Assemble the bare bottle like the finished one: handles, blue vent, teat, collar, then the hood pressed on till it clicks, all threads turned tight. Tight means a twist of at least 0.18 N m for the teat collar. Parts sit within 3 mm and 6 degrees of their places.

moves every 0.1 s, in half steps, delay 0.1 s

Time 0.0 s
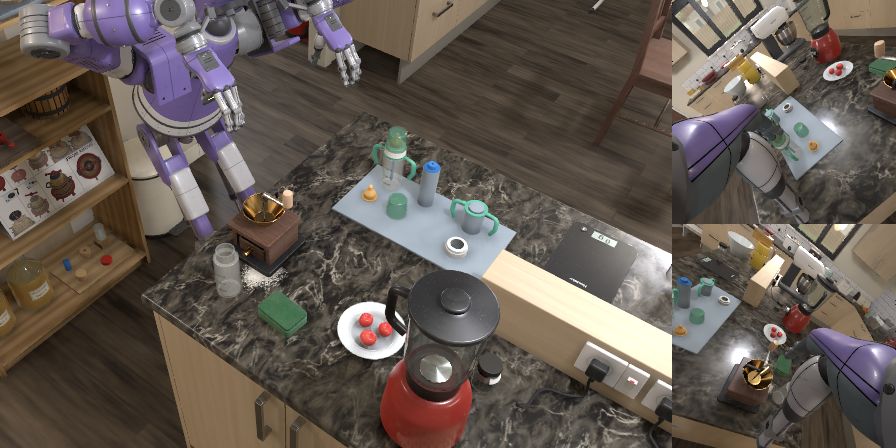C546 R449717539500600500570500429096t515488623i521606624m504606625r487607622e359686559 L508728597500600500429500571096t515512623i521394624m504394625r487393622e535702672

hold
R500494500 L500494500e503504492
R499478502e497478508 L499478502e508506481
R498460503498500499500e495460511 L499460502498500499500e508498474
R498448503e495448514 L497448500e505486476
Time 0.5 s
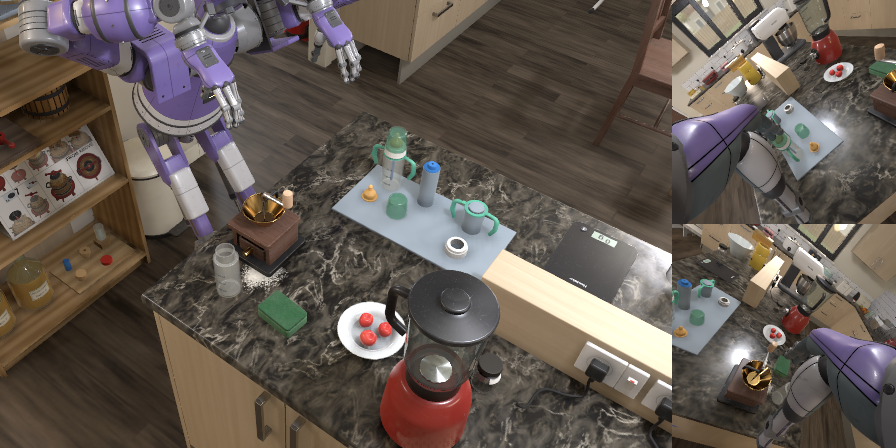C546 R449713539500600500570500429096t515488623i521606624m504606625r487607622e359684560 L508724598500600500429500571096t515512623i521394624m504394625r487393622e536703670

R497442500498500499500e497444515 L497444500e499480477
R499450502e496446512 L499450502e499476484
R499458502e498448510 L500458503e497476490
R500460500e498446510 L500460500e496476492
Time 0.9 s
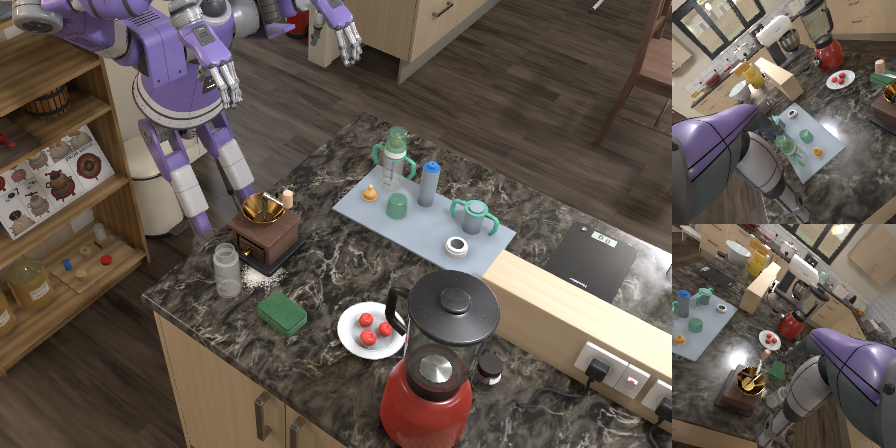C546 R449702540501600499570499429096t515488623i521606624m504606625r487607622e358673563 L508713598500600499429501571096t515512623i521394624m504394625r487393622e536699666

R501464498e500446510 L501466498e494480491
R503478495502500501500e500448507 L502478497e495490494
R506496495e503468502 L503496495502500501500e497508490
R505506496502500501500 L502504497e500512490
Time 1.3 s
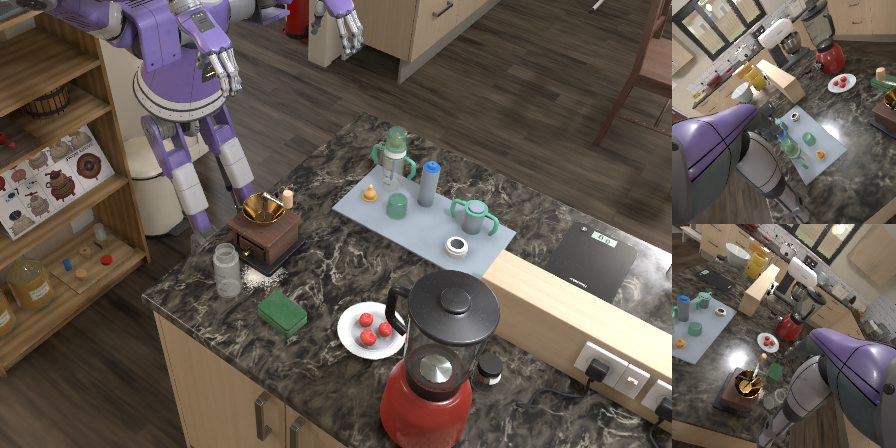C546 R449695539501600500570499429096t515488623i521606624m504606625r487607622e357662565 L508706598500600499429501571096t515512623i521394624m504394625r487393622e535695664

L501508498
hold
L499496502
hold
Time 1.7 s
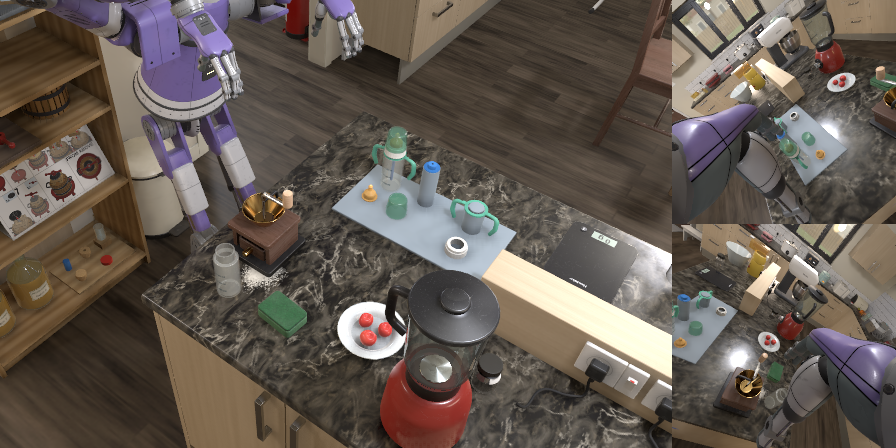C546 R450696539500600500570500429096t515488623i521606624m504606625r487607622e358660565 L508707597500600500430500571096t515512623i521394624m504394625r487393622e535696663

B500502494
B501506482
B503511468
B504516455
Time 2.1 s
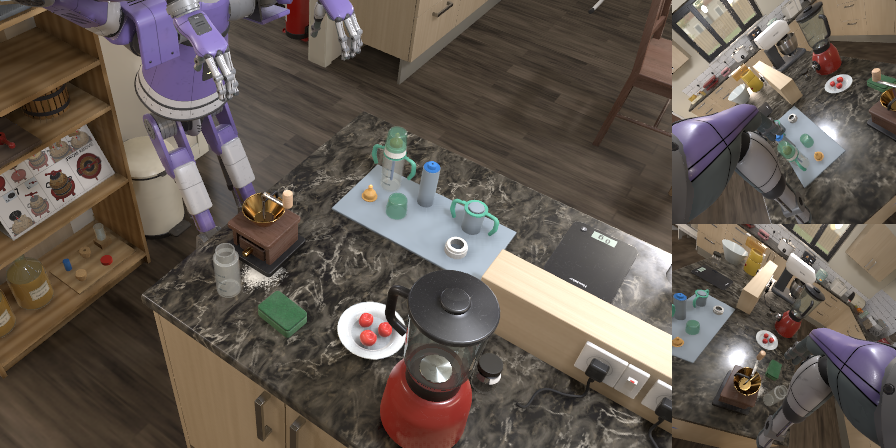C546 R447696538500600500568500427096t515488623i521606624m504606625r487607622e357660567 L507707595500600500432500573096t515512623i521394624m504394625r487393622e536696661

B505520443
B505522435
B506524428
B507526425
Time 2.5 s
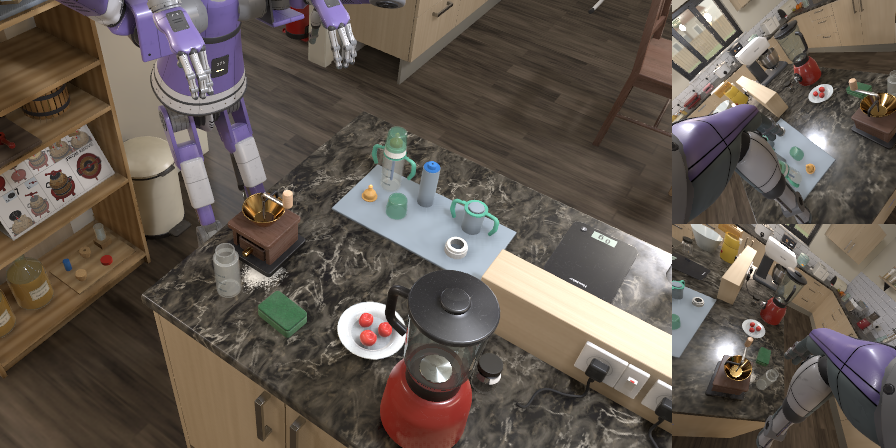C546 R435696540500600500554500416096t515488623i521606624m504606625r487607622e351660581 L504707585500600500445500584096t515512623i521394624m504394625r487393622e543696646

B508527422
B507526424
B506523431
B505521436
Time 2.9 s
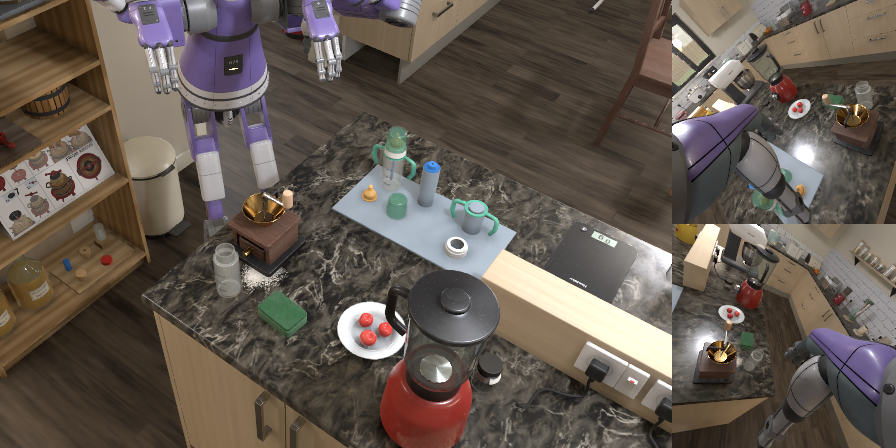C546 R420696544500600500534500406096t515488623i521606624m504606625r487607622e347660603 L498707573500600500466500594096t515512623i521394624m504394625r487393622e549696624

B505519445
B504516455
B503511468
B501506483
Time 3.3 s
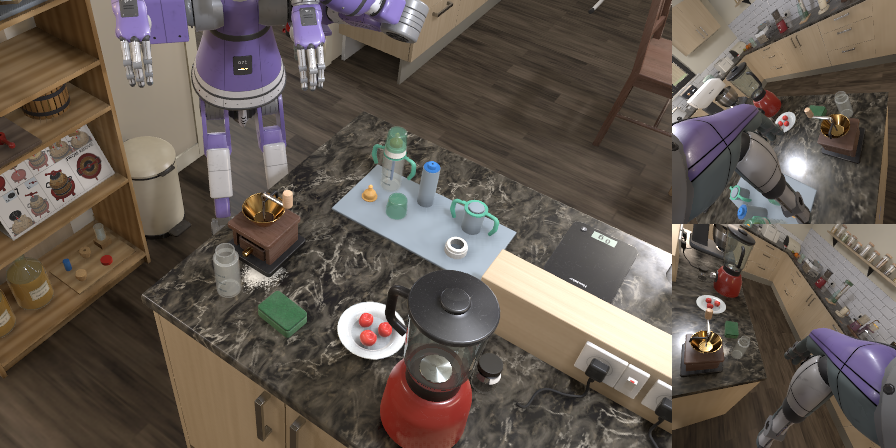C546 R410696549500600500519500402096t515488623i521606624m504606625r487607622e348660620 L492707565500600500480500598096t515512623i521394624m504394625r487393622e550696607

hold
hold
hold
hold
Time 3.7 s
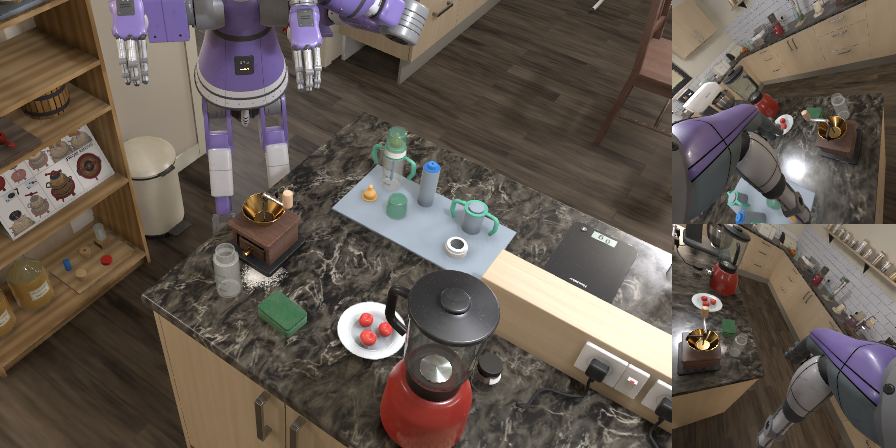C546 R408696550500600500518500402096t515488623i521606624m504606625r487607622e348660623 L490707565500600500482500598096t515512623i521394624m504394625r487393622e550696604

E501500
E516496
E545490
E578482
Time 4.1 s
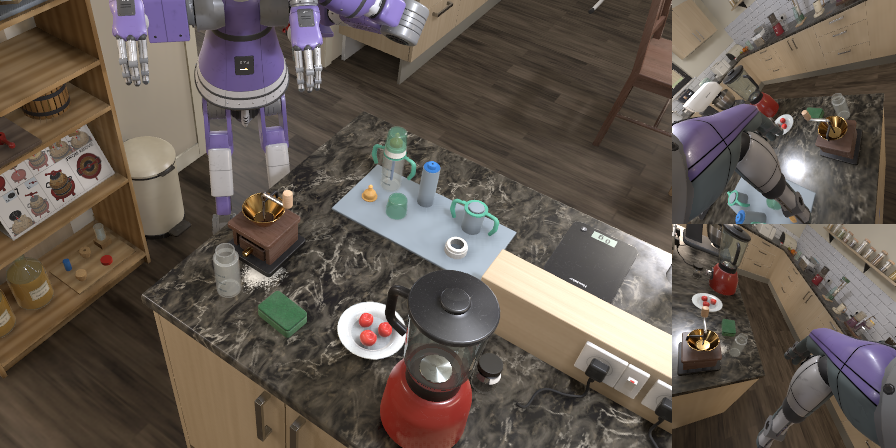C546 R409696550500600500518500402096t515488623i521606624m504606625r487607622e348660623 L490707565500600500482500598096t515512623i521394624m504394625r487393622e550696604

E601477
E605476
E587480
E555487
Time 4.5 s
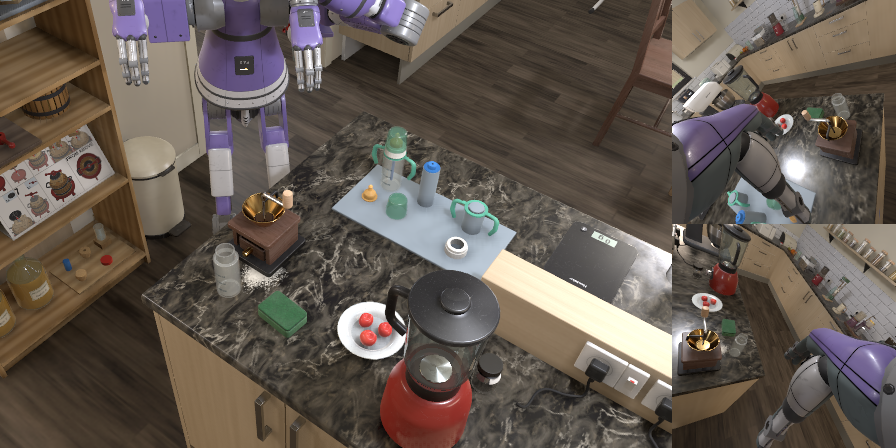C546 R409696550500600500518500402096t515488623i521606624m504606625r487607622e348660623 L490707565500600500482500598096t515512623i521394624m504394625r487393622e550696604

hold
hold
hold
hold
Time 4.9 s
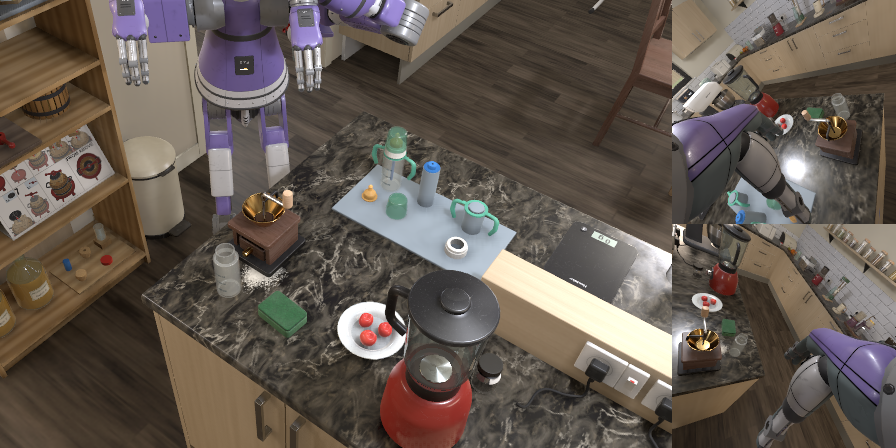C546 R409696550500600500518500402096t515488623i521606624m504606625r487607622e348660623 L490707565500600500482500598096t515512623i521394624m504394625r487393622e550696604

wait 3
Lr500502501
Li501500500m501500500r500525500
Li502500500m502500500r501555484
Lr502560458
Li502500500r502540445
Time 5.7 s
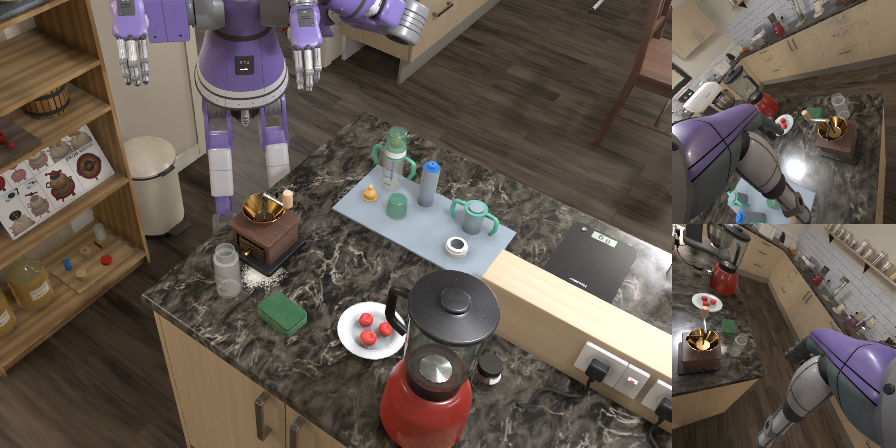C546 R409696550500600500518500402096t515488623i521606624m504606625r487607622e348660623 L490707565500600500482500598096t515512623i522395624m505394625r488434616e550696604

Lr502513462
Lr501502483
Lr500500495
hold
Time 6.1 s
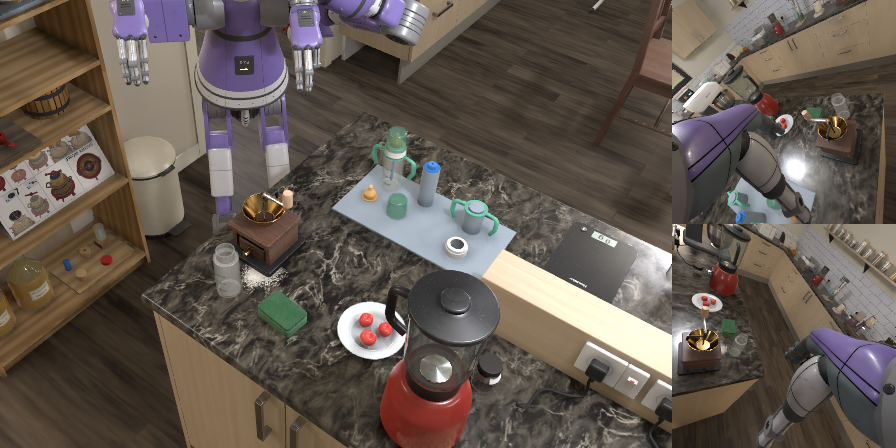C546 R409696550500600500518500402096t515488623i521606624m504606625r487607622e348660623 L490707565500600500482500598096t515512623i524395624m506394625r490459568e550696604

Rr500498500
Ri501500500m501500500r500475500
Ri502500500m502500500r501445484
Rr502440459
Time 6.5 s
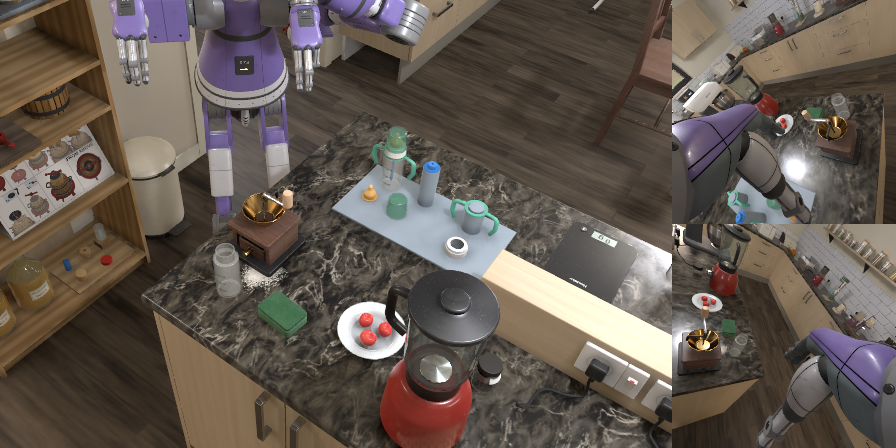C546 R409696550500600500518500402096t515488623i522605624m504606625r487592622e348660623 L490707565500600500482500598096t515512623i524395624m506394625r490459566e550696604

Ri502500500r503460446
Rr502487462
Rr501498482
Rr500500495
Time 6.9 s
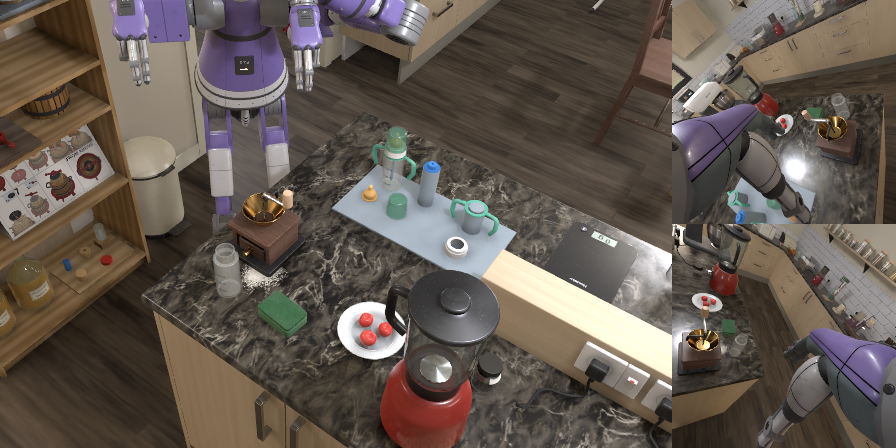C546 R409696550500600500518500402096t515488623i524605624m506606625r490541570e348660623 L490707565500600500482500598096t515512623i524395624m506394625r490459566e550696604

R498502499504502498500 L506500499t500497501i500506501m500503500
R489504498516506487500 L526498493t500491501i500512501m500509500e523490527
R481508497534510474500 L554500487500502500500t500488501i500507501m500512500e542492549
R472512496548514462500 L581518481500504500500t500494500i500505500m500511500e557516563
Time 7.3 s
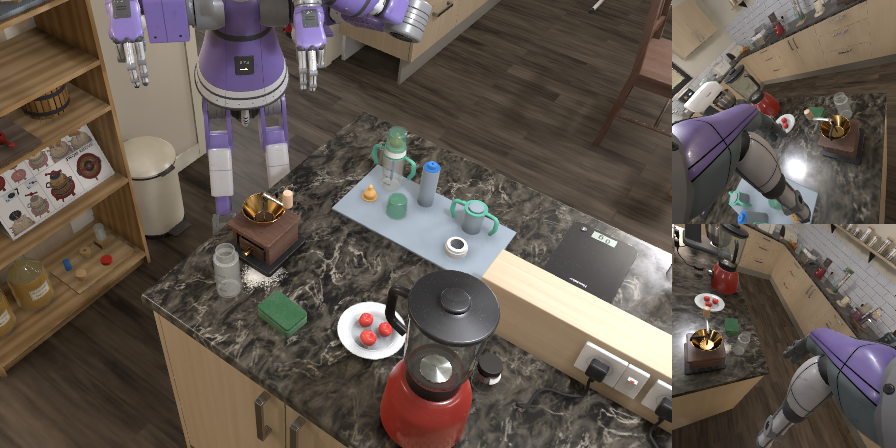C546 R407697550507599508515507401096t515488623i524605624m506606625r490540567e347661622 L494707564500600500482500598090t515507624i524404626m506399625r490459566e552696606

R467518495559520453500 L599542476500508500500t500496500i500503500m500505500e564546570
R466522494564524449500 L606554473500510500500t500494501i500504500m500503500e561556575
R466526494568526447500 L610560474500510500500t500479501i499510501m500508500r500500497
R467526495570526448500 L606558476500508500500t500495500i500501500m500502500r501500500
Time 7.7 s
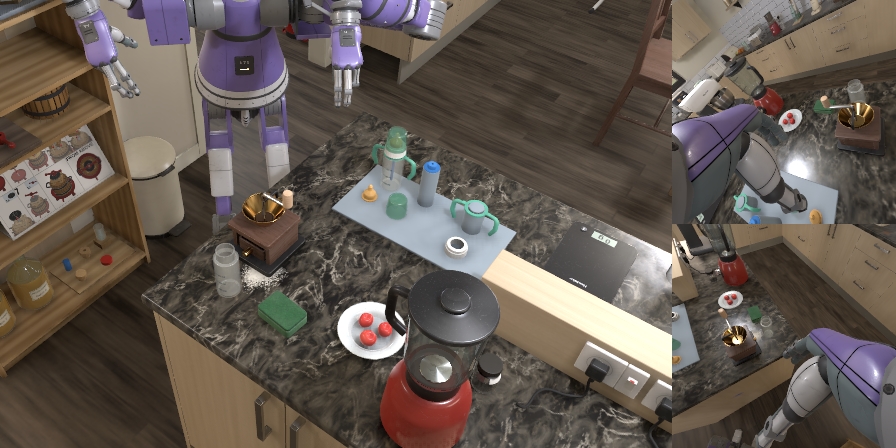C546 R402700550543578544510545411096t515488623i524605624m506606625r490540567e343670615 L515716559500600500488500599076t515499625i524408626m506407625r490459566e564703620

R468530498573528447500 L606564476500508500500t500488499i500506500m500506499r500500498
R471530498570528448500 L605562475498510499500t500510499i500496499m500496500r500500502
R472532499570530450500 L606562476498510499500
R475534498572530451500 L606562476500510500500
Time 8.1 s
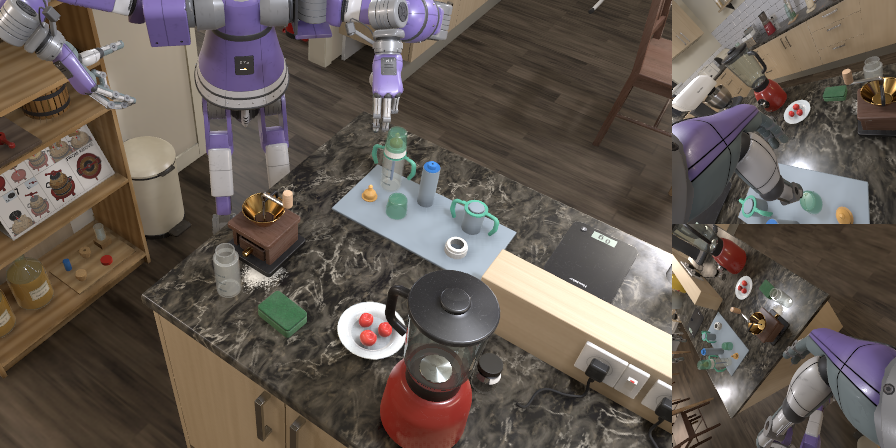C546 R397704550576526560519579442096t515488623i524605624m506606625r490540567e339681609 L538729553500600500495500600065t515491625i523411626m506411625r490459565e571712635

R479536499574532453500 L607564474500510500500
R484538499574532455500 L605564475498510499500
R488538500574530455500 L606564476498510499500t500501500e502510511
R491538499574530455500 L606562476498510499500e499508497
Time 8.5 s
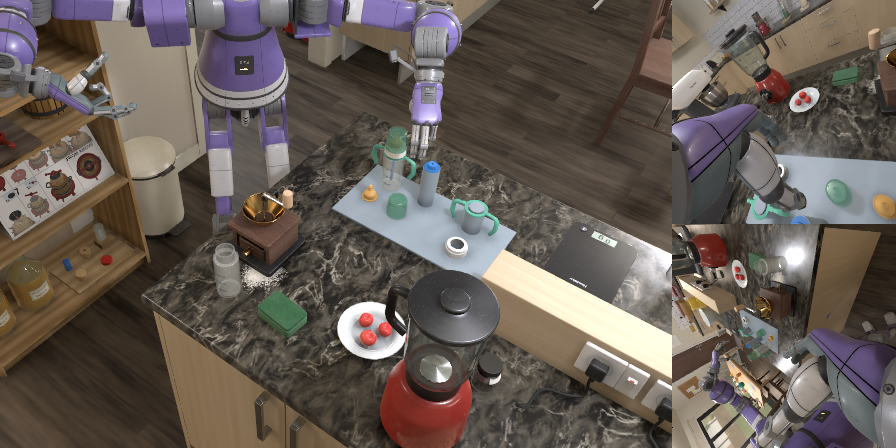C546 R393710549587468538541590483096t515488623i524605624m506606625r490540567e333695610 L560743548499600500503500600075t515498624i523408625m506408625r490459566e573716642

R495538497575530458500 L605562475498510499500
R498538496577530459500 L602566476501510498500
R502538494578528460500 L602570476501510498500
R508538491578526460500 L596570477498508499500
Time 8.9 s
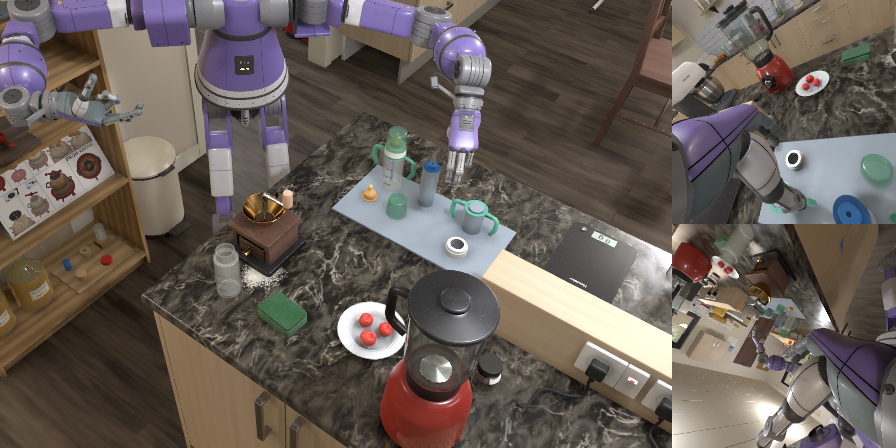C546 R392716547574433491567572517096t515488623i524605624m506606625r490540567e327712618 L583756543499600501510499599076t515499624i523408625m506408625r490459566e572719639

R510536488579526463500 L586570477498506499500
R514538485582526462500 L563564484
R516538482580524461500e502540552 L535548490499502497500
R519540479583522461500e502520537 L518526495
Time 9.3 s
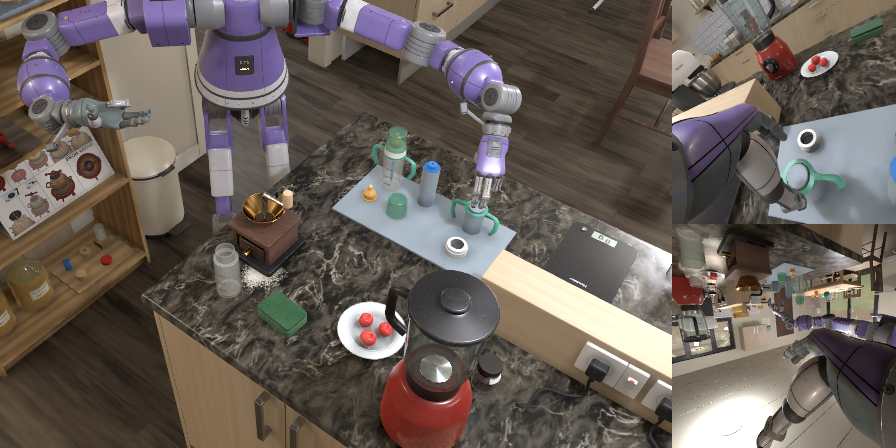C546 R393724542547436439588533534096t515488623i524605624m506606625r490540567e326732632 L599770539499600500514500599076t515499624i523408625m506408625r490459566e567724626

R522538474582518462500e502514523
R527538470582518462500e503514509
R528542464583518461500e505520496
R529542459581516460500e511532483
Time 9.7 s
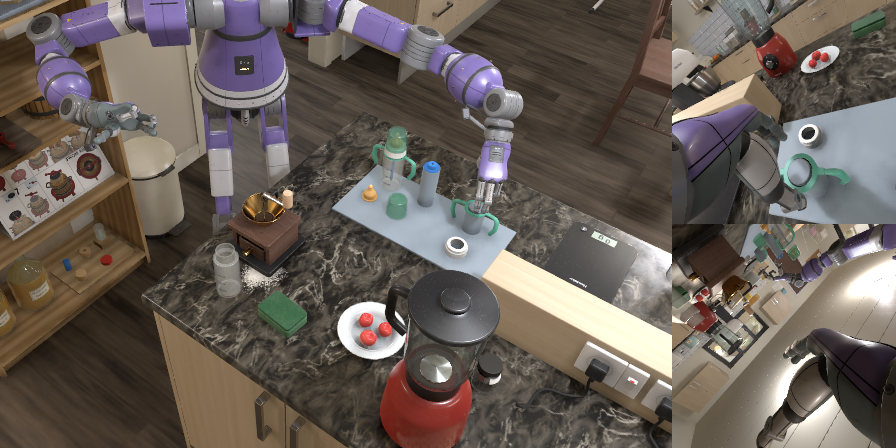C546 R397734535522475406595486526096t515488623i524605624m506606625r490540567e327736638 L600772539500600500514500599076t515499624i523408625m506408625r490459566e566725623

R531544456581516460500e521552471
R533544452579514459500e537576462
R535548449582512455500e555594448
R537548443580512454500
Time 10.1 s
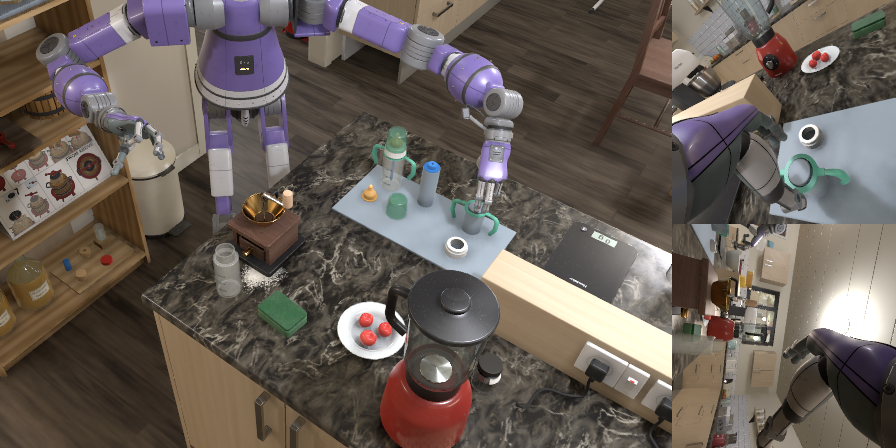C546 R404746525512528405586449496096t515488623i524605624m506606625r490540567e332747632 L600772539500600500514500599076t515499624i523408625m506408625r490459566e566725624

R538550439577512455500
R540552435578510453500
R539556432577512452500
R539560430575512451500
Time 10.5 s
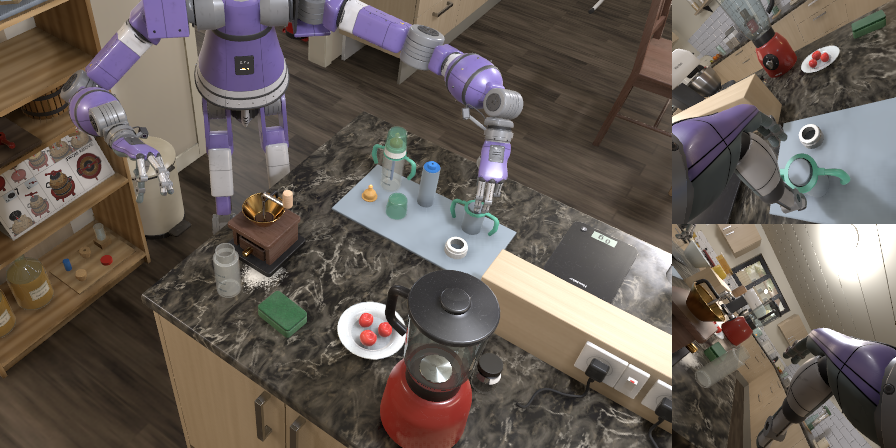C546 R413758513524571434563437455096t515488623i524605624m506606625r490540567e347764617 L600772539500600500514500599076t515499624i523408625m506408625r490459566e566725624

R540562428574514448500
R542566425575514446500
R542568425573516447500
R545572424573516447500
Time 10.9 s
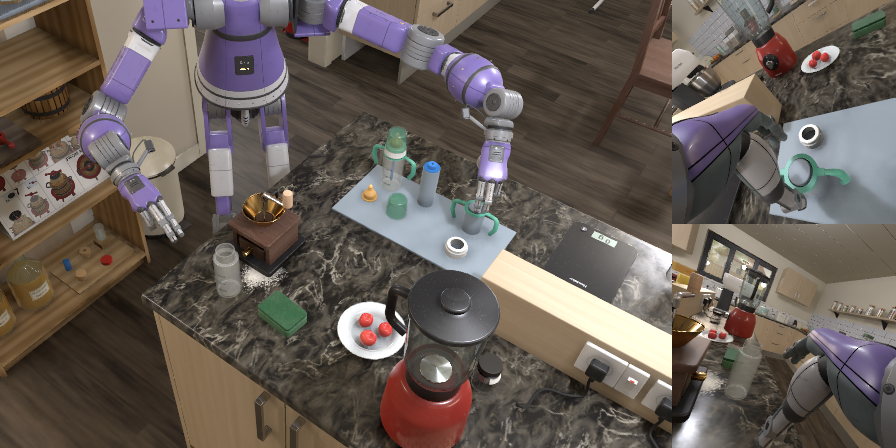C546 R423772500550583475535454419096t515488623i524605624m506606625r490540567e363768600 L600772539500600500514500599076t515499624i523408625m506408625r490459566e566725624

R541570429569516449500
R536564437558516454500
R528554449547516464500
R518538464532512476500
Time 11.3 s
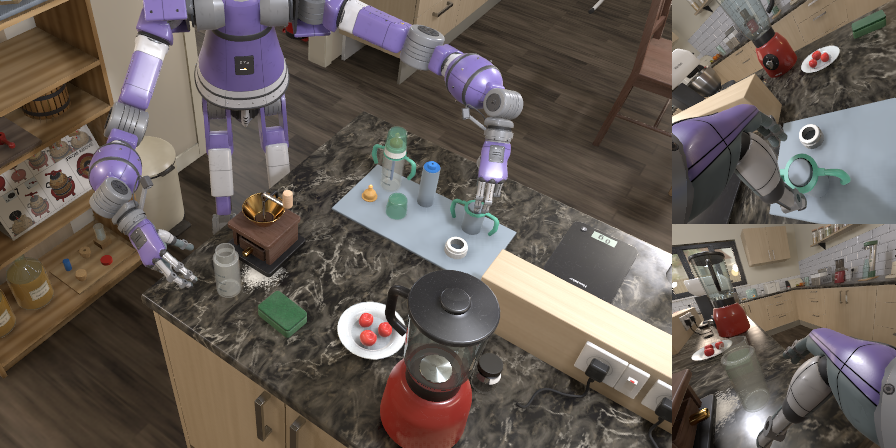C546 R433786488577564505516488402096t515488623i524605624m506606625r490540567e381764584 L600772539500600500514500599076t515499624i523408625m506408625r490459566e566725624

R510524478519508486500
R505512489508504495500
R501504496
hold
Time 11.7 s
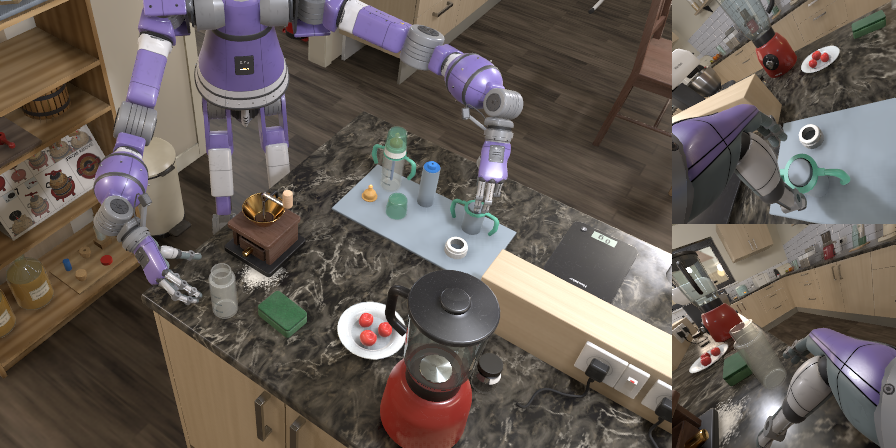C546 R436789484583555509511500401096t515488623i524605624m506606625r490540567e389758578 L600772539500600500514500599076t515499624i523408625m506408625r490459566e566725624

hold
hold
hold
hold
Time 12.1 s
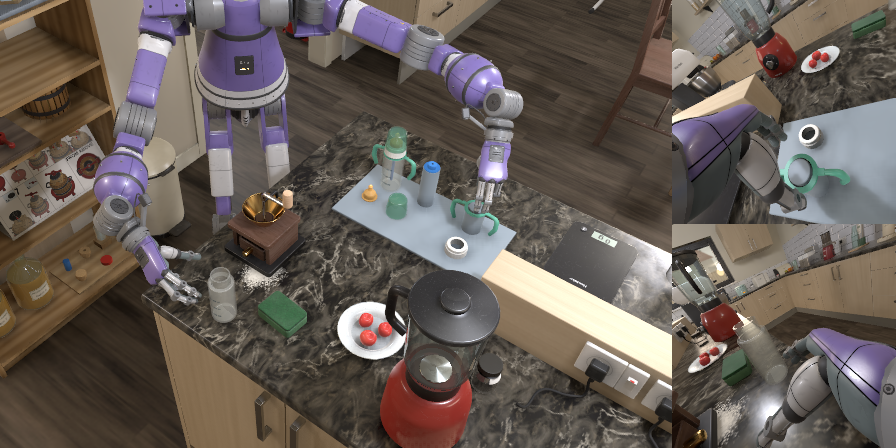C546 R436790484583556509510500401096t515488623i524605624m506606625r490540567e389758578 L600772539500600500514500599076t515499624i523408625m506408625r490459566e566725624

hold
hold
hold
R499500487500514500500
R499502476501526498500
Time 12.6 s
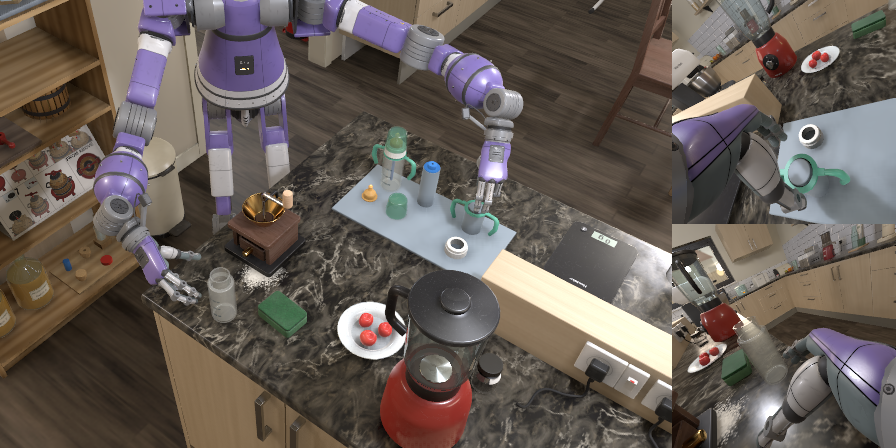C546 R436790484583556509510500401096t515488623i524605624m506606625r490540567e389758578 L600772539500600500514500599076t515499624i523408625m506408625r490459566e566725624

R500502471501532498500
R501500469498532499500
R500500471498530499500
R500498474500528500500
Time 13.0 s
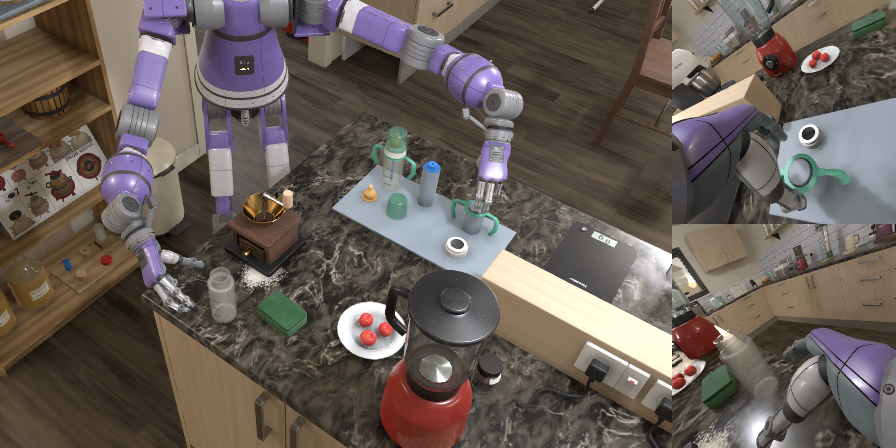C546 R436790478583555491489500401096t515488623i524605624m506606625r490540567e390761580 L600772539500600500514500599076t515499624i523408625m506408625r490459566e566725624

R501500484500518500500
hold
hold
hold
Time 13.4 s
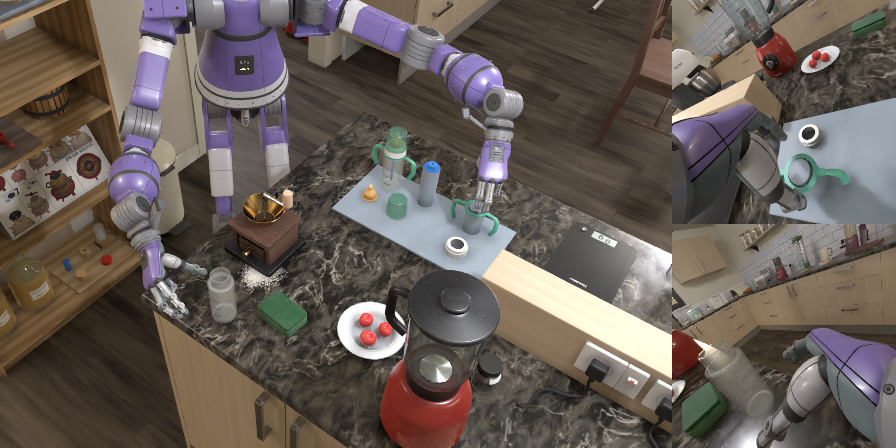C546 R436790474581555480476500403096t515488623i524605624m506606625r490540567e391763581 L600772539500600500514500599076t515499624i523408625m506408625r490459566e566725624

R514504497500502500500t500505501i500491501m500494500 L497514501500498500500t500499500i500501500
R529510495500506500500t500511501i500486501m500489500 L497526501500496500500t500487501i500507501m500506500r500500499
R540514493500508500500t500511501i500486501m500488500 L497534501500496500500t500498500i500503500m500502500r500501500
R543516492500508500500t500512500i500496500m500488500 L497534501500496500500t500490500i500505500m500505500r500500499
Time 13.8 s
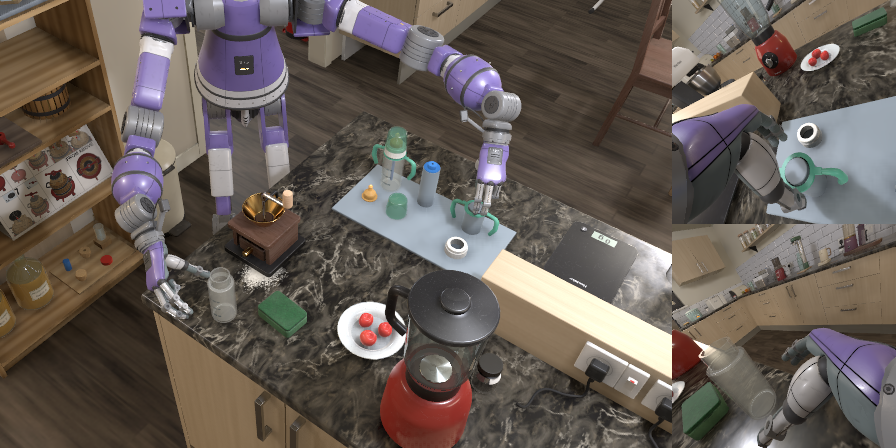C546 R438791473581555479475500403091t515493624i524597626m506601625r490540567e393763581 L600775539500600500513500599072t515497625i523410625m506409625r490459566e566726624

R543516490500506500500t500505500i500497500m500495500 L498532499t501477497i500512499m500512498r500500497
R543516490t500502500i500501500m501500500 L498526499t500502500i500499500m501500500r500500501
R538514489t500509501i500494500m500496500r500500498 L500516500r500500501
R530514491t500502500i500499500m500498500r500500499 Lt500515500i500492500m500493501
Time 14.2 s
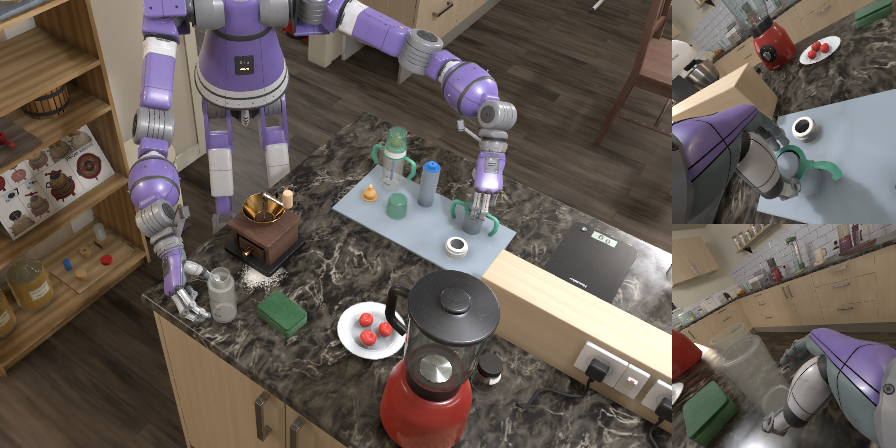C546 R447794471580555476471500404073t515502624i524591626m506591625r490540567e400761579 L599781539500600500511500599049t515483624i523419625m506418624r490460564e566729625

R517508492t500509500i500497500m500496500r500500499 Lt500507499
Rt500497500i500501500m501500500r500500501 Lt500502500i500499500
Rt500497500m500501500 Lt500499500
Rm500501500
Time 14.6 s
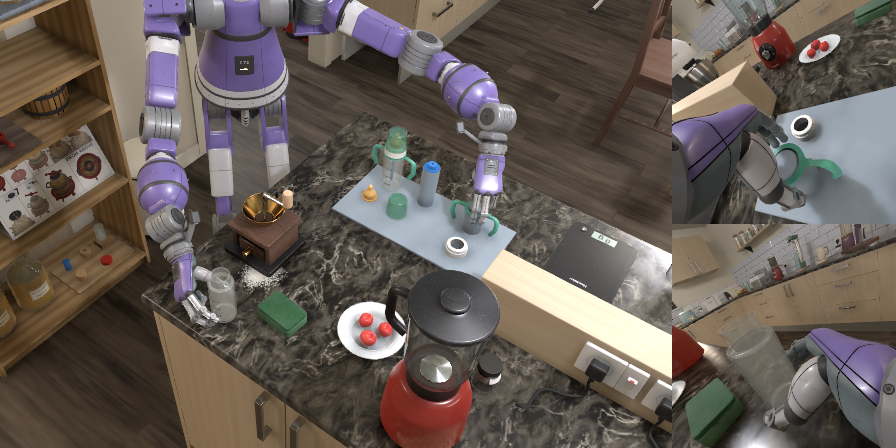C546 R452796470580555476471500404064t515509625i524588626m506589625r490540565e404759577 L600782539500600500511500599070t515496624i523411625m506411625r490460566e566729625

hold
R500500500
Rt500504500i500496500m500494500 Lt500495500i500505500m500506500
Rt500510500i500490500m500489500 L499502497500498500500t500489500i500511500m500511500
Rt500511500i500489500m500488500 L501502496t500488500i500511500m500512500
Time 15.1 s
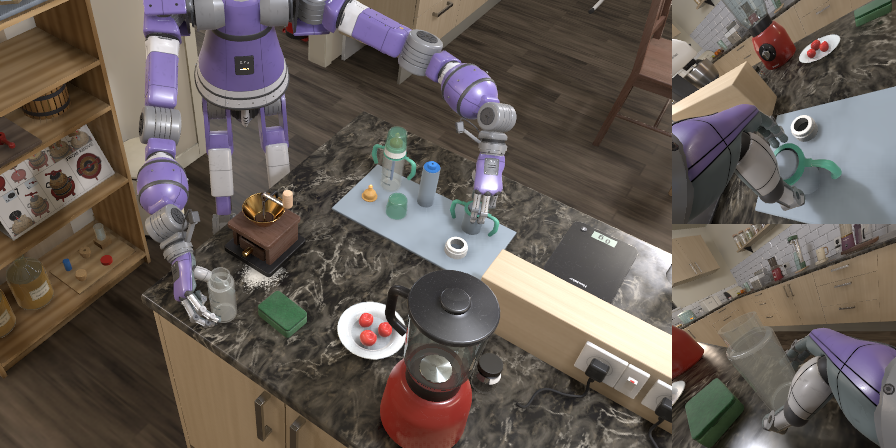C546 R451796470580555475471500404068t515505625i524588626m506589625r490541566e404759577 L600782539500600500511500599067t515494624i523412626m506412625r490460566e566729625

Rt500510500i500489500m500488500 L499502497500500500500t500489500i500510500m500507500
Rt500499500i500499500m500498500 Lt500498500i500499500m500501500
Rt500504499i500499499m500499499r500500499 L500500500t500492499i500500499m500503498r500500497
Rt500511498i499497499m500497498r500500497 Lt501486498i500503499m500505498
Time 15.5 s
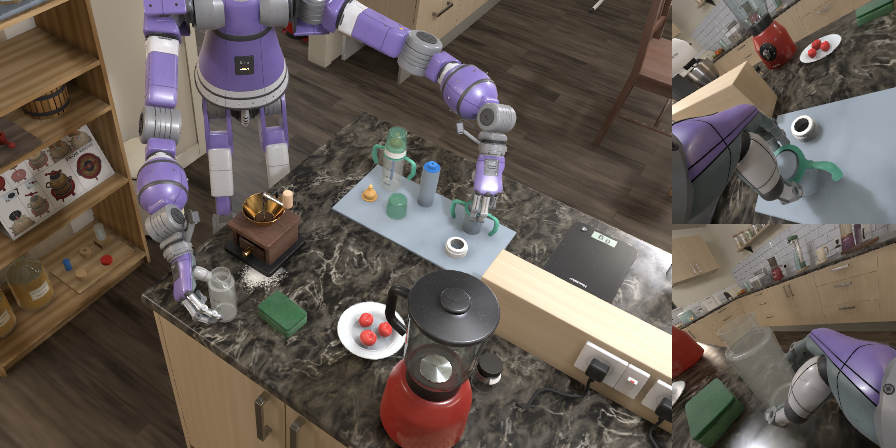C546 R451796470580555475471500404052t515511625i524578626m506578626r490541566e404759577 L599782538500600500510500599052t515488625i524421626m506420626r490460566e565729624

Rt501516498i499494499m500495498 Lm500506498r500500497
R500488500t501514499m500494499r500500497 L500496500t501486498i499508499m500510498r500500497
R499468502t501515499i499491500m500491499r500500497 L498492499t500486498
R499440504 L500484500r500500497
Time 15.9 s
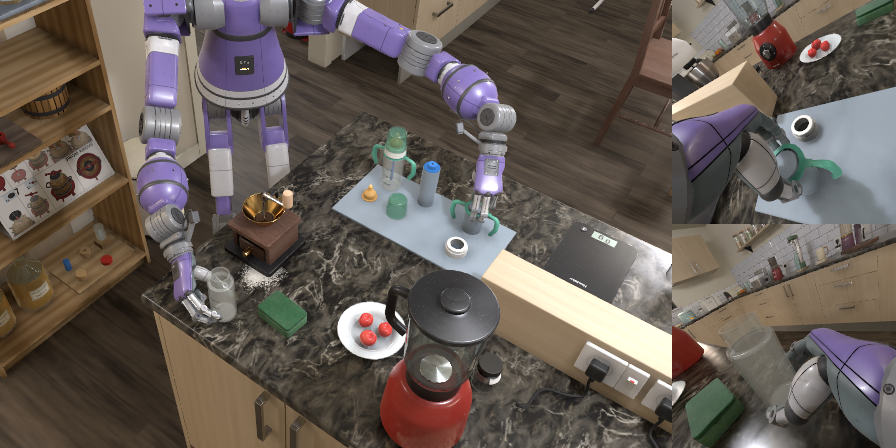C546 R451795470580555475471500404050t515514624i524579625m506579625r490541563e404759577 L600782539500600500510500599051t516486624i524420625m506419625r490460562e565729624

R502410511i500492499r500500497 L500476500500502500500m500509499r500499497
R503390521r500500497 L500464500
R503384533 L500450500i500506500r500499497
R505382544t501516498i499493499r500501497 L499434502e510468507
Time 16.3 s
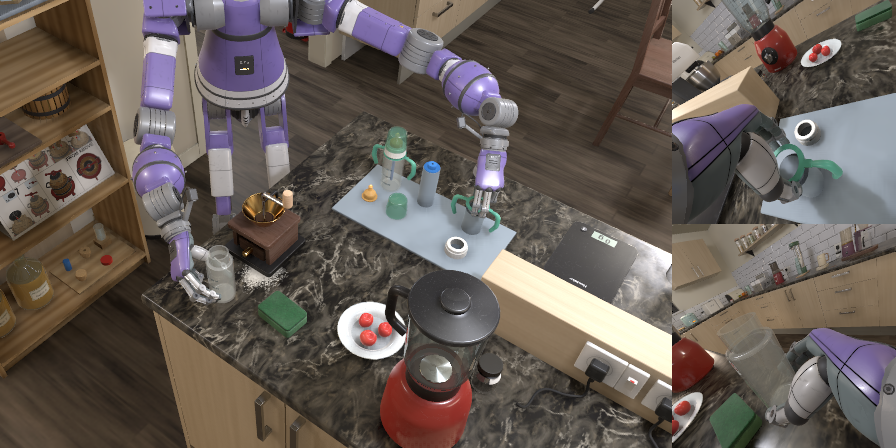C546 R452778472580555475470500404050t515513625i524578625m507578625r490541560e400762579 L599777538500600500511500599051t515487624i523421625m506420625r490459559e566727624

R506388557500502500500 L496426502500502500500
R511394571 L489422502499506502500r500499499
R516402585m499493498r500501499 L482422502499510502500
R522416595500500500500 L465432506499516502500
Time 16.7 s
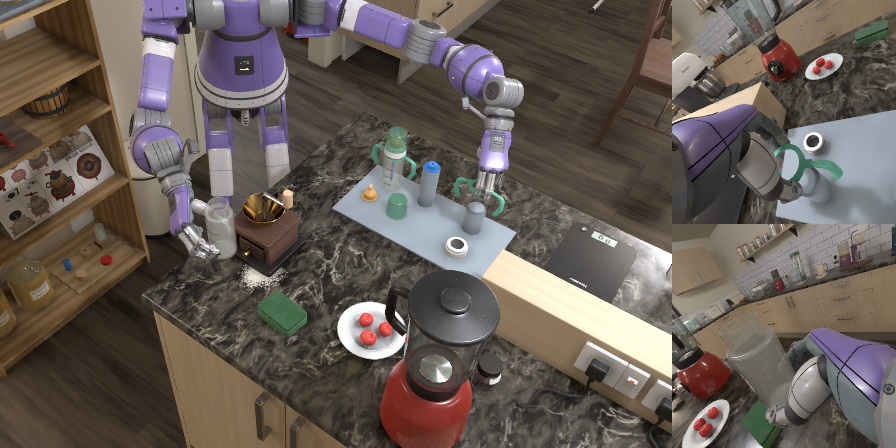C546 R453754484579555474469500405050t515513625i524578625m507578625r490542557e396764581 L598762539500600499513501599051t515486624i524421625m506420626r490458557e567721625

R527430601 L443444511498522503500
R536448609501500498500 L429456514498528503500
R545462615501500498500e503514514 L425468516498530503500
R552482615500500500500e494512513 L423478516497530505500
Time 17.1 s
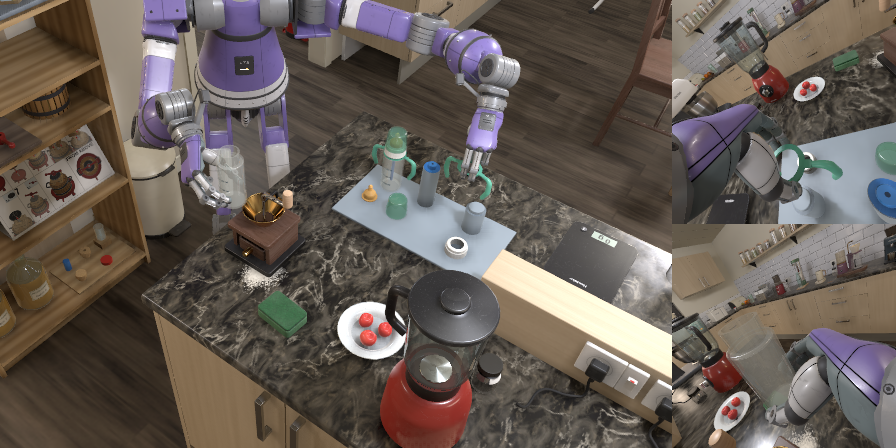C546 R458739505579555472467500406050t515513625i524578625m506578625r490542556e397768584 L587750541498600498528502596051t515486624i524421625m506420626r490457556e569718629

R556500613502500501500e505516515 L421484515497532505500
R564520611502500501500e505518518 L418488516498532506500
R570538605e511522524 L416492515498532506500
R568556597502500501500e504522524 L416494515498532506500
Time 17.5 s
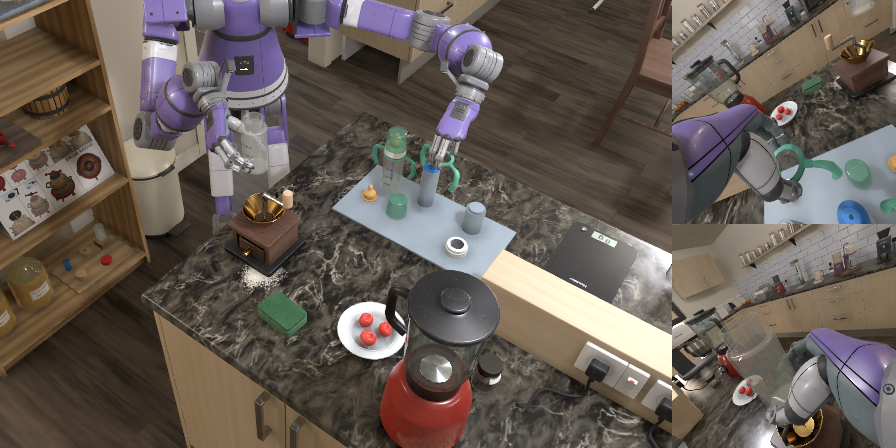C546 R469738528578555471465500406050t515513625i524578625m506578625r490542556e398771588 L571746544495600497549505587051t515486624i524421625m506420626r490457556e571719633

R564570585e506526530 L421496515498532506500
R560582573500500500500e496524531 L421496515498532506500
R558594564501500498500e495530540 L418498516498532506500
R550604552e496534550 L418498516498532506500e497500491
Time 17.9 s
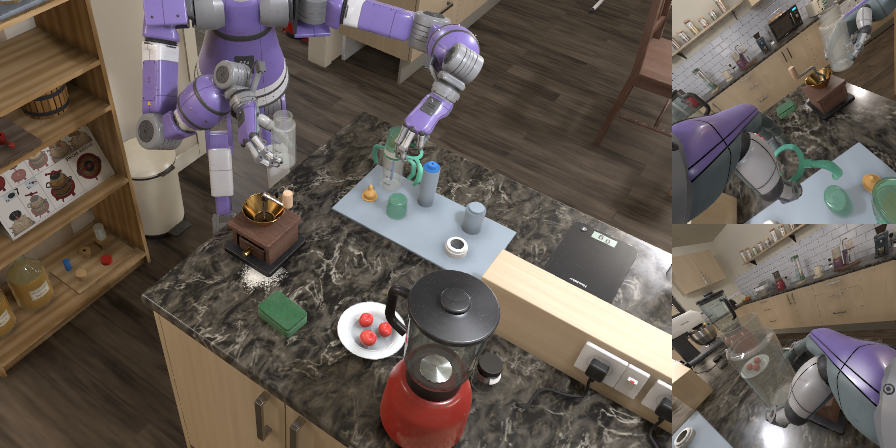C546 R483752547578555470464499407050t515513625i524578625m506578625r490542556e398776594 L553745547491600497568508573051t515486624i524421625m506420626r490457556e571720634

R542614542e495538559 L416498515500532507500
R531608532500500500500e490530556 L417496513500532507500
R519594522e488522545 L417498513501532506500
R511570512e491514532 L419498514499530504500
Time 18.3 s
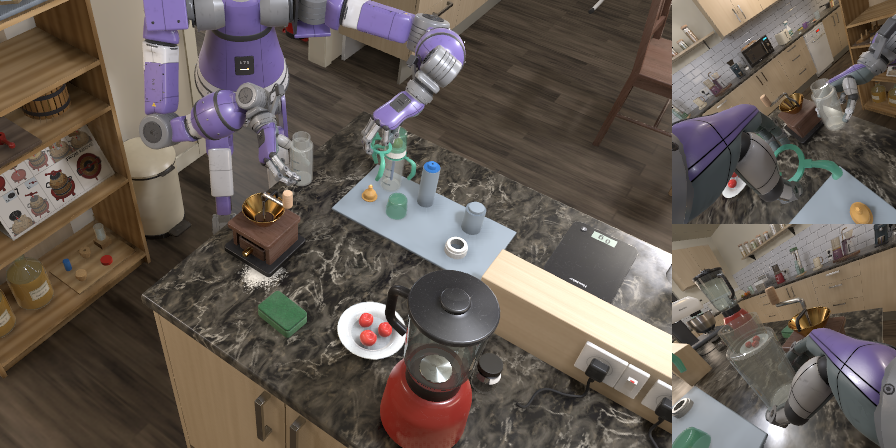C546 R492775556578555470464500407050t515513625i524578625m506578625r490542556e397784605 L535744551486599499583512555051t515486624i524421625m506420626r490457556e570721631

R506548506e496512528 L419500514501530506500
R503530502e499508523 L419500514501532506500
R502526501e499506516 L419502514501532506500
R502528501e498504511 L417508513501528506500
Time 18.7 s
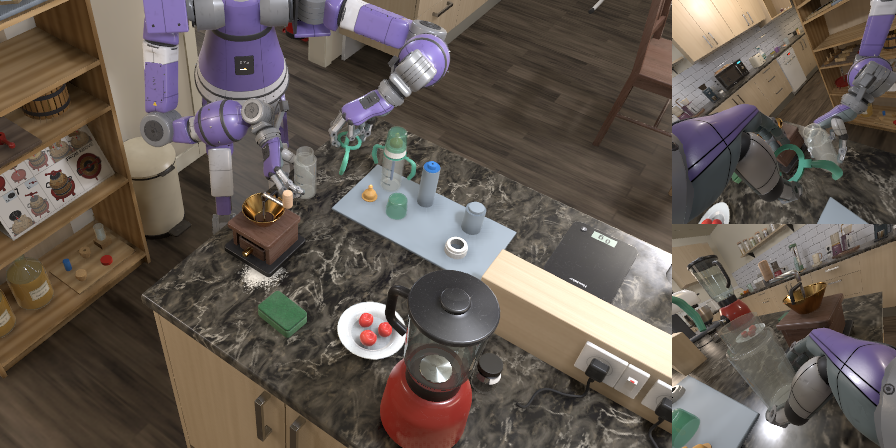C546 R494786558578555470464500407050t515513625i524578625m506578625r490542556e396786612 L518744554483599503593515534051t515486624i524421625m506420626r490457556e567722625

R502528501e497504508 L419512514501524506500
R502526501e496502507 L429520514501518503500
R499528502 L445530512501512503500
R500522500 L464542508501508503500
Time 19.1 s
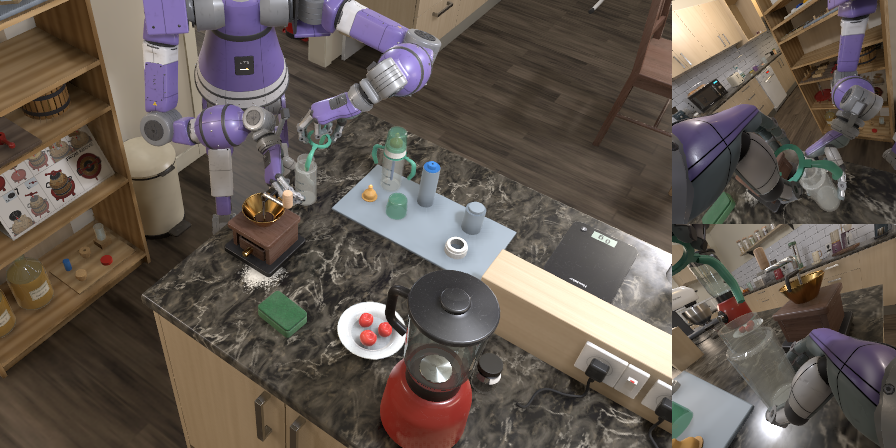C546 R494792558578555470464500407050t515513625i524578625m506578625r490542556e395787614 L501747557481598507597517517051t515486624i524421625m506420626r490457556e563725618

R500518500 L484554502
R500510500 L497558501
L500552500
L500542500
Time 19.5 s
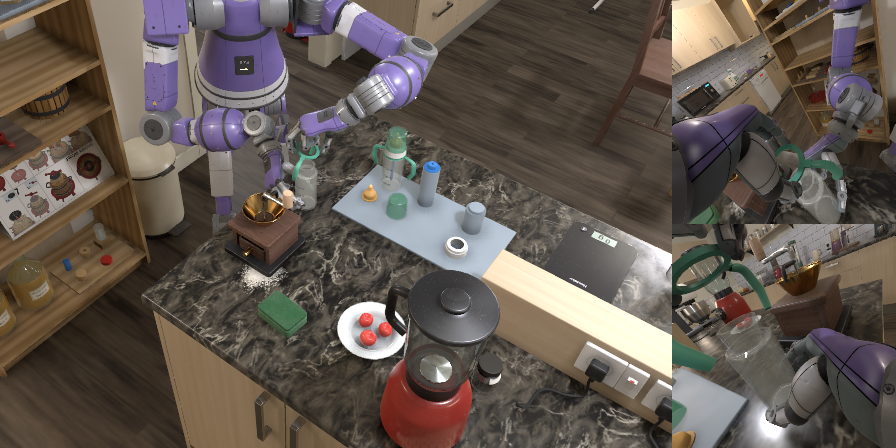C546 R494796558578555470464500407050t515513625i524578625m506578625r490542556e395787615 L496757558480598508597518514051t515486624i524421625m506420626r490457556e562731618

L500534500
L501522498
R500502500 L501510498
L500502500
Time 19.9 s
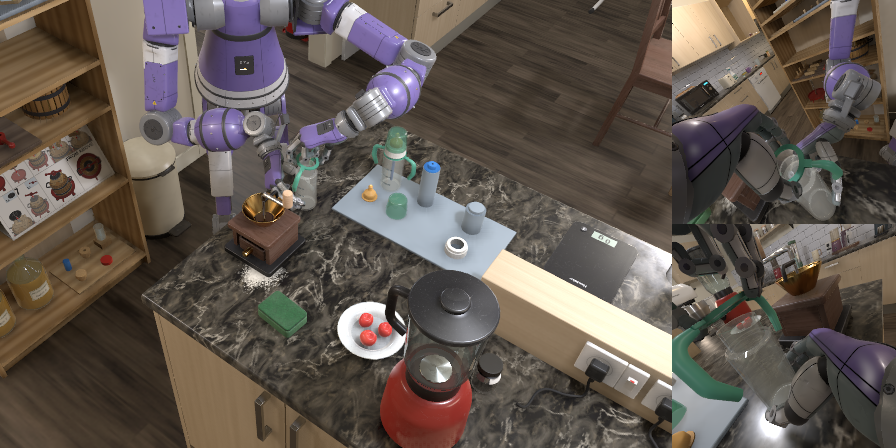C546 R494796558578555470464500407050t515513625i524578625m506578625r490542556e395787615 L496765558480598508597519514051t515486624i524421625m506420626r490457556e561734619

hold
hold
Rt500508499i500497499m500496499 L501502503498500499500
Rt499500500i500499500m500499500 L499504504
Rt500499500i500501500m500501500 L499508504497500501500
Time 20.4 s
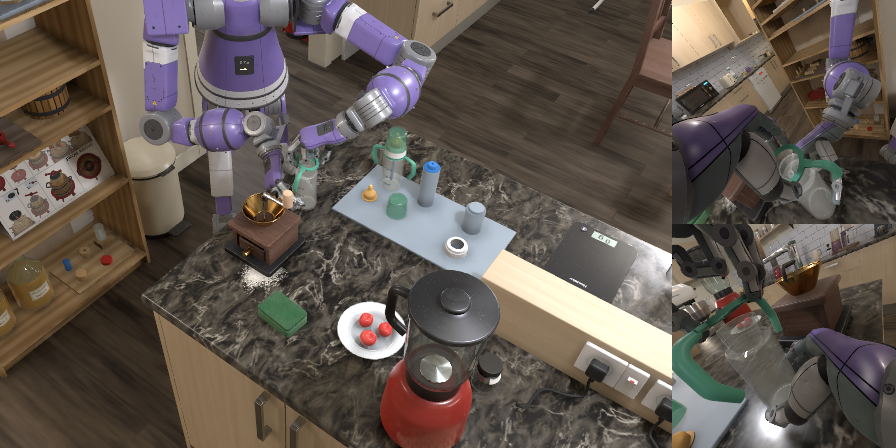C546 R494796558578555470464500407050t515513625i524578625m506578625r490542556e395787615 L496765558481598507597518514051t515486624i524421625m506420626r490457556e561734619

R500500500t500498500i500502500m500502500 L499508502
Rt500498500i500502500m500502500 L500506500
Rt500498500i500503500m500503500 L498504499
Rt500493500i500508500m500509500r500499504 L497504501t501485498i498507499r500499499
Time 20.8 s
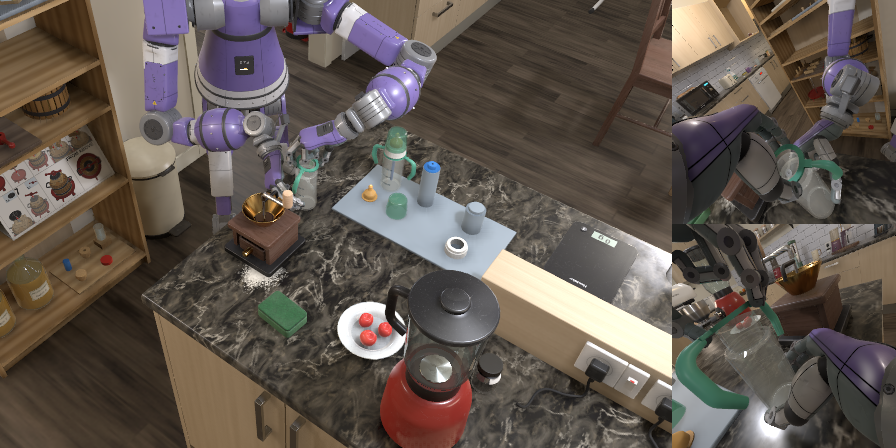C546 R494796558578555470464500407055t515510625i524580625m506580625r490542556e395787615 L496767558480598506597519514051t515486624i524421625m506420626r490457556e562735620

Rt500494500i500508500r500498506 L496504502501500498500
Rr500498506 L496504502498500492500
Rt500499500r500499505 L494504501494500484500
Rm500501500r500500504 L494504501490500479500
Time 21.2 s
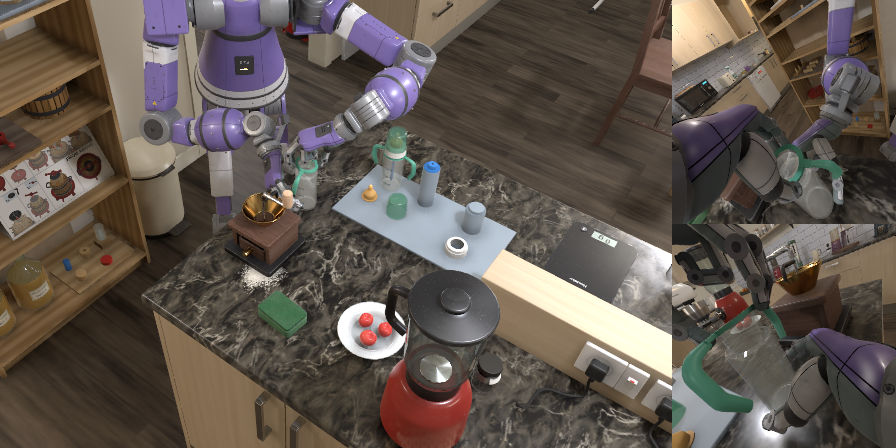C546 R494796558578555470464500407069t515504625i524588625m506588625r490540562e395787615 L495768559483598506598516514051t515487624i523421625m506420626r490456555e562735620

L496506502491500477500e502482494
Rr500500502 L499510502493500481500
L500516500495500490500
L500520500498500496500
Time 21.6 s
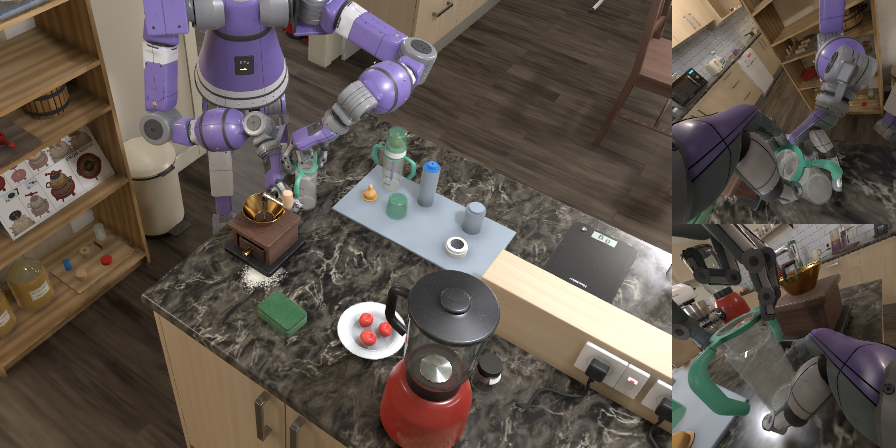C546 R494796558578555470464500407069t515504625i524589625m506589625r490540565e395787615 L495769559498600500599502513051t515487624i523421625m506420626r490456555e562732618

L500520500
L500512500
hold
hold
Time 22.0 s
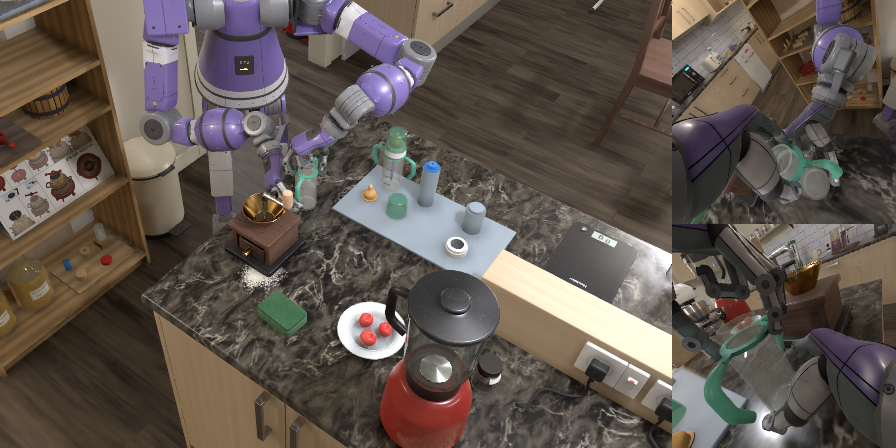C546 R494796558578555470464500407069t515504625i524589625m506589625r490540566e395787615 L495773559500600499599501513051t515487624i523421625m506420626r490456555e562733619

Lt500489499i500505500m501507499
Lt500496500i500502500m500502500
Lt500501500i500499500m500499500
Lt500501500
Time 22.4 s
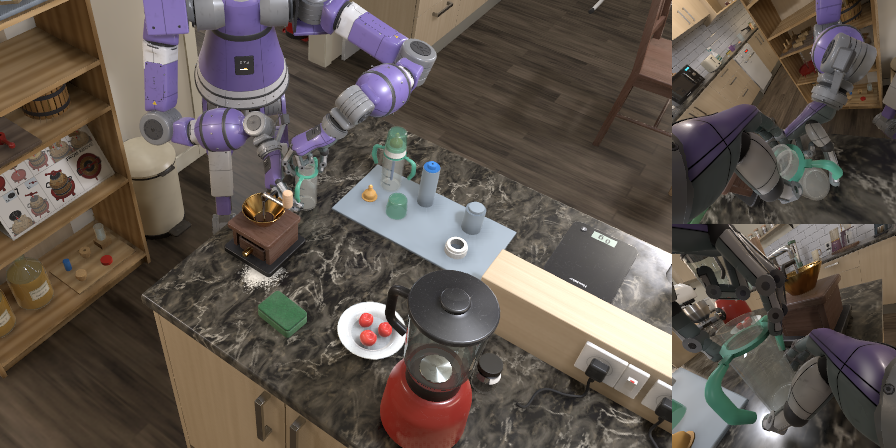C546 R494796558578555470464500407069t515504625i524589625m506589625r490540566e395787615 L495773559499600499599501513052t515487624i523421625m506420626r490456555e562733619

L500498500t500502500i500498500m500498500
L500494500t500502500i500497500m500498500
L498484499t500505500i500495500m500495500r500501502
L500470500t500504500i500495500r500502505
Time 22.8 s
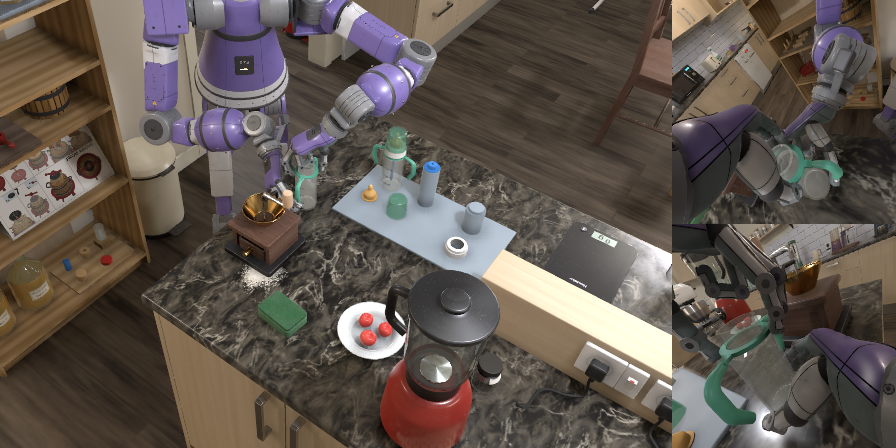C546 R494796558578555470464500407069t515504625i524589625m506589625r490540566e395787615 L495772559499600499599501513056t515489624i523419625m506418626r490456555e562733619

L502442501r500503506
L512420500500496500500r500502507
L545412501500482500500r500501505
L580416502500468500500r500500504e533454545
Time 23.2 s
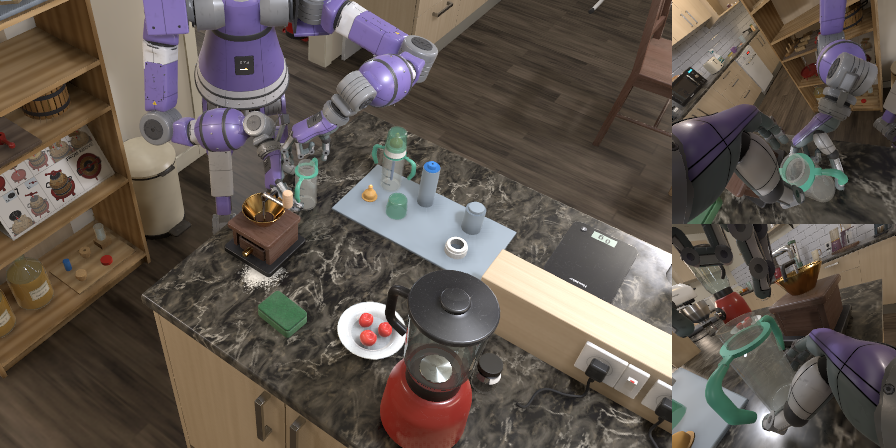C546 R494796558578555470464500407069t515504625i524589625m506589625r490540566e395787615 L496761559499600499599501514064t515493624i523414625m506414626r490459562e562729618

L605434504502458501500t500499500e540458564
L619452504502454501500e537468574
L624472504501454498500r500500501e530478572
L627476504501456498500
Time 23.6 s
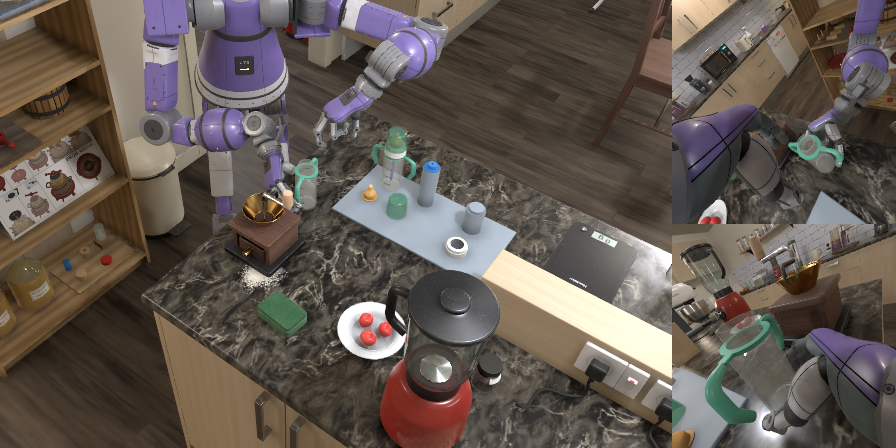C546 R494796559578555470464500407069t515504625i524589625m506589625r490540566e395788615 L516747559499600499591501541064t515493624i523414625m506414626r490459565e570721630

L627486504500456500500
L628490505500454500500
L629500503500454500500
L627514504500454500500
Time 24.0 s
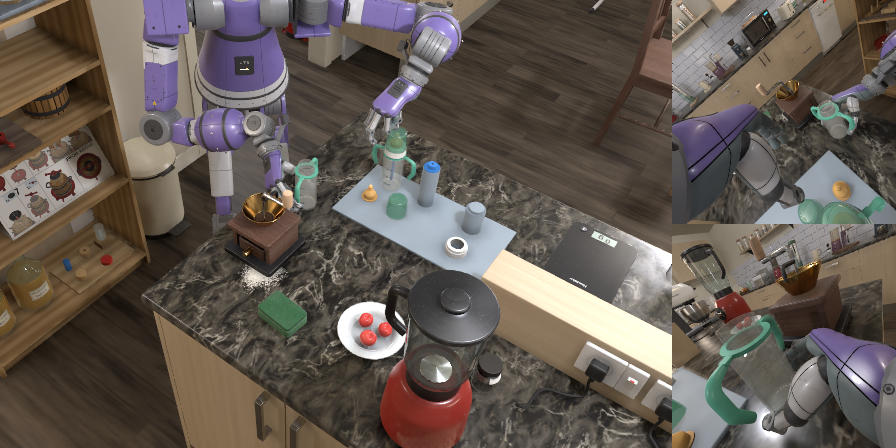C546 R494796558578555470464500407069t515504625i524589625m506589625r490540566e395788615 L543743560499600499572501569064t515493624i523414625m506414626r490460566e574717644

L618536503501456498500
L603556503501460498500
L568566501500472500500
L532564502498484499500
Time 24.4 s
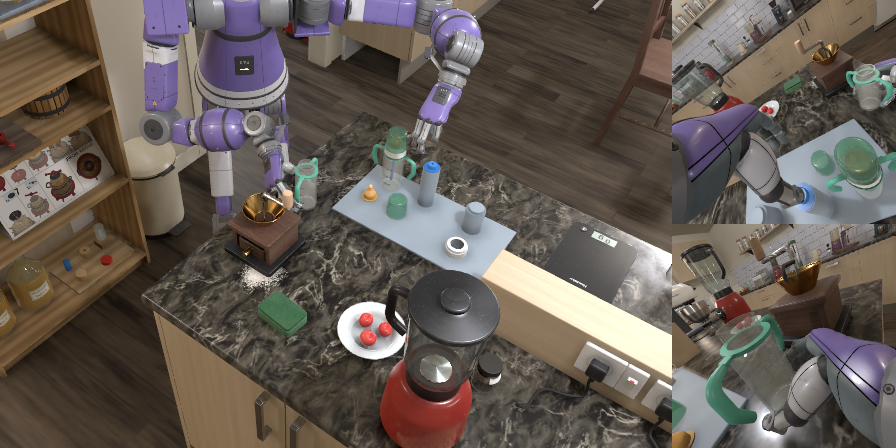C546 R494796558578555470464500407069t515504625i524589625m506589625r490540566e395788615 L568750561499600500547501588064t515493624i523414625m506414626r490460566e575717652

L509540501
hold
L500500500
hold
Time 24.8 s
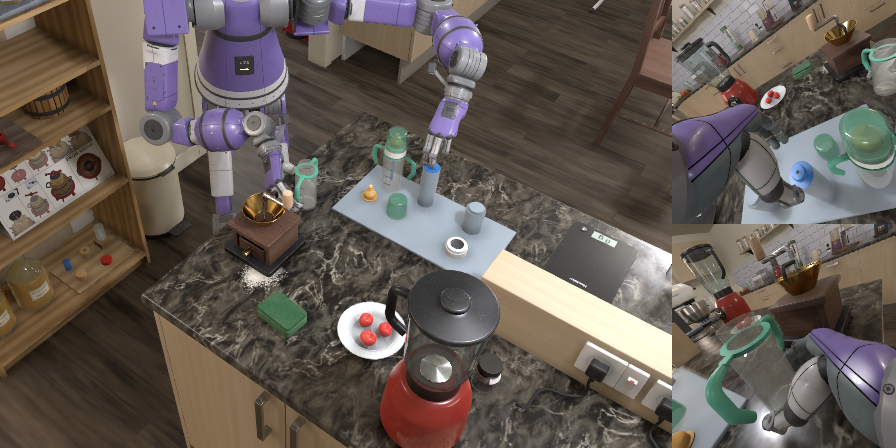C546 R494796558578555470464500407069t515504625i524589625m506589625r490540566e395788615 L573758561500600499541501591064t515493624i523414625m506414626r490460566e575718655

L500502500t500497500i501503500m500503500
L500512500t500492500i501508500m500509500
L500524500t500488500i500512500m500512500
L500530500t500489500i500512500m500512500
L499532502t500491500i500505500m500506500
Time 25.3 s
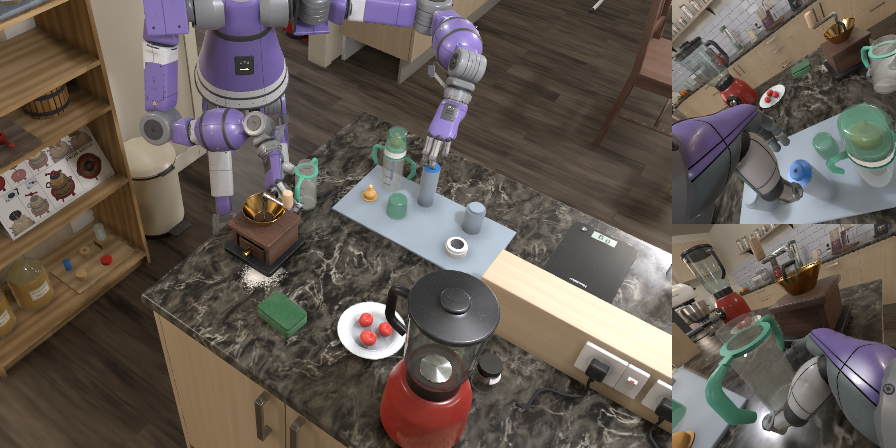C546 R494796558578555470464500407069t515504625i524589625m506589625r490540566e395788615 L573761561500600499541501591050t515486624i524421625m506421626r490460566e575718655

L499530502t500497500i500504500m500504500
L502526501t500497500i500502500
L502514501t500494498i499505499m500506498r500500499
L500506500t500499500i500501500m500501500r500501500
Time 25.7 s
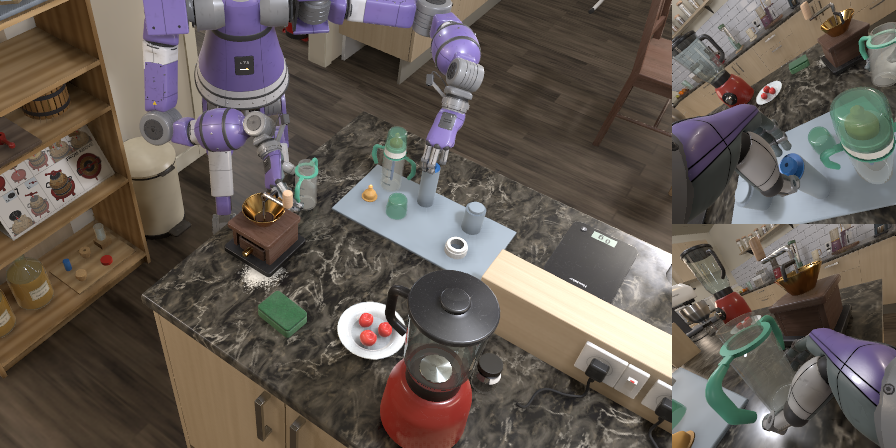C546 R494796558578555470464500407069t515504625i524589625m506589625r490540566e395788615 L573767561500600499541501591035t515478625i524428625m506428626r490460566e575719655

hold
Lt499502501r500500501
Li500502500
Lt500501500i500508500
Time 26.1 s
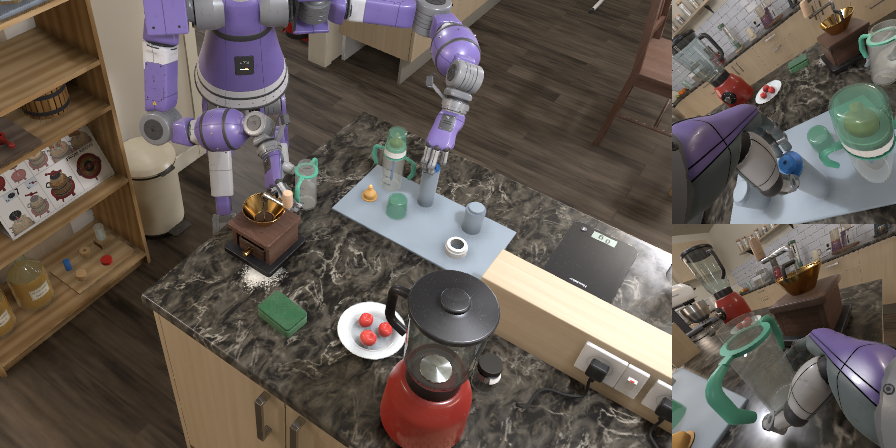C546 R494796558578555470464500407069t515504625i524589625m506589625r490540566e395788615 L573768561500600499541501591033t515477625i524429625m506430626r490460566e575719655

L500500500500502500500t500495499i500502500m500502499
L500500500500500500500t501491498i500502499m500504498r500500498
L500500500500498500500t501489498m500505499r500500497
Lt501492499i499502499
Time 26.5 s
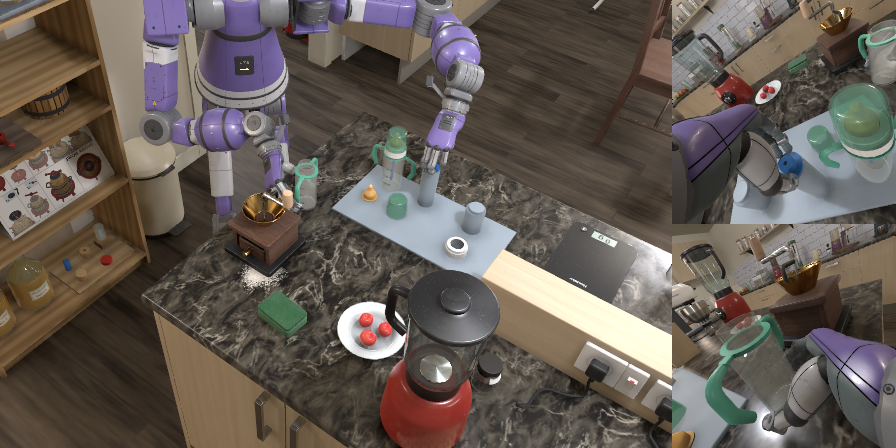C546 R494796558578555470464500407069t515504625i524589625m506589625r490540566e395788615 L573768561500600499541501591027t515474624i524432625m506431625r490460566e575719655

L500500500t500494499i499502499m500504499r500500497
L500486500t500494499m500505499r500500497
L500468500t501493498i500502500m500505498
L500440500t501494498r500500497
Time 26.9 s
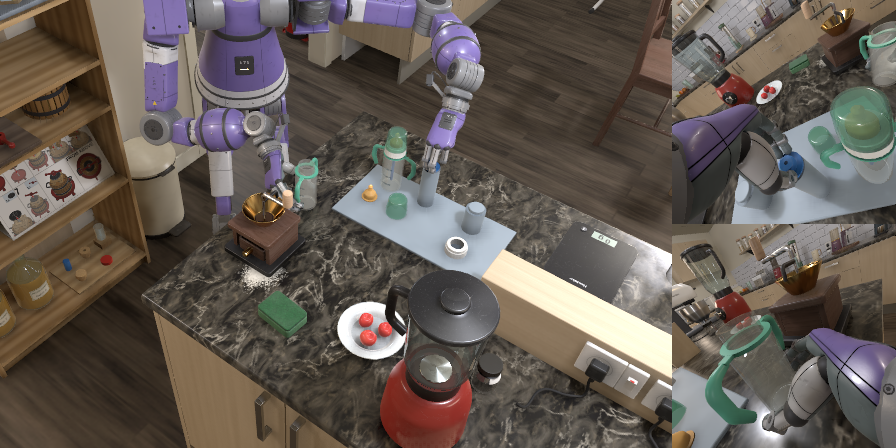C546 R494796558578555470464500407069t515504625i524589625m506589625r490540566e395788615 L573766561500600499541501591024t515472624i523434624m506432625r490460562e575719655

L500418500t501492498i500503500m500506498e501482491
L498394499t501490498m500507498r500499497
L494384498t501489497i500504499r500499497
L471394498502504501500
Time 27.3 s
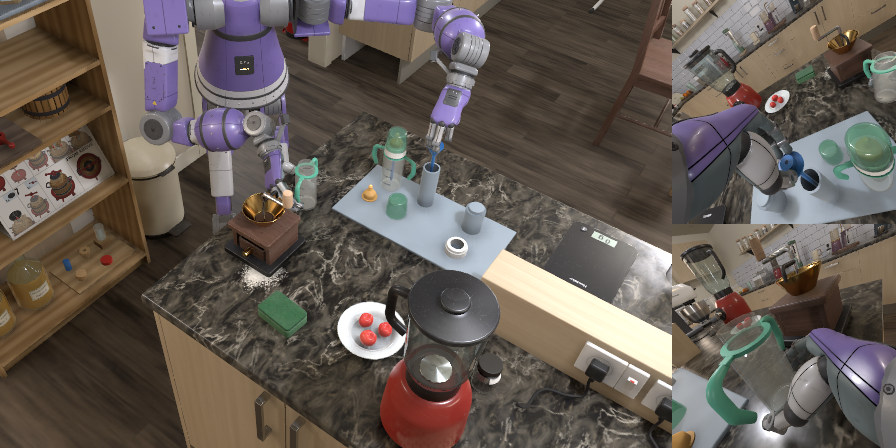C546 R494796558578555470464500407069t515504625i524589625m506589625r490540566e395787615 L573747561500600499540501591023t515471624i523434625m506432625r490459559e575716654

L443412496500506500500t501487496i499505498m500508497r500499498
L410442496501510498500t501489497i499504499m500507497
L388470496500514500500t501488497r500499499
L375486495500518500500t501486496i499506499m500509497r500499499e495496471
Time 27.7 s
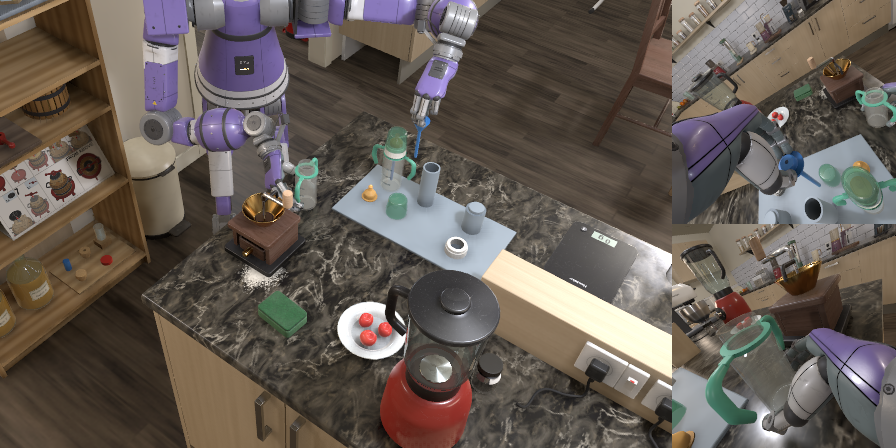C546 R494796558578555470464500407069t515504625i524589625m506589625r490540566e395787615 L558731561500600499546501589023t515471623i523434625m506432625r490458556e574714648

L377492494502518501500t502484495i499507498m499510496e494496465
L376494496502518501500t502483495
L375498495501516503500
L376498496499516502500
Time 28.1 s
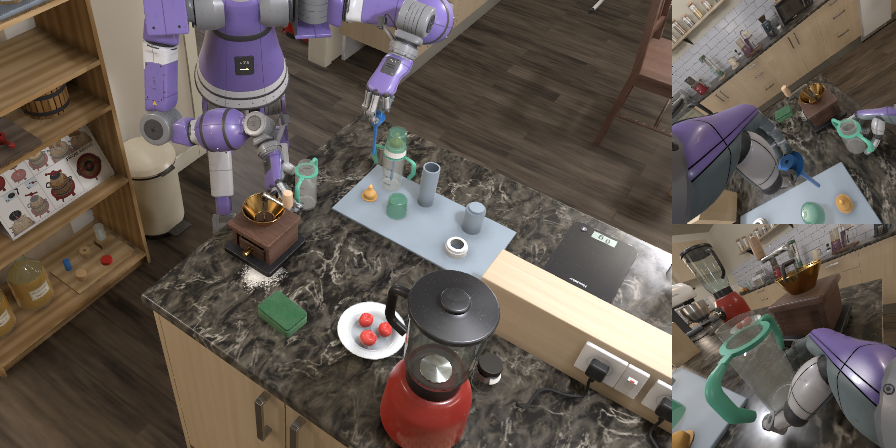C546 R494796558578555470464500407069t515504625i524589625m506589625r490540566e395788615 L532729560500600500557500582022t515471624i523434625m506432625r490457555e573714641

L376502496500518500500
L376508496500518500500t501487496i500503499m500509497
L387514494499514502500t501490497i500502500m500507498e470500435
L414522497499510502500e477502454
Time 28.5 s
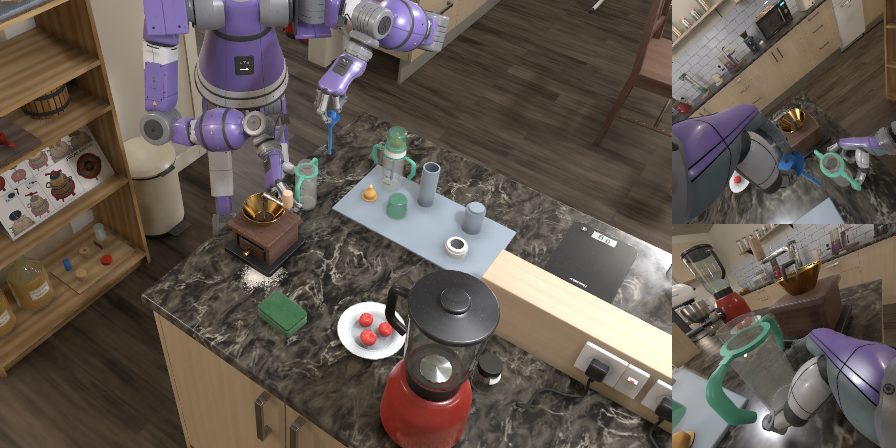C546 R494796558578555470464500407069t515504625i524589625m506589625r490540566e395788615 L506730559500600500566500575021t515470624i523436624m506432625r490457555e568715627

L445526500m500508497
L476520501t501487496i499504499m500509497
Lt501490497i500502499m500507497
hold
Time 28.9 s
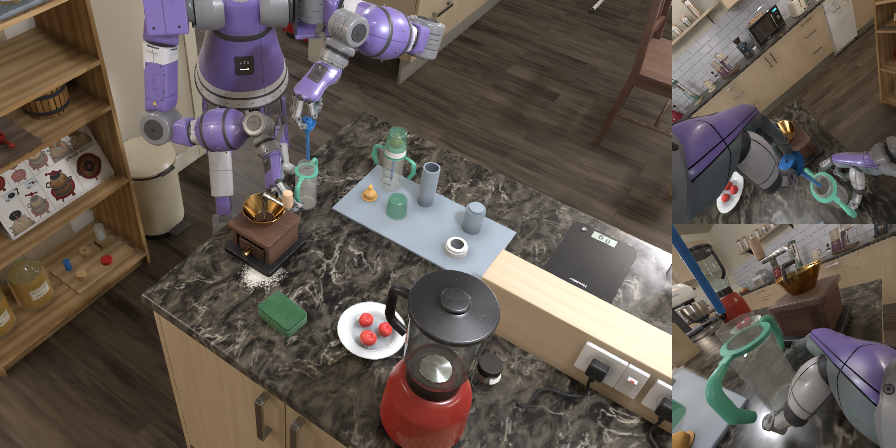C546 R494796558578555470464500407069t515504625i524589625m506589625r490540566e395788615 L495734558500600499568501573021t515470623i523436625m506431626r490457555e565715620

hold
L501508498499502502500
L503518499498502503500
L503532499498500503500
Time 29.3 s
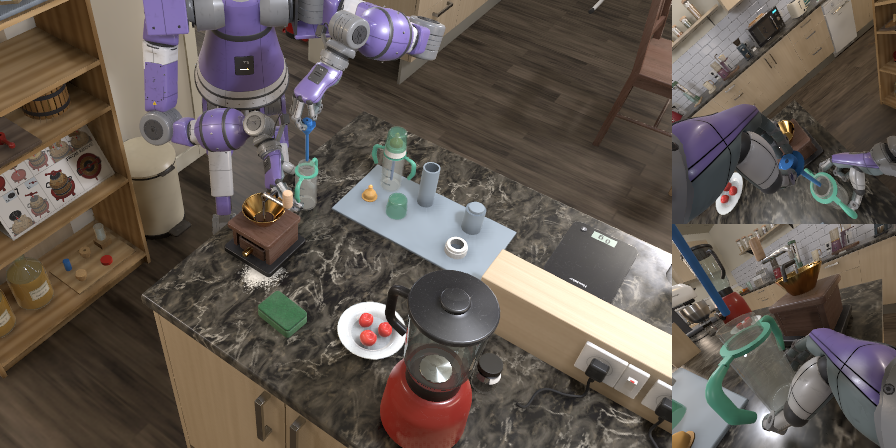C546 R494796558578555470464500407069t515504625i524589625m506589625r490540566e395788615 L495736558499600499569502572021t515470623i524436624m506431625r490457555e565716620

L503546499
L500562500
L500570500
L500570500
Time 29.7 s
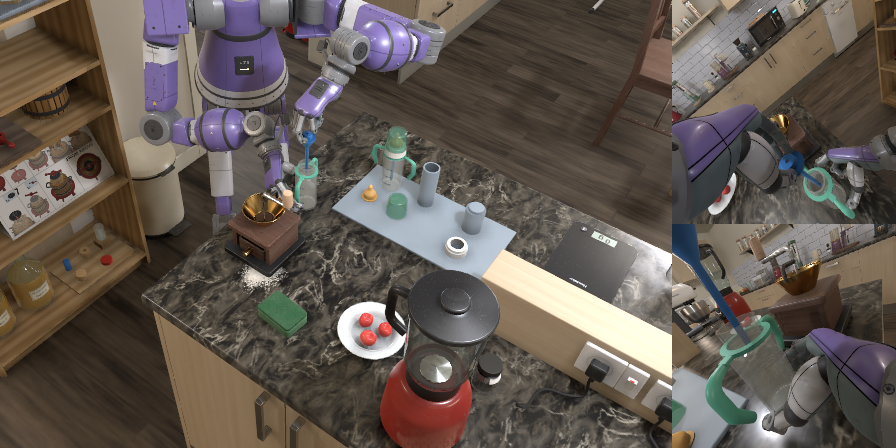C546 R494796558578555470464500407069t515504625i524589625m506589625r490540566e395788615 L496746558498600498569503572021t515470623i524436624m506431625r490457555e566721623

L500566500
L500552500
L500540500
L500528500
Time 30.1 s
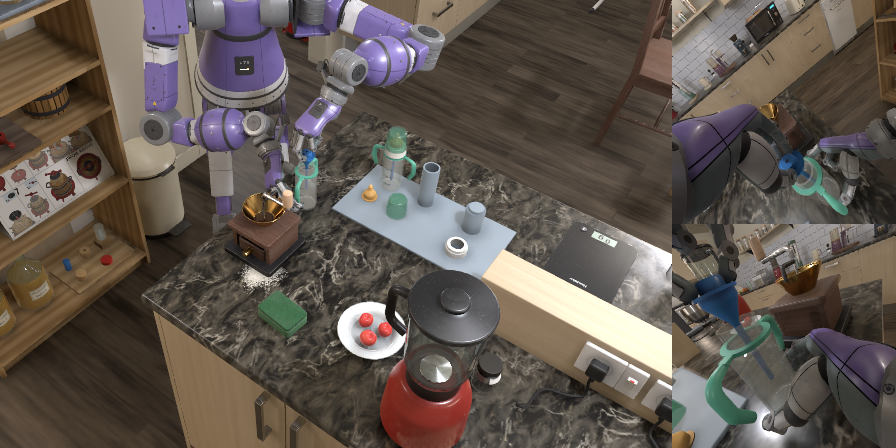C546 R494796558578555470464500407069t515504625i524589625m506589625r490540566e395788615 L496759558498600498569503572021t515470623i524436624m506431625r490457555e567726626

L499526502e501502506
L500522500
L500518500
L500520500
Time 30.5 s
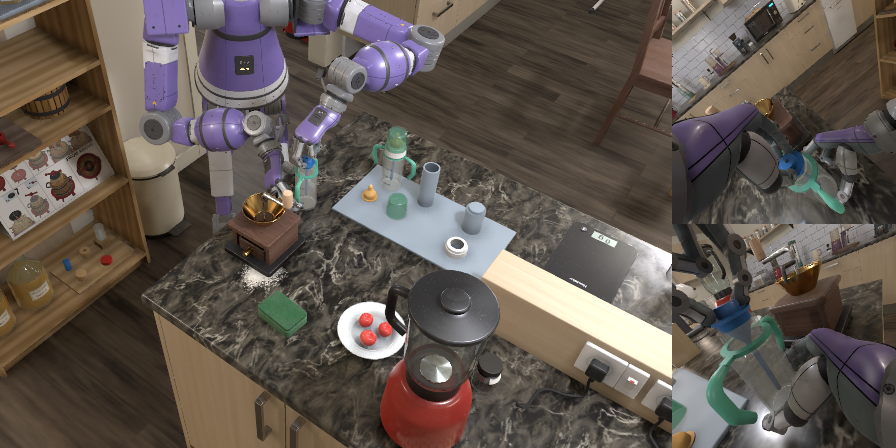C546 R494796558578555470464500407069t515504625i524589625m506589625r490540566e395787615 L496764558498600498569503572021t515470623i524436624m506431625r490457555e567727627

L500522500t501489497i499503500m500508498
L500524500t502487496i499504499m500509497
L502524501t502485495i499505499m500510497
L502524501t502483495
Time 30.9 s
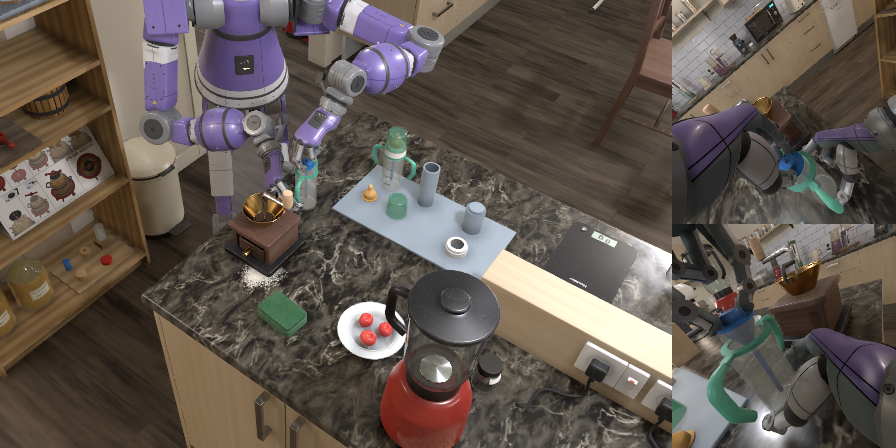C546 R494796559578555470464500407069t515504625i524589625m506589625r490540566e395787615 L496766558498600497569504572021t515470623i523437624m506432625r490457555e567728627

Lm500510496
Lt502484495
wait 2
L502518501
L502512501501498498500t501492498i500499500m500505498r500501502
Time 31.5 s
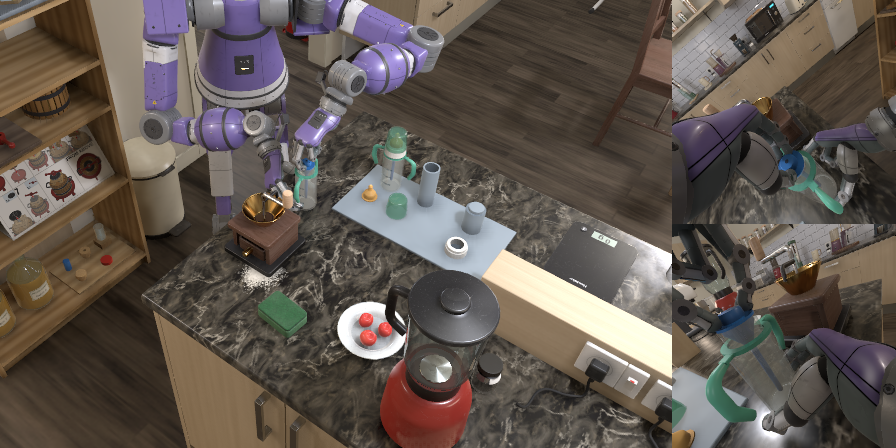C546 R494796559578555470464500407069t515504625i524589625m506589625r490540566e395787615 L496766558498600497569504572021t515470623i523437624m506431625r490457555e567728627

L500506500500500500500t500507501i500489502m500494500r500501505
L500500500t500517501i500482501m501487500r500504508
L500488500t500520501i500481501m501486500r500503507
L502470501t500520501r500501506
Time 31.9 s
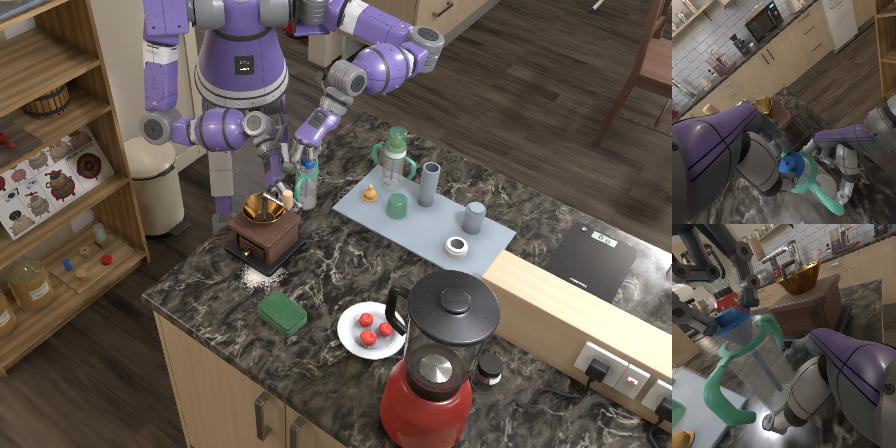C546 R494796558578555470464500407069t515504625i524589625m506589625r490540566e395787615 L496765558498600497569504573039t515478624i523424625m506423625r490460562e567728627

L504442501498494499500t500509500i500496500m500497500
R500500500 L512424503498484499500t500501500
L538440508498464499500i500501500
L567472510499446497500
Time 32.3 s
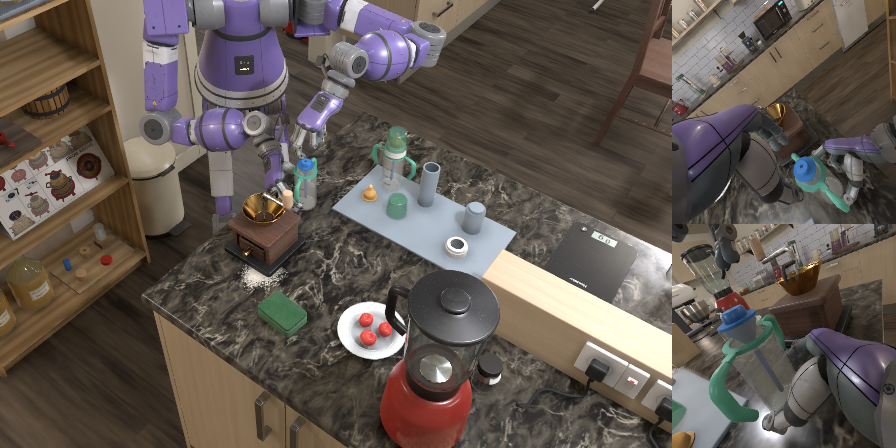C546 R494796558578555470464500407069t515504625i524589625m506589625r490540566e395787615 L498753558498600496563504578058t515491624i523417625m507418625r490460566e568724627

L582508513499436497500t500499500
L579536514498434496500t500499500
L575552513499434494500
L573558512501434496500
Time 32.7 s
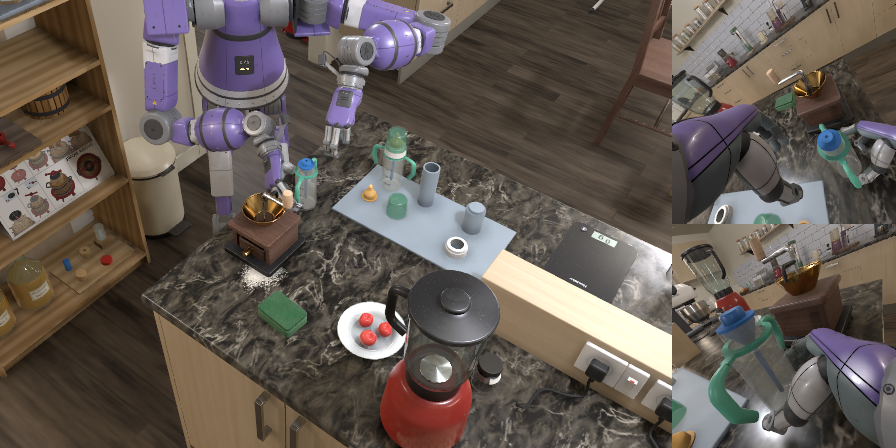C546 R494796558578555470464500407069t515504625i524589625m506589625r490540566e395787615 L515756561503600495520504598056t515489624i523417625m506418625r490460566e572722637

L570562510501436496500e504508519
L567566510501434496500e500512507
L558570509501434496500
L549576508501438496500
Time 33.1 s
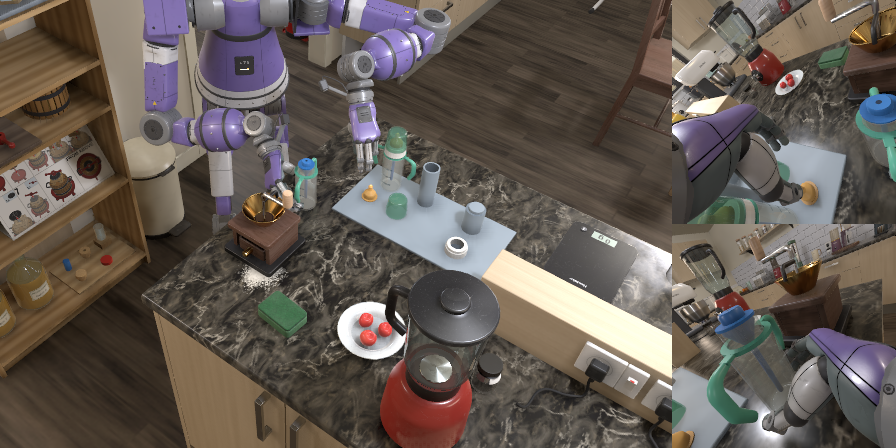C546 R494796558578555470464500407069t515504625i524589625m506589625r490540566e395788615 L530769564507600498473504596056t515489624i523418625m506418625r490460566e573724643

L534574503501452496500
L518564502501470498500
L508538503
L502516501501496498500
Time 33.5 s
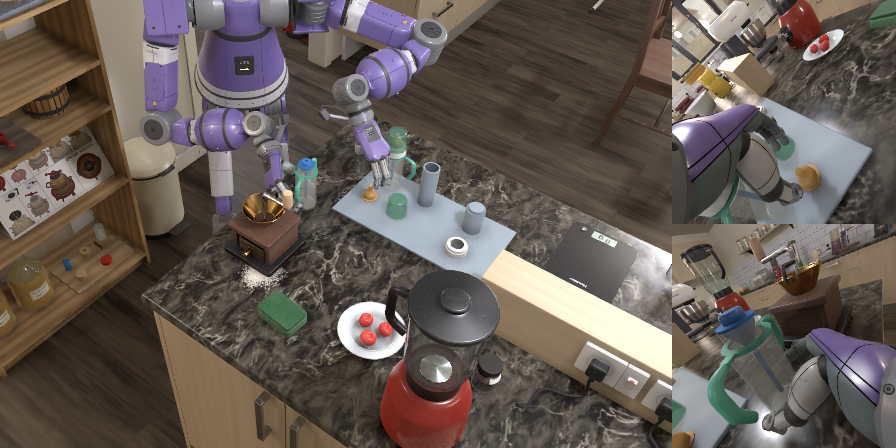C546 R494796558578555470464500407069t515504625i524589625m506589625r490540566e395788615 L536783565509600501445504584056t515489624i523418625m506418625r490460566e571730640

hold
hold
L501516498t500497500i500503500m500503500
L501534498t500494500
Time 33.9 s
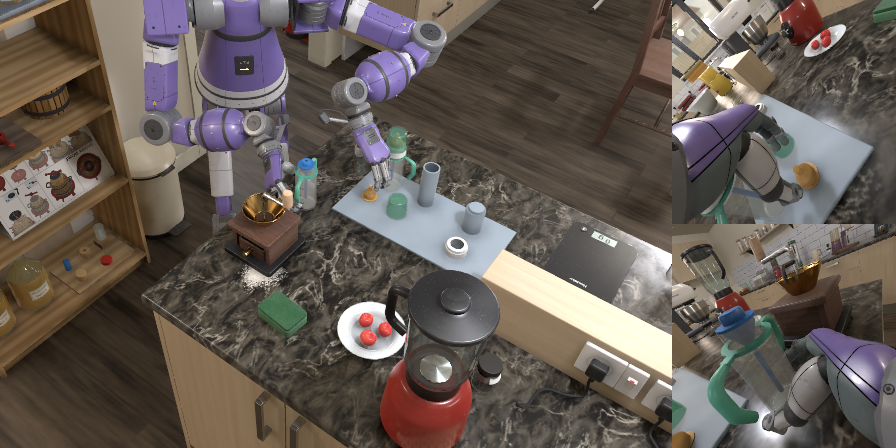C546 R494796558578555470464500407069t515504625i524589625m506589625r490540566e395788615 L536784564510599501445505583056t515489624i523418625m506418625r490460566e571731639

L498544499t501480497i500510499m500509498r500500498
L498544499t500497500i500501500m500502500r501500500
L501542498t500503500r500500501
L500536500i500497501m500497501r500500501
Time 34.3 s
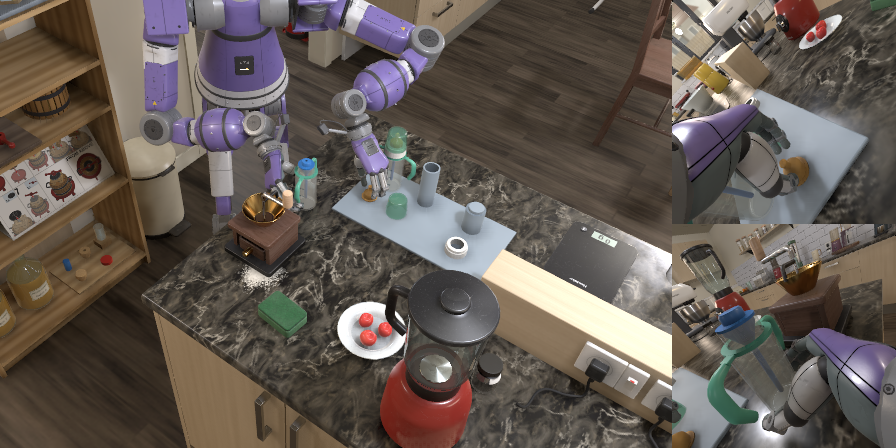C546 R494796558578555470464500407069t515504625i524589625m506589625r490540566e395788615 L536793564510599502445504583039t515478623i523423625m506424625r490460565e570735639

L499522502
L500508500
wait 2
Lt500497501i500503500m500503500
Lt500492501i500508500m500508500
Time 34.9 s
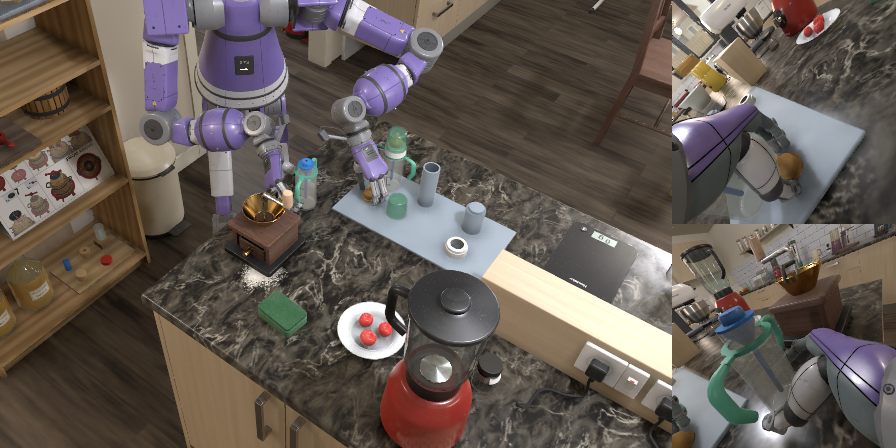C546 R494796558578555470464500407069t515504625i524589625m506589625r490540566e395788615 L536797564510599501445504583048t515485624i523422626m506422625r490460566e569737639

Lt500488500i500512500m500512500
Lt500487500i500513500m500512500
Lt501488500i500506500m500505500
Lt501499500i500506500m500501500
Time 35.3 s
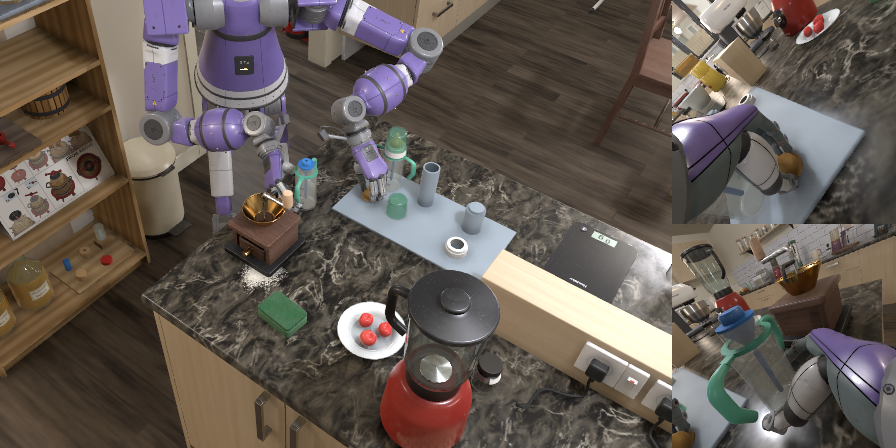C546 R494796558578555470464500407069t515504625i524589625m506589625r490540566e395788615 L536797564510600502445504583027t514476625i523434626m506433626r490460566e569737639

Lt501495498i500502499m500503499
L502500501t501490496i500505498m500506497r500500497
L500490500t502484496i499506498m499508497e502488497
L498474499500502500500t501488497i499505498m499506498r500500497
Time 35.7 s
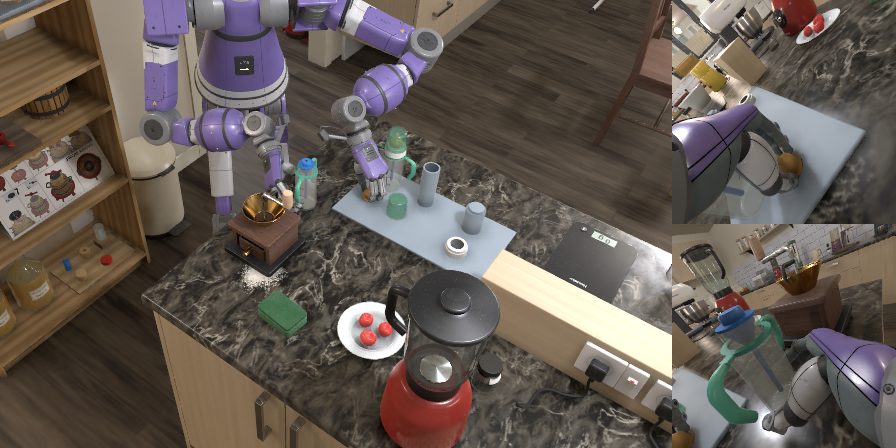C546 R494796558578555470464500407069t515504625i524589625m506589625r490540566e395788615 L536797564510599502445504583025t515475624i524435625m507434625r490460565e569737639

L496452499500510500500t501488497r500500497
L491440499500520500500i499506498m500506498r500500497
L479436496500538500500t500491498i499505499m500505498
L469442496500554500500r500499497
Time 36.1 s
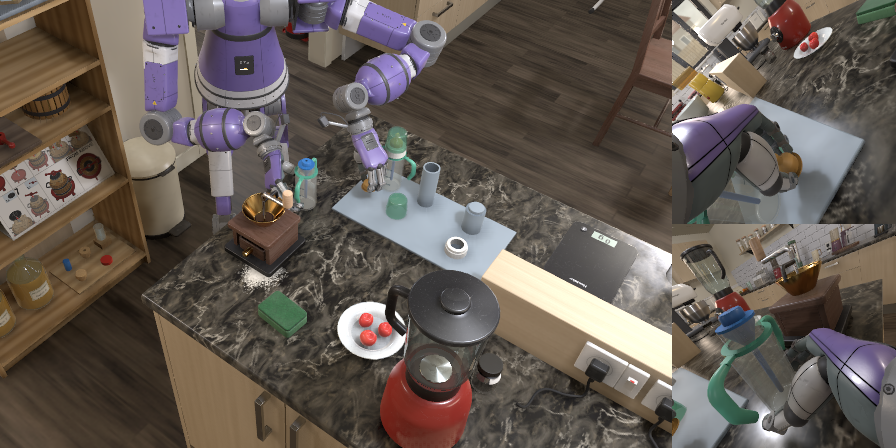C546 R494796558578555470464500407069t515504625i524589625m506589625r490540566e395787615 L535786564510599500454504589025t515474624i524435625m506434625r490460561e571732640

L462448497500560500500
L457452496499564502500t500490498r500499497
L454454494501564503500t500488497i500506498m500506498
L452458493502562501500t500487497i499507498m500507498r500499498
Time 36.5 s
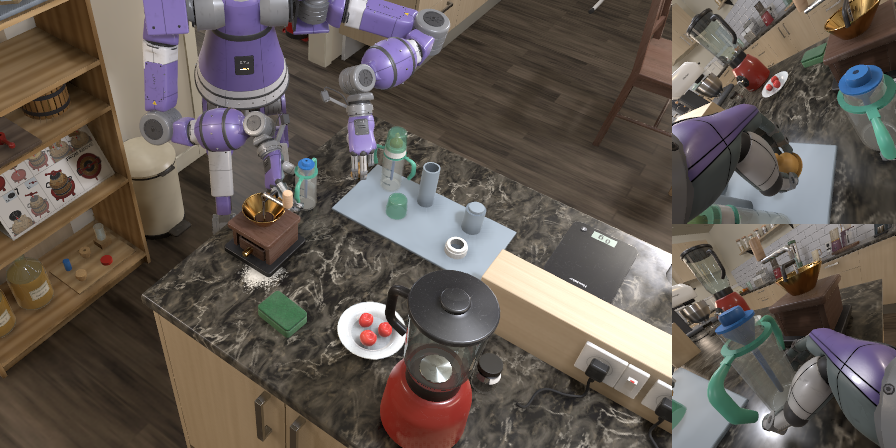C546 R494796558578555470464500407069t515504625i524589625m506589625r490540566e395787615 L526775563509599496498504600025t515475624i523435625m506434625r490459558e573726644

L452460493500562500500t500486497
L448460492500564500500r500499499
L451464492500562500500r500499499
L448464492500562500500e495490468
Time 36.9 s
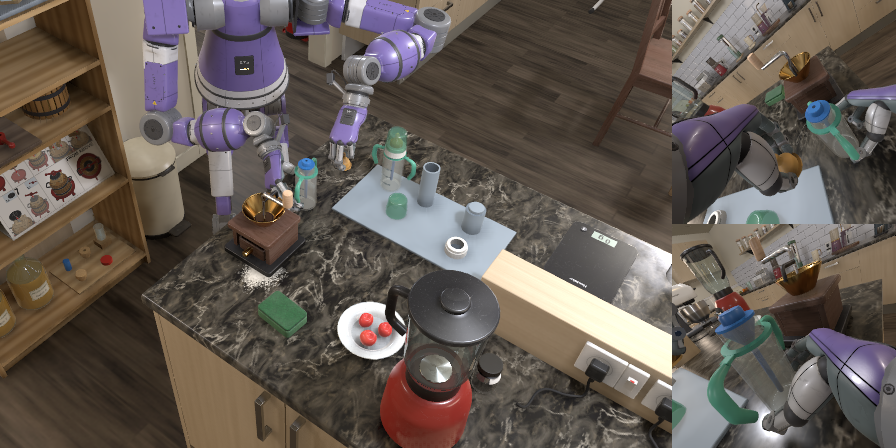C546 R494796558578555470464500407069t515504625i524589625m506589625r490540566e395787615 L515767561507600493542504591025t514474624i523435625m506434625r490458556e573723643

L448466492502562501500
L446466491502562501500
L443470492499560502500
L442478493499556502500
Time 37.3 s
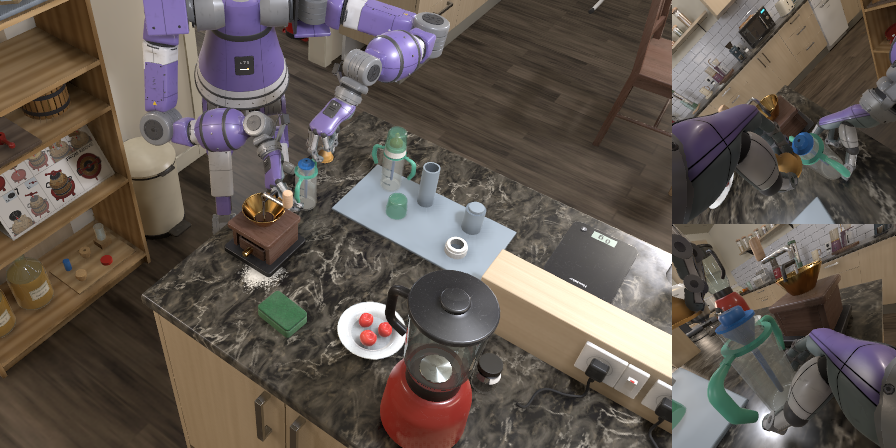C546 R494796558578555470464500407069t515504625i524589625m506589625r490540566e395788615 L504759559503600491578504563025t514474624i523435625m506434625r490457556e571722634

L454500494500538500500
L472520496500520500500
L487520498
hold
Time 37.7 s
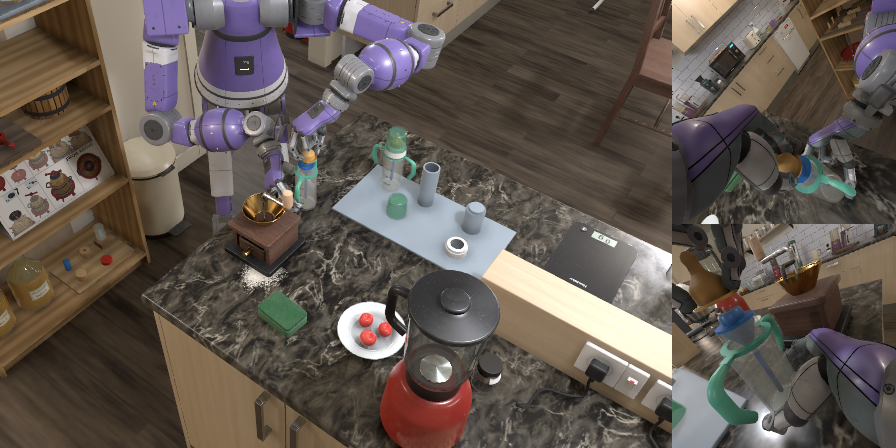C546 R494796558578555470464500407069t515504625i524589625m506589625r490540566e395788615 L495760558500600490590504542025t514474624i523435625m506434625r490457556e567724625

hold
hold
L499506502504500501500
L498510503507500500500
L499512502507500500500
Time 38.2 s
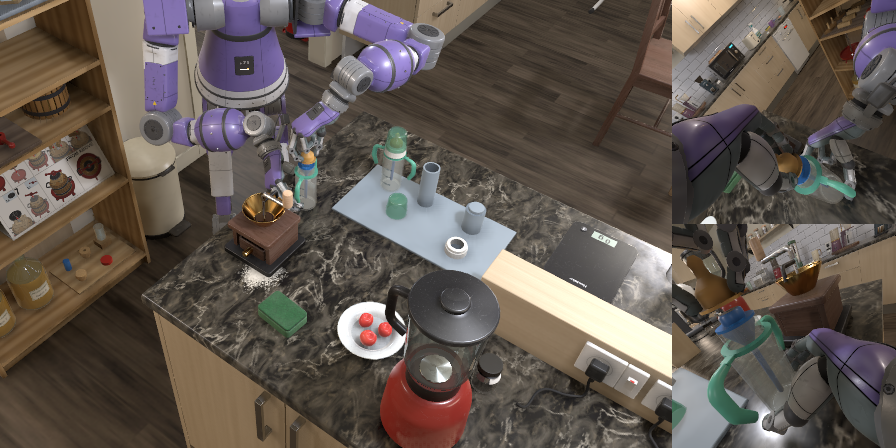C546 R494796558578555470464500407069t515504625i524589625m506589625r490540566e395788615 L495761558500600491590504543025t514474624i523435625m506434625r490457556e567725625

L500514500
L500518500
L500518500
L500510500
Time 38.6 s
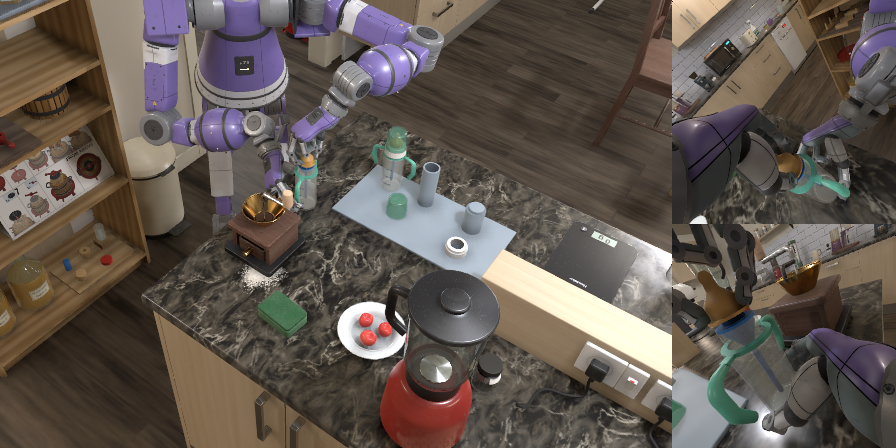C546 R494796558578555470464500407069t515504625i524589625m506589625r490540566e395788615 L495764559500600495590503543025t514474624i523435625m506434625r490457556e566726624

hold
hold
R499500502t500504500i500494500m500495500 Lt500493499i500504499m500504499
L500500500500498500500t500499500i501500500m500501500
R499500502t500504500m500495500 Lt500501500i500499500m500499500
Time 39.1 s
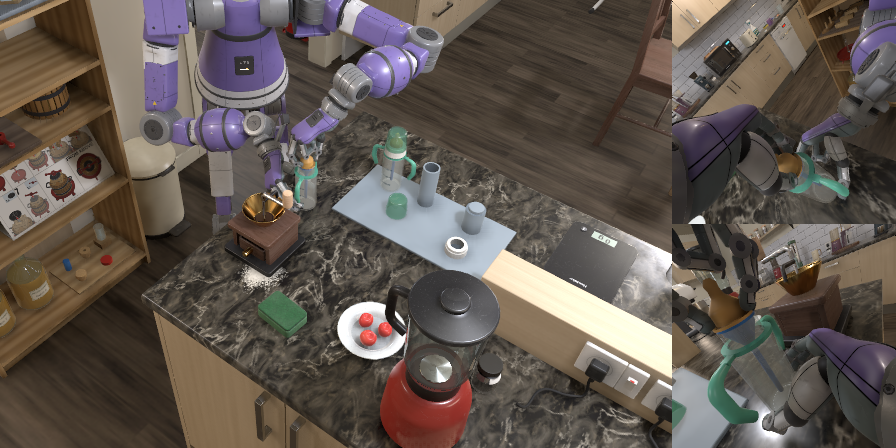C546 R494796559578555470464500407068t515505625i524588625m506588625r490540566e395788615 L495765559500600494590503543025t514475624i523435625m506434625r490457556e566727624

Rt500504500i500495500m500495500 L500500500500500500500t500501500i500498500m500498500
Rt499504500i500495500m500495500 L500498500t500502500i499497500m500497500
Rt499504500i500495500m500495500 L500494500t500503500i500497500m500497500
Rt500504500i500495500m500495500 L499484497t500508500i500490500m500491500r500501504
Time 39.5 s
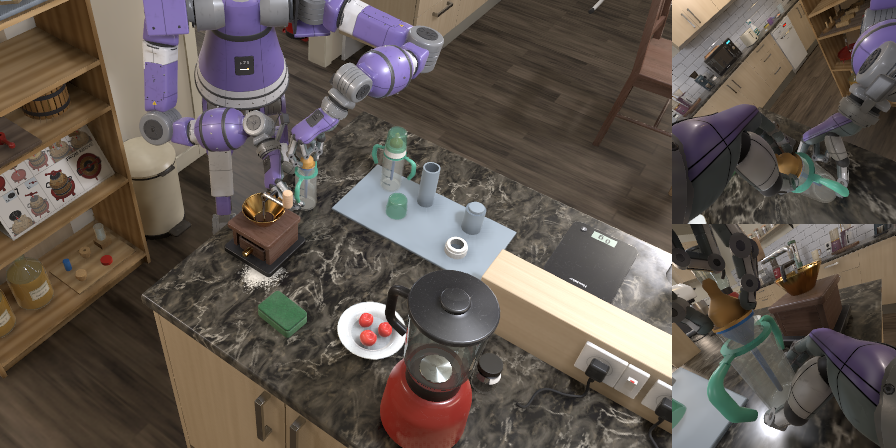C546 R494796559578555470464500407056t515510625i524580625m506581625r490540566e394788615 L495765559500600494590503543029t514477625i524433625m506432625r490457556e566727624

Rt500504500i499500500m500495500 L498472499t501512500i500486500m500487500r500501505
Rt500501500i499500500m500499500 L500448500t501516500i500482500m500483500r500501506e500474493
Rt501511499i499495500m500496499r500500499 L507432497t501514500i500485500m500486500r500501506e500466493
Rt501522497i499489499m500491498r500500497 L543444482501492498500t500509500r500501505
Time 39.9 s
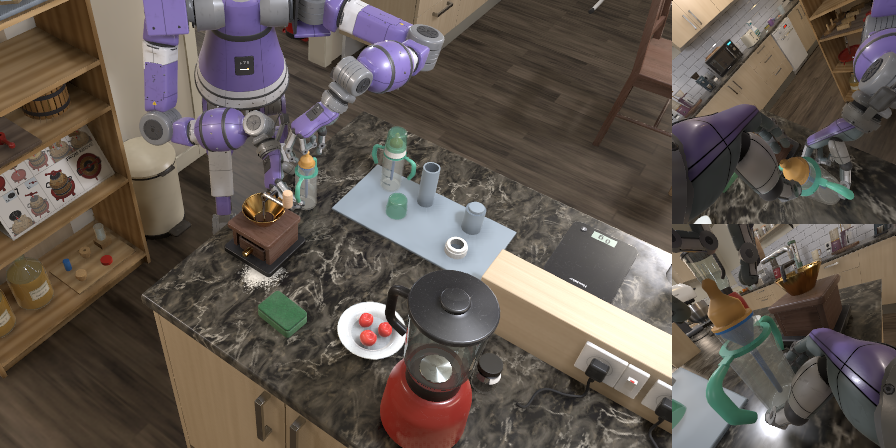C546 R494796559578555470464500407052t515511625i523579625m506578626r490540566e394788615 L495758559500600494590503543054t515488625i524419625m506419625r490458560e566724623

Rt502530494i499485498m500486496 L579474466503480499500r500501504
Rr500500497 L603504455502466501500
R500500500t502530494i499483497m499484496r500500497 L607522453502454501500
L610532452500450500500
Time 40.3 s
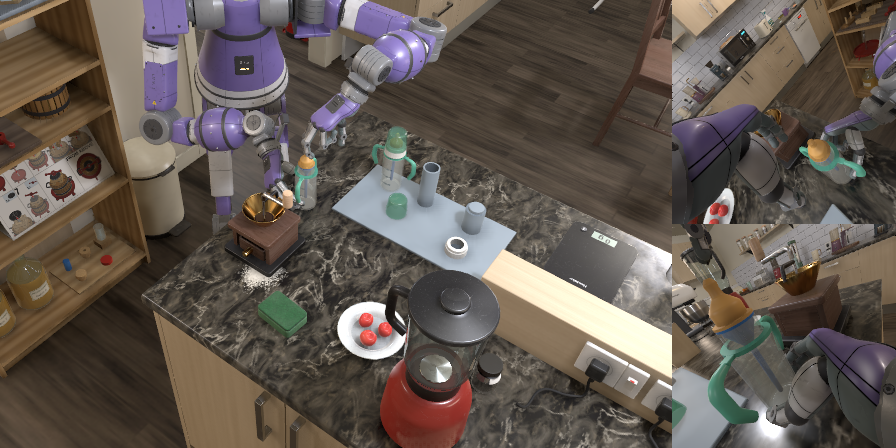C546 R494796559578555470464500407049t515513624i523578626m507578625r490540563e394787616 L509751552500600495583502555072t515497625i524410625m506410625r490459566e568720627

Rr500500497 L607536453500450500500
Rt503530493r500501497 L609538454500448500500
L609540454503448499500e503500507
L606538454501450498500
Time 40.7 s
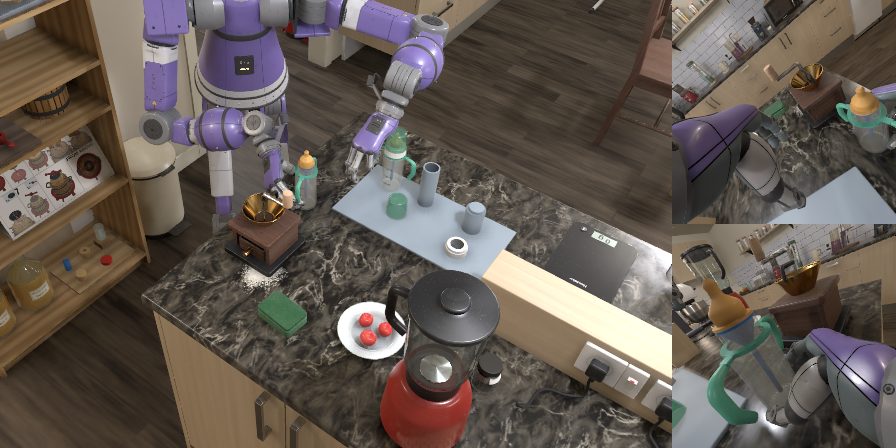C546 R494796559578555470464500407049t515513625i524577626m506577625r490540559e394787616 L532759542501600497558502582072t515497625i524410625m506410625r490460566e570722632

Rr500501498 L607538453500450500500
L608540451500448500500
L608540451500448500500
Rr500501499 L604542453500450500500
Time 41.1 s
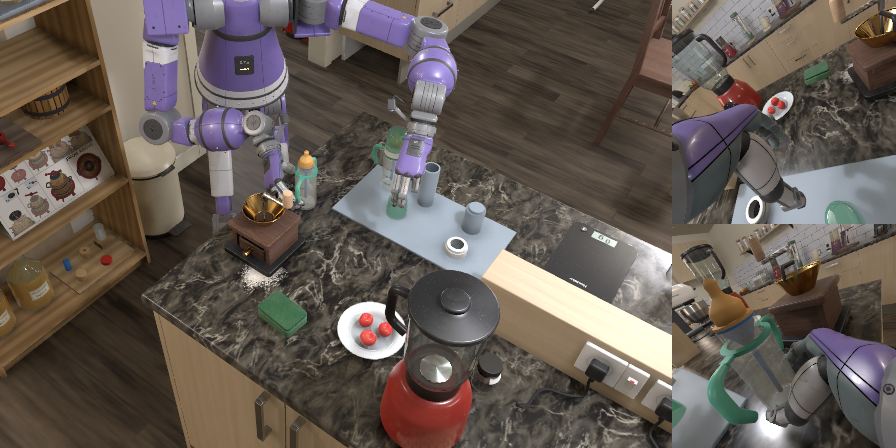C546 R494796559578555470464500407049t515513624i524577626m506577625r490542557e394788616 L555767533501600499524501597072t515497625i524410625m506410625r490460566e569723630

L602544454500450500500
L599548455498452499500
L592552457498460499500
L568550468498474499500
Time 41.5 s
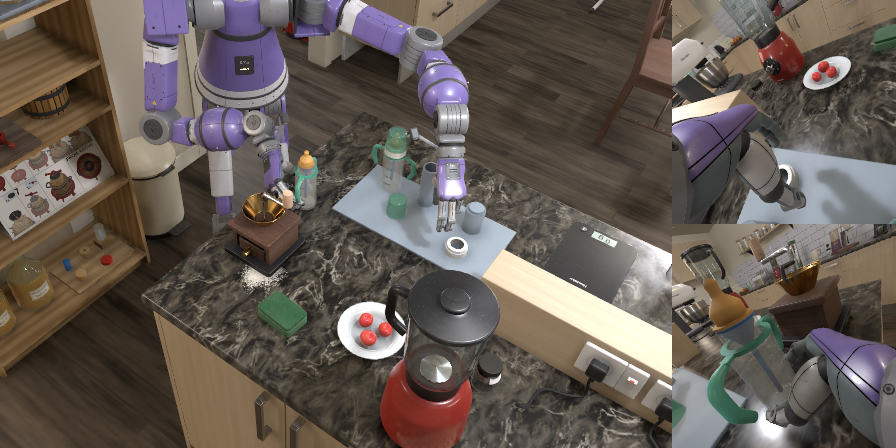C546 R494796559578555470464500407049t515513624i524577626m506577625r490543556e394788616 L577776523500600499488501599072t515497625i524410625m506410625r490460566e565727621

L540542478498488499500
L517524489
hold
hold
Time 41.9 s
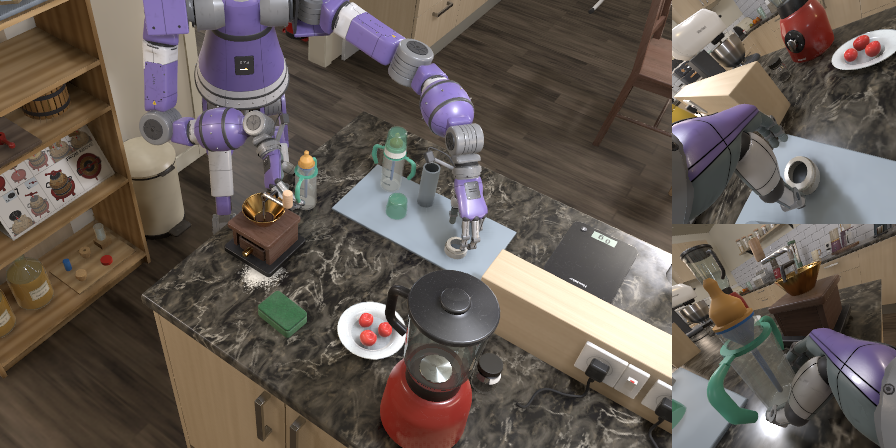C546 R494796559578555470464500407049t515513624i524577626m506577625r490543556e394788616 L587784519500600499476501597072t515497625i524410625m506410625r490460566e558730613

hold
L499516497t500498500i500503500m501502500
L499532497t500496500i500502500
L498540499t501481499i499509500m500510499r500500498
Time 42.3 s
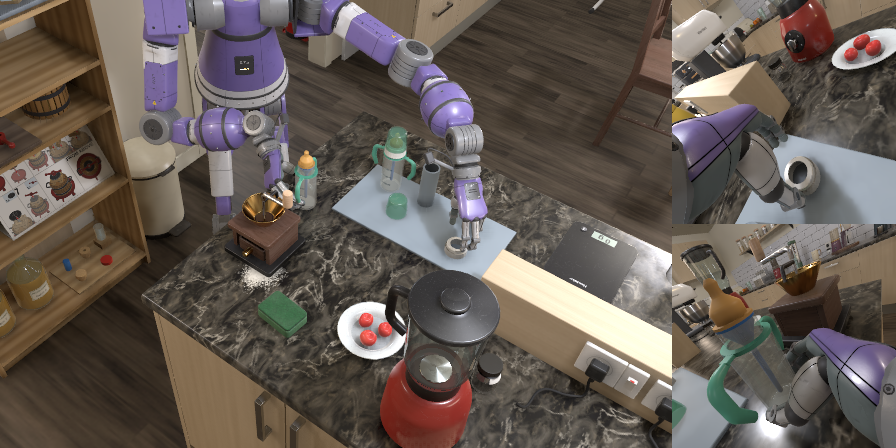C546 R494796559578555470464500407049t515513624i524577626m506577625r490543556e394787616 L587785519500600499476501597071t515497625i524410625m506410625r490460566e558730613

L500536500t500499500i500501500m500501500r500501500
L500536500t500502500
L499530497r500500501
L500518500
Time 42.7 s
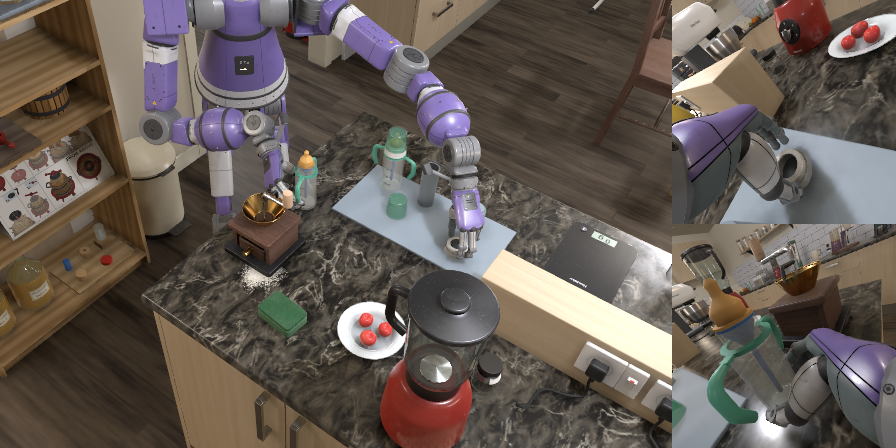C546 R494796559578555470464500407049t515513624i524577626m506577625r490543556e394788616 L587794519500600499476501597061t515490625i523414625m506414625r490460565e556734611

L500508500
hold
hold
L500498500500498500500t500498500i500503500m500503500
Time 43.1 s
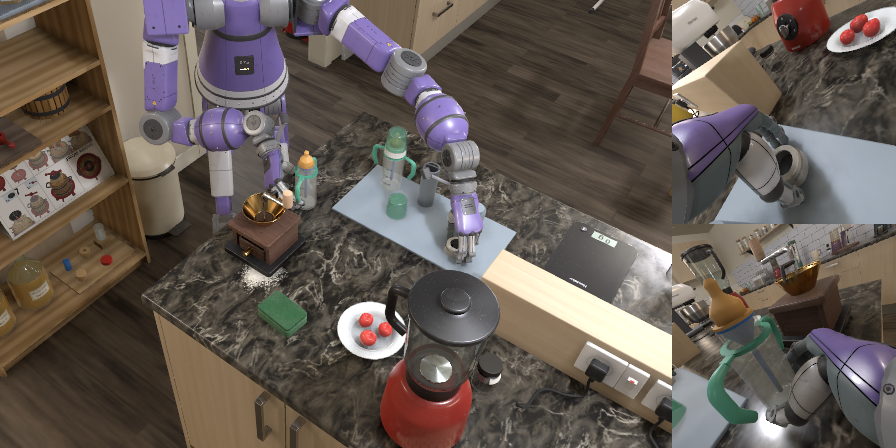C546 R494796559578555470464500407049t515513624i524577626m506577625r490543556e394788616 L587796518500600499476501597065t515493625i524413625m506413625r490460566e555735610

Lt500493500i500508500m500508500
Lt500489500i500512500m500512500
Lt500490500i500512500m500512500
Lt500490500i500505500m500505500
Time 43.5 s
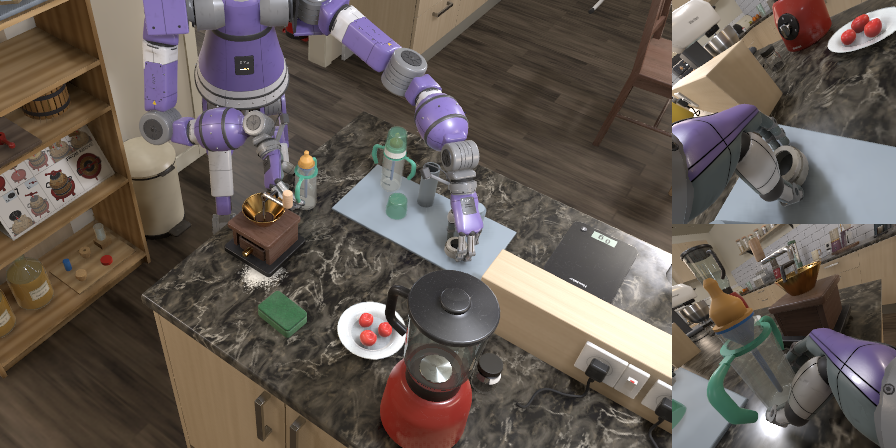C546 R494796559578555470464500407049t515513624i524577626m506577625r490543556e394788616 L587796518500600499475501597053t515488625i524420625m506420625r490460566e555735610

Lt500497499i500501499m500501499
Lt501488498i499504499m500504498r500500498
L500498500t501481496i499509498m499509497r500500497
L500486500t501479497i499510499m499511498e506486502
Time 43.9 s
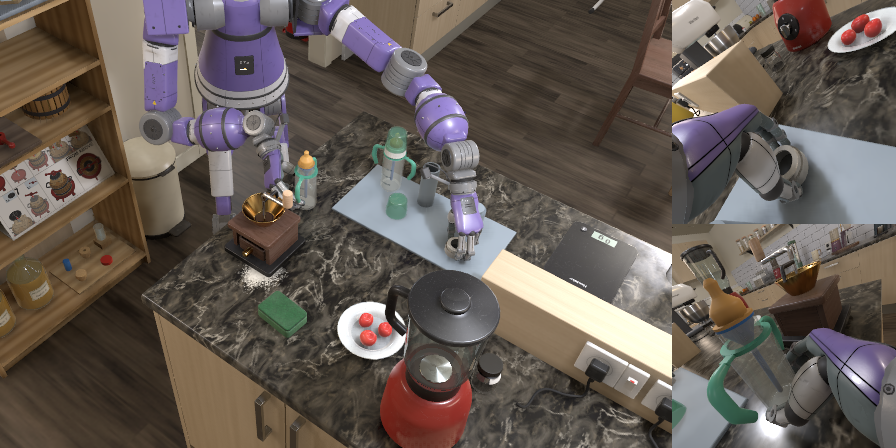C546 R494796559578555470464500407049t515513624i524577626m506577625r490543556e394788616 L587796518500600499475501597049t515487624i524423625m507422625r490460566e555735610

L497470501t501478496i499512498m500513497r500500497e513478509
L487448506r500500497e527474525
L470432514e539470542
L439424527r500500497
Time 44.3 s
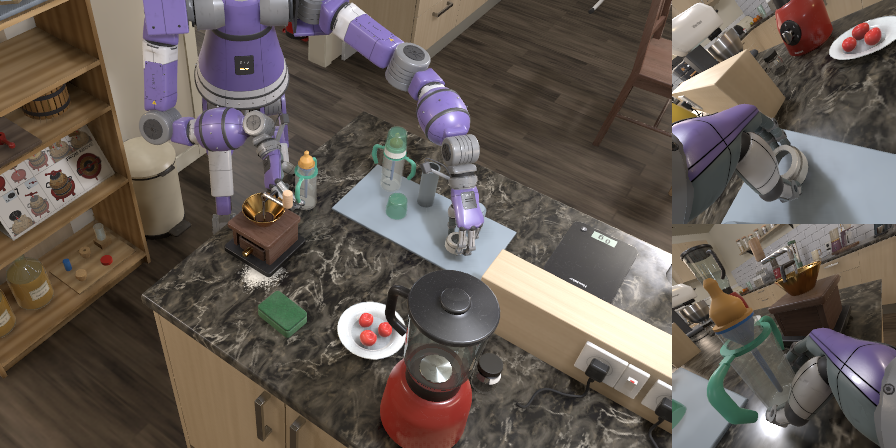C546 R494796559578555470464500407049t515513624i524577626m506577625r490543556e394787616 L586790519500600499475501597047t515485624i524424625m506422625r490460562e558731613

L413426539500498500500
L396432547502496501500
L391442546502494501500r500499498
L387448548
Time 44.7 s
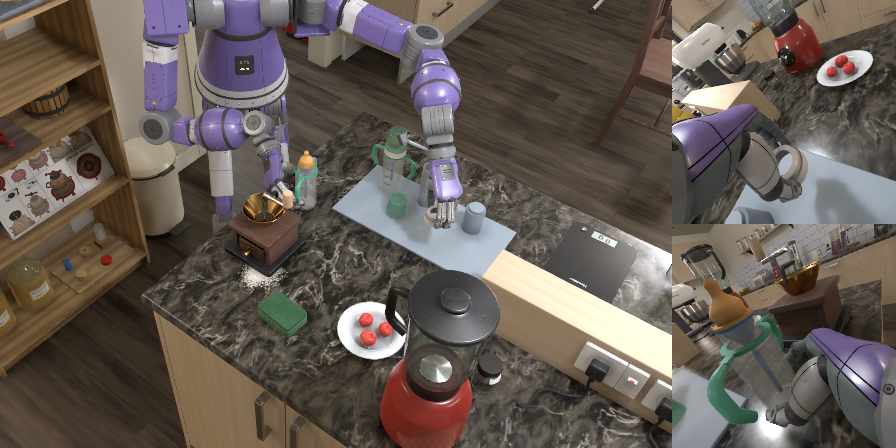C546 R494796559578555470464500407049t515513624i524577626m506577625r490543556e394787616 L570774526501600499474502596047t515485624i524424625m507423625r490460559e567725625

L385450549501496503500
L385452549501496503500r500499499
L385452549502496501500e500482493
L386452547502496501500
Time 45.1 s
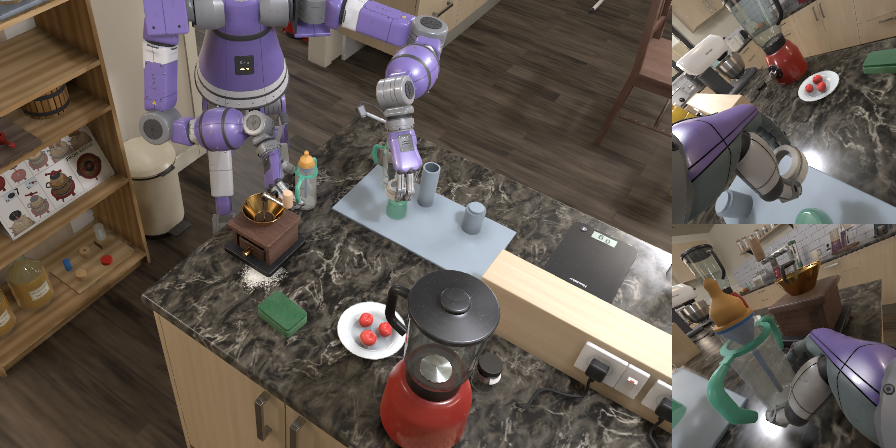C546 R494796559578555470464500407049t515513624i524577626m506577625r490543556e394787616 L546764537501600498470502595047t515485624i524424625m507423625r490458557e569722630

L383454548502496501500r500499499
L382454550502496501500
L382456550502496501500
L383462548502496501500e461480432
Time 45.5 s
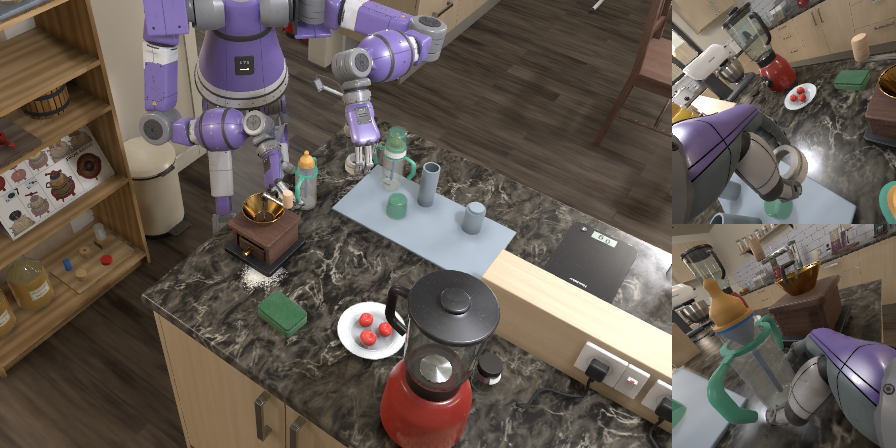C546 R494796559578555470464500407049t515513624i524577626m506577625r490543556e394788615 L521754547501600498467502594047t515485624i524424625m507423625r490457556e567719624

L387474546
L411508538503498499500
L440544526
L471558512
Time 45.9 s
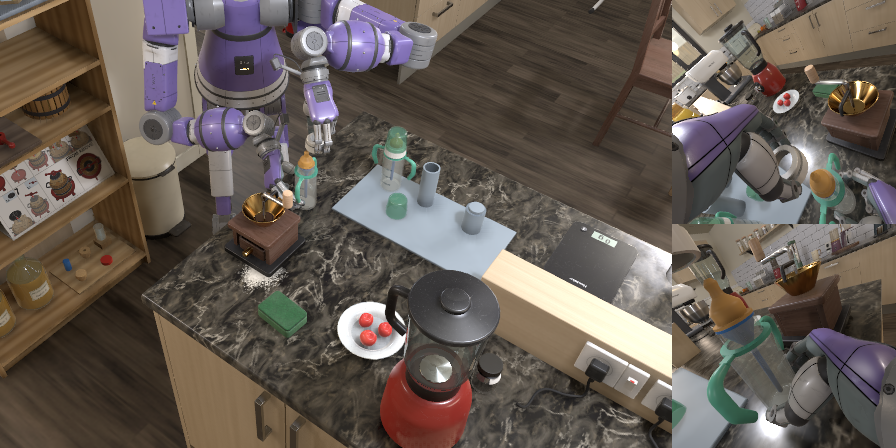C546 R494796559578555470464500407049t515513624i524577626m506577625r490543556e394787616 L499750557501600498465502593047t515485624i524424625m507423625r490457556e558717610

L491552503
L499530502
L500510500
hold
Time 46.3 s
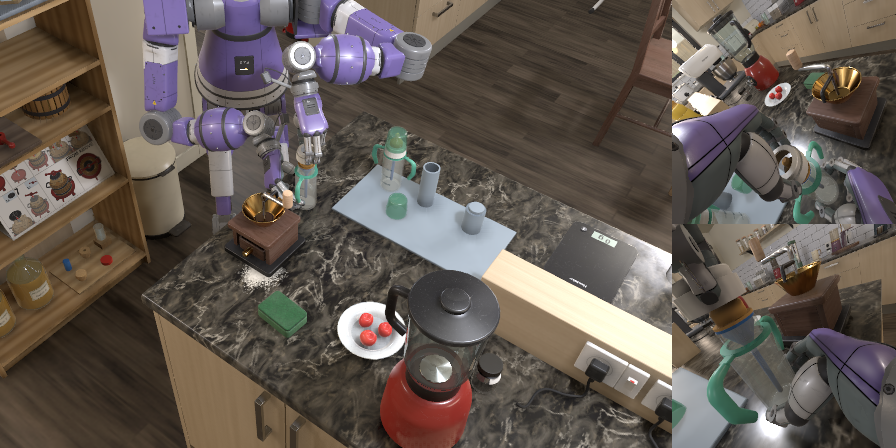C546 R494796559578555470464500407049t515513624i524577626m506577625r490543556e394788616 L495760559501600499464501593047t515485624i524424625m507423625r490457556e556722608

hold
L497504501494500501500
L496510499489500502500
L497514501489500502500
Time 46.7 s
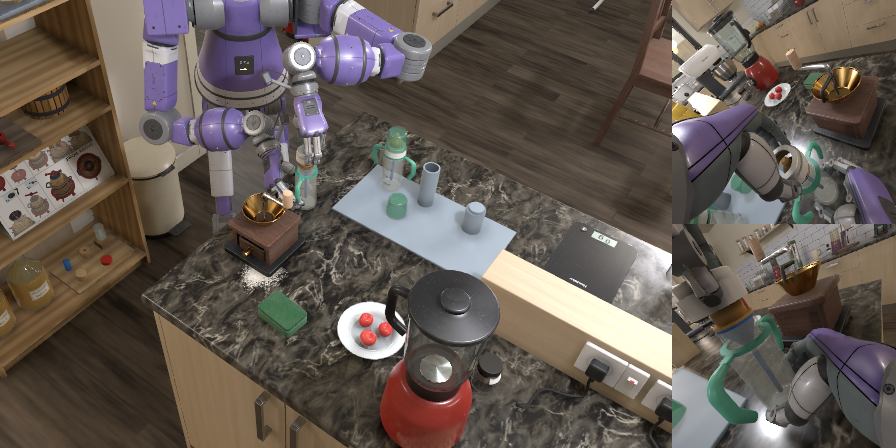C546 R494796559578555470464500407049t515513624i524577626m506577625r490543556e394787616 L495760558500600498464502593047t515485624i524424625m507423625r490457556e557723609

L497514501493500500500
L500518500
L500522500
L500524500e502506504
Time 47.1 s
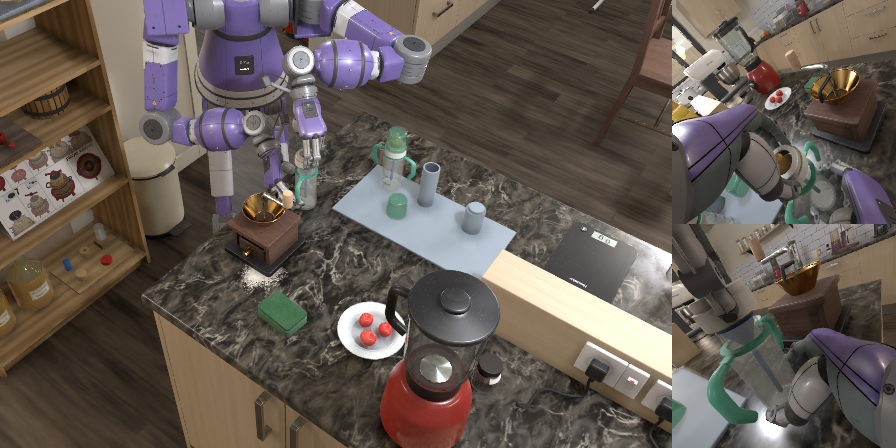C546 R494796559578555470464500407049t515513624i524577626m506577625r490543556e394788616 L494763558500600492464508593047t515485624i524424625m507423625r490457556e557725610

L500522500499504502500e505502508
L500512500499528502500
L500506500500556500500
Rt501530494m500485496 L503504499500584500500
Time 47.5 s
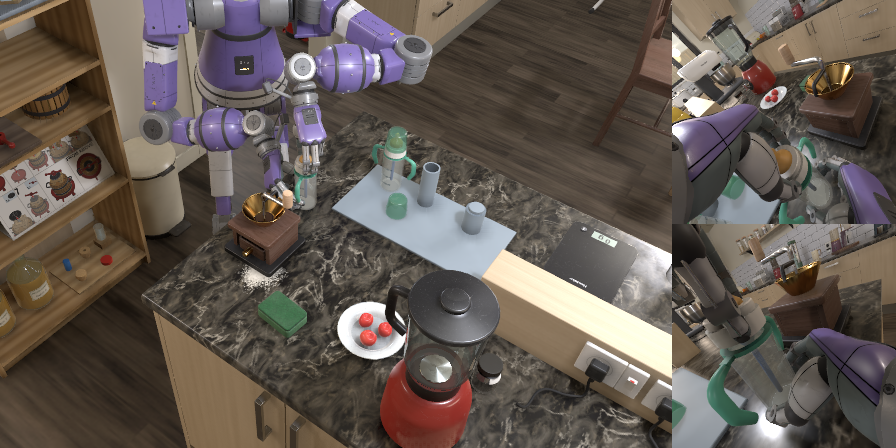C546 R494796559578555470464500407049t515513624i524577626m506577625r490543556e394787616 L494768558499600492472507596047t515486624i524424625m507423625r490457556e559726612

L503504499500600500500
L502504501497600501500e535472563
L500504500496590502500
L501504498498584503500
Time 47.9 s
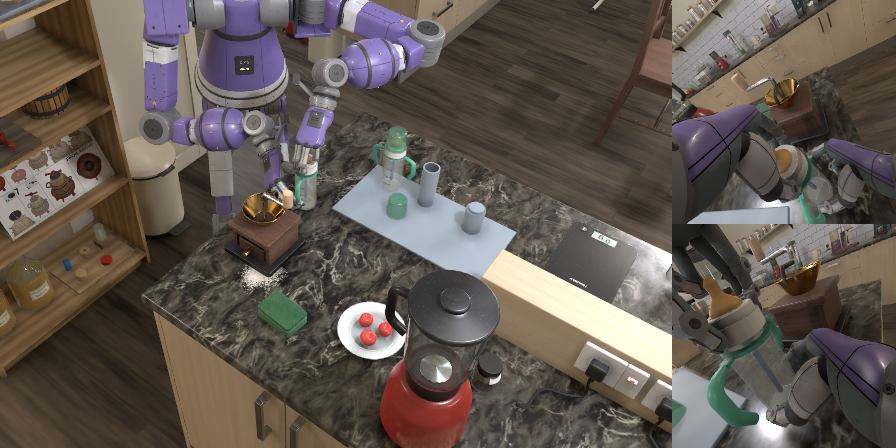C546 R494796559578555469464500407049t515513624i524577626m506577625r490543556e394788616 L494768559495600495537506593047t515486624i524424625m507423625r490457556e568722626

L501504496499582502500
L501504496498582503500
L499502497498592503500
L499502497498604503500
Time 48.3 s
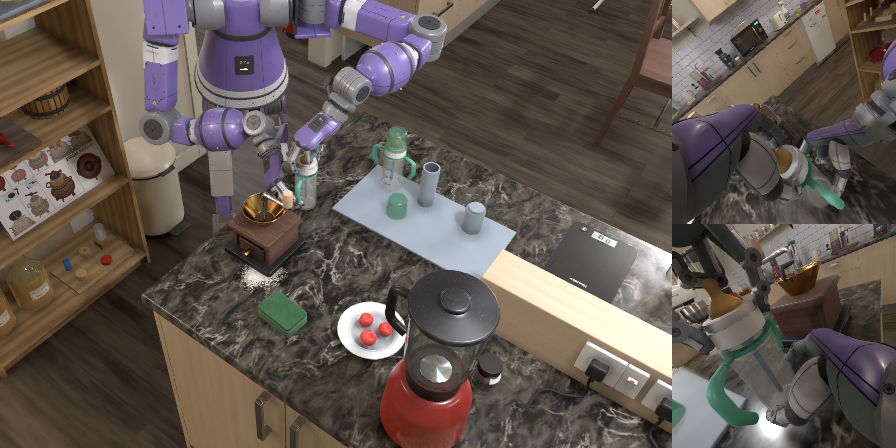C546 R494796559578555469464500407049t515513624i524577626m506577625r490543556e394788616 L495768559493600499582506556047t516486624i524424625m507423625r490457556e568720626

L497504498498612503500
L497504498499612504500
L496502499501598503500
L496502499501576503500e447500439
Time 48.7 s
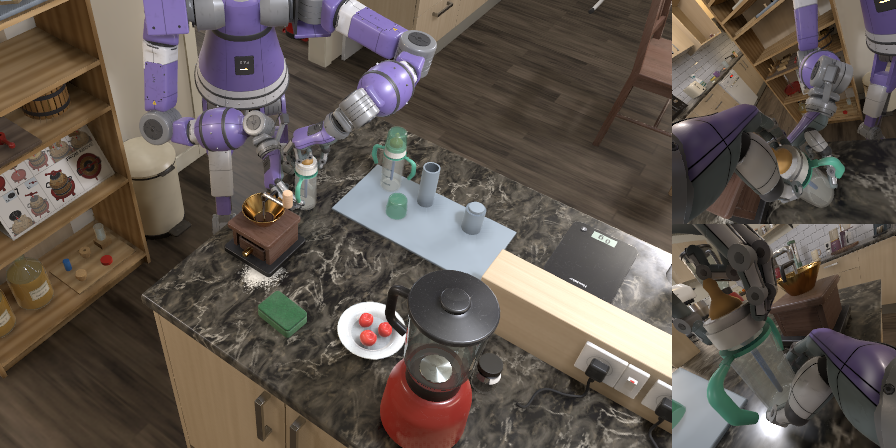C546 R494796559578555470464500407049t515513624i524577626m506577625r490543556e394788615 L495768559494600504598507483047t516486624i524424625m507423625r490457556e559725611

L496502499501548503500
L497502501501522503500
L497502501
hold
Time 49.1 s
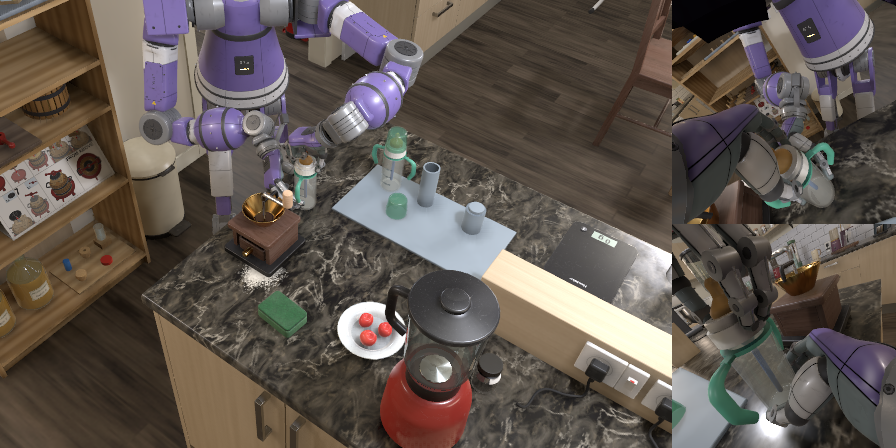C546 R493796559578555470464500407049t515513624i524577626m506577625r490543556e394787615 L495768558495600506585507448047t516486624i524424625m507423625r490457556e551724603

Rt503530493i498483496m500485495 Lt500479497m499511498
Lt500490499i499505500m500505499
L497500501t500501500i500499500m501500500
L497498501501502503500m500499500
L498496499t500501500i500498500m500498500
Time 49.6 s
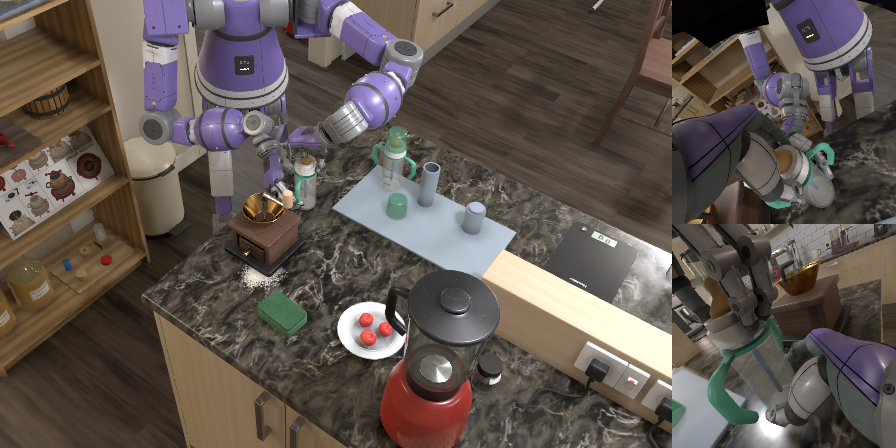C546 R493796559578555470464500407049t515513624i523577625m507577625r490543556e394787615 L495768558495600506585507448050t516488624i524423625m507422626r490457556e551724603

L498496499502484501500t500501500i500498500m500498500
L500498500502456501500t500503500i500497500m500497500
L502500501500426500500t499506500i500493500m500494500r500502504
L502500501500404500500t499505500r500501505e563492579
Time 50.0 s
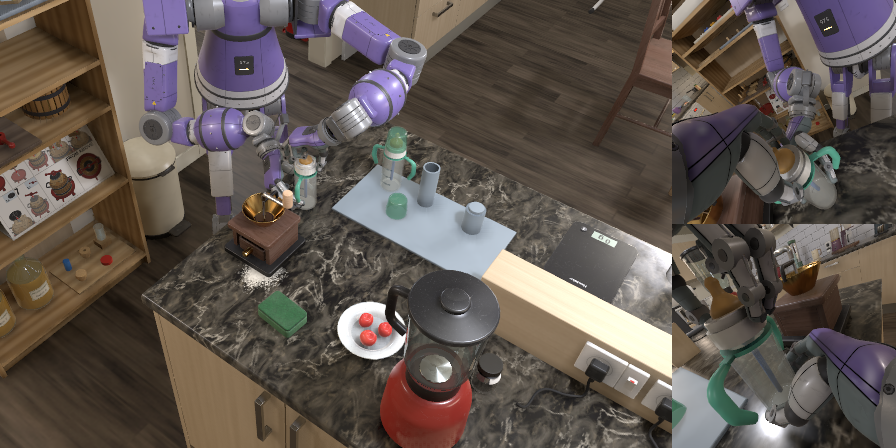C546 R494796559578555470464500407049t515513624i523577625m507577625r490543556e394788615 L494767558494600505594508466055t516490624i524420625m507419626r490457556e554725605

L501498503500394500500t499502500r500501505
L501498503499396502500t499499500r500501506
L499500502499402502500r500501505
L500500500499412502500r500501504
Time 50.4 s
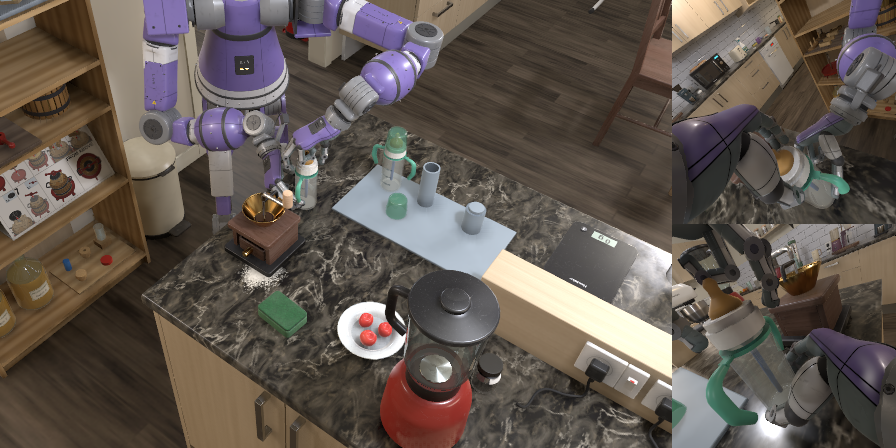C546 R494796559578555470464500407049t515513624i523577625m507577625r490543556e394787616 L495767558493600500592507539063t515493624i524415625m507415626r490459563e565722622

L499500502499416502500
L499500502502416501500
L497498501502416501500
L498500499500412500500
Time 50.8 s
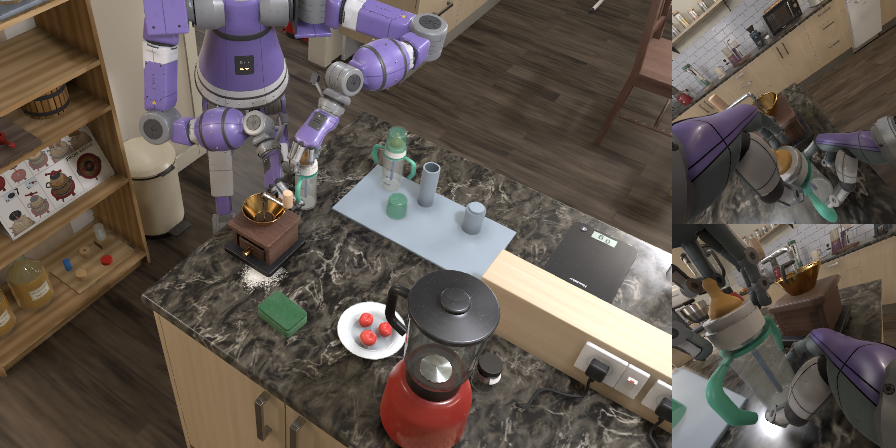C546 R494796559578555470464500407049t515513624i523577625m507577625r490543556e394787616 L494767559494600496552507585062t515492624i524415625m507415626r490460566e569720628

L499500497498404499500
Rt501531494i499484497 L499498497497400501500
L499498497497410501500e450514422
L501500498500434500500
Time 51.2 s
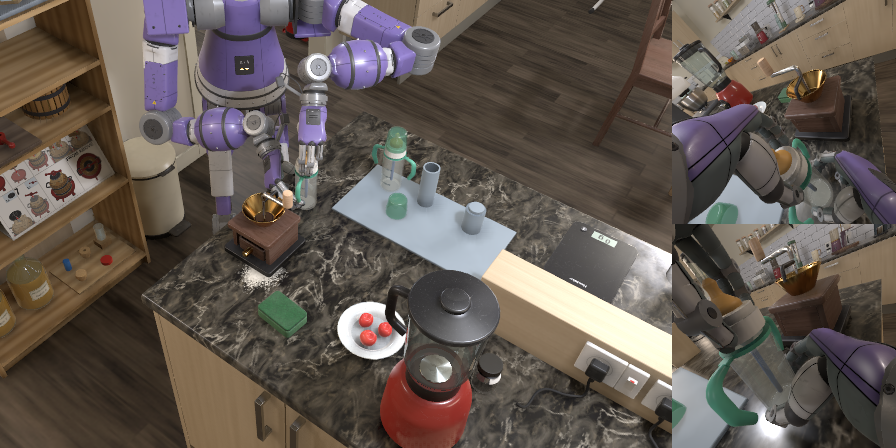C546 R494796559578555470464500407049t515513624i523577625m507577625r490543556e394787616 L494767558497600492486508599062t515492624i524415625m507415626r490460566e564724619

L500500500501464498500
hold
hold
hold
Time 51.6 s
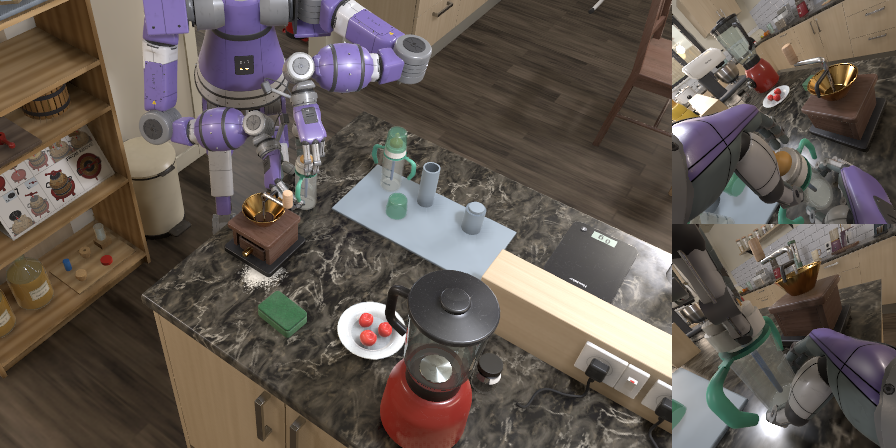C546 R494796559578555470464500407049t514513624i524576625m507577625r490543556e394787616 L494767558499600491464508593062t515492624i524415625m507415626r490460566e557726610

Lt500494500i500506500m500506500
Lt500488500i500511500m500511500
Lt500495500i500502500m500502499
Rt503531493 Lt500490500i499503500m499503499r500500498
Lt501483498i499505499m499507498r500500497
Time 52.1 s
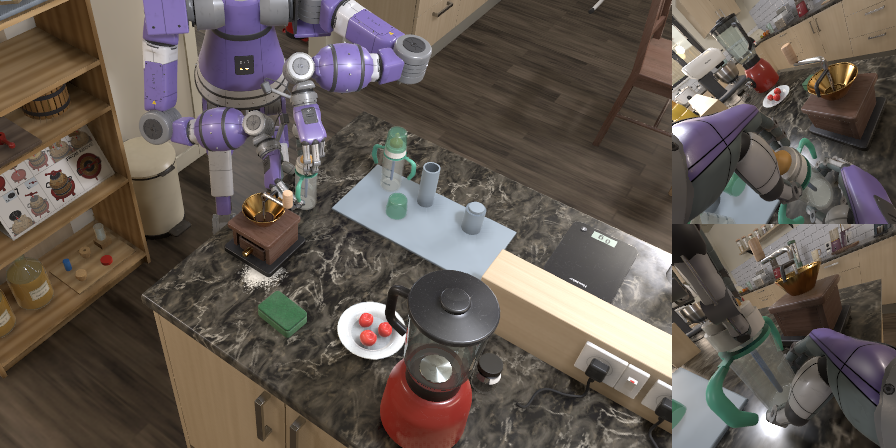C546 R494796559578555470464500407049t514513624i524576625m507577625r490543556e394787616 L494767558500600492465508593050t515487624i524422625m507420626r490460566e557726610

L501502498500504500500t501479497i499509499m499510498
L501502498500528500500m500511498r500500497
L502502501500554500500t501479496i499510499m500514497r500500497
L502502501500584500500
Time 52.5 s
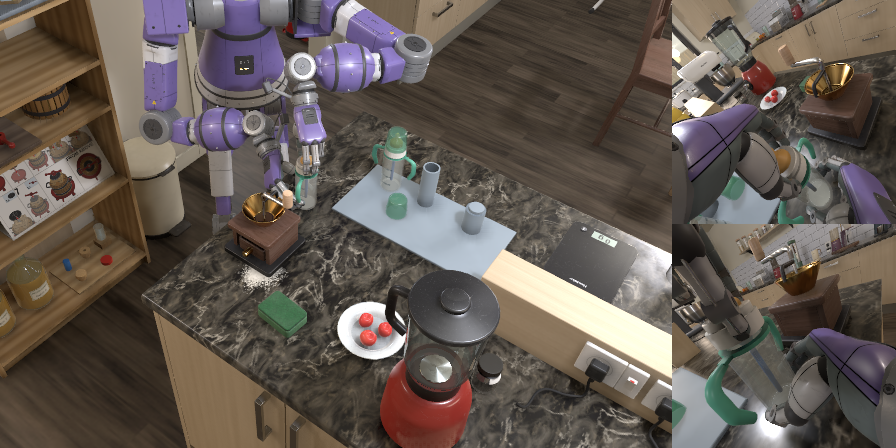C546 R494796559578555470464500407049t516513624i524577625m507577625r490543556e394787616 L494767558499600492472508596048t515484624i523422625m506420625r490460562e559725612

L502504501500600500500r500500497e547478578
L502504501500600500500t500478495e535470561
L503502499499590502500
L502502497499584502500r500499498
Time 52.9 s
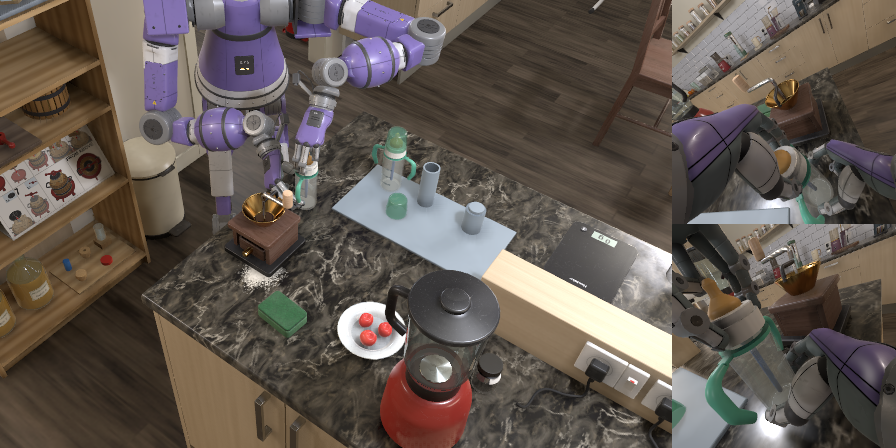C546 R494796559578555470464500407049t516513624i524577625m507577625r490543556e394788615 L494767559495600495536507593047t516484625i523423625m506421625r490460559e568721626

L502502497499582502500
L501502498499582502500
L499504497499590502500t499478496r500499499
L499502497500604500500
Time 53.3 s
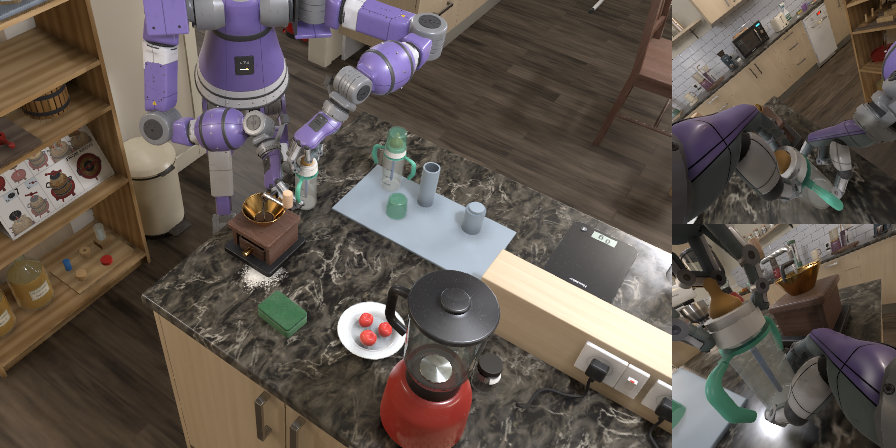C546 R494796559578555470464500407049t516513624i523577625m507577625r490543556e394788615 L495767559493600498582507557047t516484624i523423625m506421625r490459557e568720627

L497502498502610501500
L497502498501612503500t498478496r500499499
Rt499530494 L497502498501598503500
L497502501500576500500e447498439
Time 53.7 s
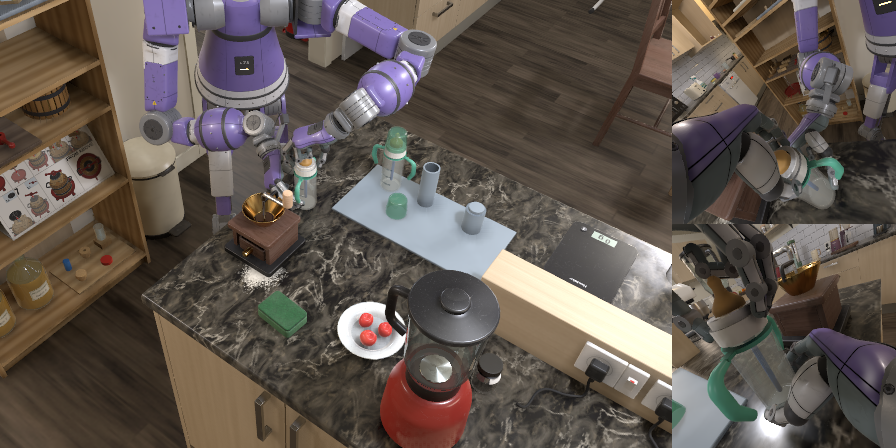C546 R493796559578555470463500407049t517513624i523577625m507577625r490543556e394788615 L495767558493600503598508483047t516484624i523423625m506421625r490458556e559724611

L497502501500546500500
L497502501500520500500
L500502500500506500500
R502500501499500502500
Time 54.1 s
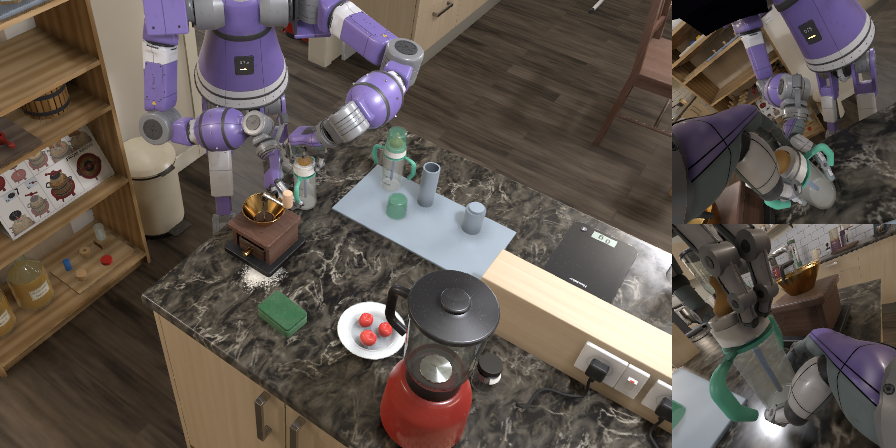C546 R493796559578555470464501407049t516513624i523577625m507577625r490543556e394788616 L495767559494600506585508448047t516484624i523423625m506421625r490457556e551724603

L498502499
Lt498479496m500511498
Lt499490498i500504499m500505499
Lt500501500i500499500m500501500
L498502499500502500500m500499500
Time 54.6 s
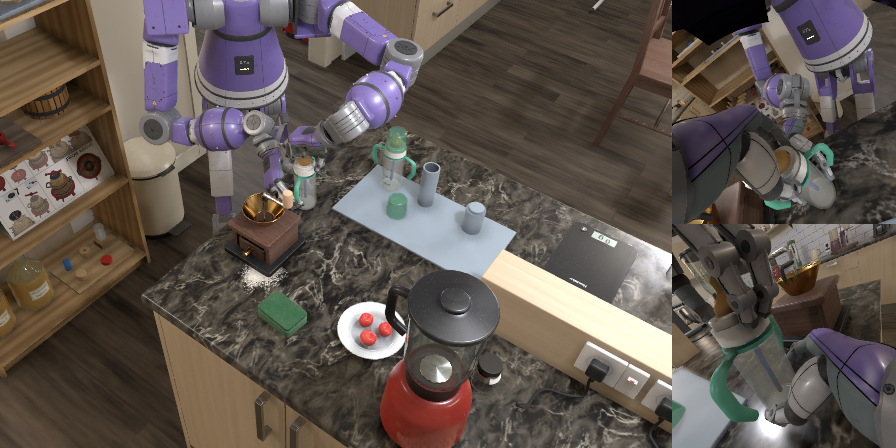C546 R493796559578555470463500407049t516513624i523577625m507577625r490543556e394788616 L495767559494600506585508448047t515485624i523423625m506421625r490457556e551724603

Lt500501500i500498500m500498500
Rt498530494 L498500499500484500500t499501500i500498500m500497500
L500500500500456500500t499503500i500497500m500497500
L502500501500426500500t499507500i500493500m500495500r500502504
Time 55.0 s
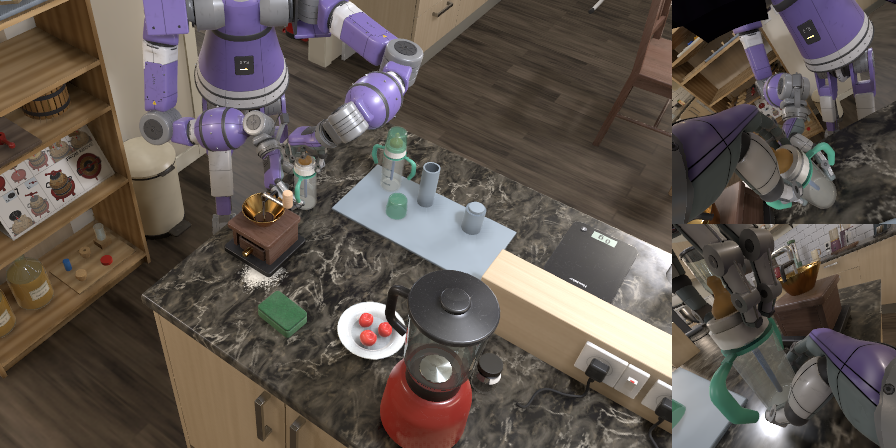C546 R494796559578555470464500407049t515513624i523577625m507577625r490543556e395788616 L494768558494600506587508451053t516487624i524421625m506419625r490457556e552724603

Rt501531493m499486496 L501500503500404500500r500501505e563492579
L501500503502394501500t500503500i500496500r500500506
L502500501502394501500r500501506
L502502501500400500500t500499500r500501505
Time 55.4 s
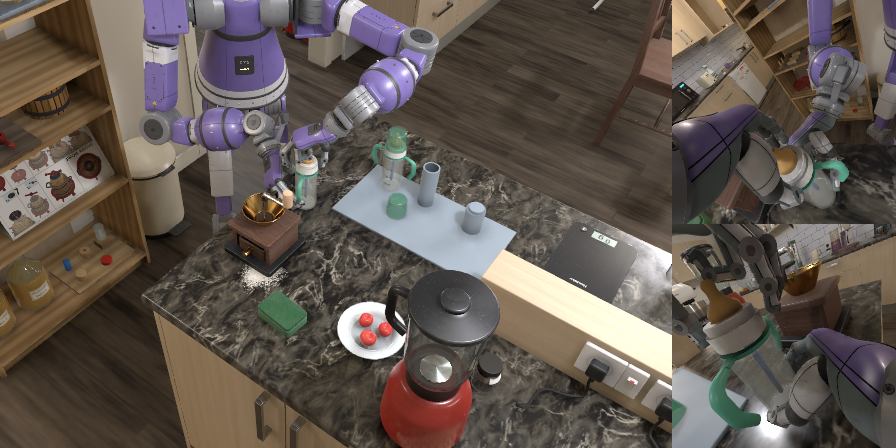C546 R494796559578555470464500407049t513513624i523576625m506577625r490543556e395787615 L495768558493600502599507513064t515493624i524414625m506414625r490458560e563723618

Rt503531494 L499500502499410502500
L496498502499416502500r500501502
L497498501499416502500
L500500500500414500500r500500501
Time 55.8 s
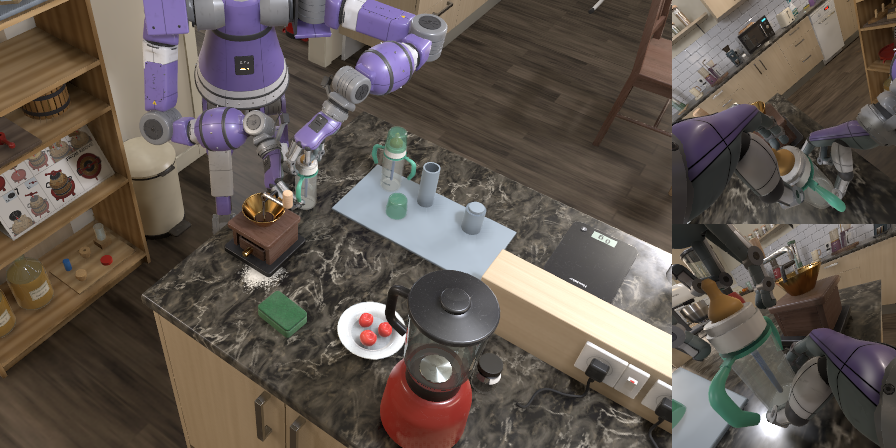C546 R494796559578555470464500407049t514513624i523576625m506577625r490543556e395787616 L494768559493600497569507572063t515493624i524414625m506414625r490459565e569720628

L501500498500412500500
L499500497500402500500
L499498497500398500500e456516421
L499498497498412499500
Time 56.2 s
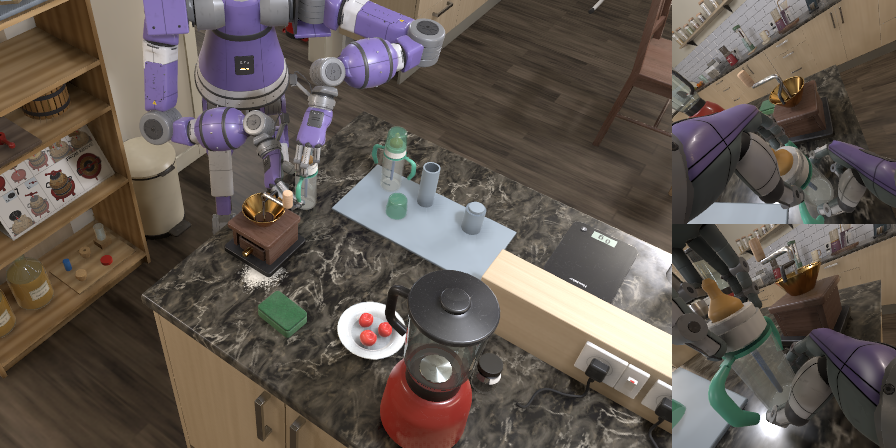C546 R494796559578555469464500407049t514513624i523576625m506577625r490543556e395787616 L495768559496600494512507599063t515493624i524414625m506414625r490460566e566723623

L499498497498436499500
L500500500501468498500
L502500501501490498500
hold
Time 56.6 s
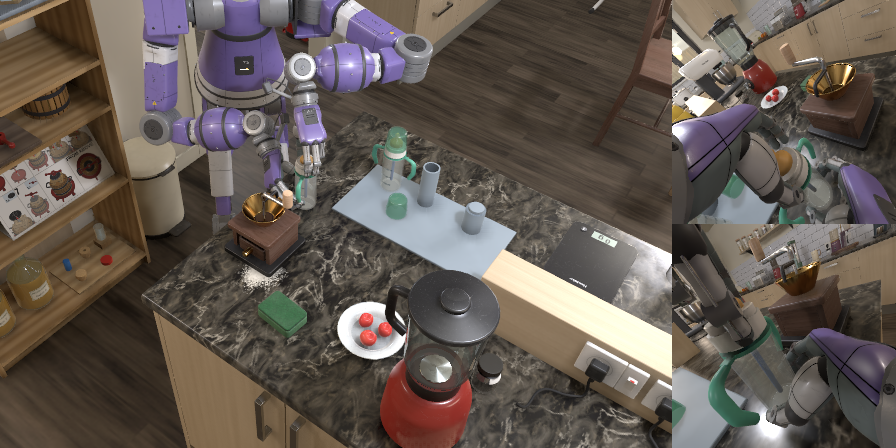C546 R494796559578555470464500407049t514512624i523576625m506577625r490543556e395788615 L494767558499600492465508593063t515493624i524414625m506414625r490460566e558725611

hold
Lt500496500i500503500m500503500
Lt500490500i500509500m500509500
Lt500488500i500512500m500512500
L500502500500498500500t500497500i500501500m500501500
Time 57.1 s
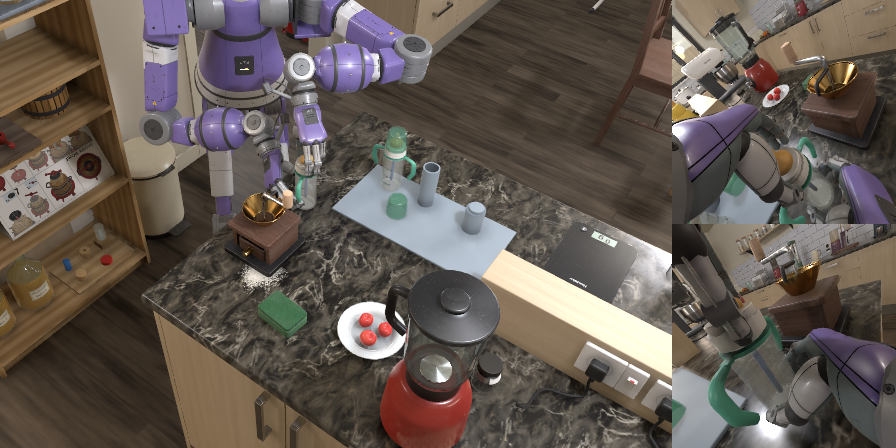C546 R494796559578555470464500407049t514513624i523576625m506577625r490543556e395788615 L495767558500600492465508593057t515489624i524417625m506417625r490460566e558725610

Lt500492499i499500500m500501499r500500498
L500500500500504500500t501483497i499503499m500504498r500500497
L501500498500528500500t501480497i499508499m500509498
L501500498500556500500r500500497
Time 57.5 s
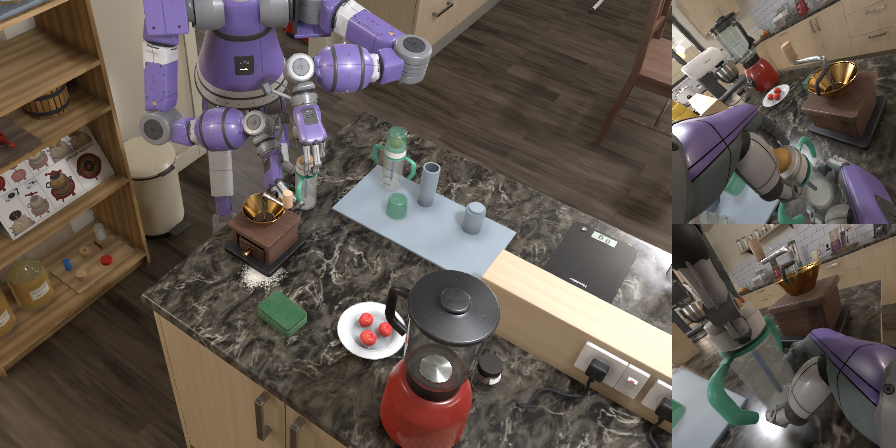C546 R494796559578555470464500407049t515513625i523577625m506577625r490543556e395788615 L494768558500600492465508593050t515485624i523421625m506419625r490460565e558725610

L502502501500584500500t501479496i500512498m500513497r500500497e551480576
L502502501500600500500
L502502501499598502500i499511499r500500497e533472562
L501502498499592502500i499510499
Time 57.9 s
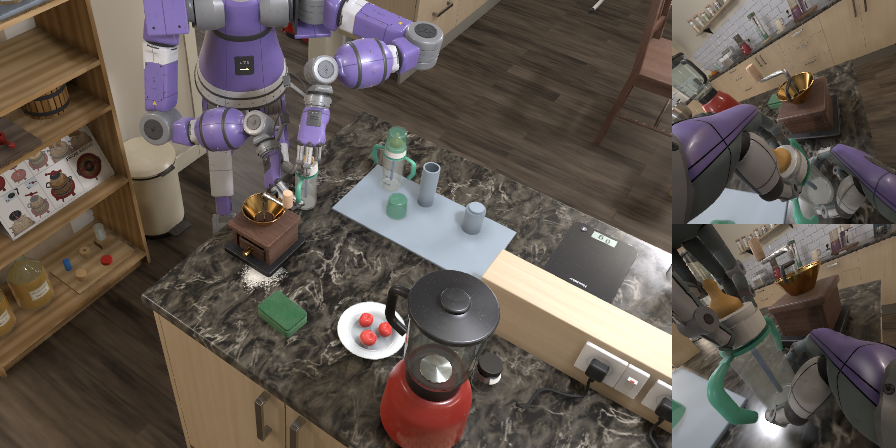C546 R494796559578555470463500407049t515513625i523577625m506577625r490543556e395788615 L494768559496600494518507598047t516484624i524423625m506421625r490459561e567722624

L502502497499584502500
L502502497499582502500m500511498r500499497
L502502497499582502500
L499502497499586502500
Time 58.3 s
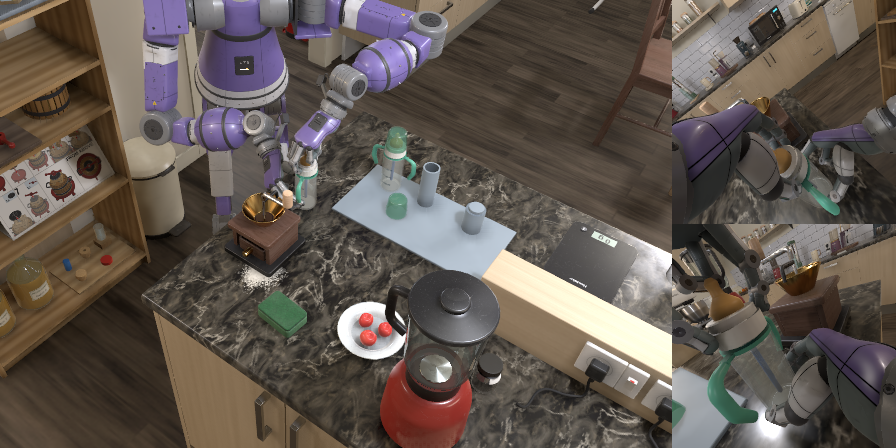C546 R494796559578555469463500407049t516513625i523577625m506577625r490543556e395788615 L495768559493600497573507568047t516484624i524423625m506421625r490459559e569719628

L498502496499600502500t500478496r500499499
L497502498501610503500
L497502498502612501500
L496502499500602500500
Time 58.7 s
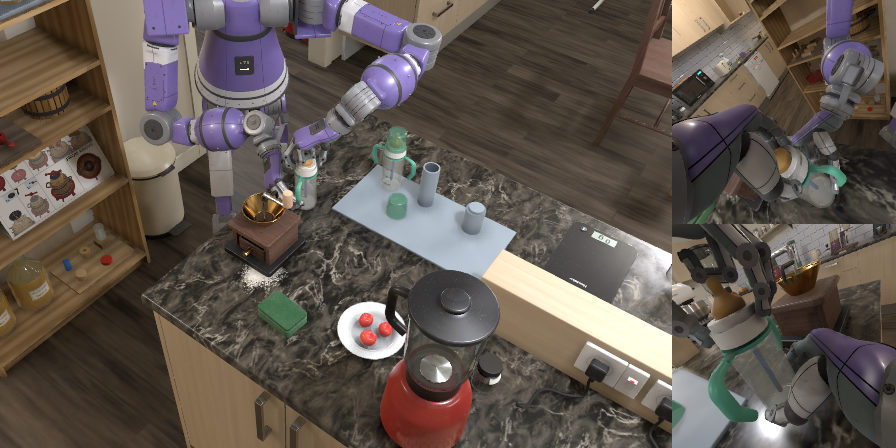C546 R494796559578555469463500407049t516513625i523577625m506577625r490543556e395788615 L495768558492600502600508506048t516485624i524423625m506421625r490458556e563723617

L496500499500578500500
L497500501500552500500e462496459
L500502500502524501500
hold
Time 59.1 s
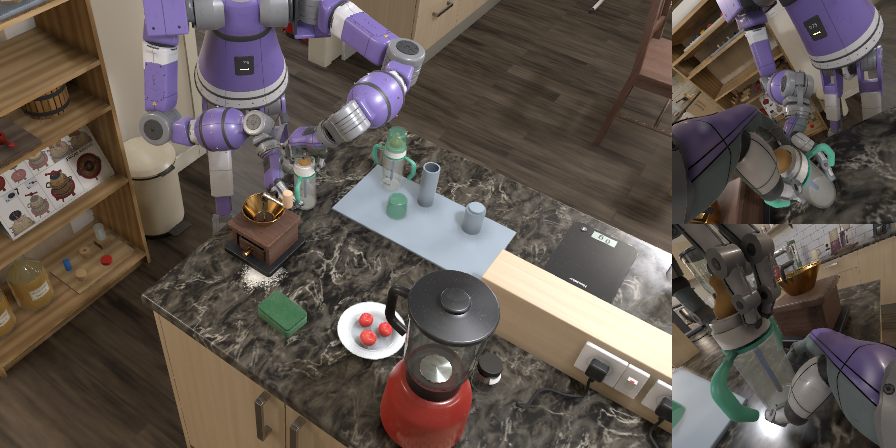C546 R493796559578555470463500407049t516513625i523577625m506577625r490543556e395788615 L495768558494600506586508450048t516484624i524423625m506421625r490458556e552724603

hold
Rt499530493 L497500501500500500500
hold
hold
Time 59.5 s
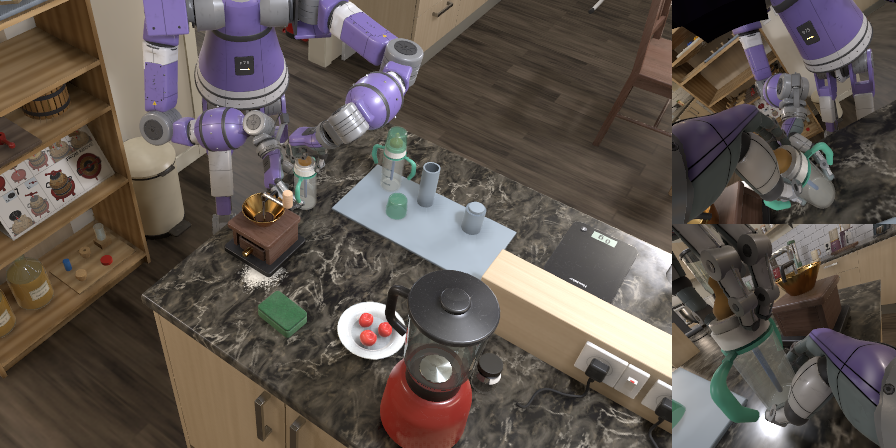C546 R493796559578555470463500407049t516513625i523577625m506577625r490543556e395788615 L495768558494600506585508448048t516484624i524423625m506421625r490458556e551724603

Lt499489499i499505500m500506499
Lt499500500i500501500m500501500
L500502500500502500500t500501500i500499500m500499500
L500502500500498500500t500501500i500498500m500498500
L500500500500472500500t500501500i500497500m500497500
L500500500500442500500t500502500i500497500m500497500
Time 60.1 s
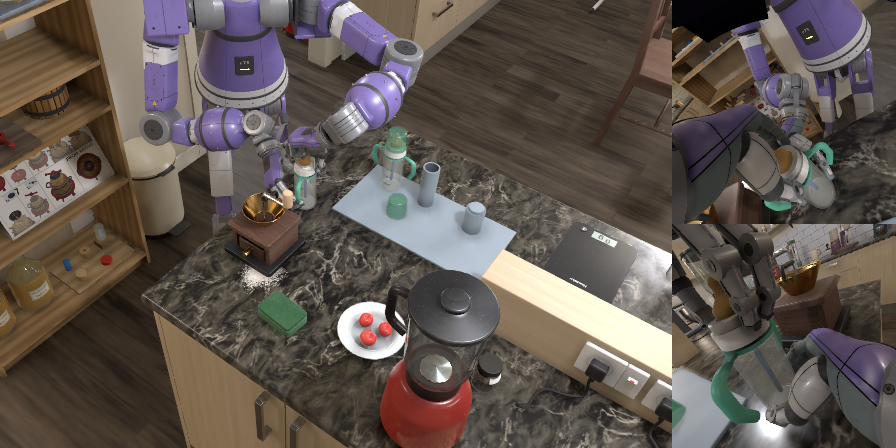C546 R494796559578555470463500407049t515513624i523577625m506577625r490543556e395788615 L495768559495600506585508448052t517487624i525421625m506419625r490458556e551724603

L502500501500418500500t499506500i500494500m500495500r500501504e556494568
L502500501500398500500t499506500r500501505
L502500501499392502500t499504500i499496500r500501505
L502502501499396502500t499501500i499499500r500501505
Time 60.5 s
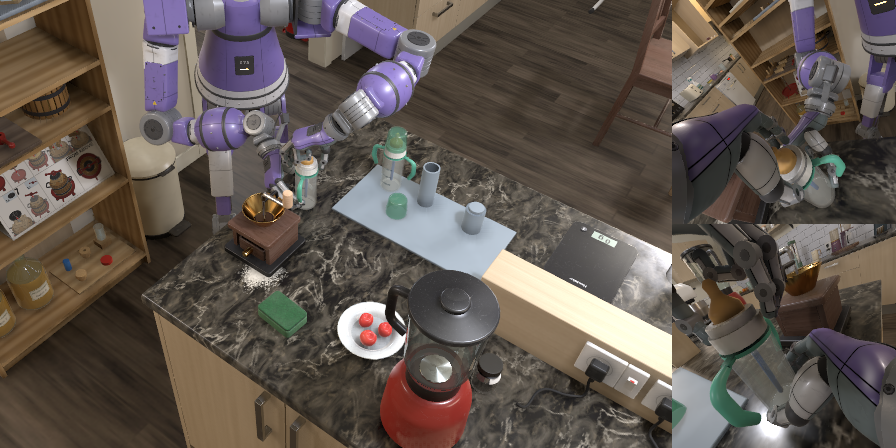C546 R494796559578555470464500407049t513513624i523577625m506577625r490543556e395787615 L495768558493600502600507500062t516492624i525415626m507415625r490459559e561723615

L500500500499404502500t499499500r500501505e531474556
L497498501501416503500
L498498503501420503500t500499500
Rt502531494 L499500502500418500500e501510506
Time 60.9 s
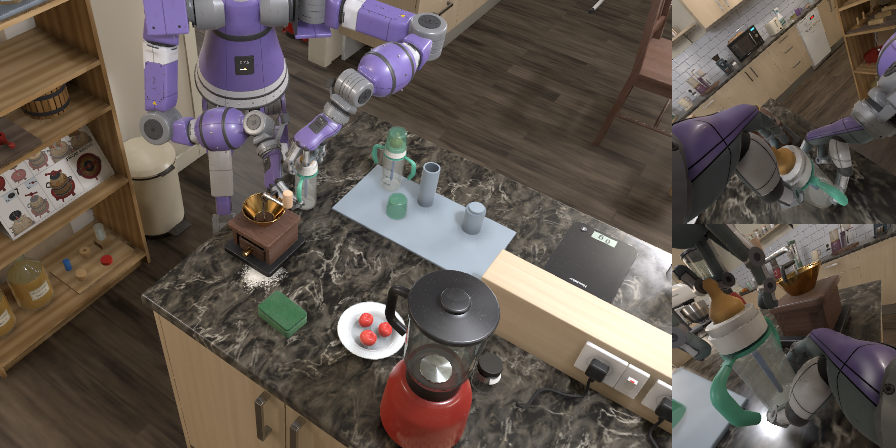C546 R494796559578555470464500407049t514513624i523577625m506577625r490543556e395788615 L495768558493600497576507564063t515493624i524414626m507414625r490460565e569719627

L500500500500416500500
L499500497500408500500
L499498497500400500500
L499498497499400502500e451518421
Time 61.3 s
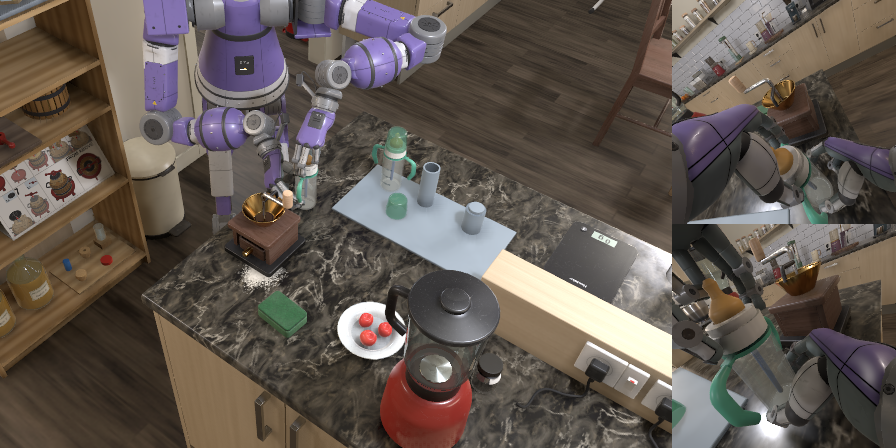C546 R494796559578555470464500407049t514513624i523577625m506577625r490543556e395788615 L495768559495600494525507597063t515492624i524414626m507414625r490460566e567721625

L499498497498420499500
L500500500499446497500
Rt503531494 L500502500501474498500
hold
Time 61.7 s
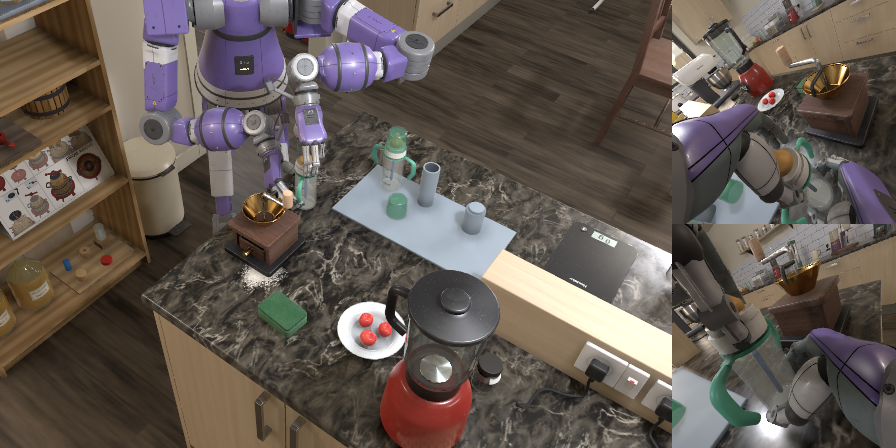C546 R494796559578555470464500407049t514513624i523576625m506577625r490543556e395787616 L494768558499600491468508594063t515492624i524414626m507414625r490460566e559725612

hold
L500500500501502498500t500498500i500502500m500502500
Lt500492500i500507500m500508500
L500502500500500500500t500488500i500511500m500512500
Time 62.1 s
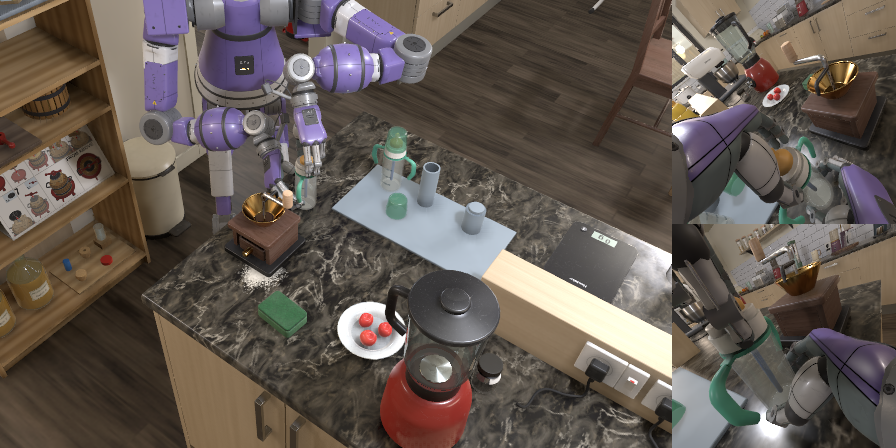C546 R494796559578555470464500407049t514513625i523577625m506577625r490543556e394787616 L495768558500600492465508593063t515492624i524415626m507414625r490460566e558725610

L500502500500498500500t500498500i500501500m500501500
Lt501493499i500501499m500501499r500500499
L501500498500504500500t501485498i499503499m500504498r500500497
L501500498500528500500t501479497i499508499m499509498
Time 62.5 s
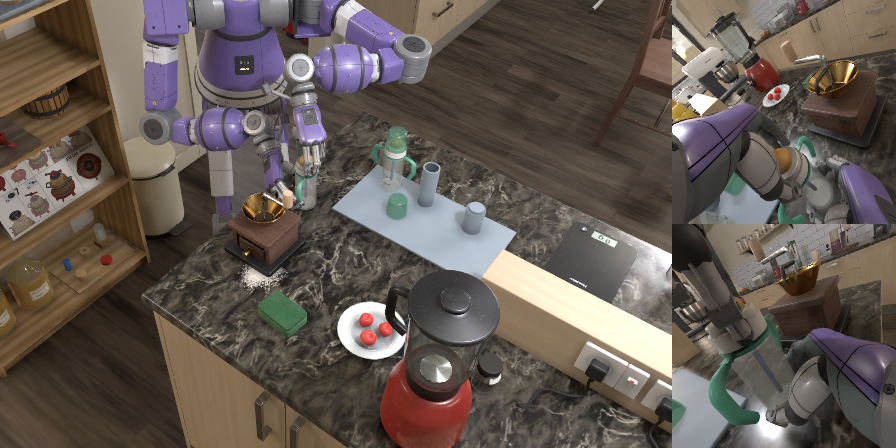C546 R494796559578555470464500407049t515513625i523577625m506577625r490543556e395787616 L494768558500600492464508593052t515487624i524420625m507419625r490460566e557725610

L503500499500556500500r500500497e541486555
L502502501500584500500t501479496i500511499m500513498r500500497
L501502503502600501500
L502502501499598502500t500479496r500500497e533474562
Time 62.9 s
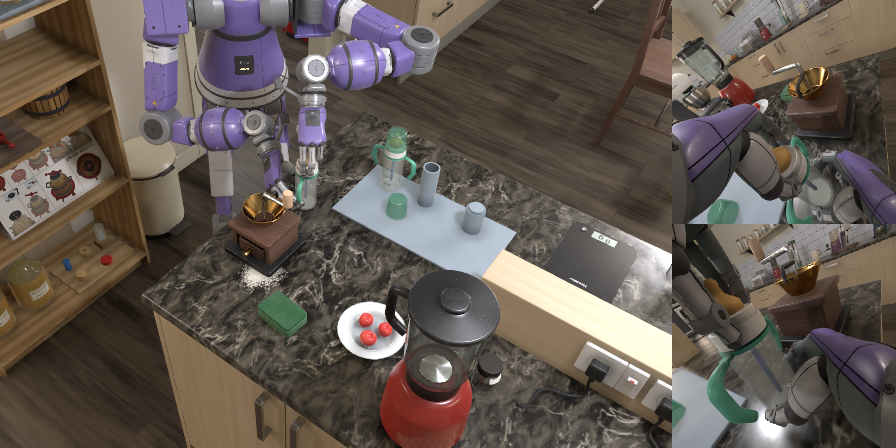C546 R494796559578555470463500407049t516513625i523577625m506577625r490543556e395787615 L494768558497600493501507600048t516484624i523422625m506420625r490460562e564723620

L501502498499590502500r500499497
L501502498499584502500
L502502497499582502500
L502502497499582502500r500499498
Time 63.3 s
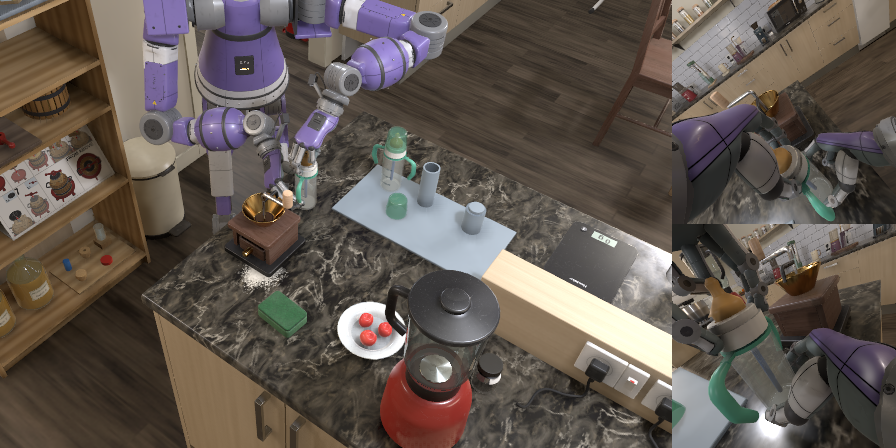C546 R494796559578555469463500407049t516513625i523577625m506577625r490543556e395788616 L494768559494600496562507578047t516484624i524423625m507421625r490459558e569719628

L501502496500588500500e480528461
L498502499500600500500
L498502499501610503500r500499499
Rt499530493 L497502498501614503500
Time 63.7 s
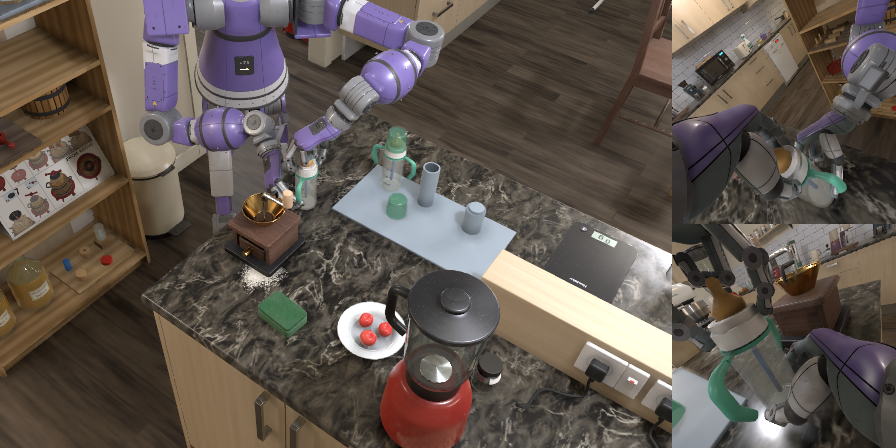C546 R494796559578555469463500407049t516513625i523577625m506577625r490543556e395788615 L495768558493600500596507526047t516484624i524423625m507421625r490458556e565723621

L497502498502598501500
L496502499500578500500
L497502501500552500500
L499500502500524500500t494478496m500510498
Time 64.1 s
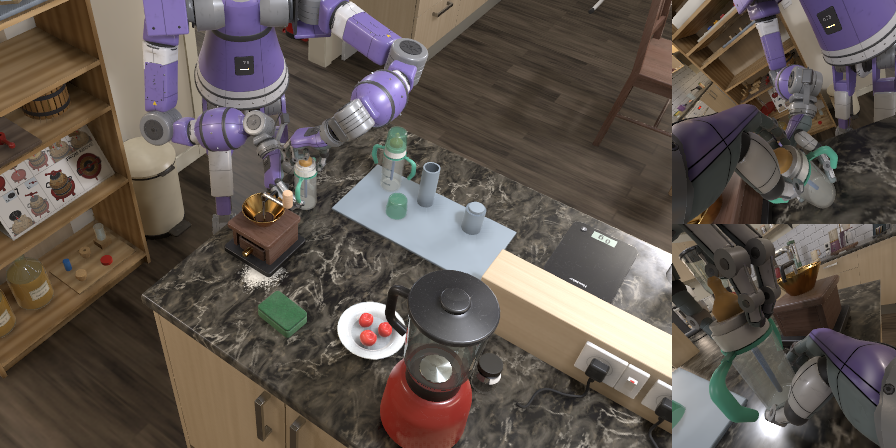C546 R494796559578555469463500407049t516513625i523577625m506577625r490543556e395788616 L495768558493600505590508457047t519484624i524422625m506422625r490457556e553726605

hold
Lt491478495
hold
Lt490478495m501510497
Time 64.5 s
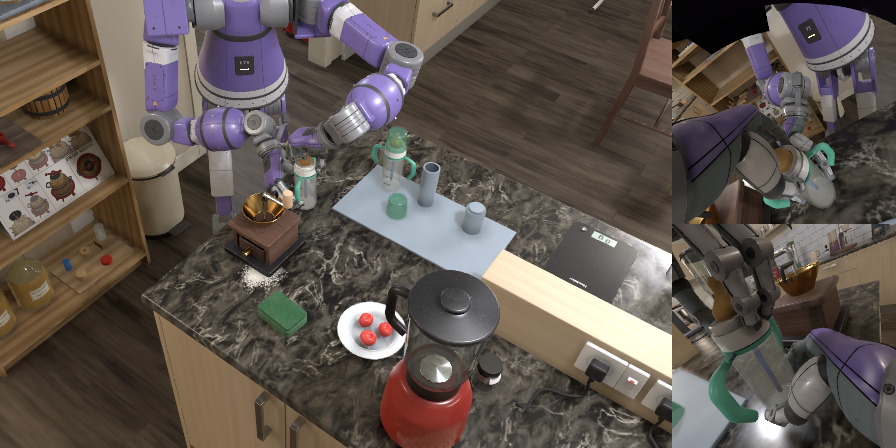C546 R494796559577555469463500407049t516513625i523577625m506576625r490543556e395788616 L495768558494600506585508449047t521484624i524422625m505422625r490457556e551726603

Rt498531494m500487497 Lt493484497i499507499m501508498
L500502500t498495500i500503500m501503500
L501502498500500500500t501501500i500499500m500500501
Lt500501500i500499500m500499500
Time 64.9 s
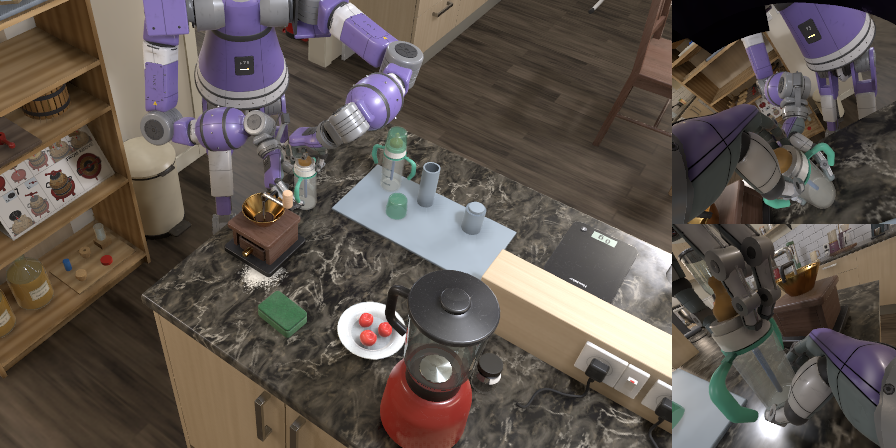C546 R494796559577555469463500407049t516513625i523577625m506576625r490543556e395788616 L495768558494600506585508449047t520484625i524422625m505422626r490457556e551726603

L501500498t499501500i500498500m500498500
L501486498t498502500i500498500m500497499
L500466500t498505500i500494500m500494500r500501502e501478498
L500436500t496509500i500491500m500492500r500501505e502464497
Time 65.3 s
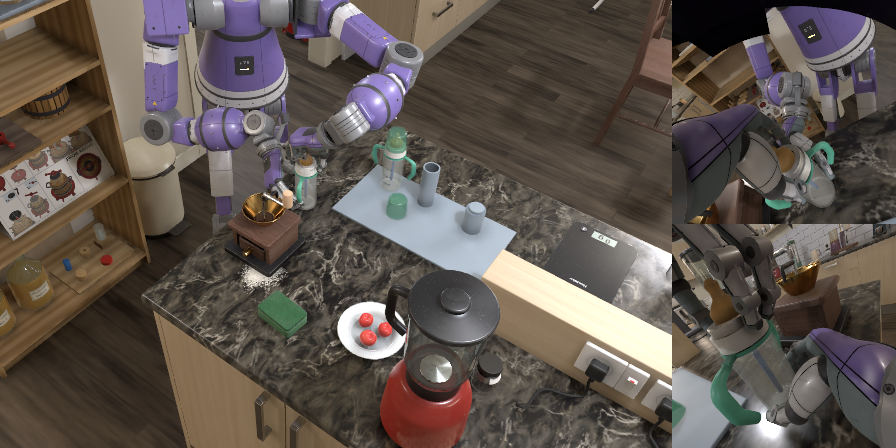C546 R494796559578555469463500407049t514513625i523577625m506577625r490543556e395788616 L495767558494600506586508449052t521487625i524420625m505420626r490457556e551726603

L507414500t496507500i500493500m501494500r500501505e502458497
L534418496499496497500t496504500r500501505
L569440490496490495500r500501505
L599482488495484492500r500501505
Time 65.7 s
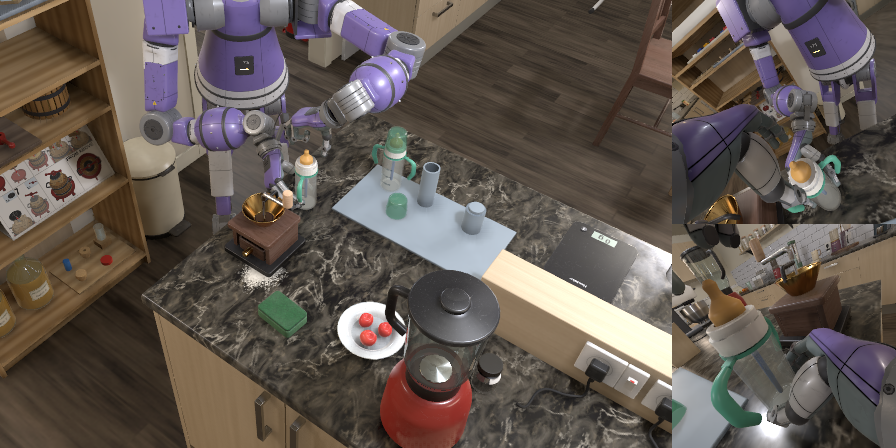C546 R494795559578555470464500407049t513513625i523577625m506577625r490543556e395788615 L498752558495600505586507450067t517494625i524412625m506412626r490458561e552718603

L614524486496480488500
L618548484496478488500e529504536
Rt502531493m500485496 L616556483496478488500e524504532
L612560485495478485500
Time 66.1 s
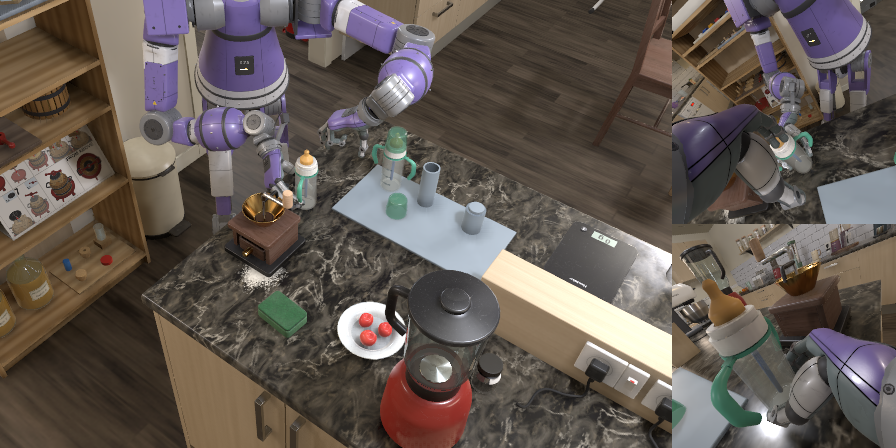C546 R494796559578555470464500407049t513513625i523577625m506577625r490543556e395788615 L521754555501600502592500462068t516495625i524412625m506412626r490459566e558717610

L607566486497480486500
L598574485497480486500
L587582487497480486500
L560576492498486489500
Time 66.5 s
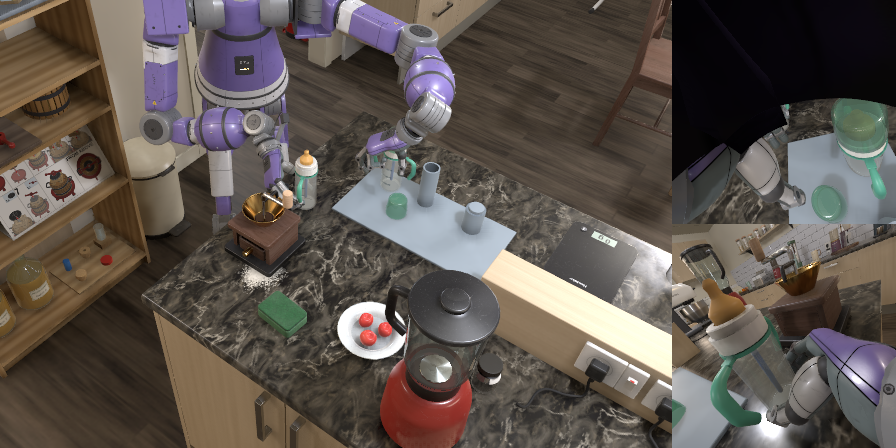C546 R494796559578555470464500407049t514513625i524577625m507577625r490543556e395788615 L544768552510599501597490477068t516495625i524412625m506412626r490459566e561720614

L535562494499492494500
L512536496
Rt503530493 L503514499499500497500
hold
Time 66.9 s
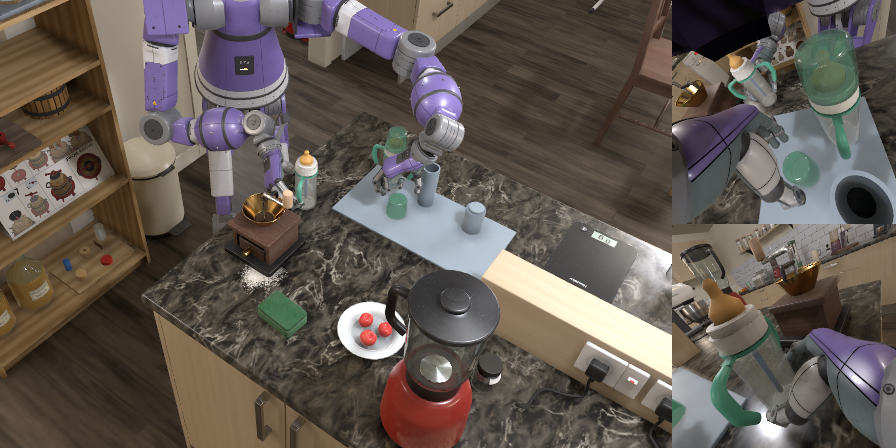C546 R494796559578555470464500407049t514513625i524577625m507577625r490543556e395788615 L553781550515599501598486484068t516495625i524412625m506412626r490459566e560725613

hold
L497512501t499498500i500503500m500502500
L496528502t500496500i499503500e501504503
L496536502t500483499i499509500m500509499r500500498
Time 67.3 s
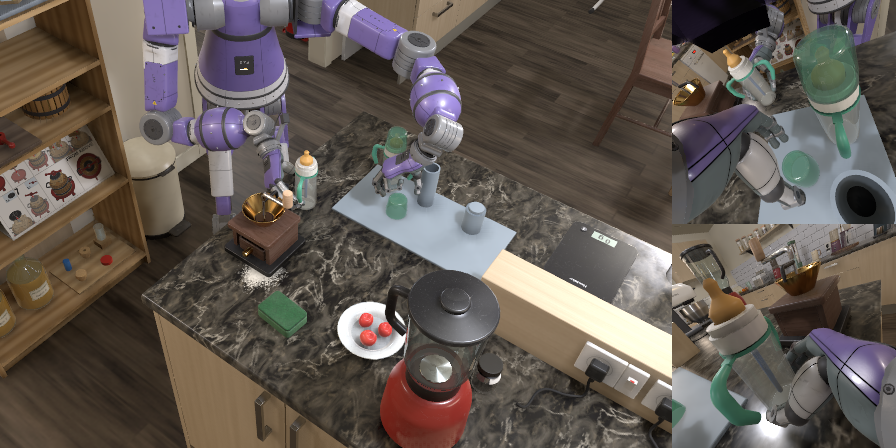C546 R494796559578555470464500407049t515513624i524577625m507577625r490543556e395788615 L553782550516599501598485484067t515495625i524412625m506412626r490459566e560725614

L499534502t500500499i500501500m500501500r500501500
L499534502t500502500i500499500
L499528502r500500501
L500518500t500503500
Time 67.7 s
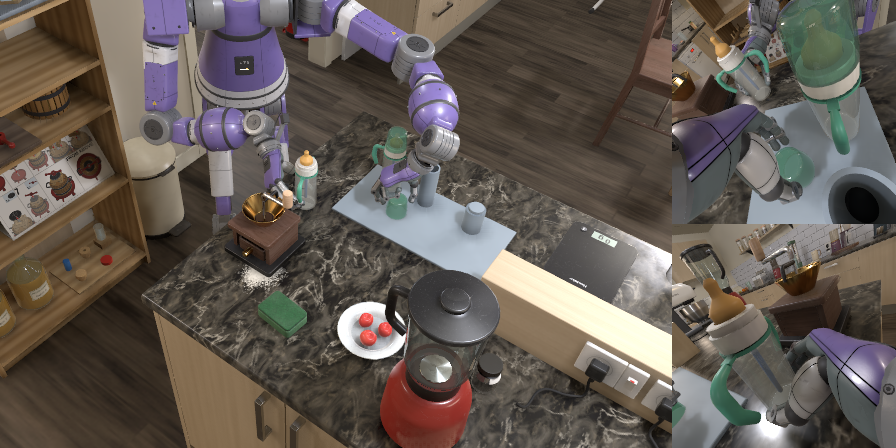C546 R494796559578555470464500407049t515513624i524577625m507577625r490543556e395788615 L553789551516599501597485484058t515489624i524416625m506416625r490460566e560727614

hold
hold
hold
Lt500494500i500506500m500506500
Lt500488500i500511500m500511500
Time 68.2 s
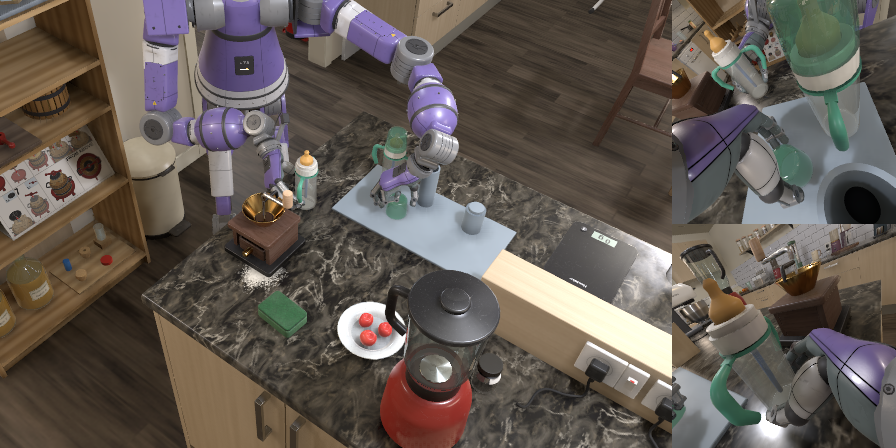C546 R494796559578555470464500407049t515513624i524577625m507577625r490543556e395788615 L553791551516599501597485484062t515492624i524415625m506415626r490460566e559728613

Lt500487500i500512500m500512500
L500500500500498500500t500489500i500512500m500513500
Lt500495500i500502500m500503499
L500498500500500500500t502478495i499508498m500508496r500500498
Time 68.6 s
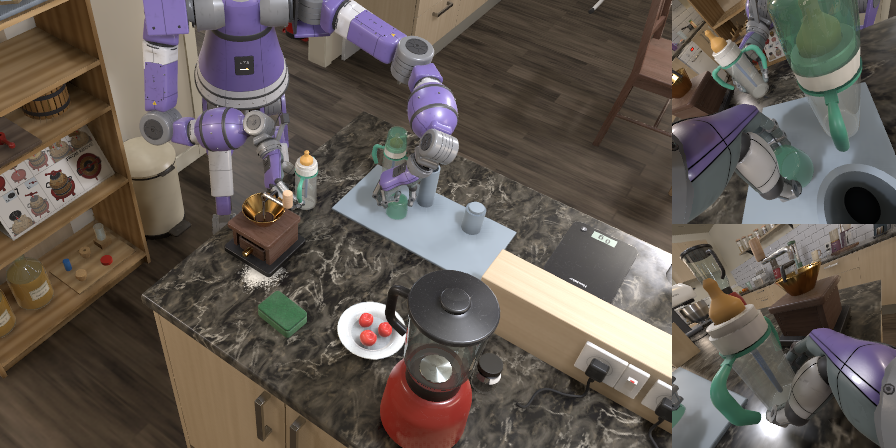C546 R494796559578555470464500407049t515513624i524577625m507577625r490543556e395788615 L553791551516599501598485485045t515485625i524425626m506425627r490460566e559728613

Rt504531494 L500488500t503463489i498514496m500514494r500500497
L498470499t504460487i498518496m499517494
L494448501500496500500t503461487i498522495m499522493r500500497
L486430503500488500500i498523494r500500497
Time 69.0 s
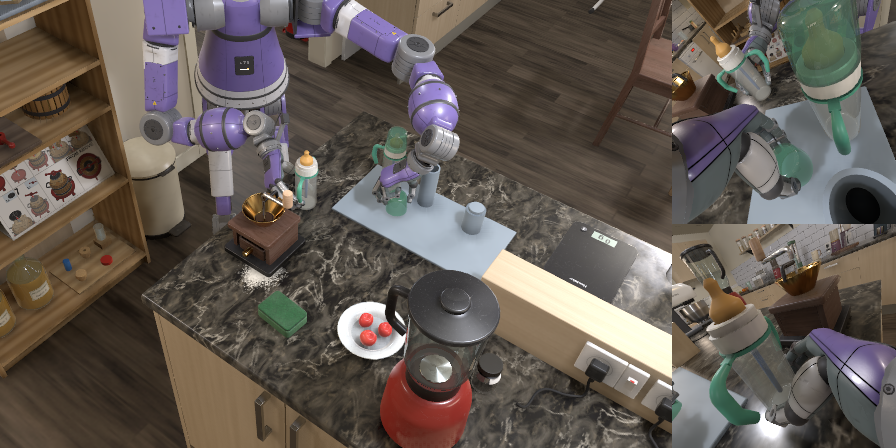C546 R494796559578555470464500407049t515513625i524577625m507577625r490543556e395788615 L553787551516599501598485485043t515481624i524423625m506423625r490460563e560727614

L462416504500472500500
L435408508500456500500r500500497e529462540
L414414511500446500500e526464541
L400422514501442503500e520470535
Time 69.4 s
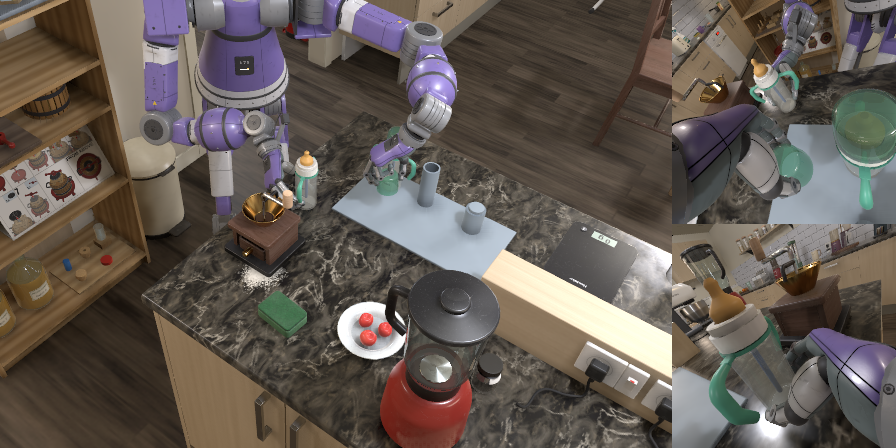C546 R494796559578555470464500407049t516513625i524577625m507577625r490543556e395788615 L543769552516599504598484508043t515482624i524424625m505424625r490460560e564721619

L396430513501442503500i497521495r500499498e514474523
L394432512499442502500
L396430513499444502500
L396428513501442503500i498522495r500499499
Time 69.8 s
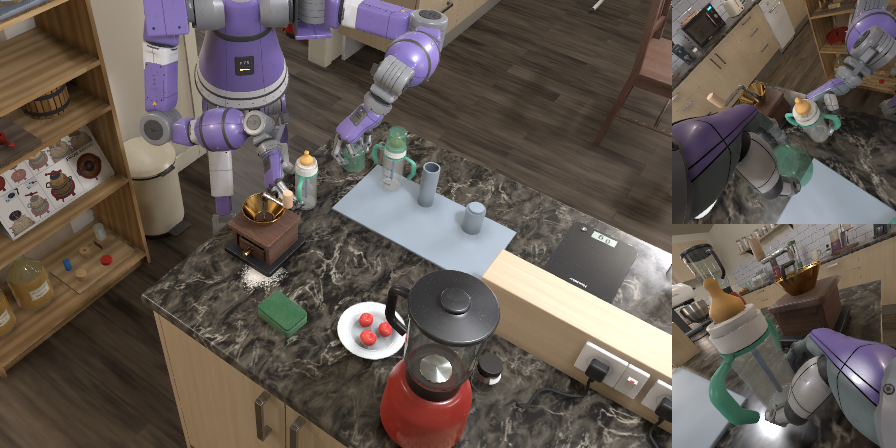C546 R494796559578555469464500407049t516513625i524577625m507577625r490543556e395788615 L520754555513599509586484548043t515482624i523424625m505424626r490459557e568715625

L396438513502444501500
L399454513502448501500
L421504511501462503500r499499499e482484472
L458556506501480503500e493510488
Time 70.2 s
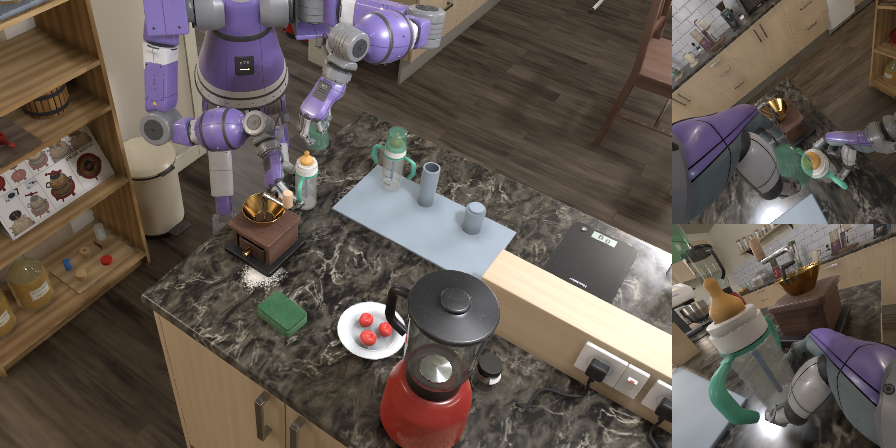C546 R494796559578555469463500407049t516513625i524577625m507577625r490543556e395788615 L499742558508599513562485577043t515482624i523424625m505424626r490458557e565708619

L483570504501492503500e499524497
L496556499
L500532500
hold
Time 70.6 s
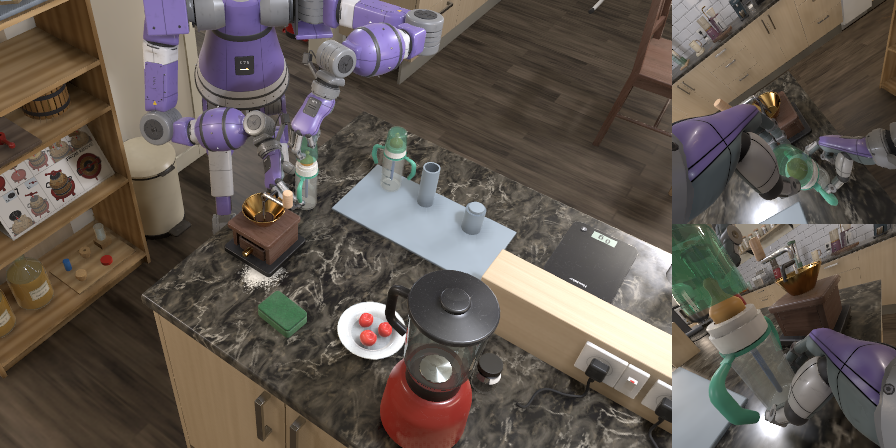C546 R494796559578555470464500407049t516513625i524577625m507577625r490543556e395788616 L495755559506599514558485580043t515482624i523424626m505424626r489457556e564711618

hold
hold
Rt502531493m499486496 L502504497495500497500
L502506494492500495500
L501510496
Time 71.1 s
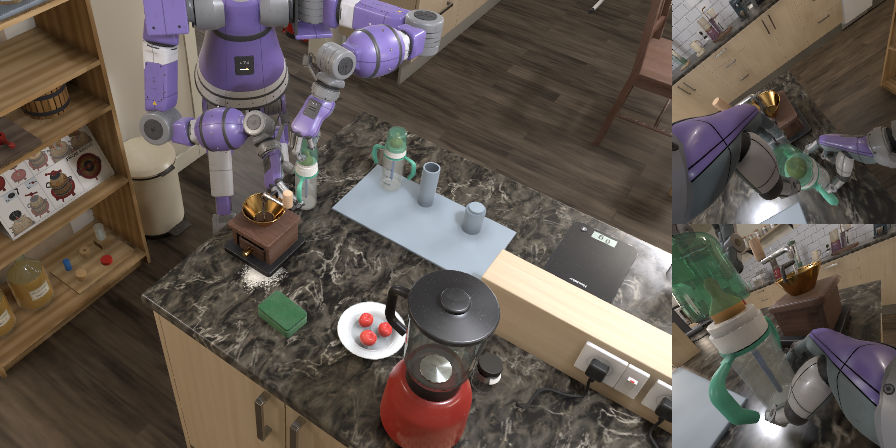C546 R494796559578555469464500407049t516513625i524577625m507577625r490543556e395788616 L495756558507599513558486581043t515482624i523424626m505424626r489457556e564712618

L498512499497500498500
L500516500
L500516500
L502520501
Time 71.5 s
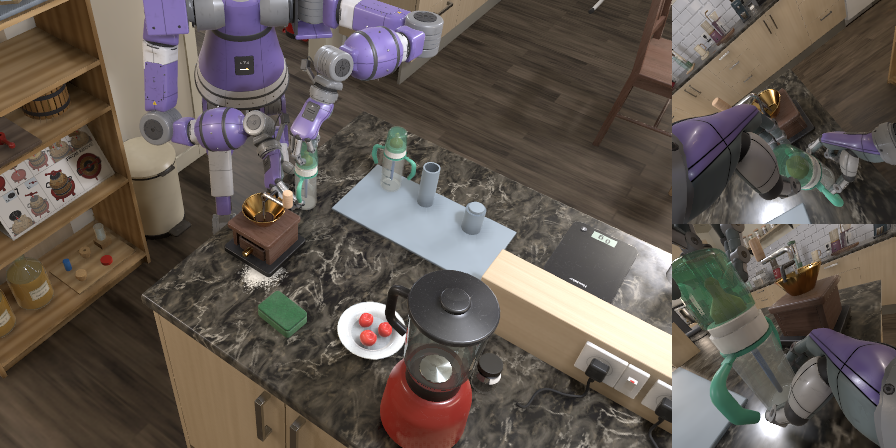C546 R494796559578555469464500407049t515513625i523577625m506577625r490543556e395788615 L495758558509599509557487581043t515482624i523424625m505425626r489457556e564713618

L500526500
L500532500
L502528501m501518494
L503528502t504459486i498520495m500518494
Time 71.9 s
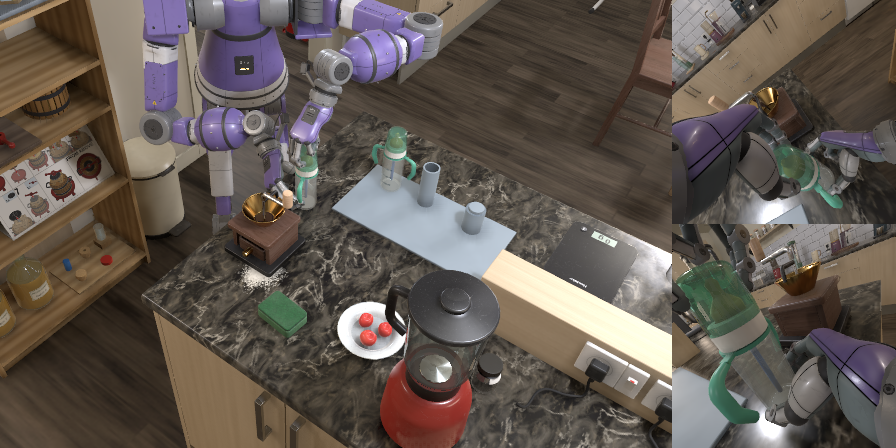C546 R494796559578555469464500407049t516513625i523577625m506577625r490543556e395788615 L495760557509599509557488581042t514483624i524426625m505426625r489457556e564714618

L504524501
L504516501
L504506501
L504498501
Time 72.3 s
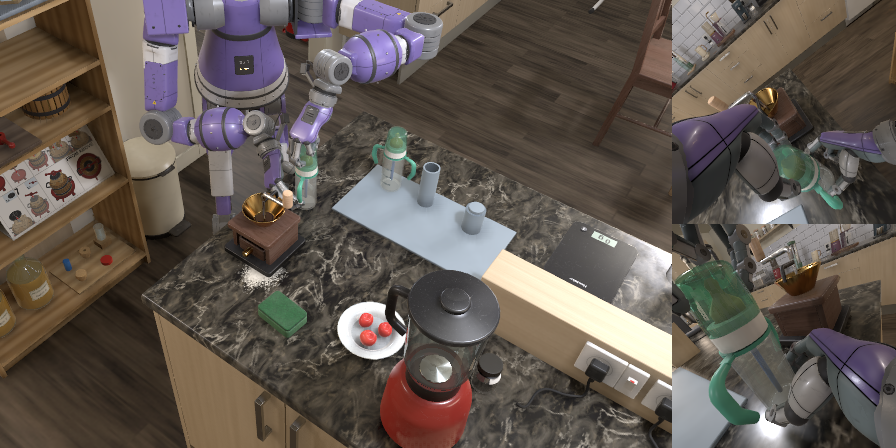C546 R494796559578555469464500407049t516513625i523577625m506577625r490543556e395788615 L495760558509599509557488581042t514484624i524426625m505427624r489457556e564714618

L503492499
L503490499
L503492499501500498500t504460487m501519493
Rt500531493
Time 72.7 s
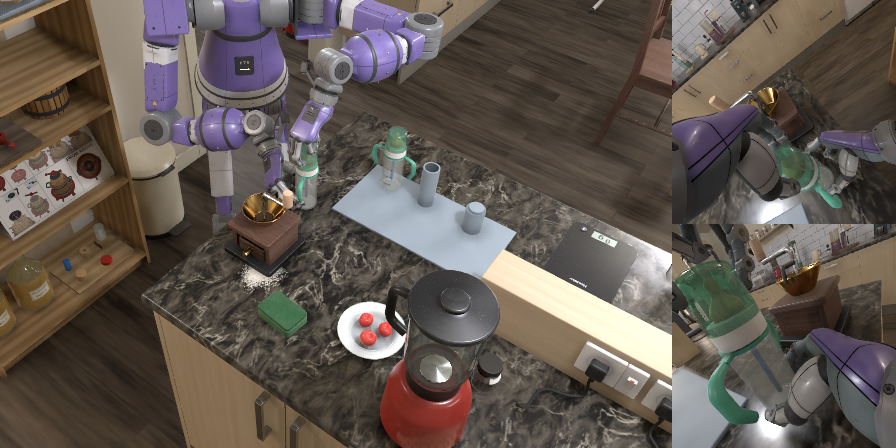C546 R494795559578555470464500407049t516513625i524577625m507577625r490543556e395788615 L495759558509599509557487581042t514483624i524425626m505426625r489457556e564714618

hold
Rt500523496i499488498m499490497 Lt503469492i498516496m500515495
Rt500508499i500496499m500496499 L499500502500498500500t501489498i499505499m500505498
R498504499500502500500t500499500i500501500m500501500 L499504502t500501500i500499500m500499500
R498504499500500500500t500499500i500502500 Lt500501500i500499500m500499500
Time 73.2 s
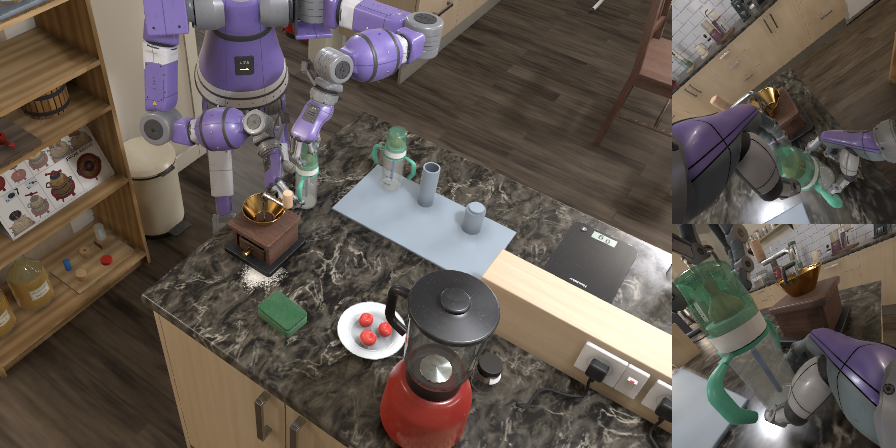C546 R494795559578555469464500407049t516512624i524577625m506577625r490543556e395788615 L495759558509599509557487581043t514483624i525425626m506425625r489457556e564714618

R500502500500498500500t500499500i500502500m500502500 L500500500503502499500t500502500i500499500m500498500
Rt500499500i500502500m500502500 L500488500t500502500i500498500m500498500
R497500501t500496500i500505500m500506500r500499501 L500476500t500505500i499495500m500494500r500501502
R484500506t500492500i500510500m500511500r500499505 L500460500t500509500i499490500m500490500r500501505e498476499
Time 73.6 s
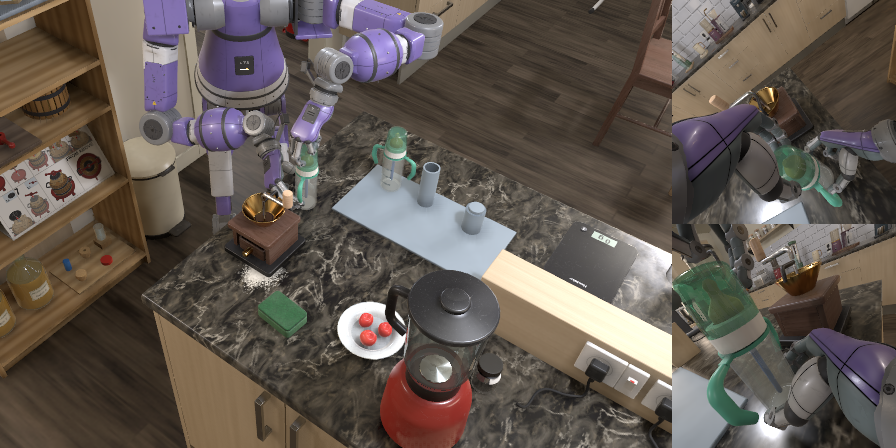C546 R494796559578555470464500407054t516510624i524579625m507579625r490543556e394788615 L495759558509599510557486581048t514486624i525423626m506423625r489457556e564713618

R471500512i500511500m500511500r500499505 L498444499t501512500i499486500m500485500r501503506
R461500515t499495500r500499505 L498430499i500490500m500489500r501502506
R457498518r500499505e457496510 L500426500t501505500m500495500r501501505
R455492518t499500500r500499505e454494508 L500436500t500501500m500499500r500500504
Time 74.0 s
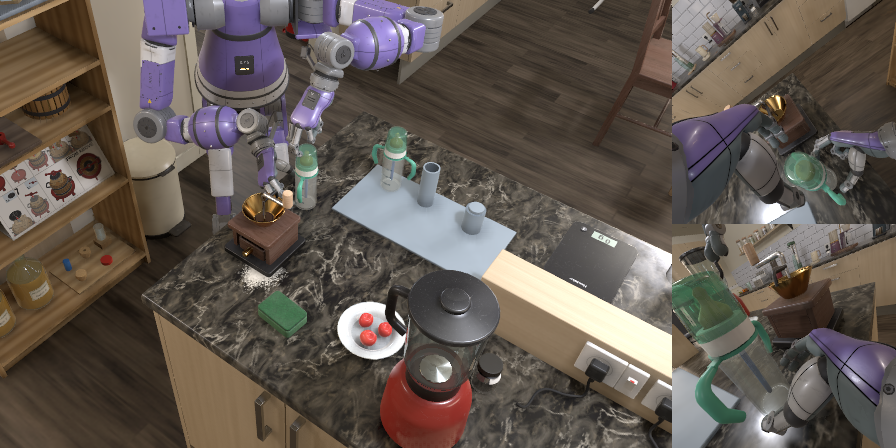C546 R488796561578555470464500407073t516502625i524590625m507590625r490541561e389787618 L495747558509599510557486581073t515497624i524409626m506409625r490460562e563708618

R451486521e450492511 L500454500
R445480522e448488514 L500476500
R445476522e446486513
R456480517e457486510
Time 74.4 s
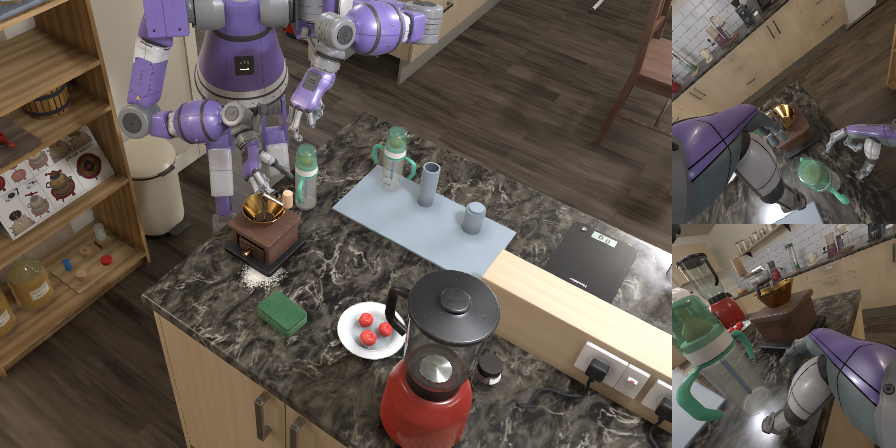C546 R478793565578555470464500407074t515502624i524591625m507591625r490540566e378786620 L495737558509599510557486581075t515498624i524409626m506408625r490460566e562704617

R468486513e468490508
R482492505e483494504
Re494498501
R500500500
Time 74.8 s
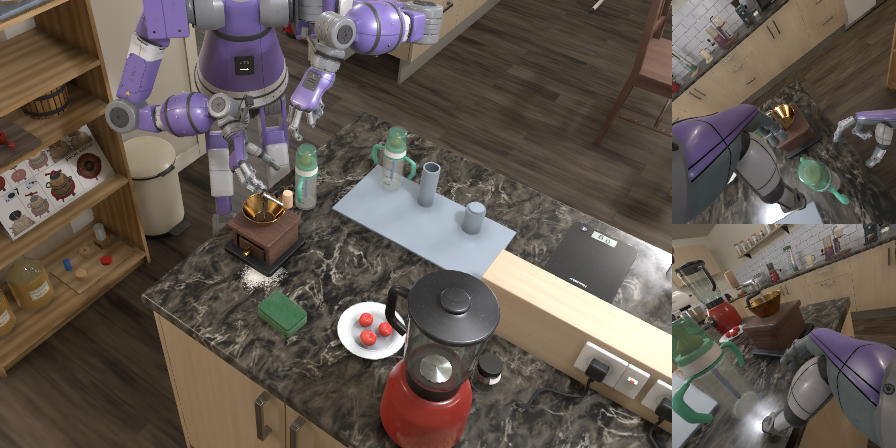C546 R470790568578555470464500407074t515502624i524591625m507591625r490540566e371783622 L495737558509599510557486581075t515498624i524409626m506408625r490460566e562704617

hold
L500500500
hold
hold
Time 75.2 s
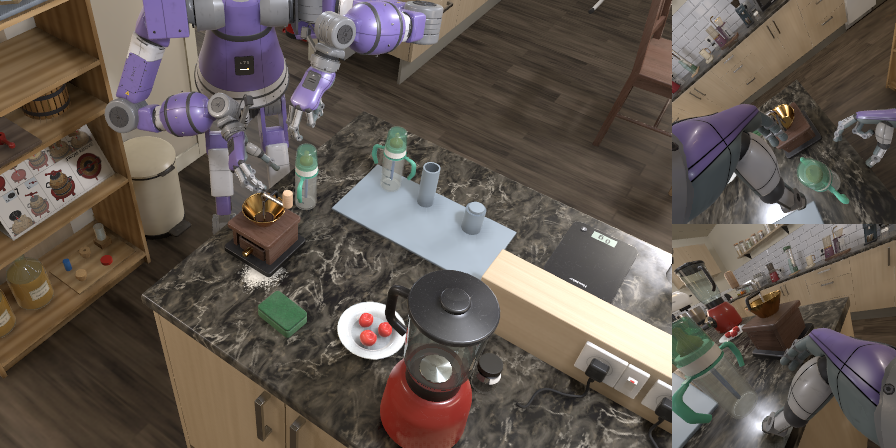C546 R470789568578555470464500407074t515502624i524591625m507591625r490540566e371783622 L495737558509599510557486581075t515498624i524409626m506408625r490460566e562704617

hold
hold
hold
hold
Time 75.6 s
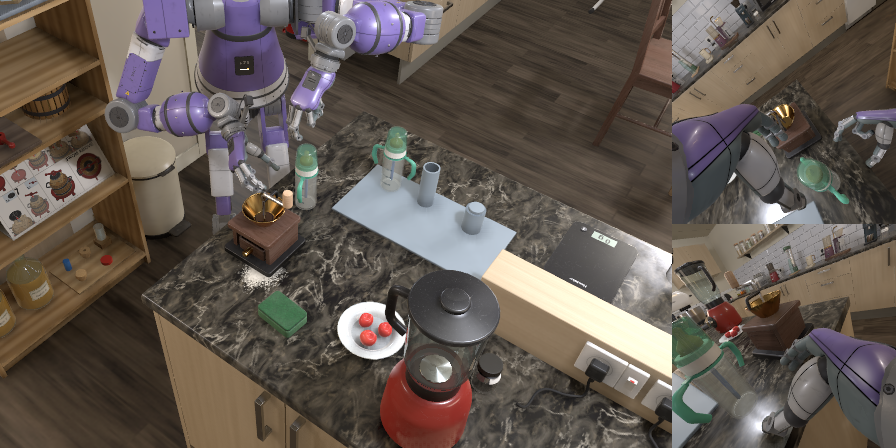C546 R470790568578555470464500407074t515502624i524591625m507591625r490540566e371783622 L495737558509599510557486581075t515498624i524409626m506408625r490460566e562704617

done
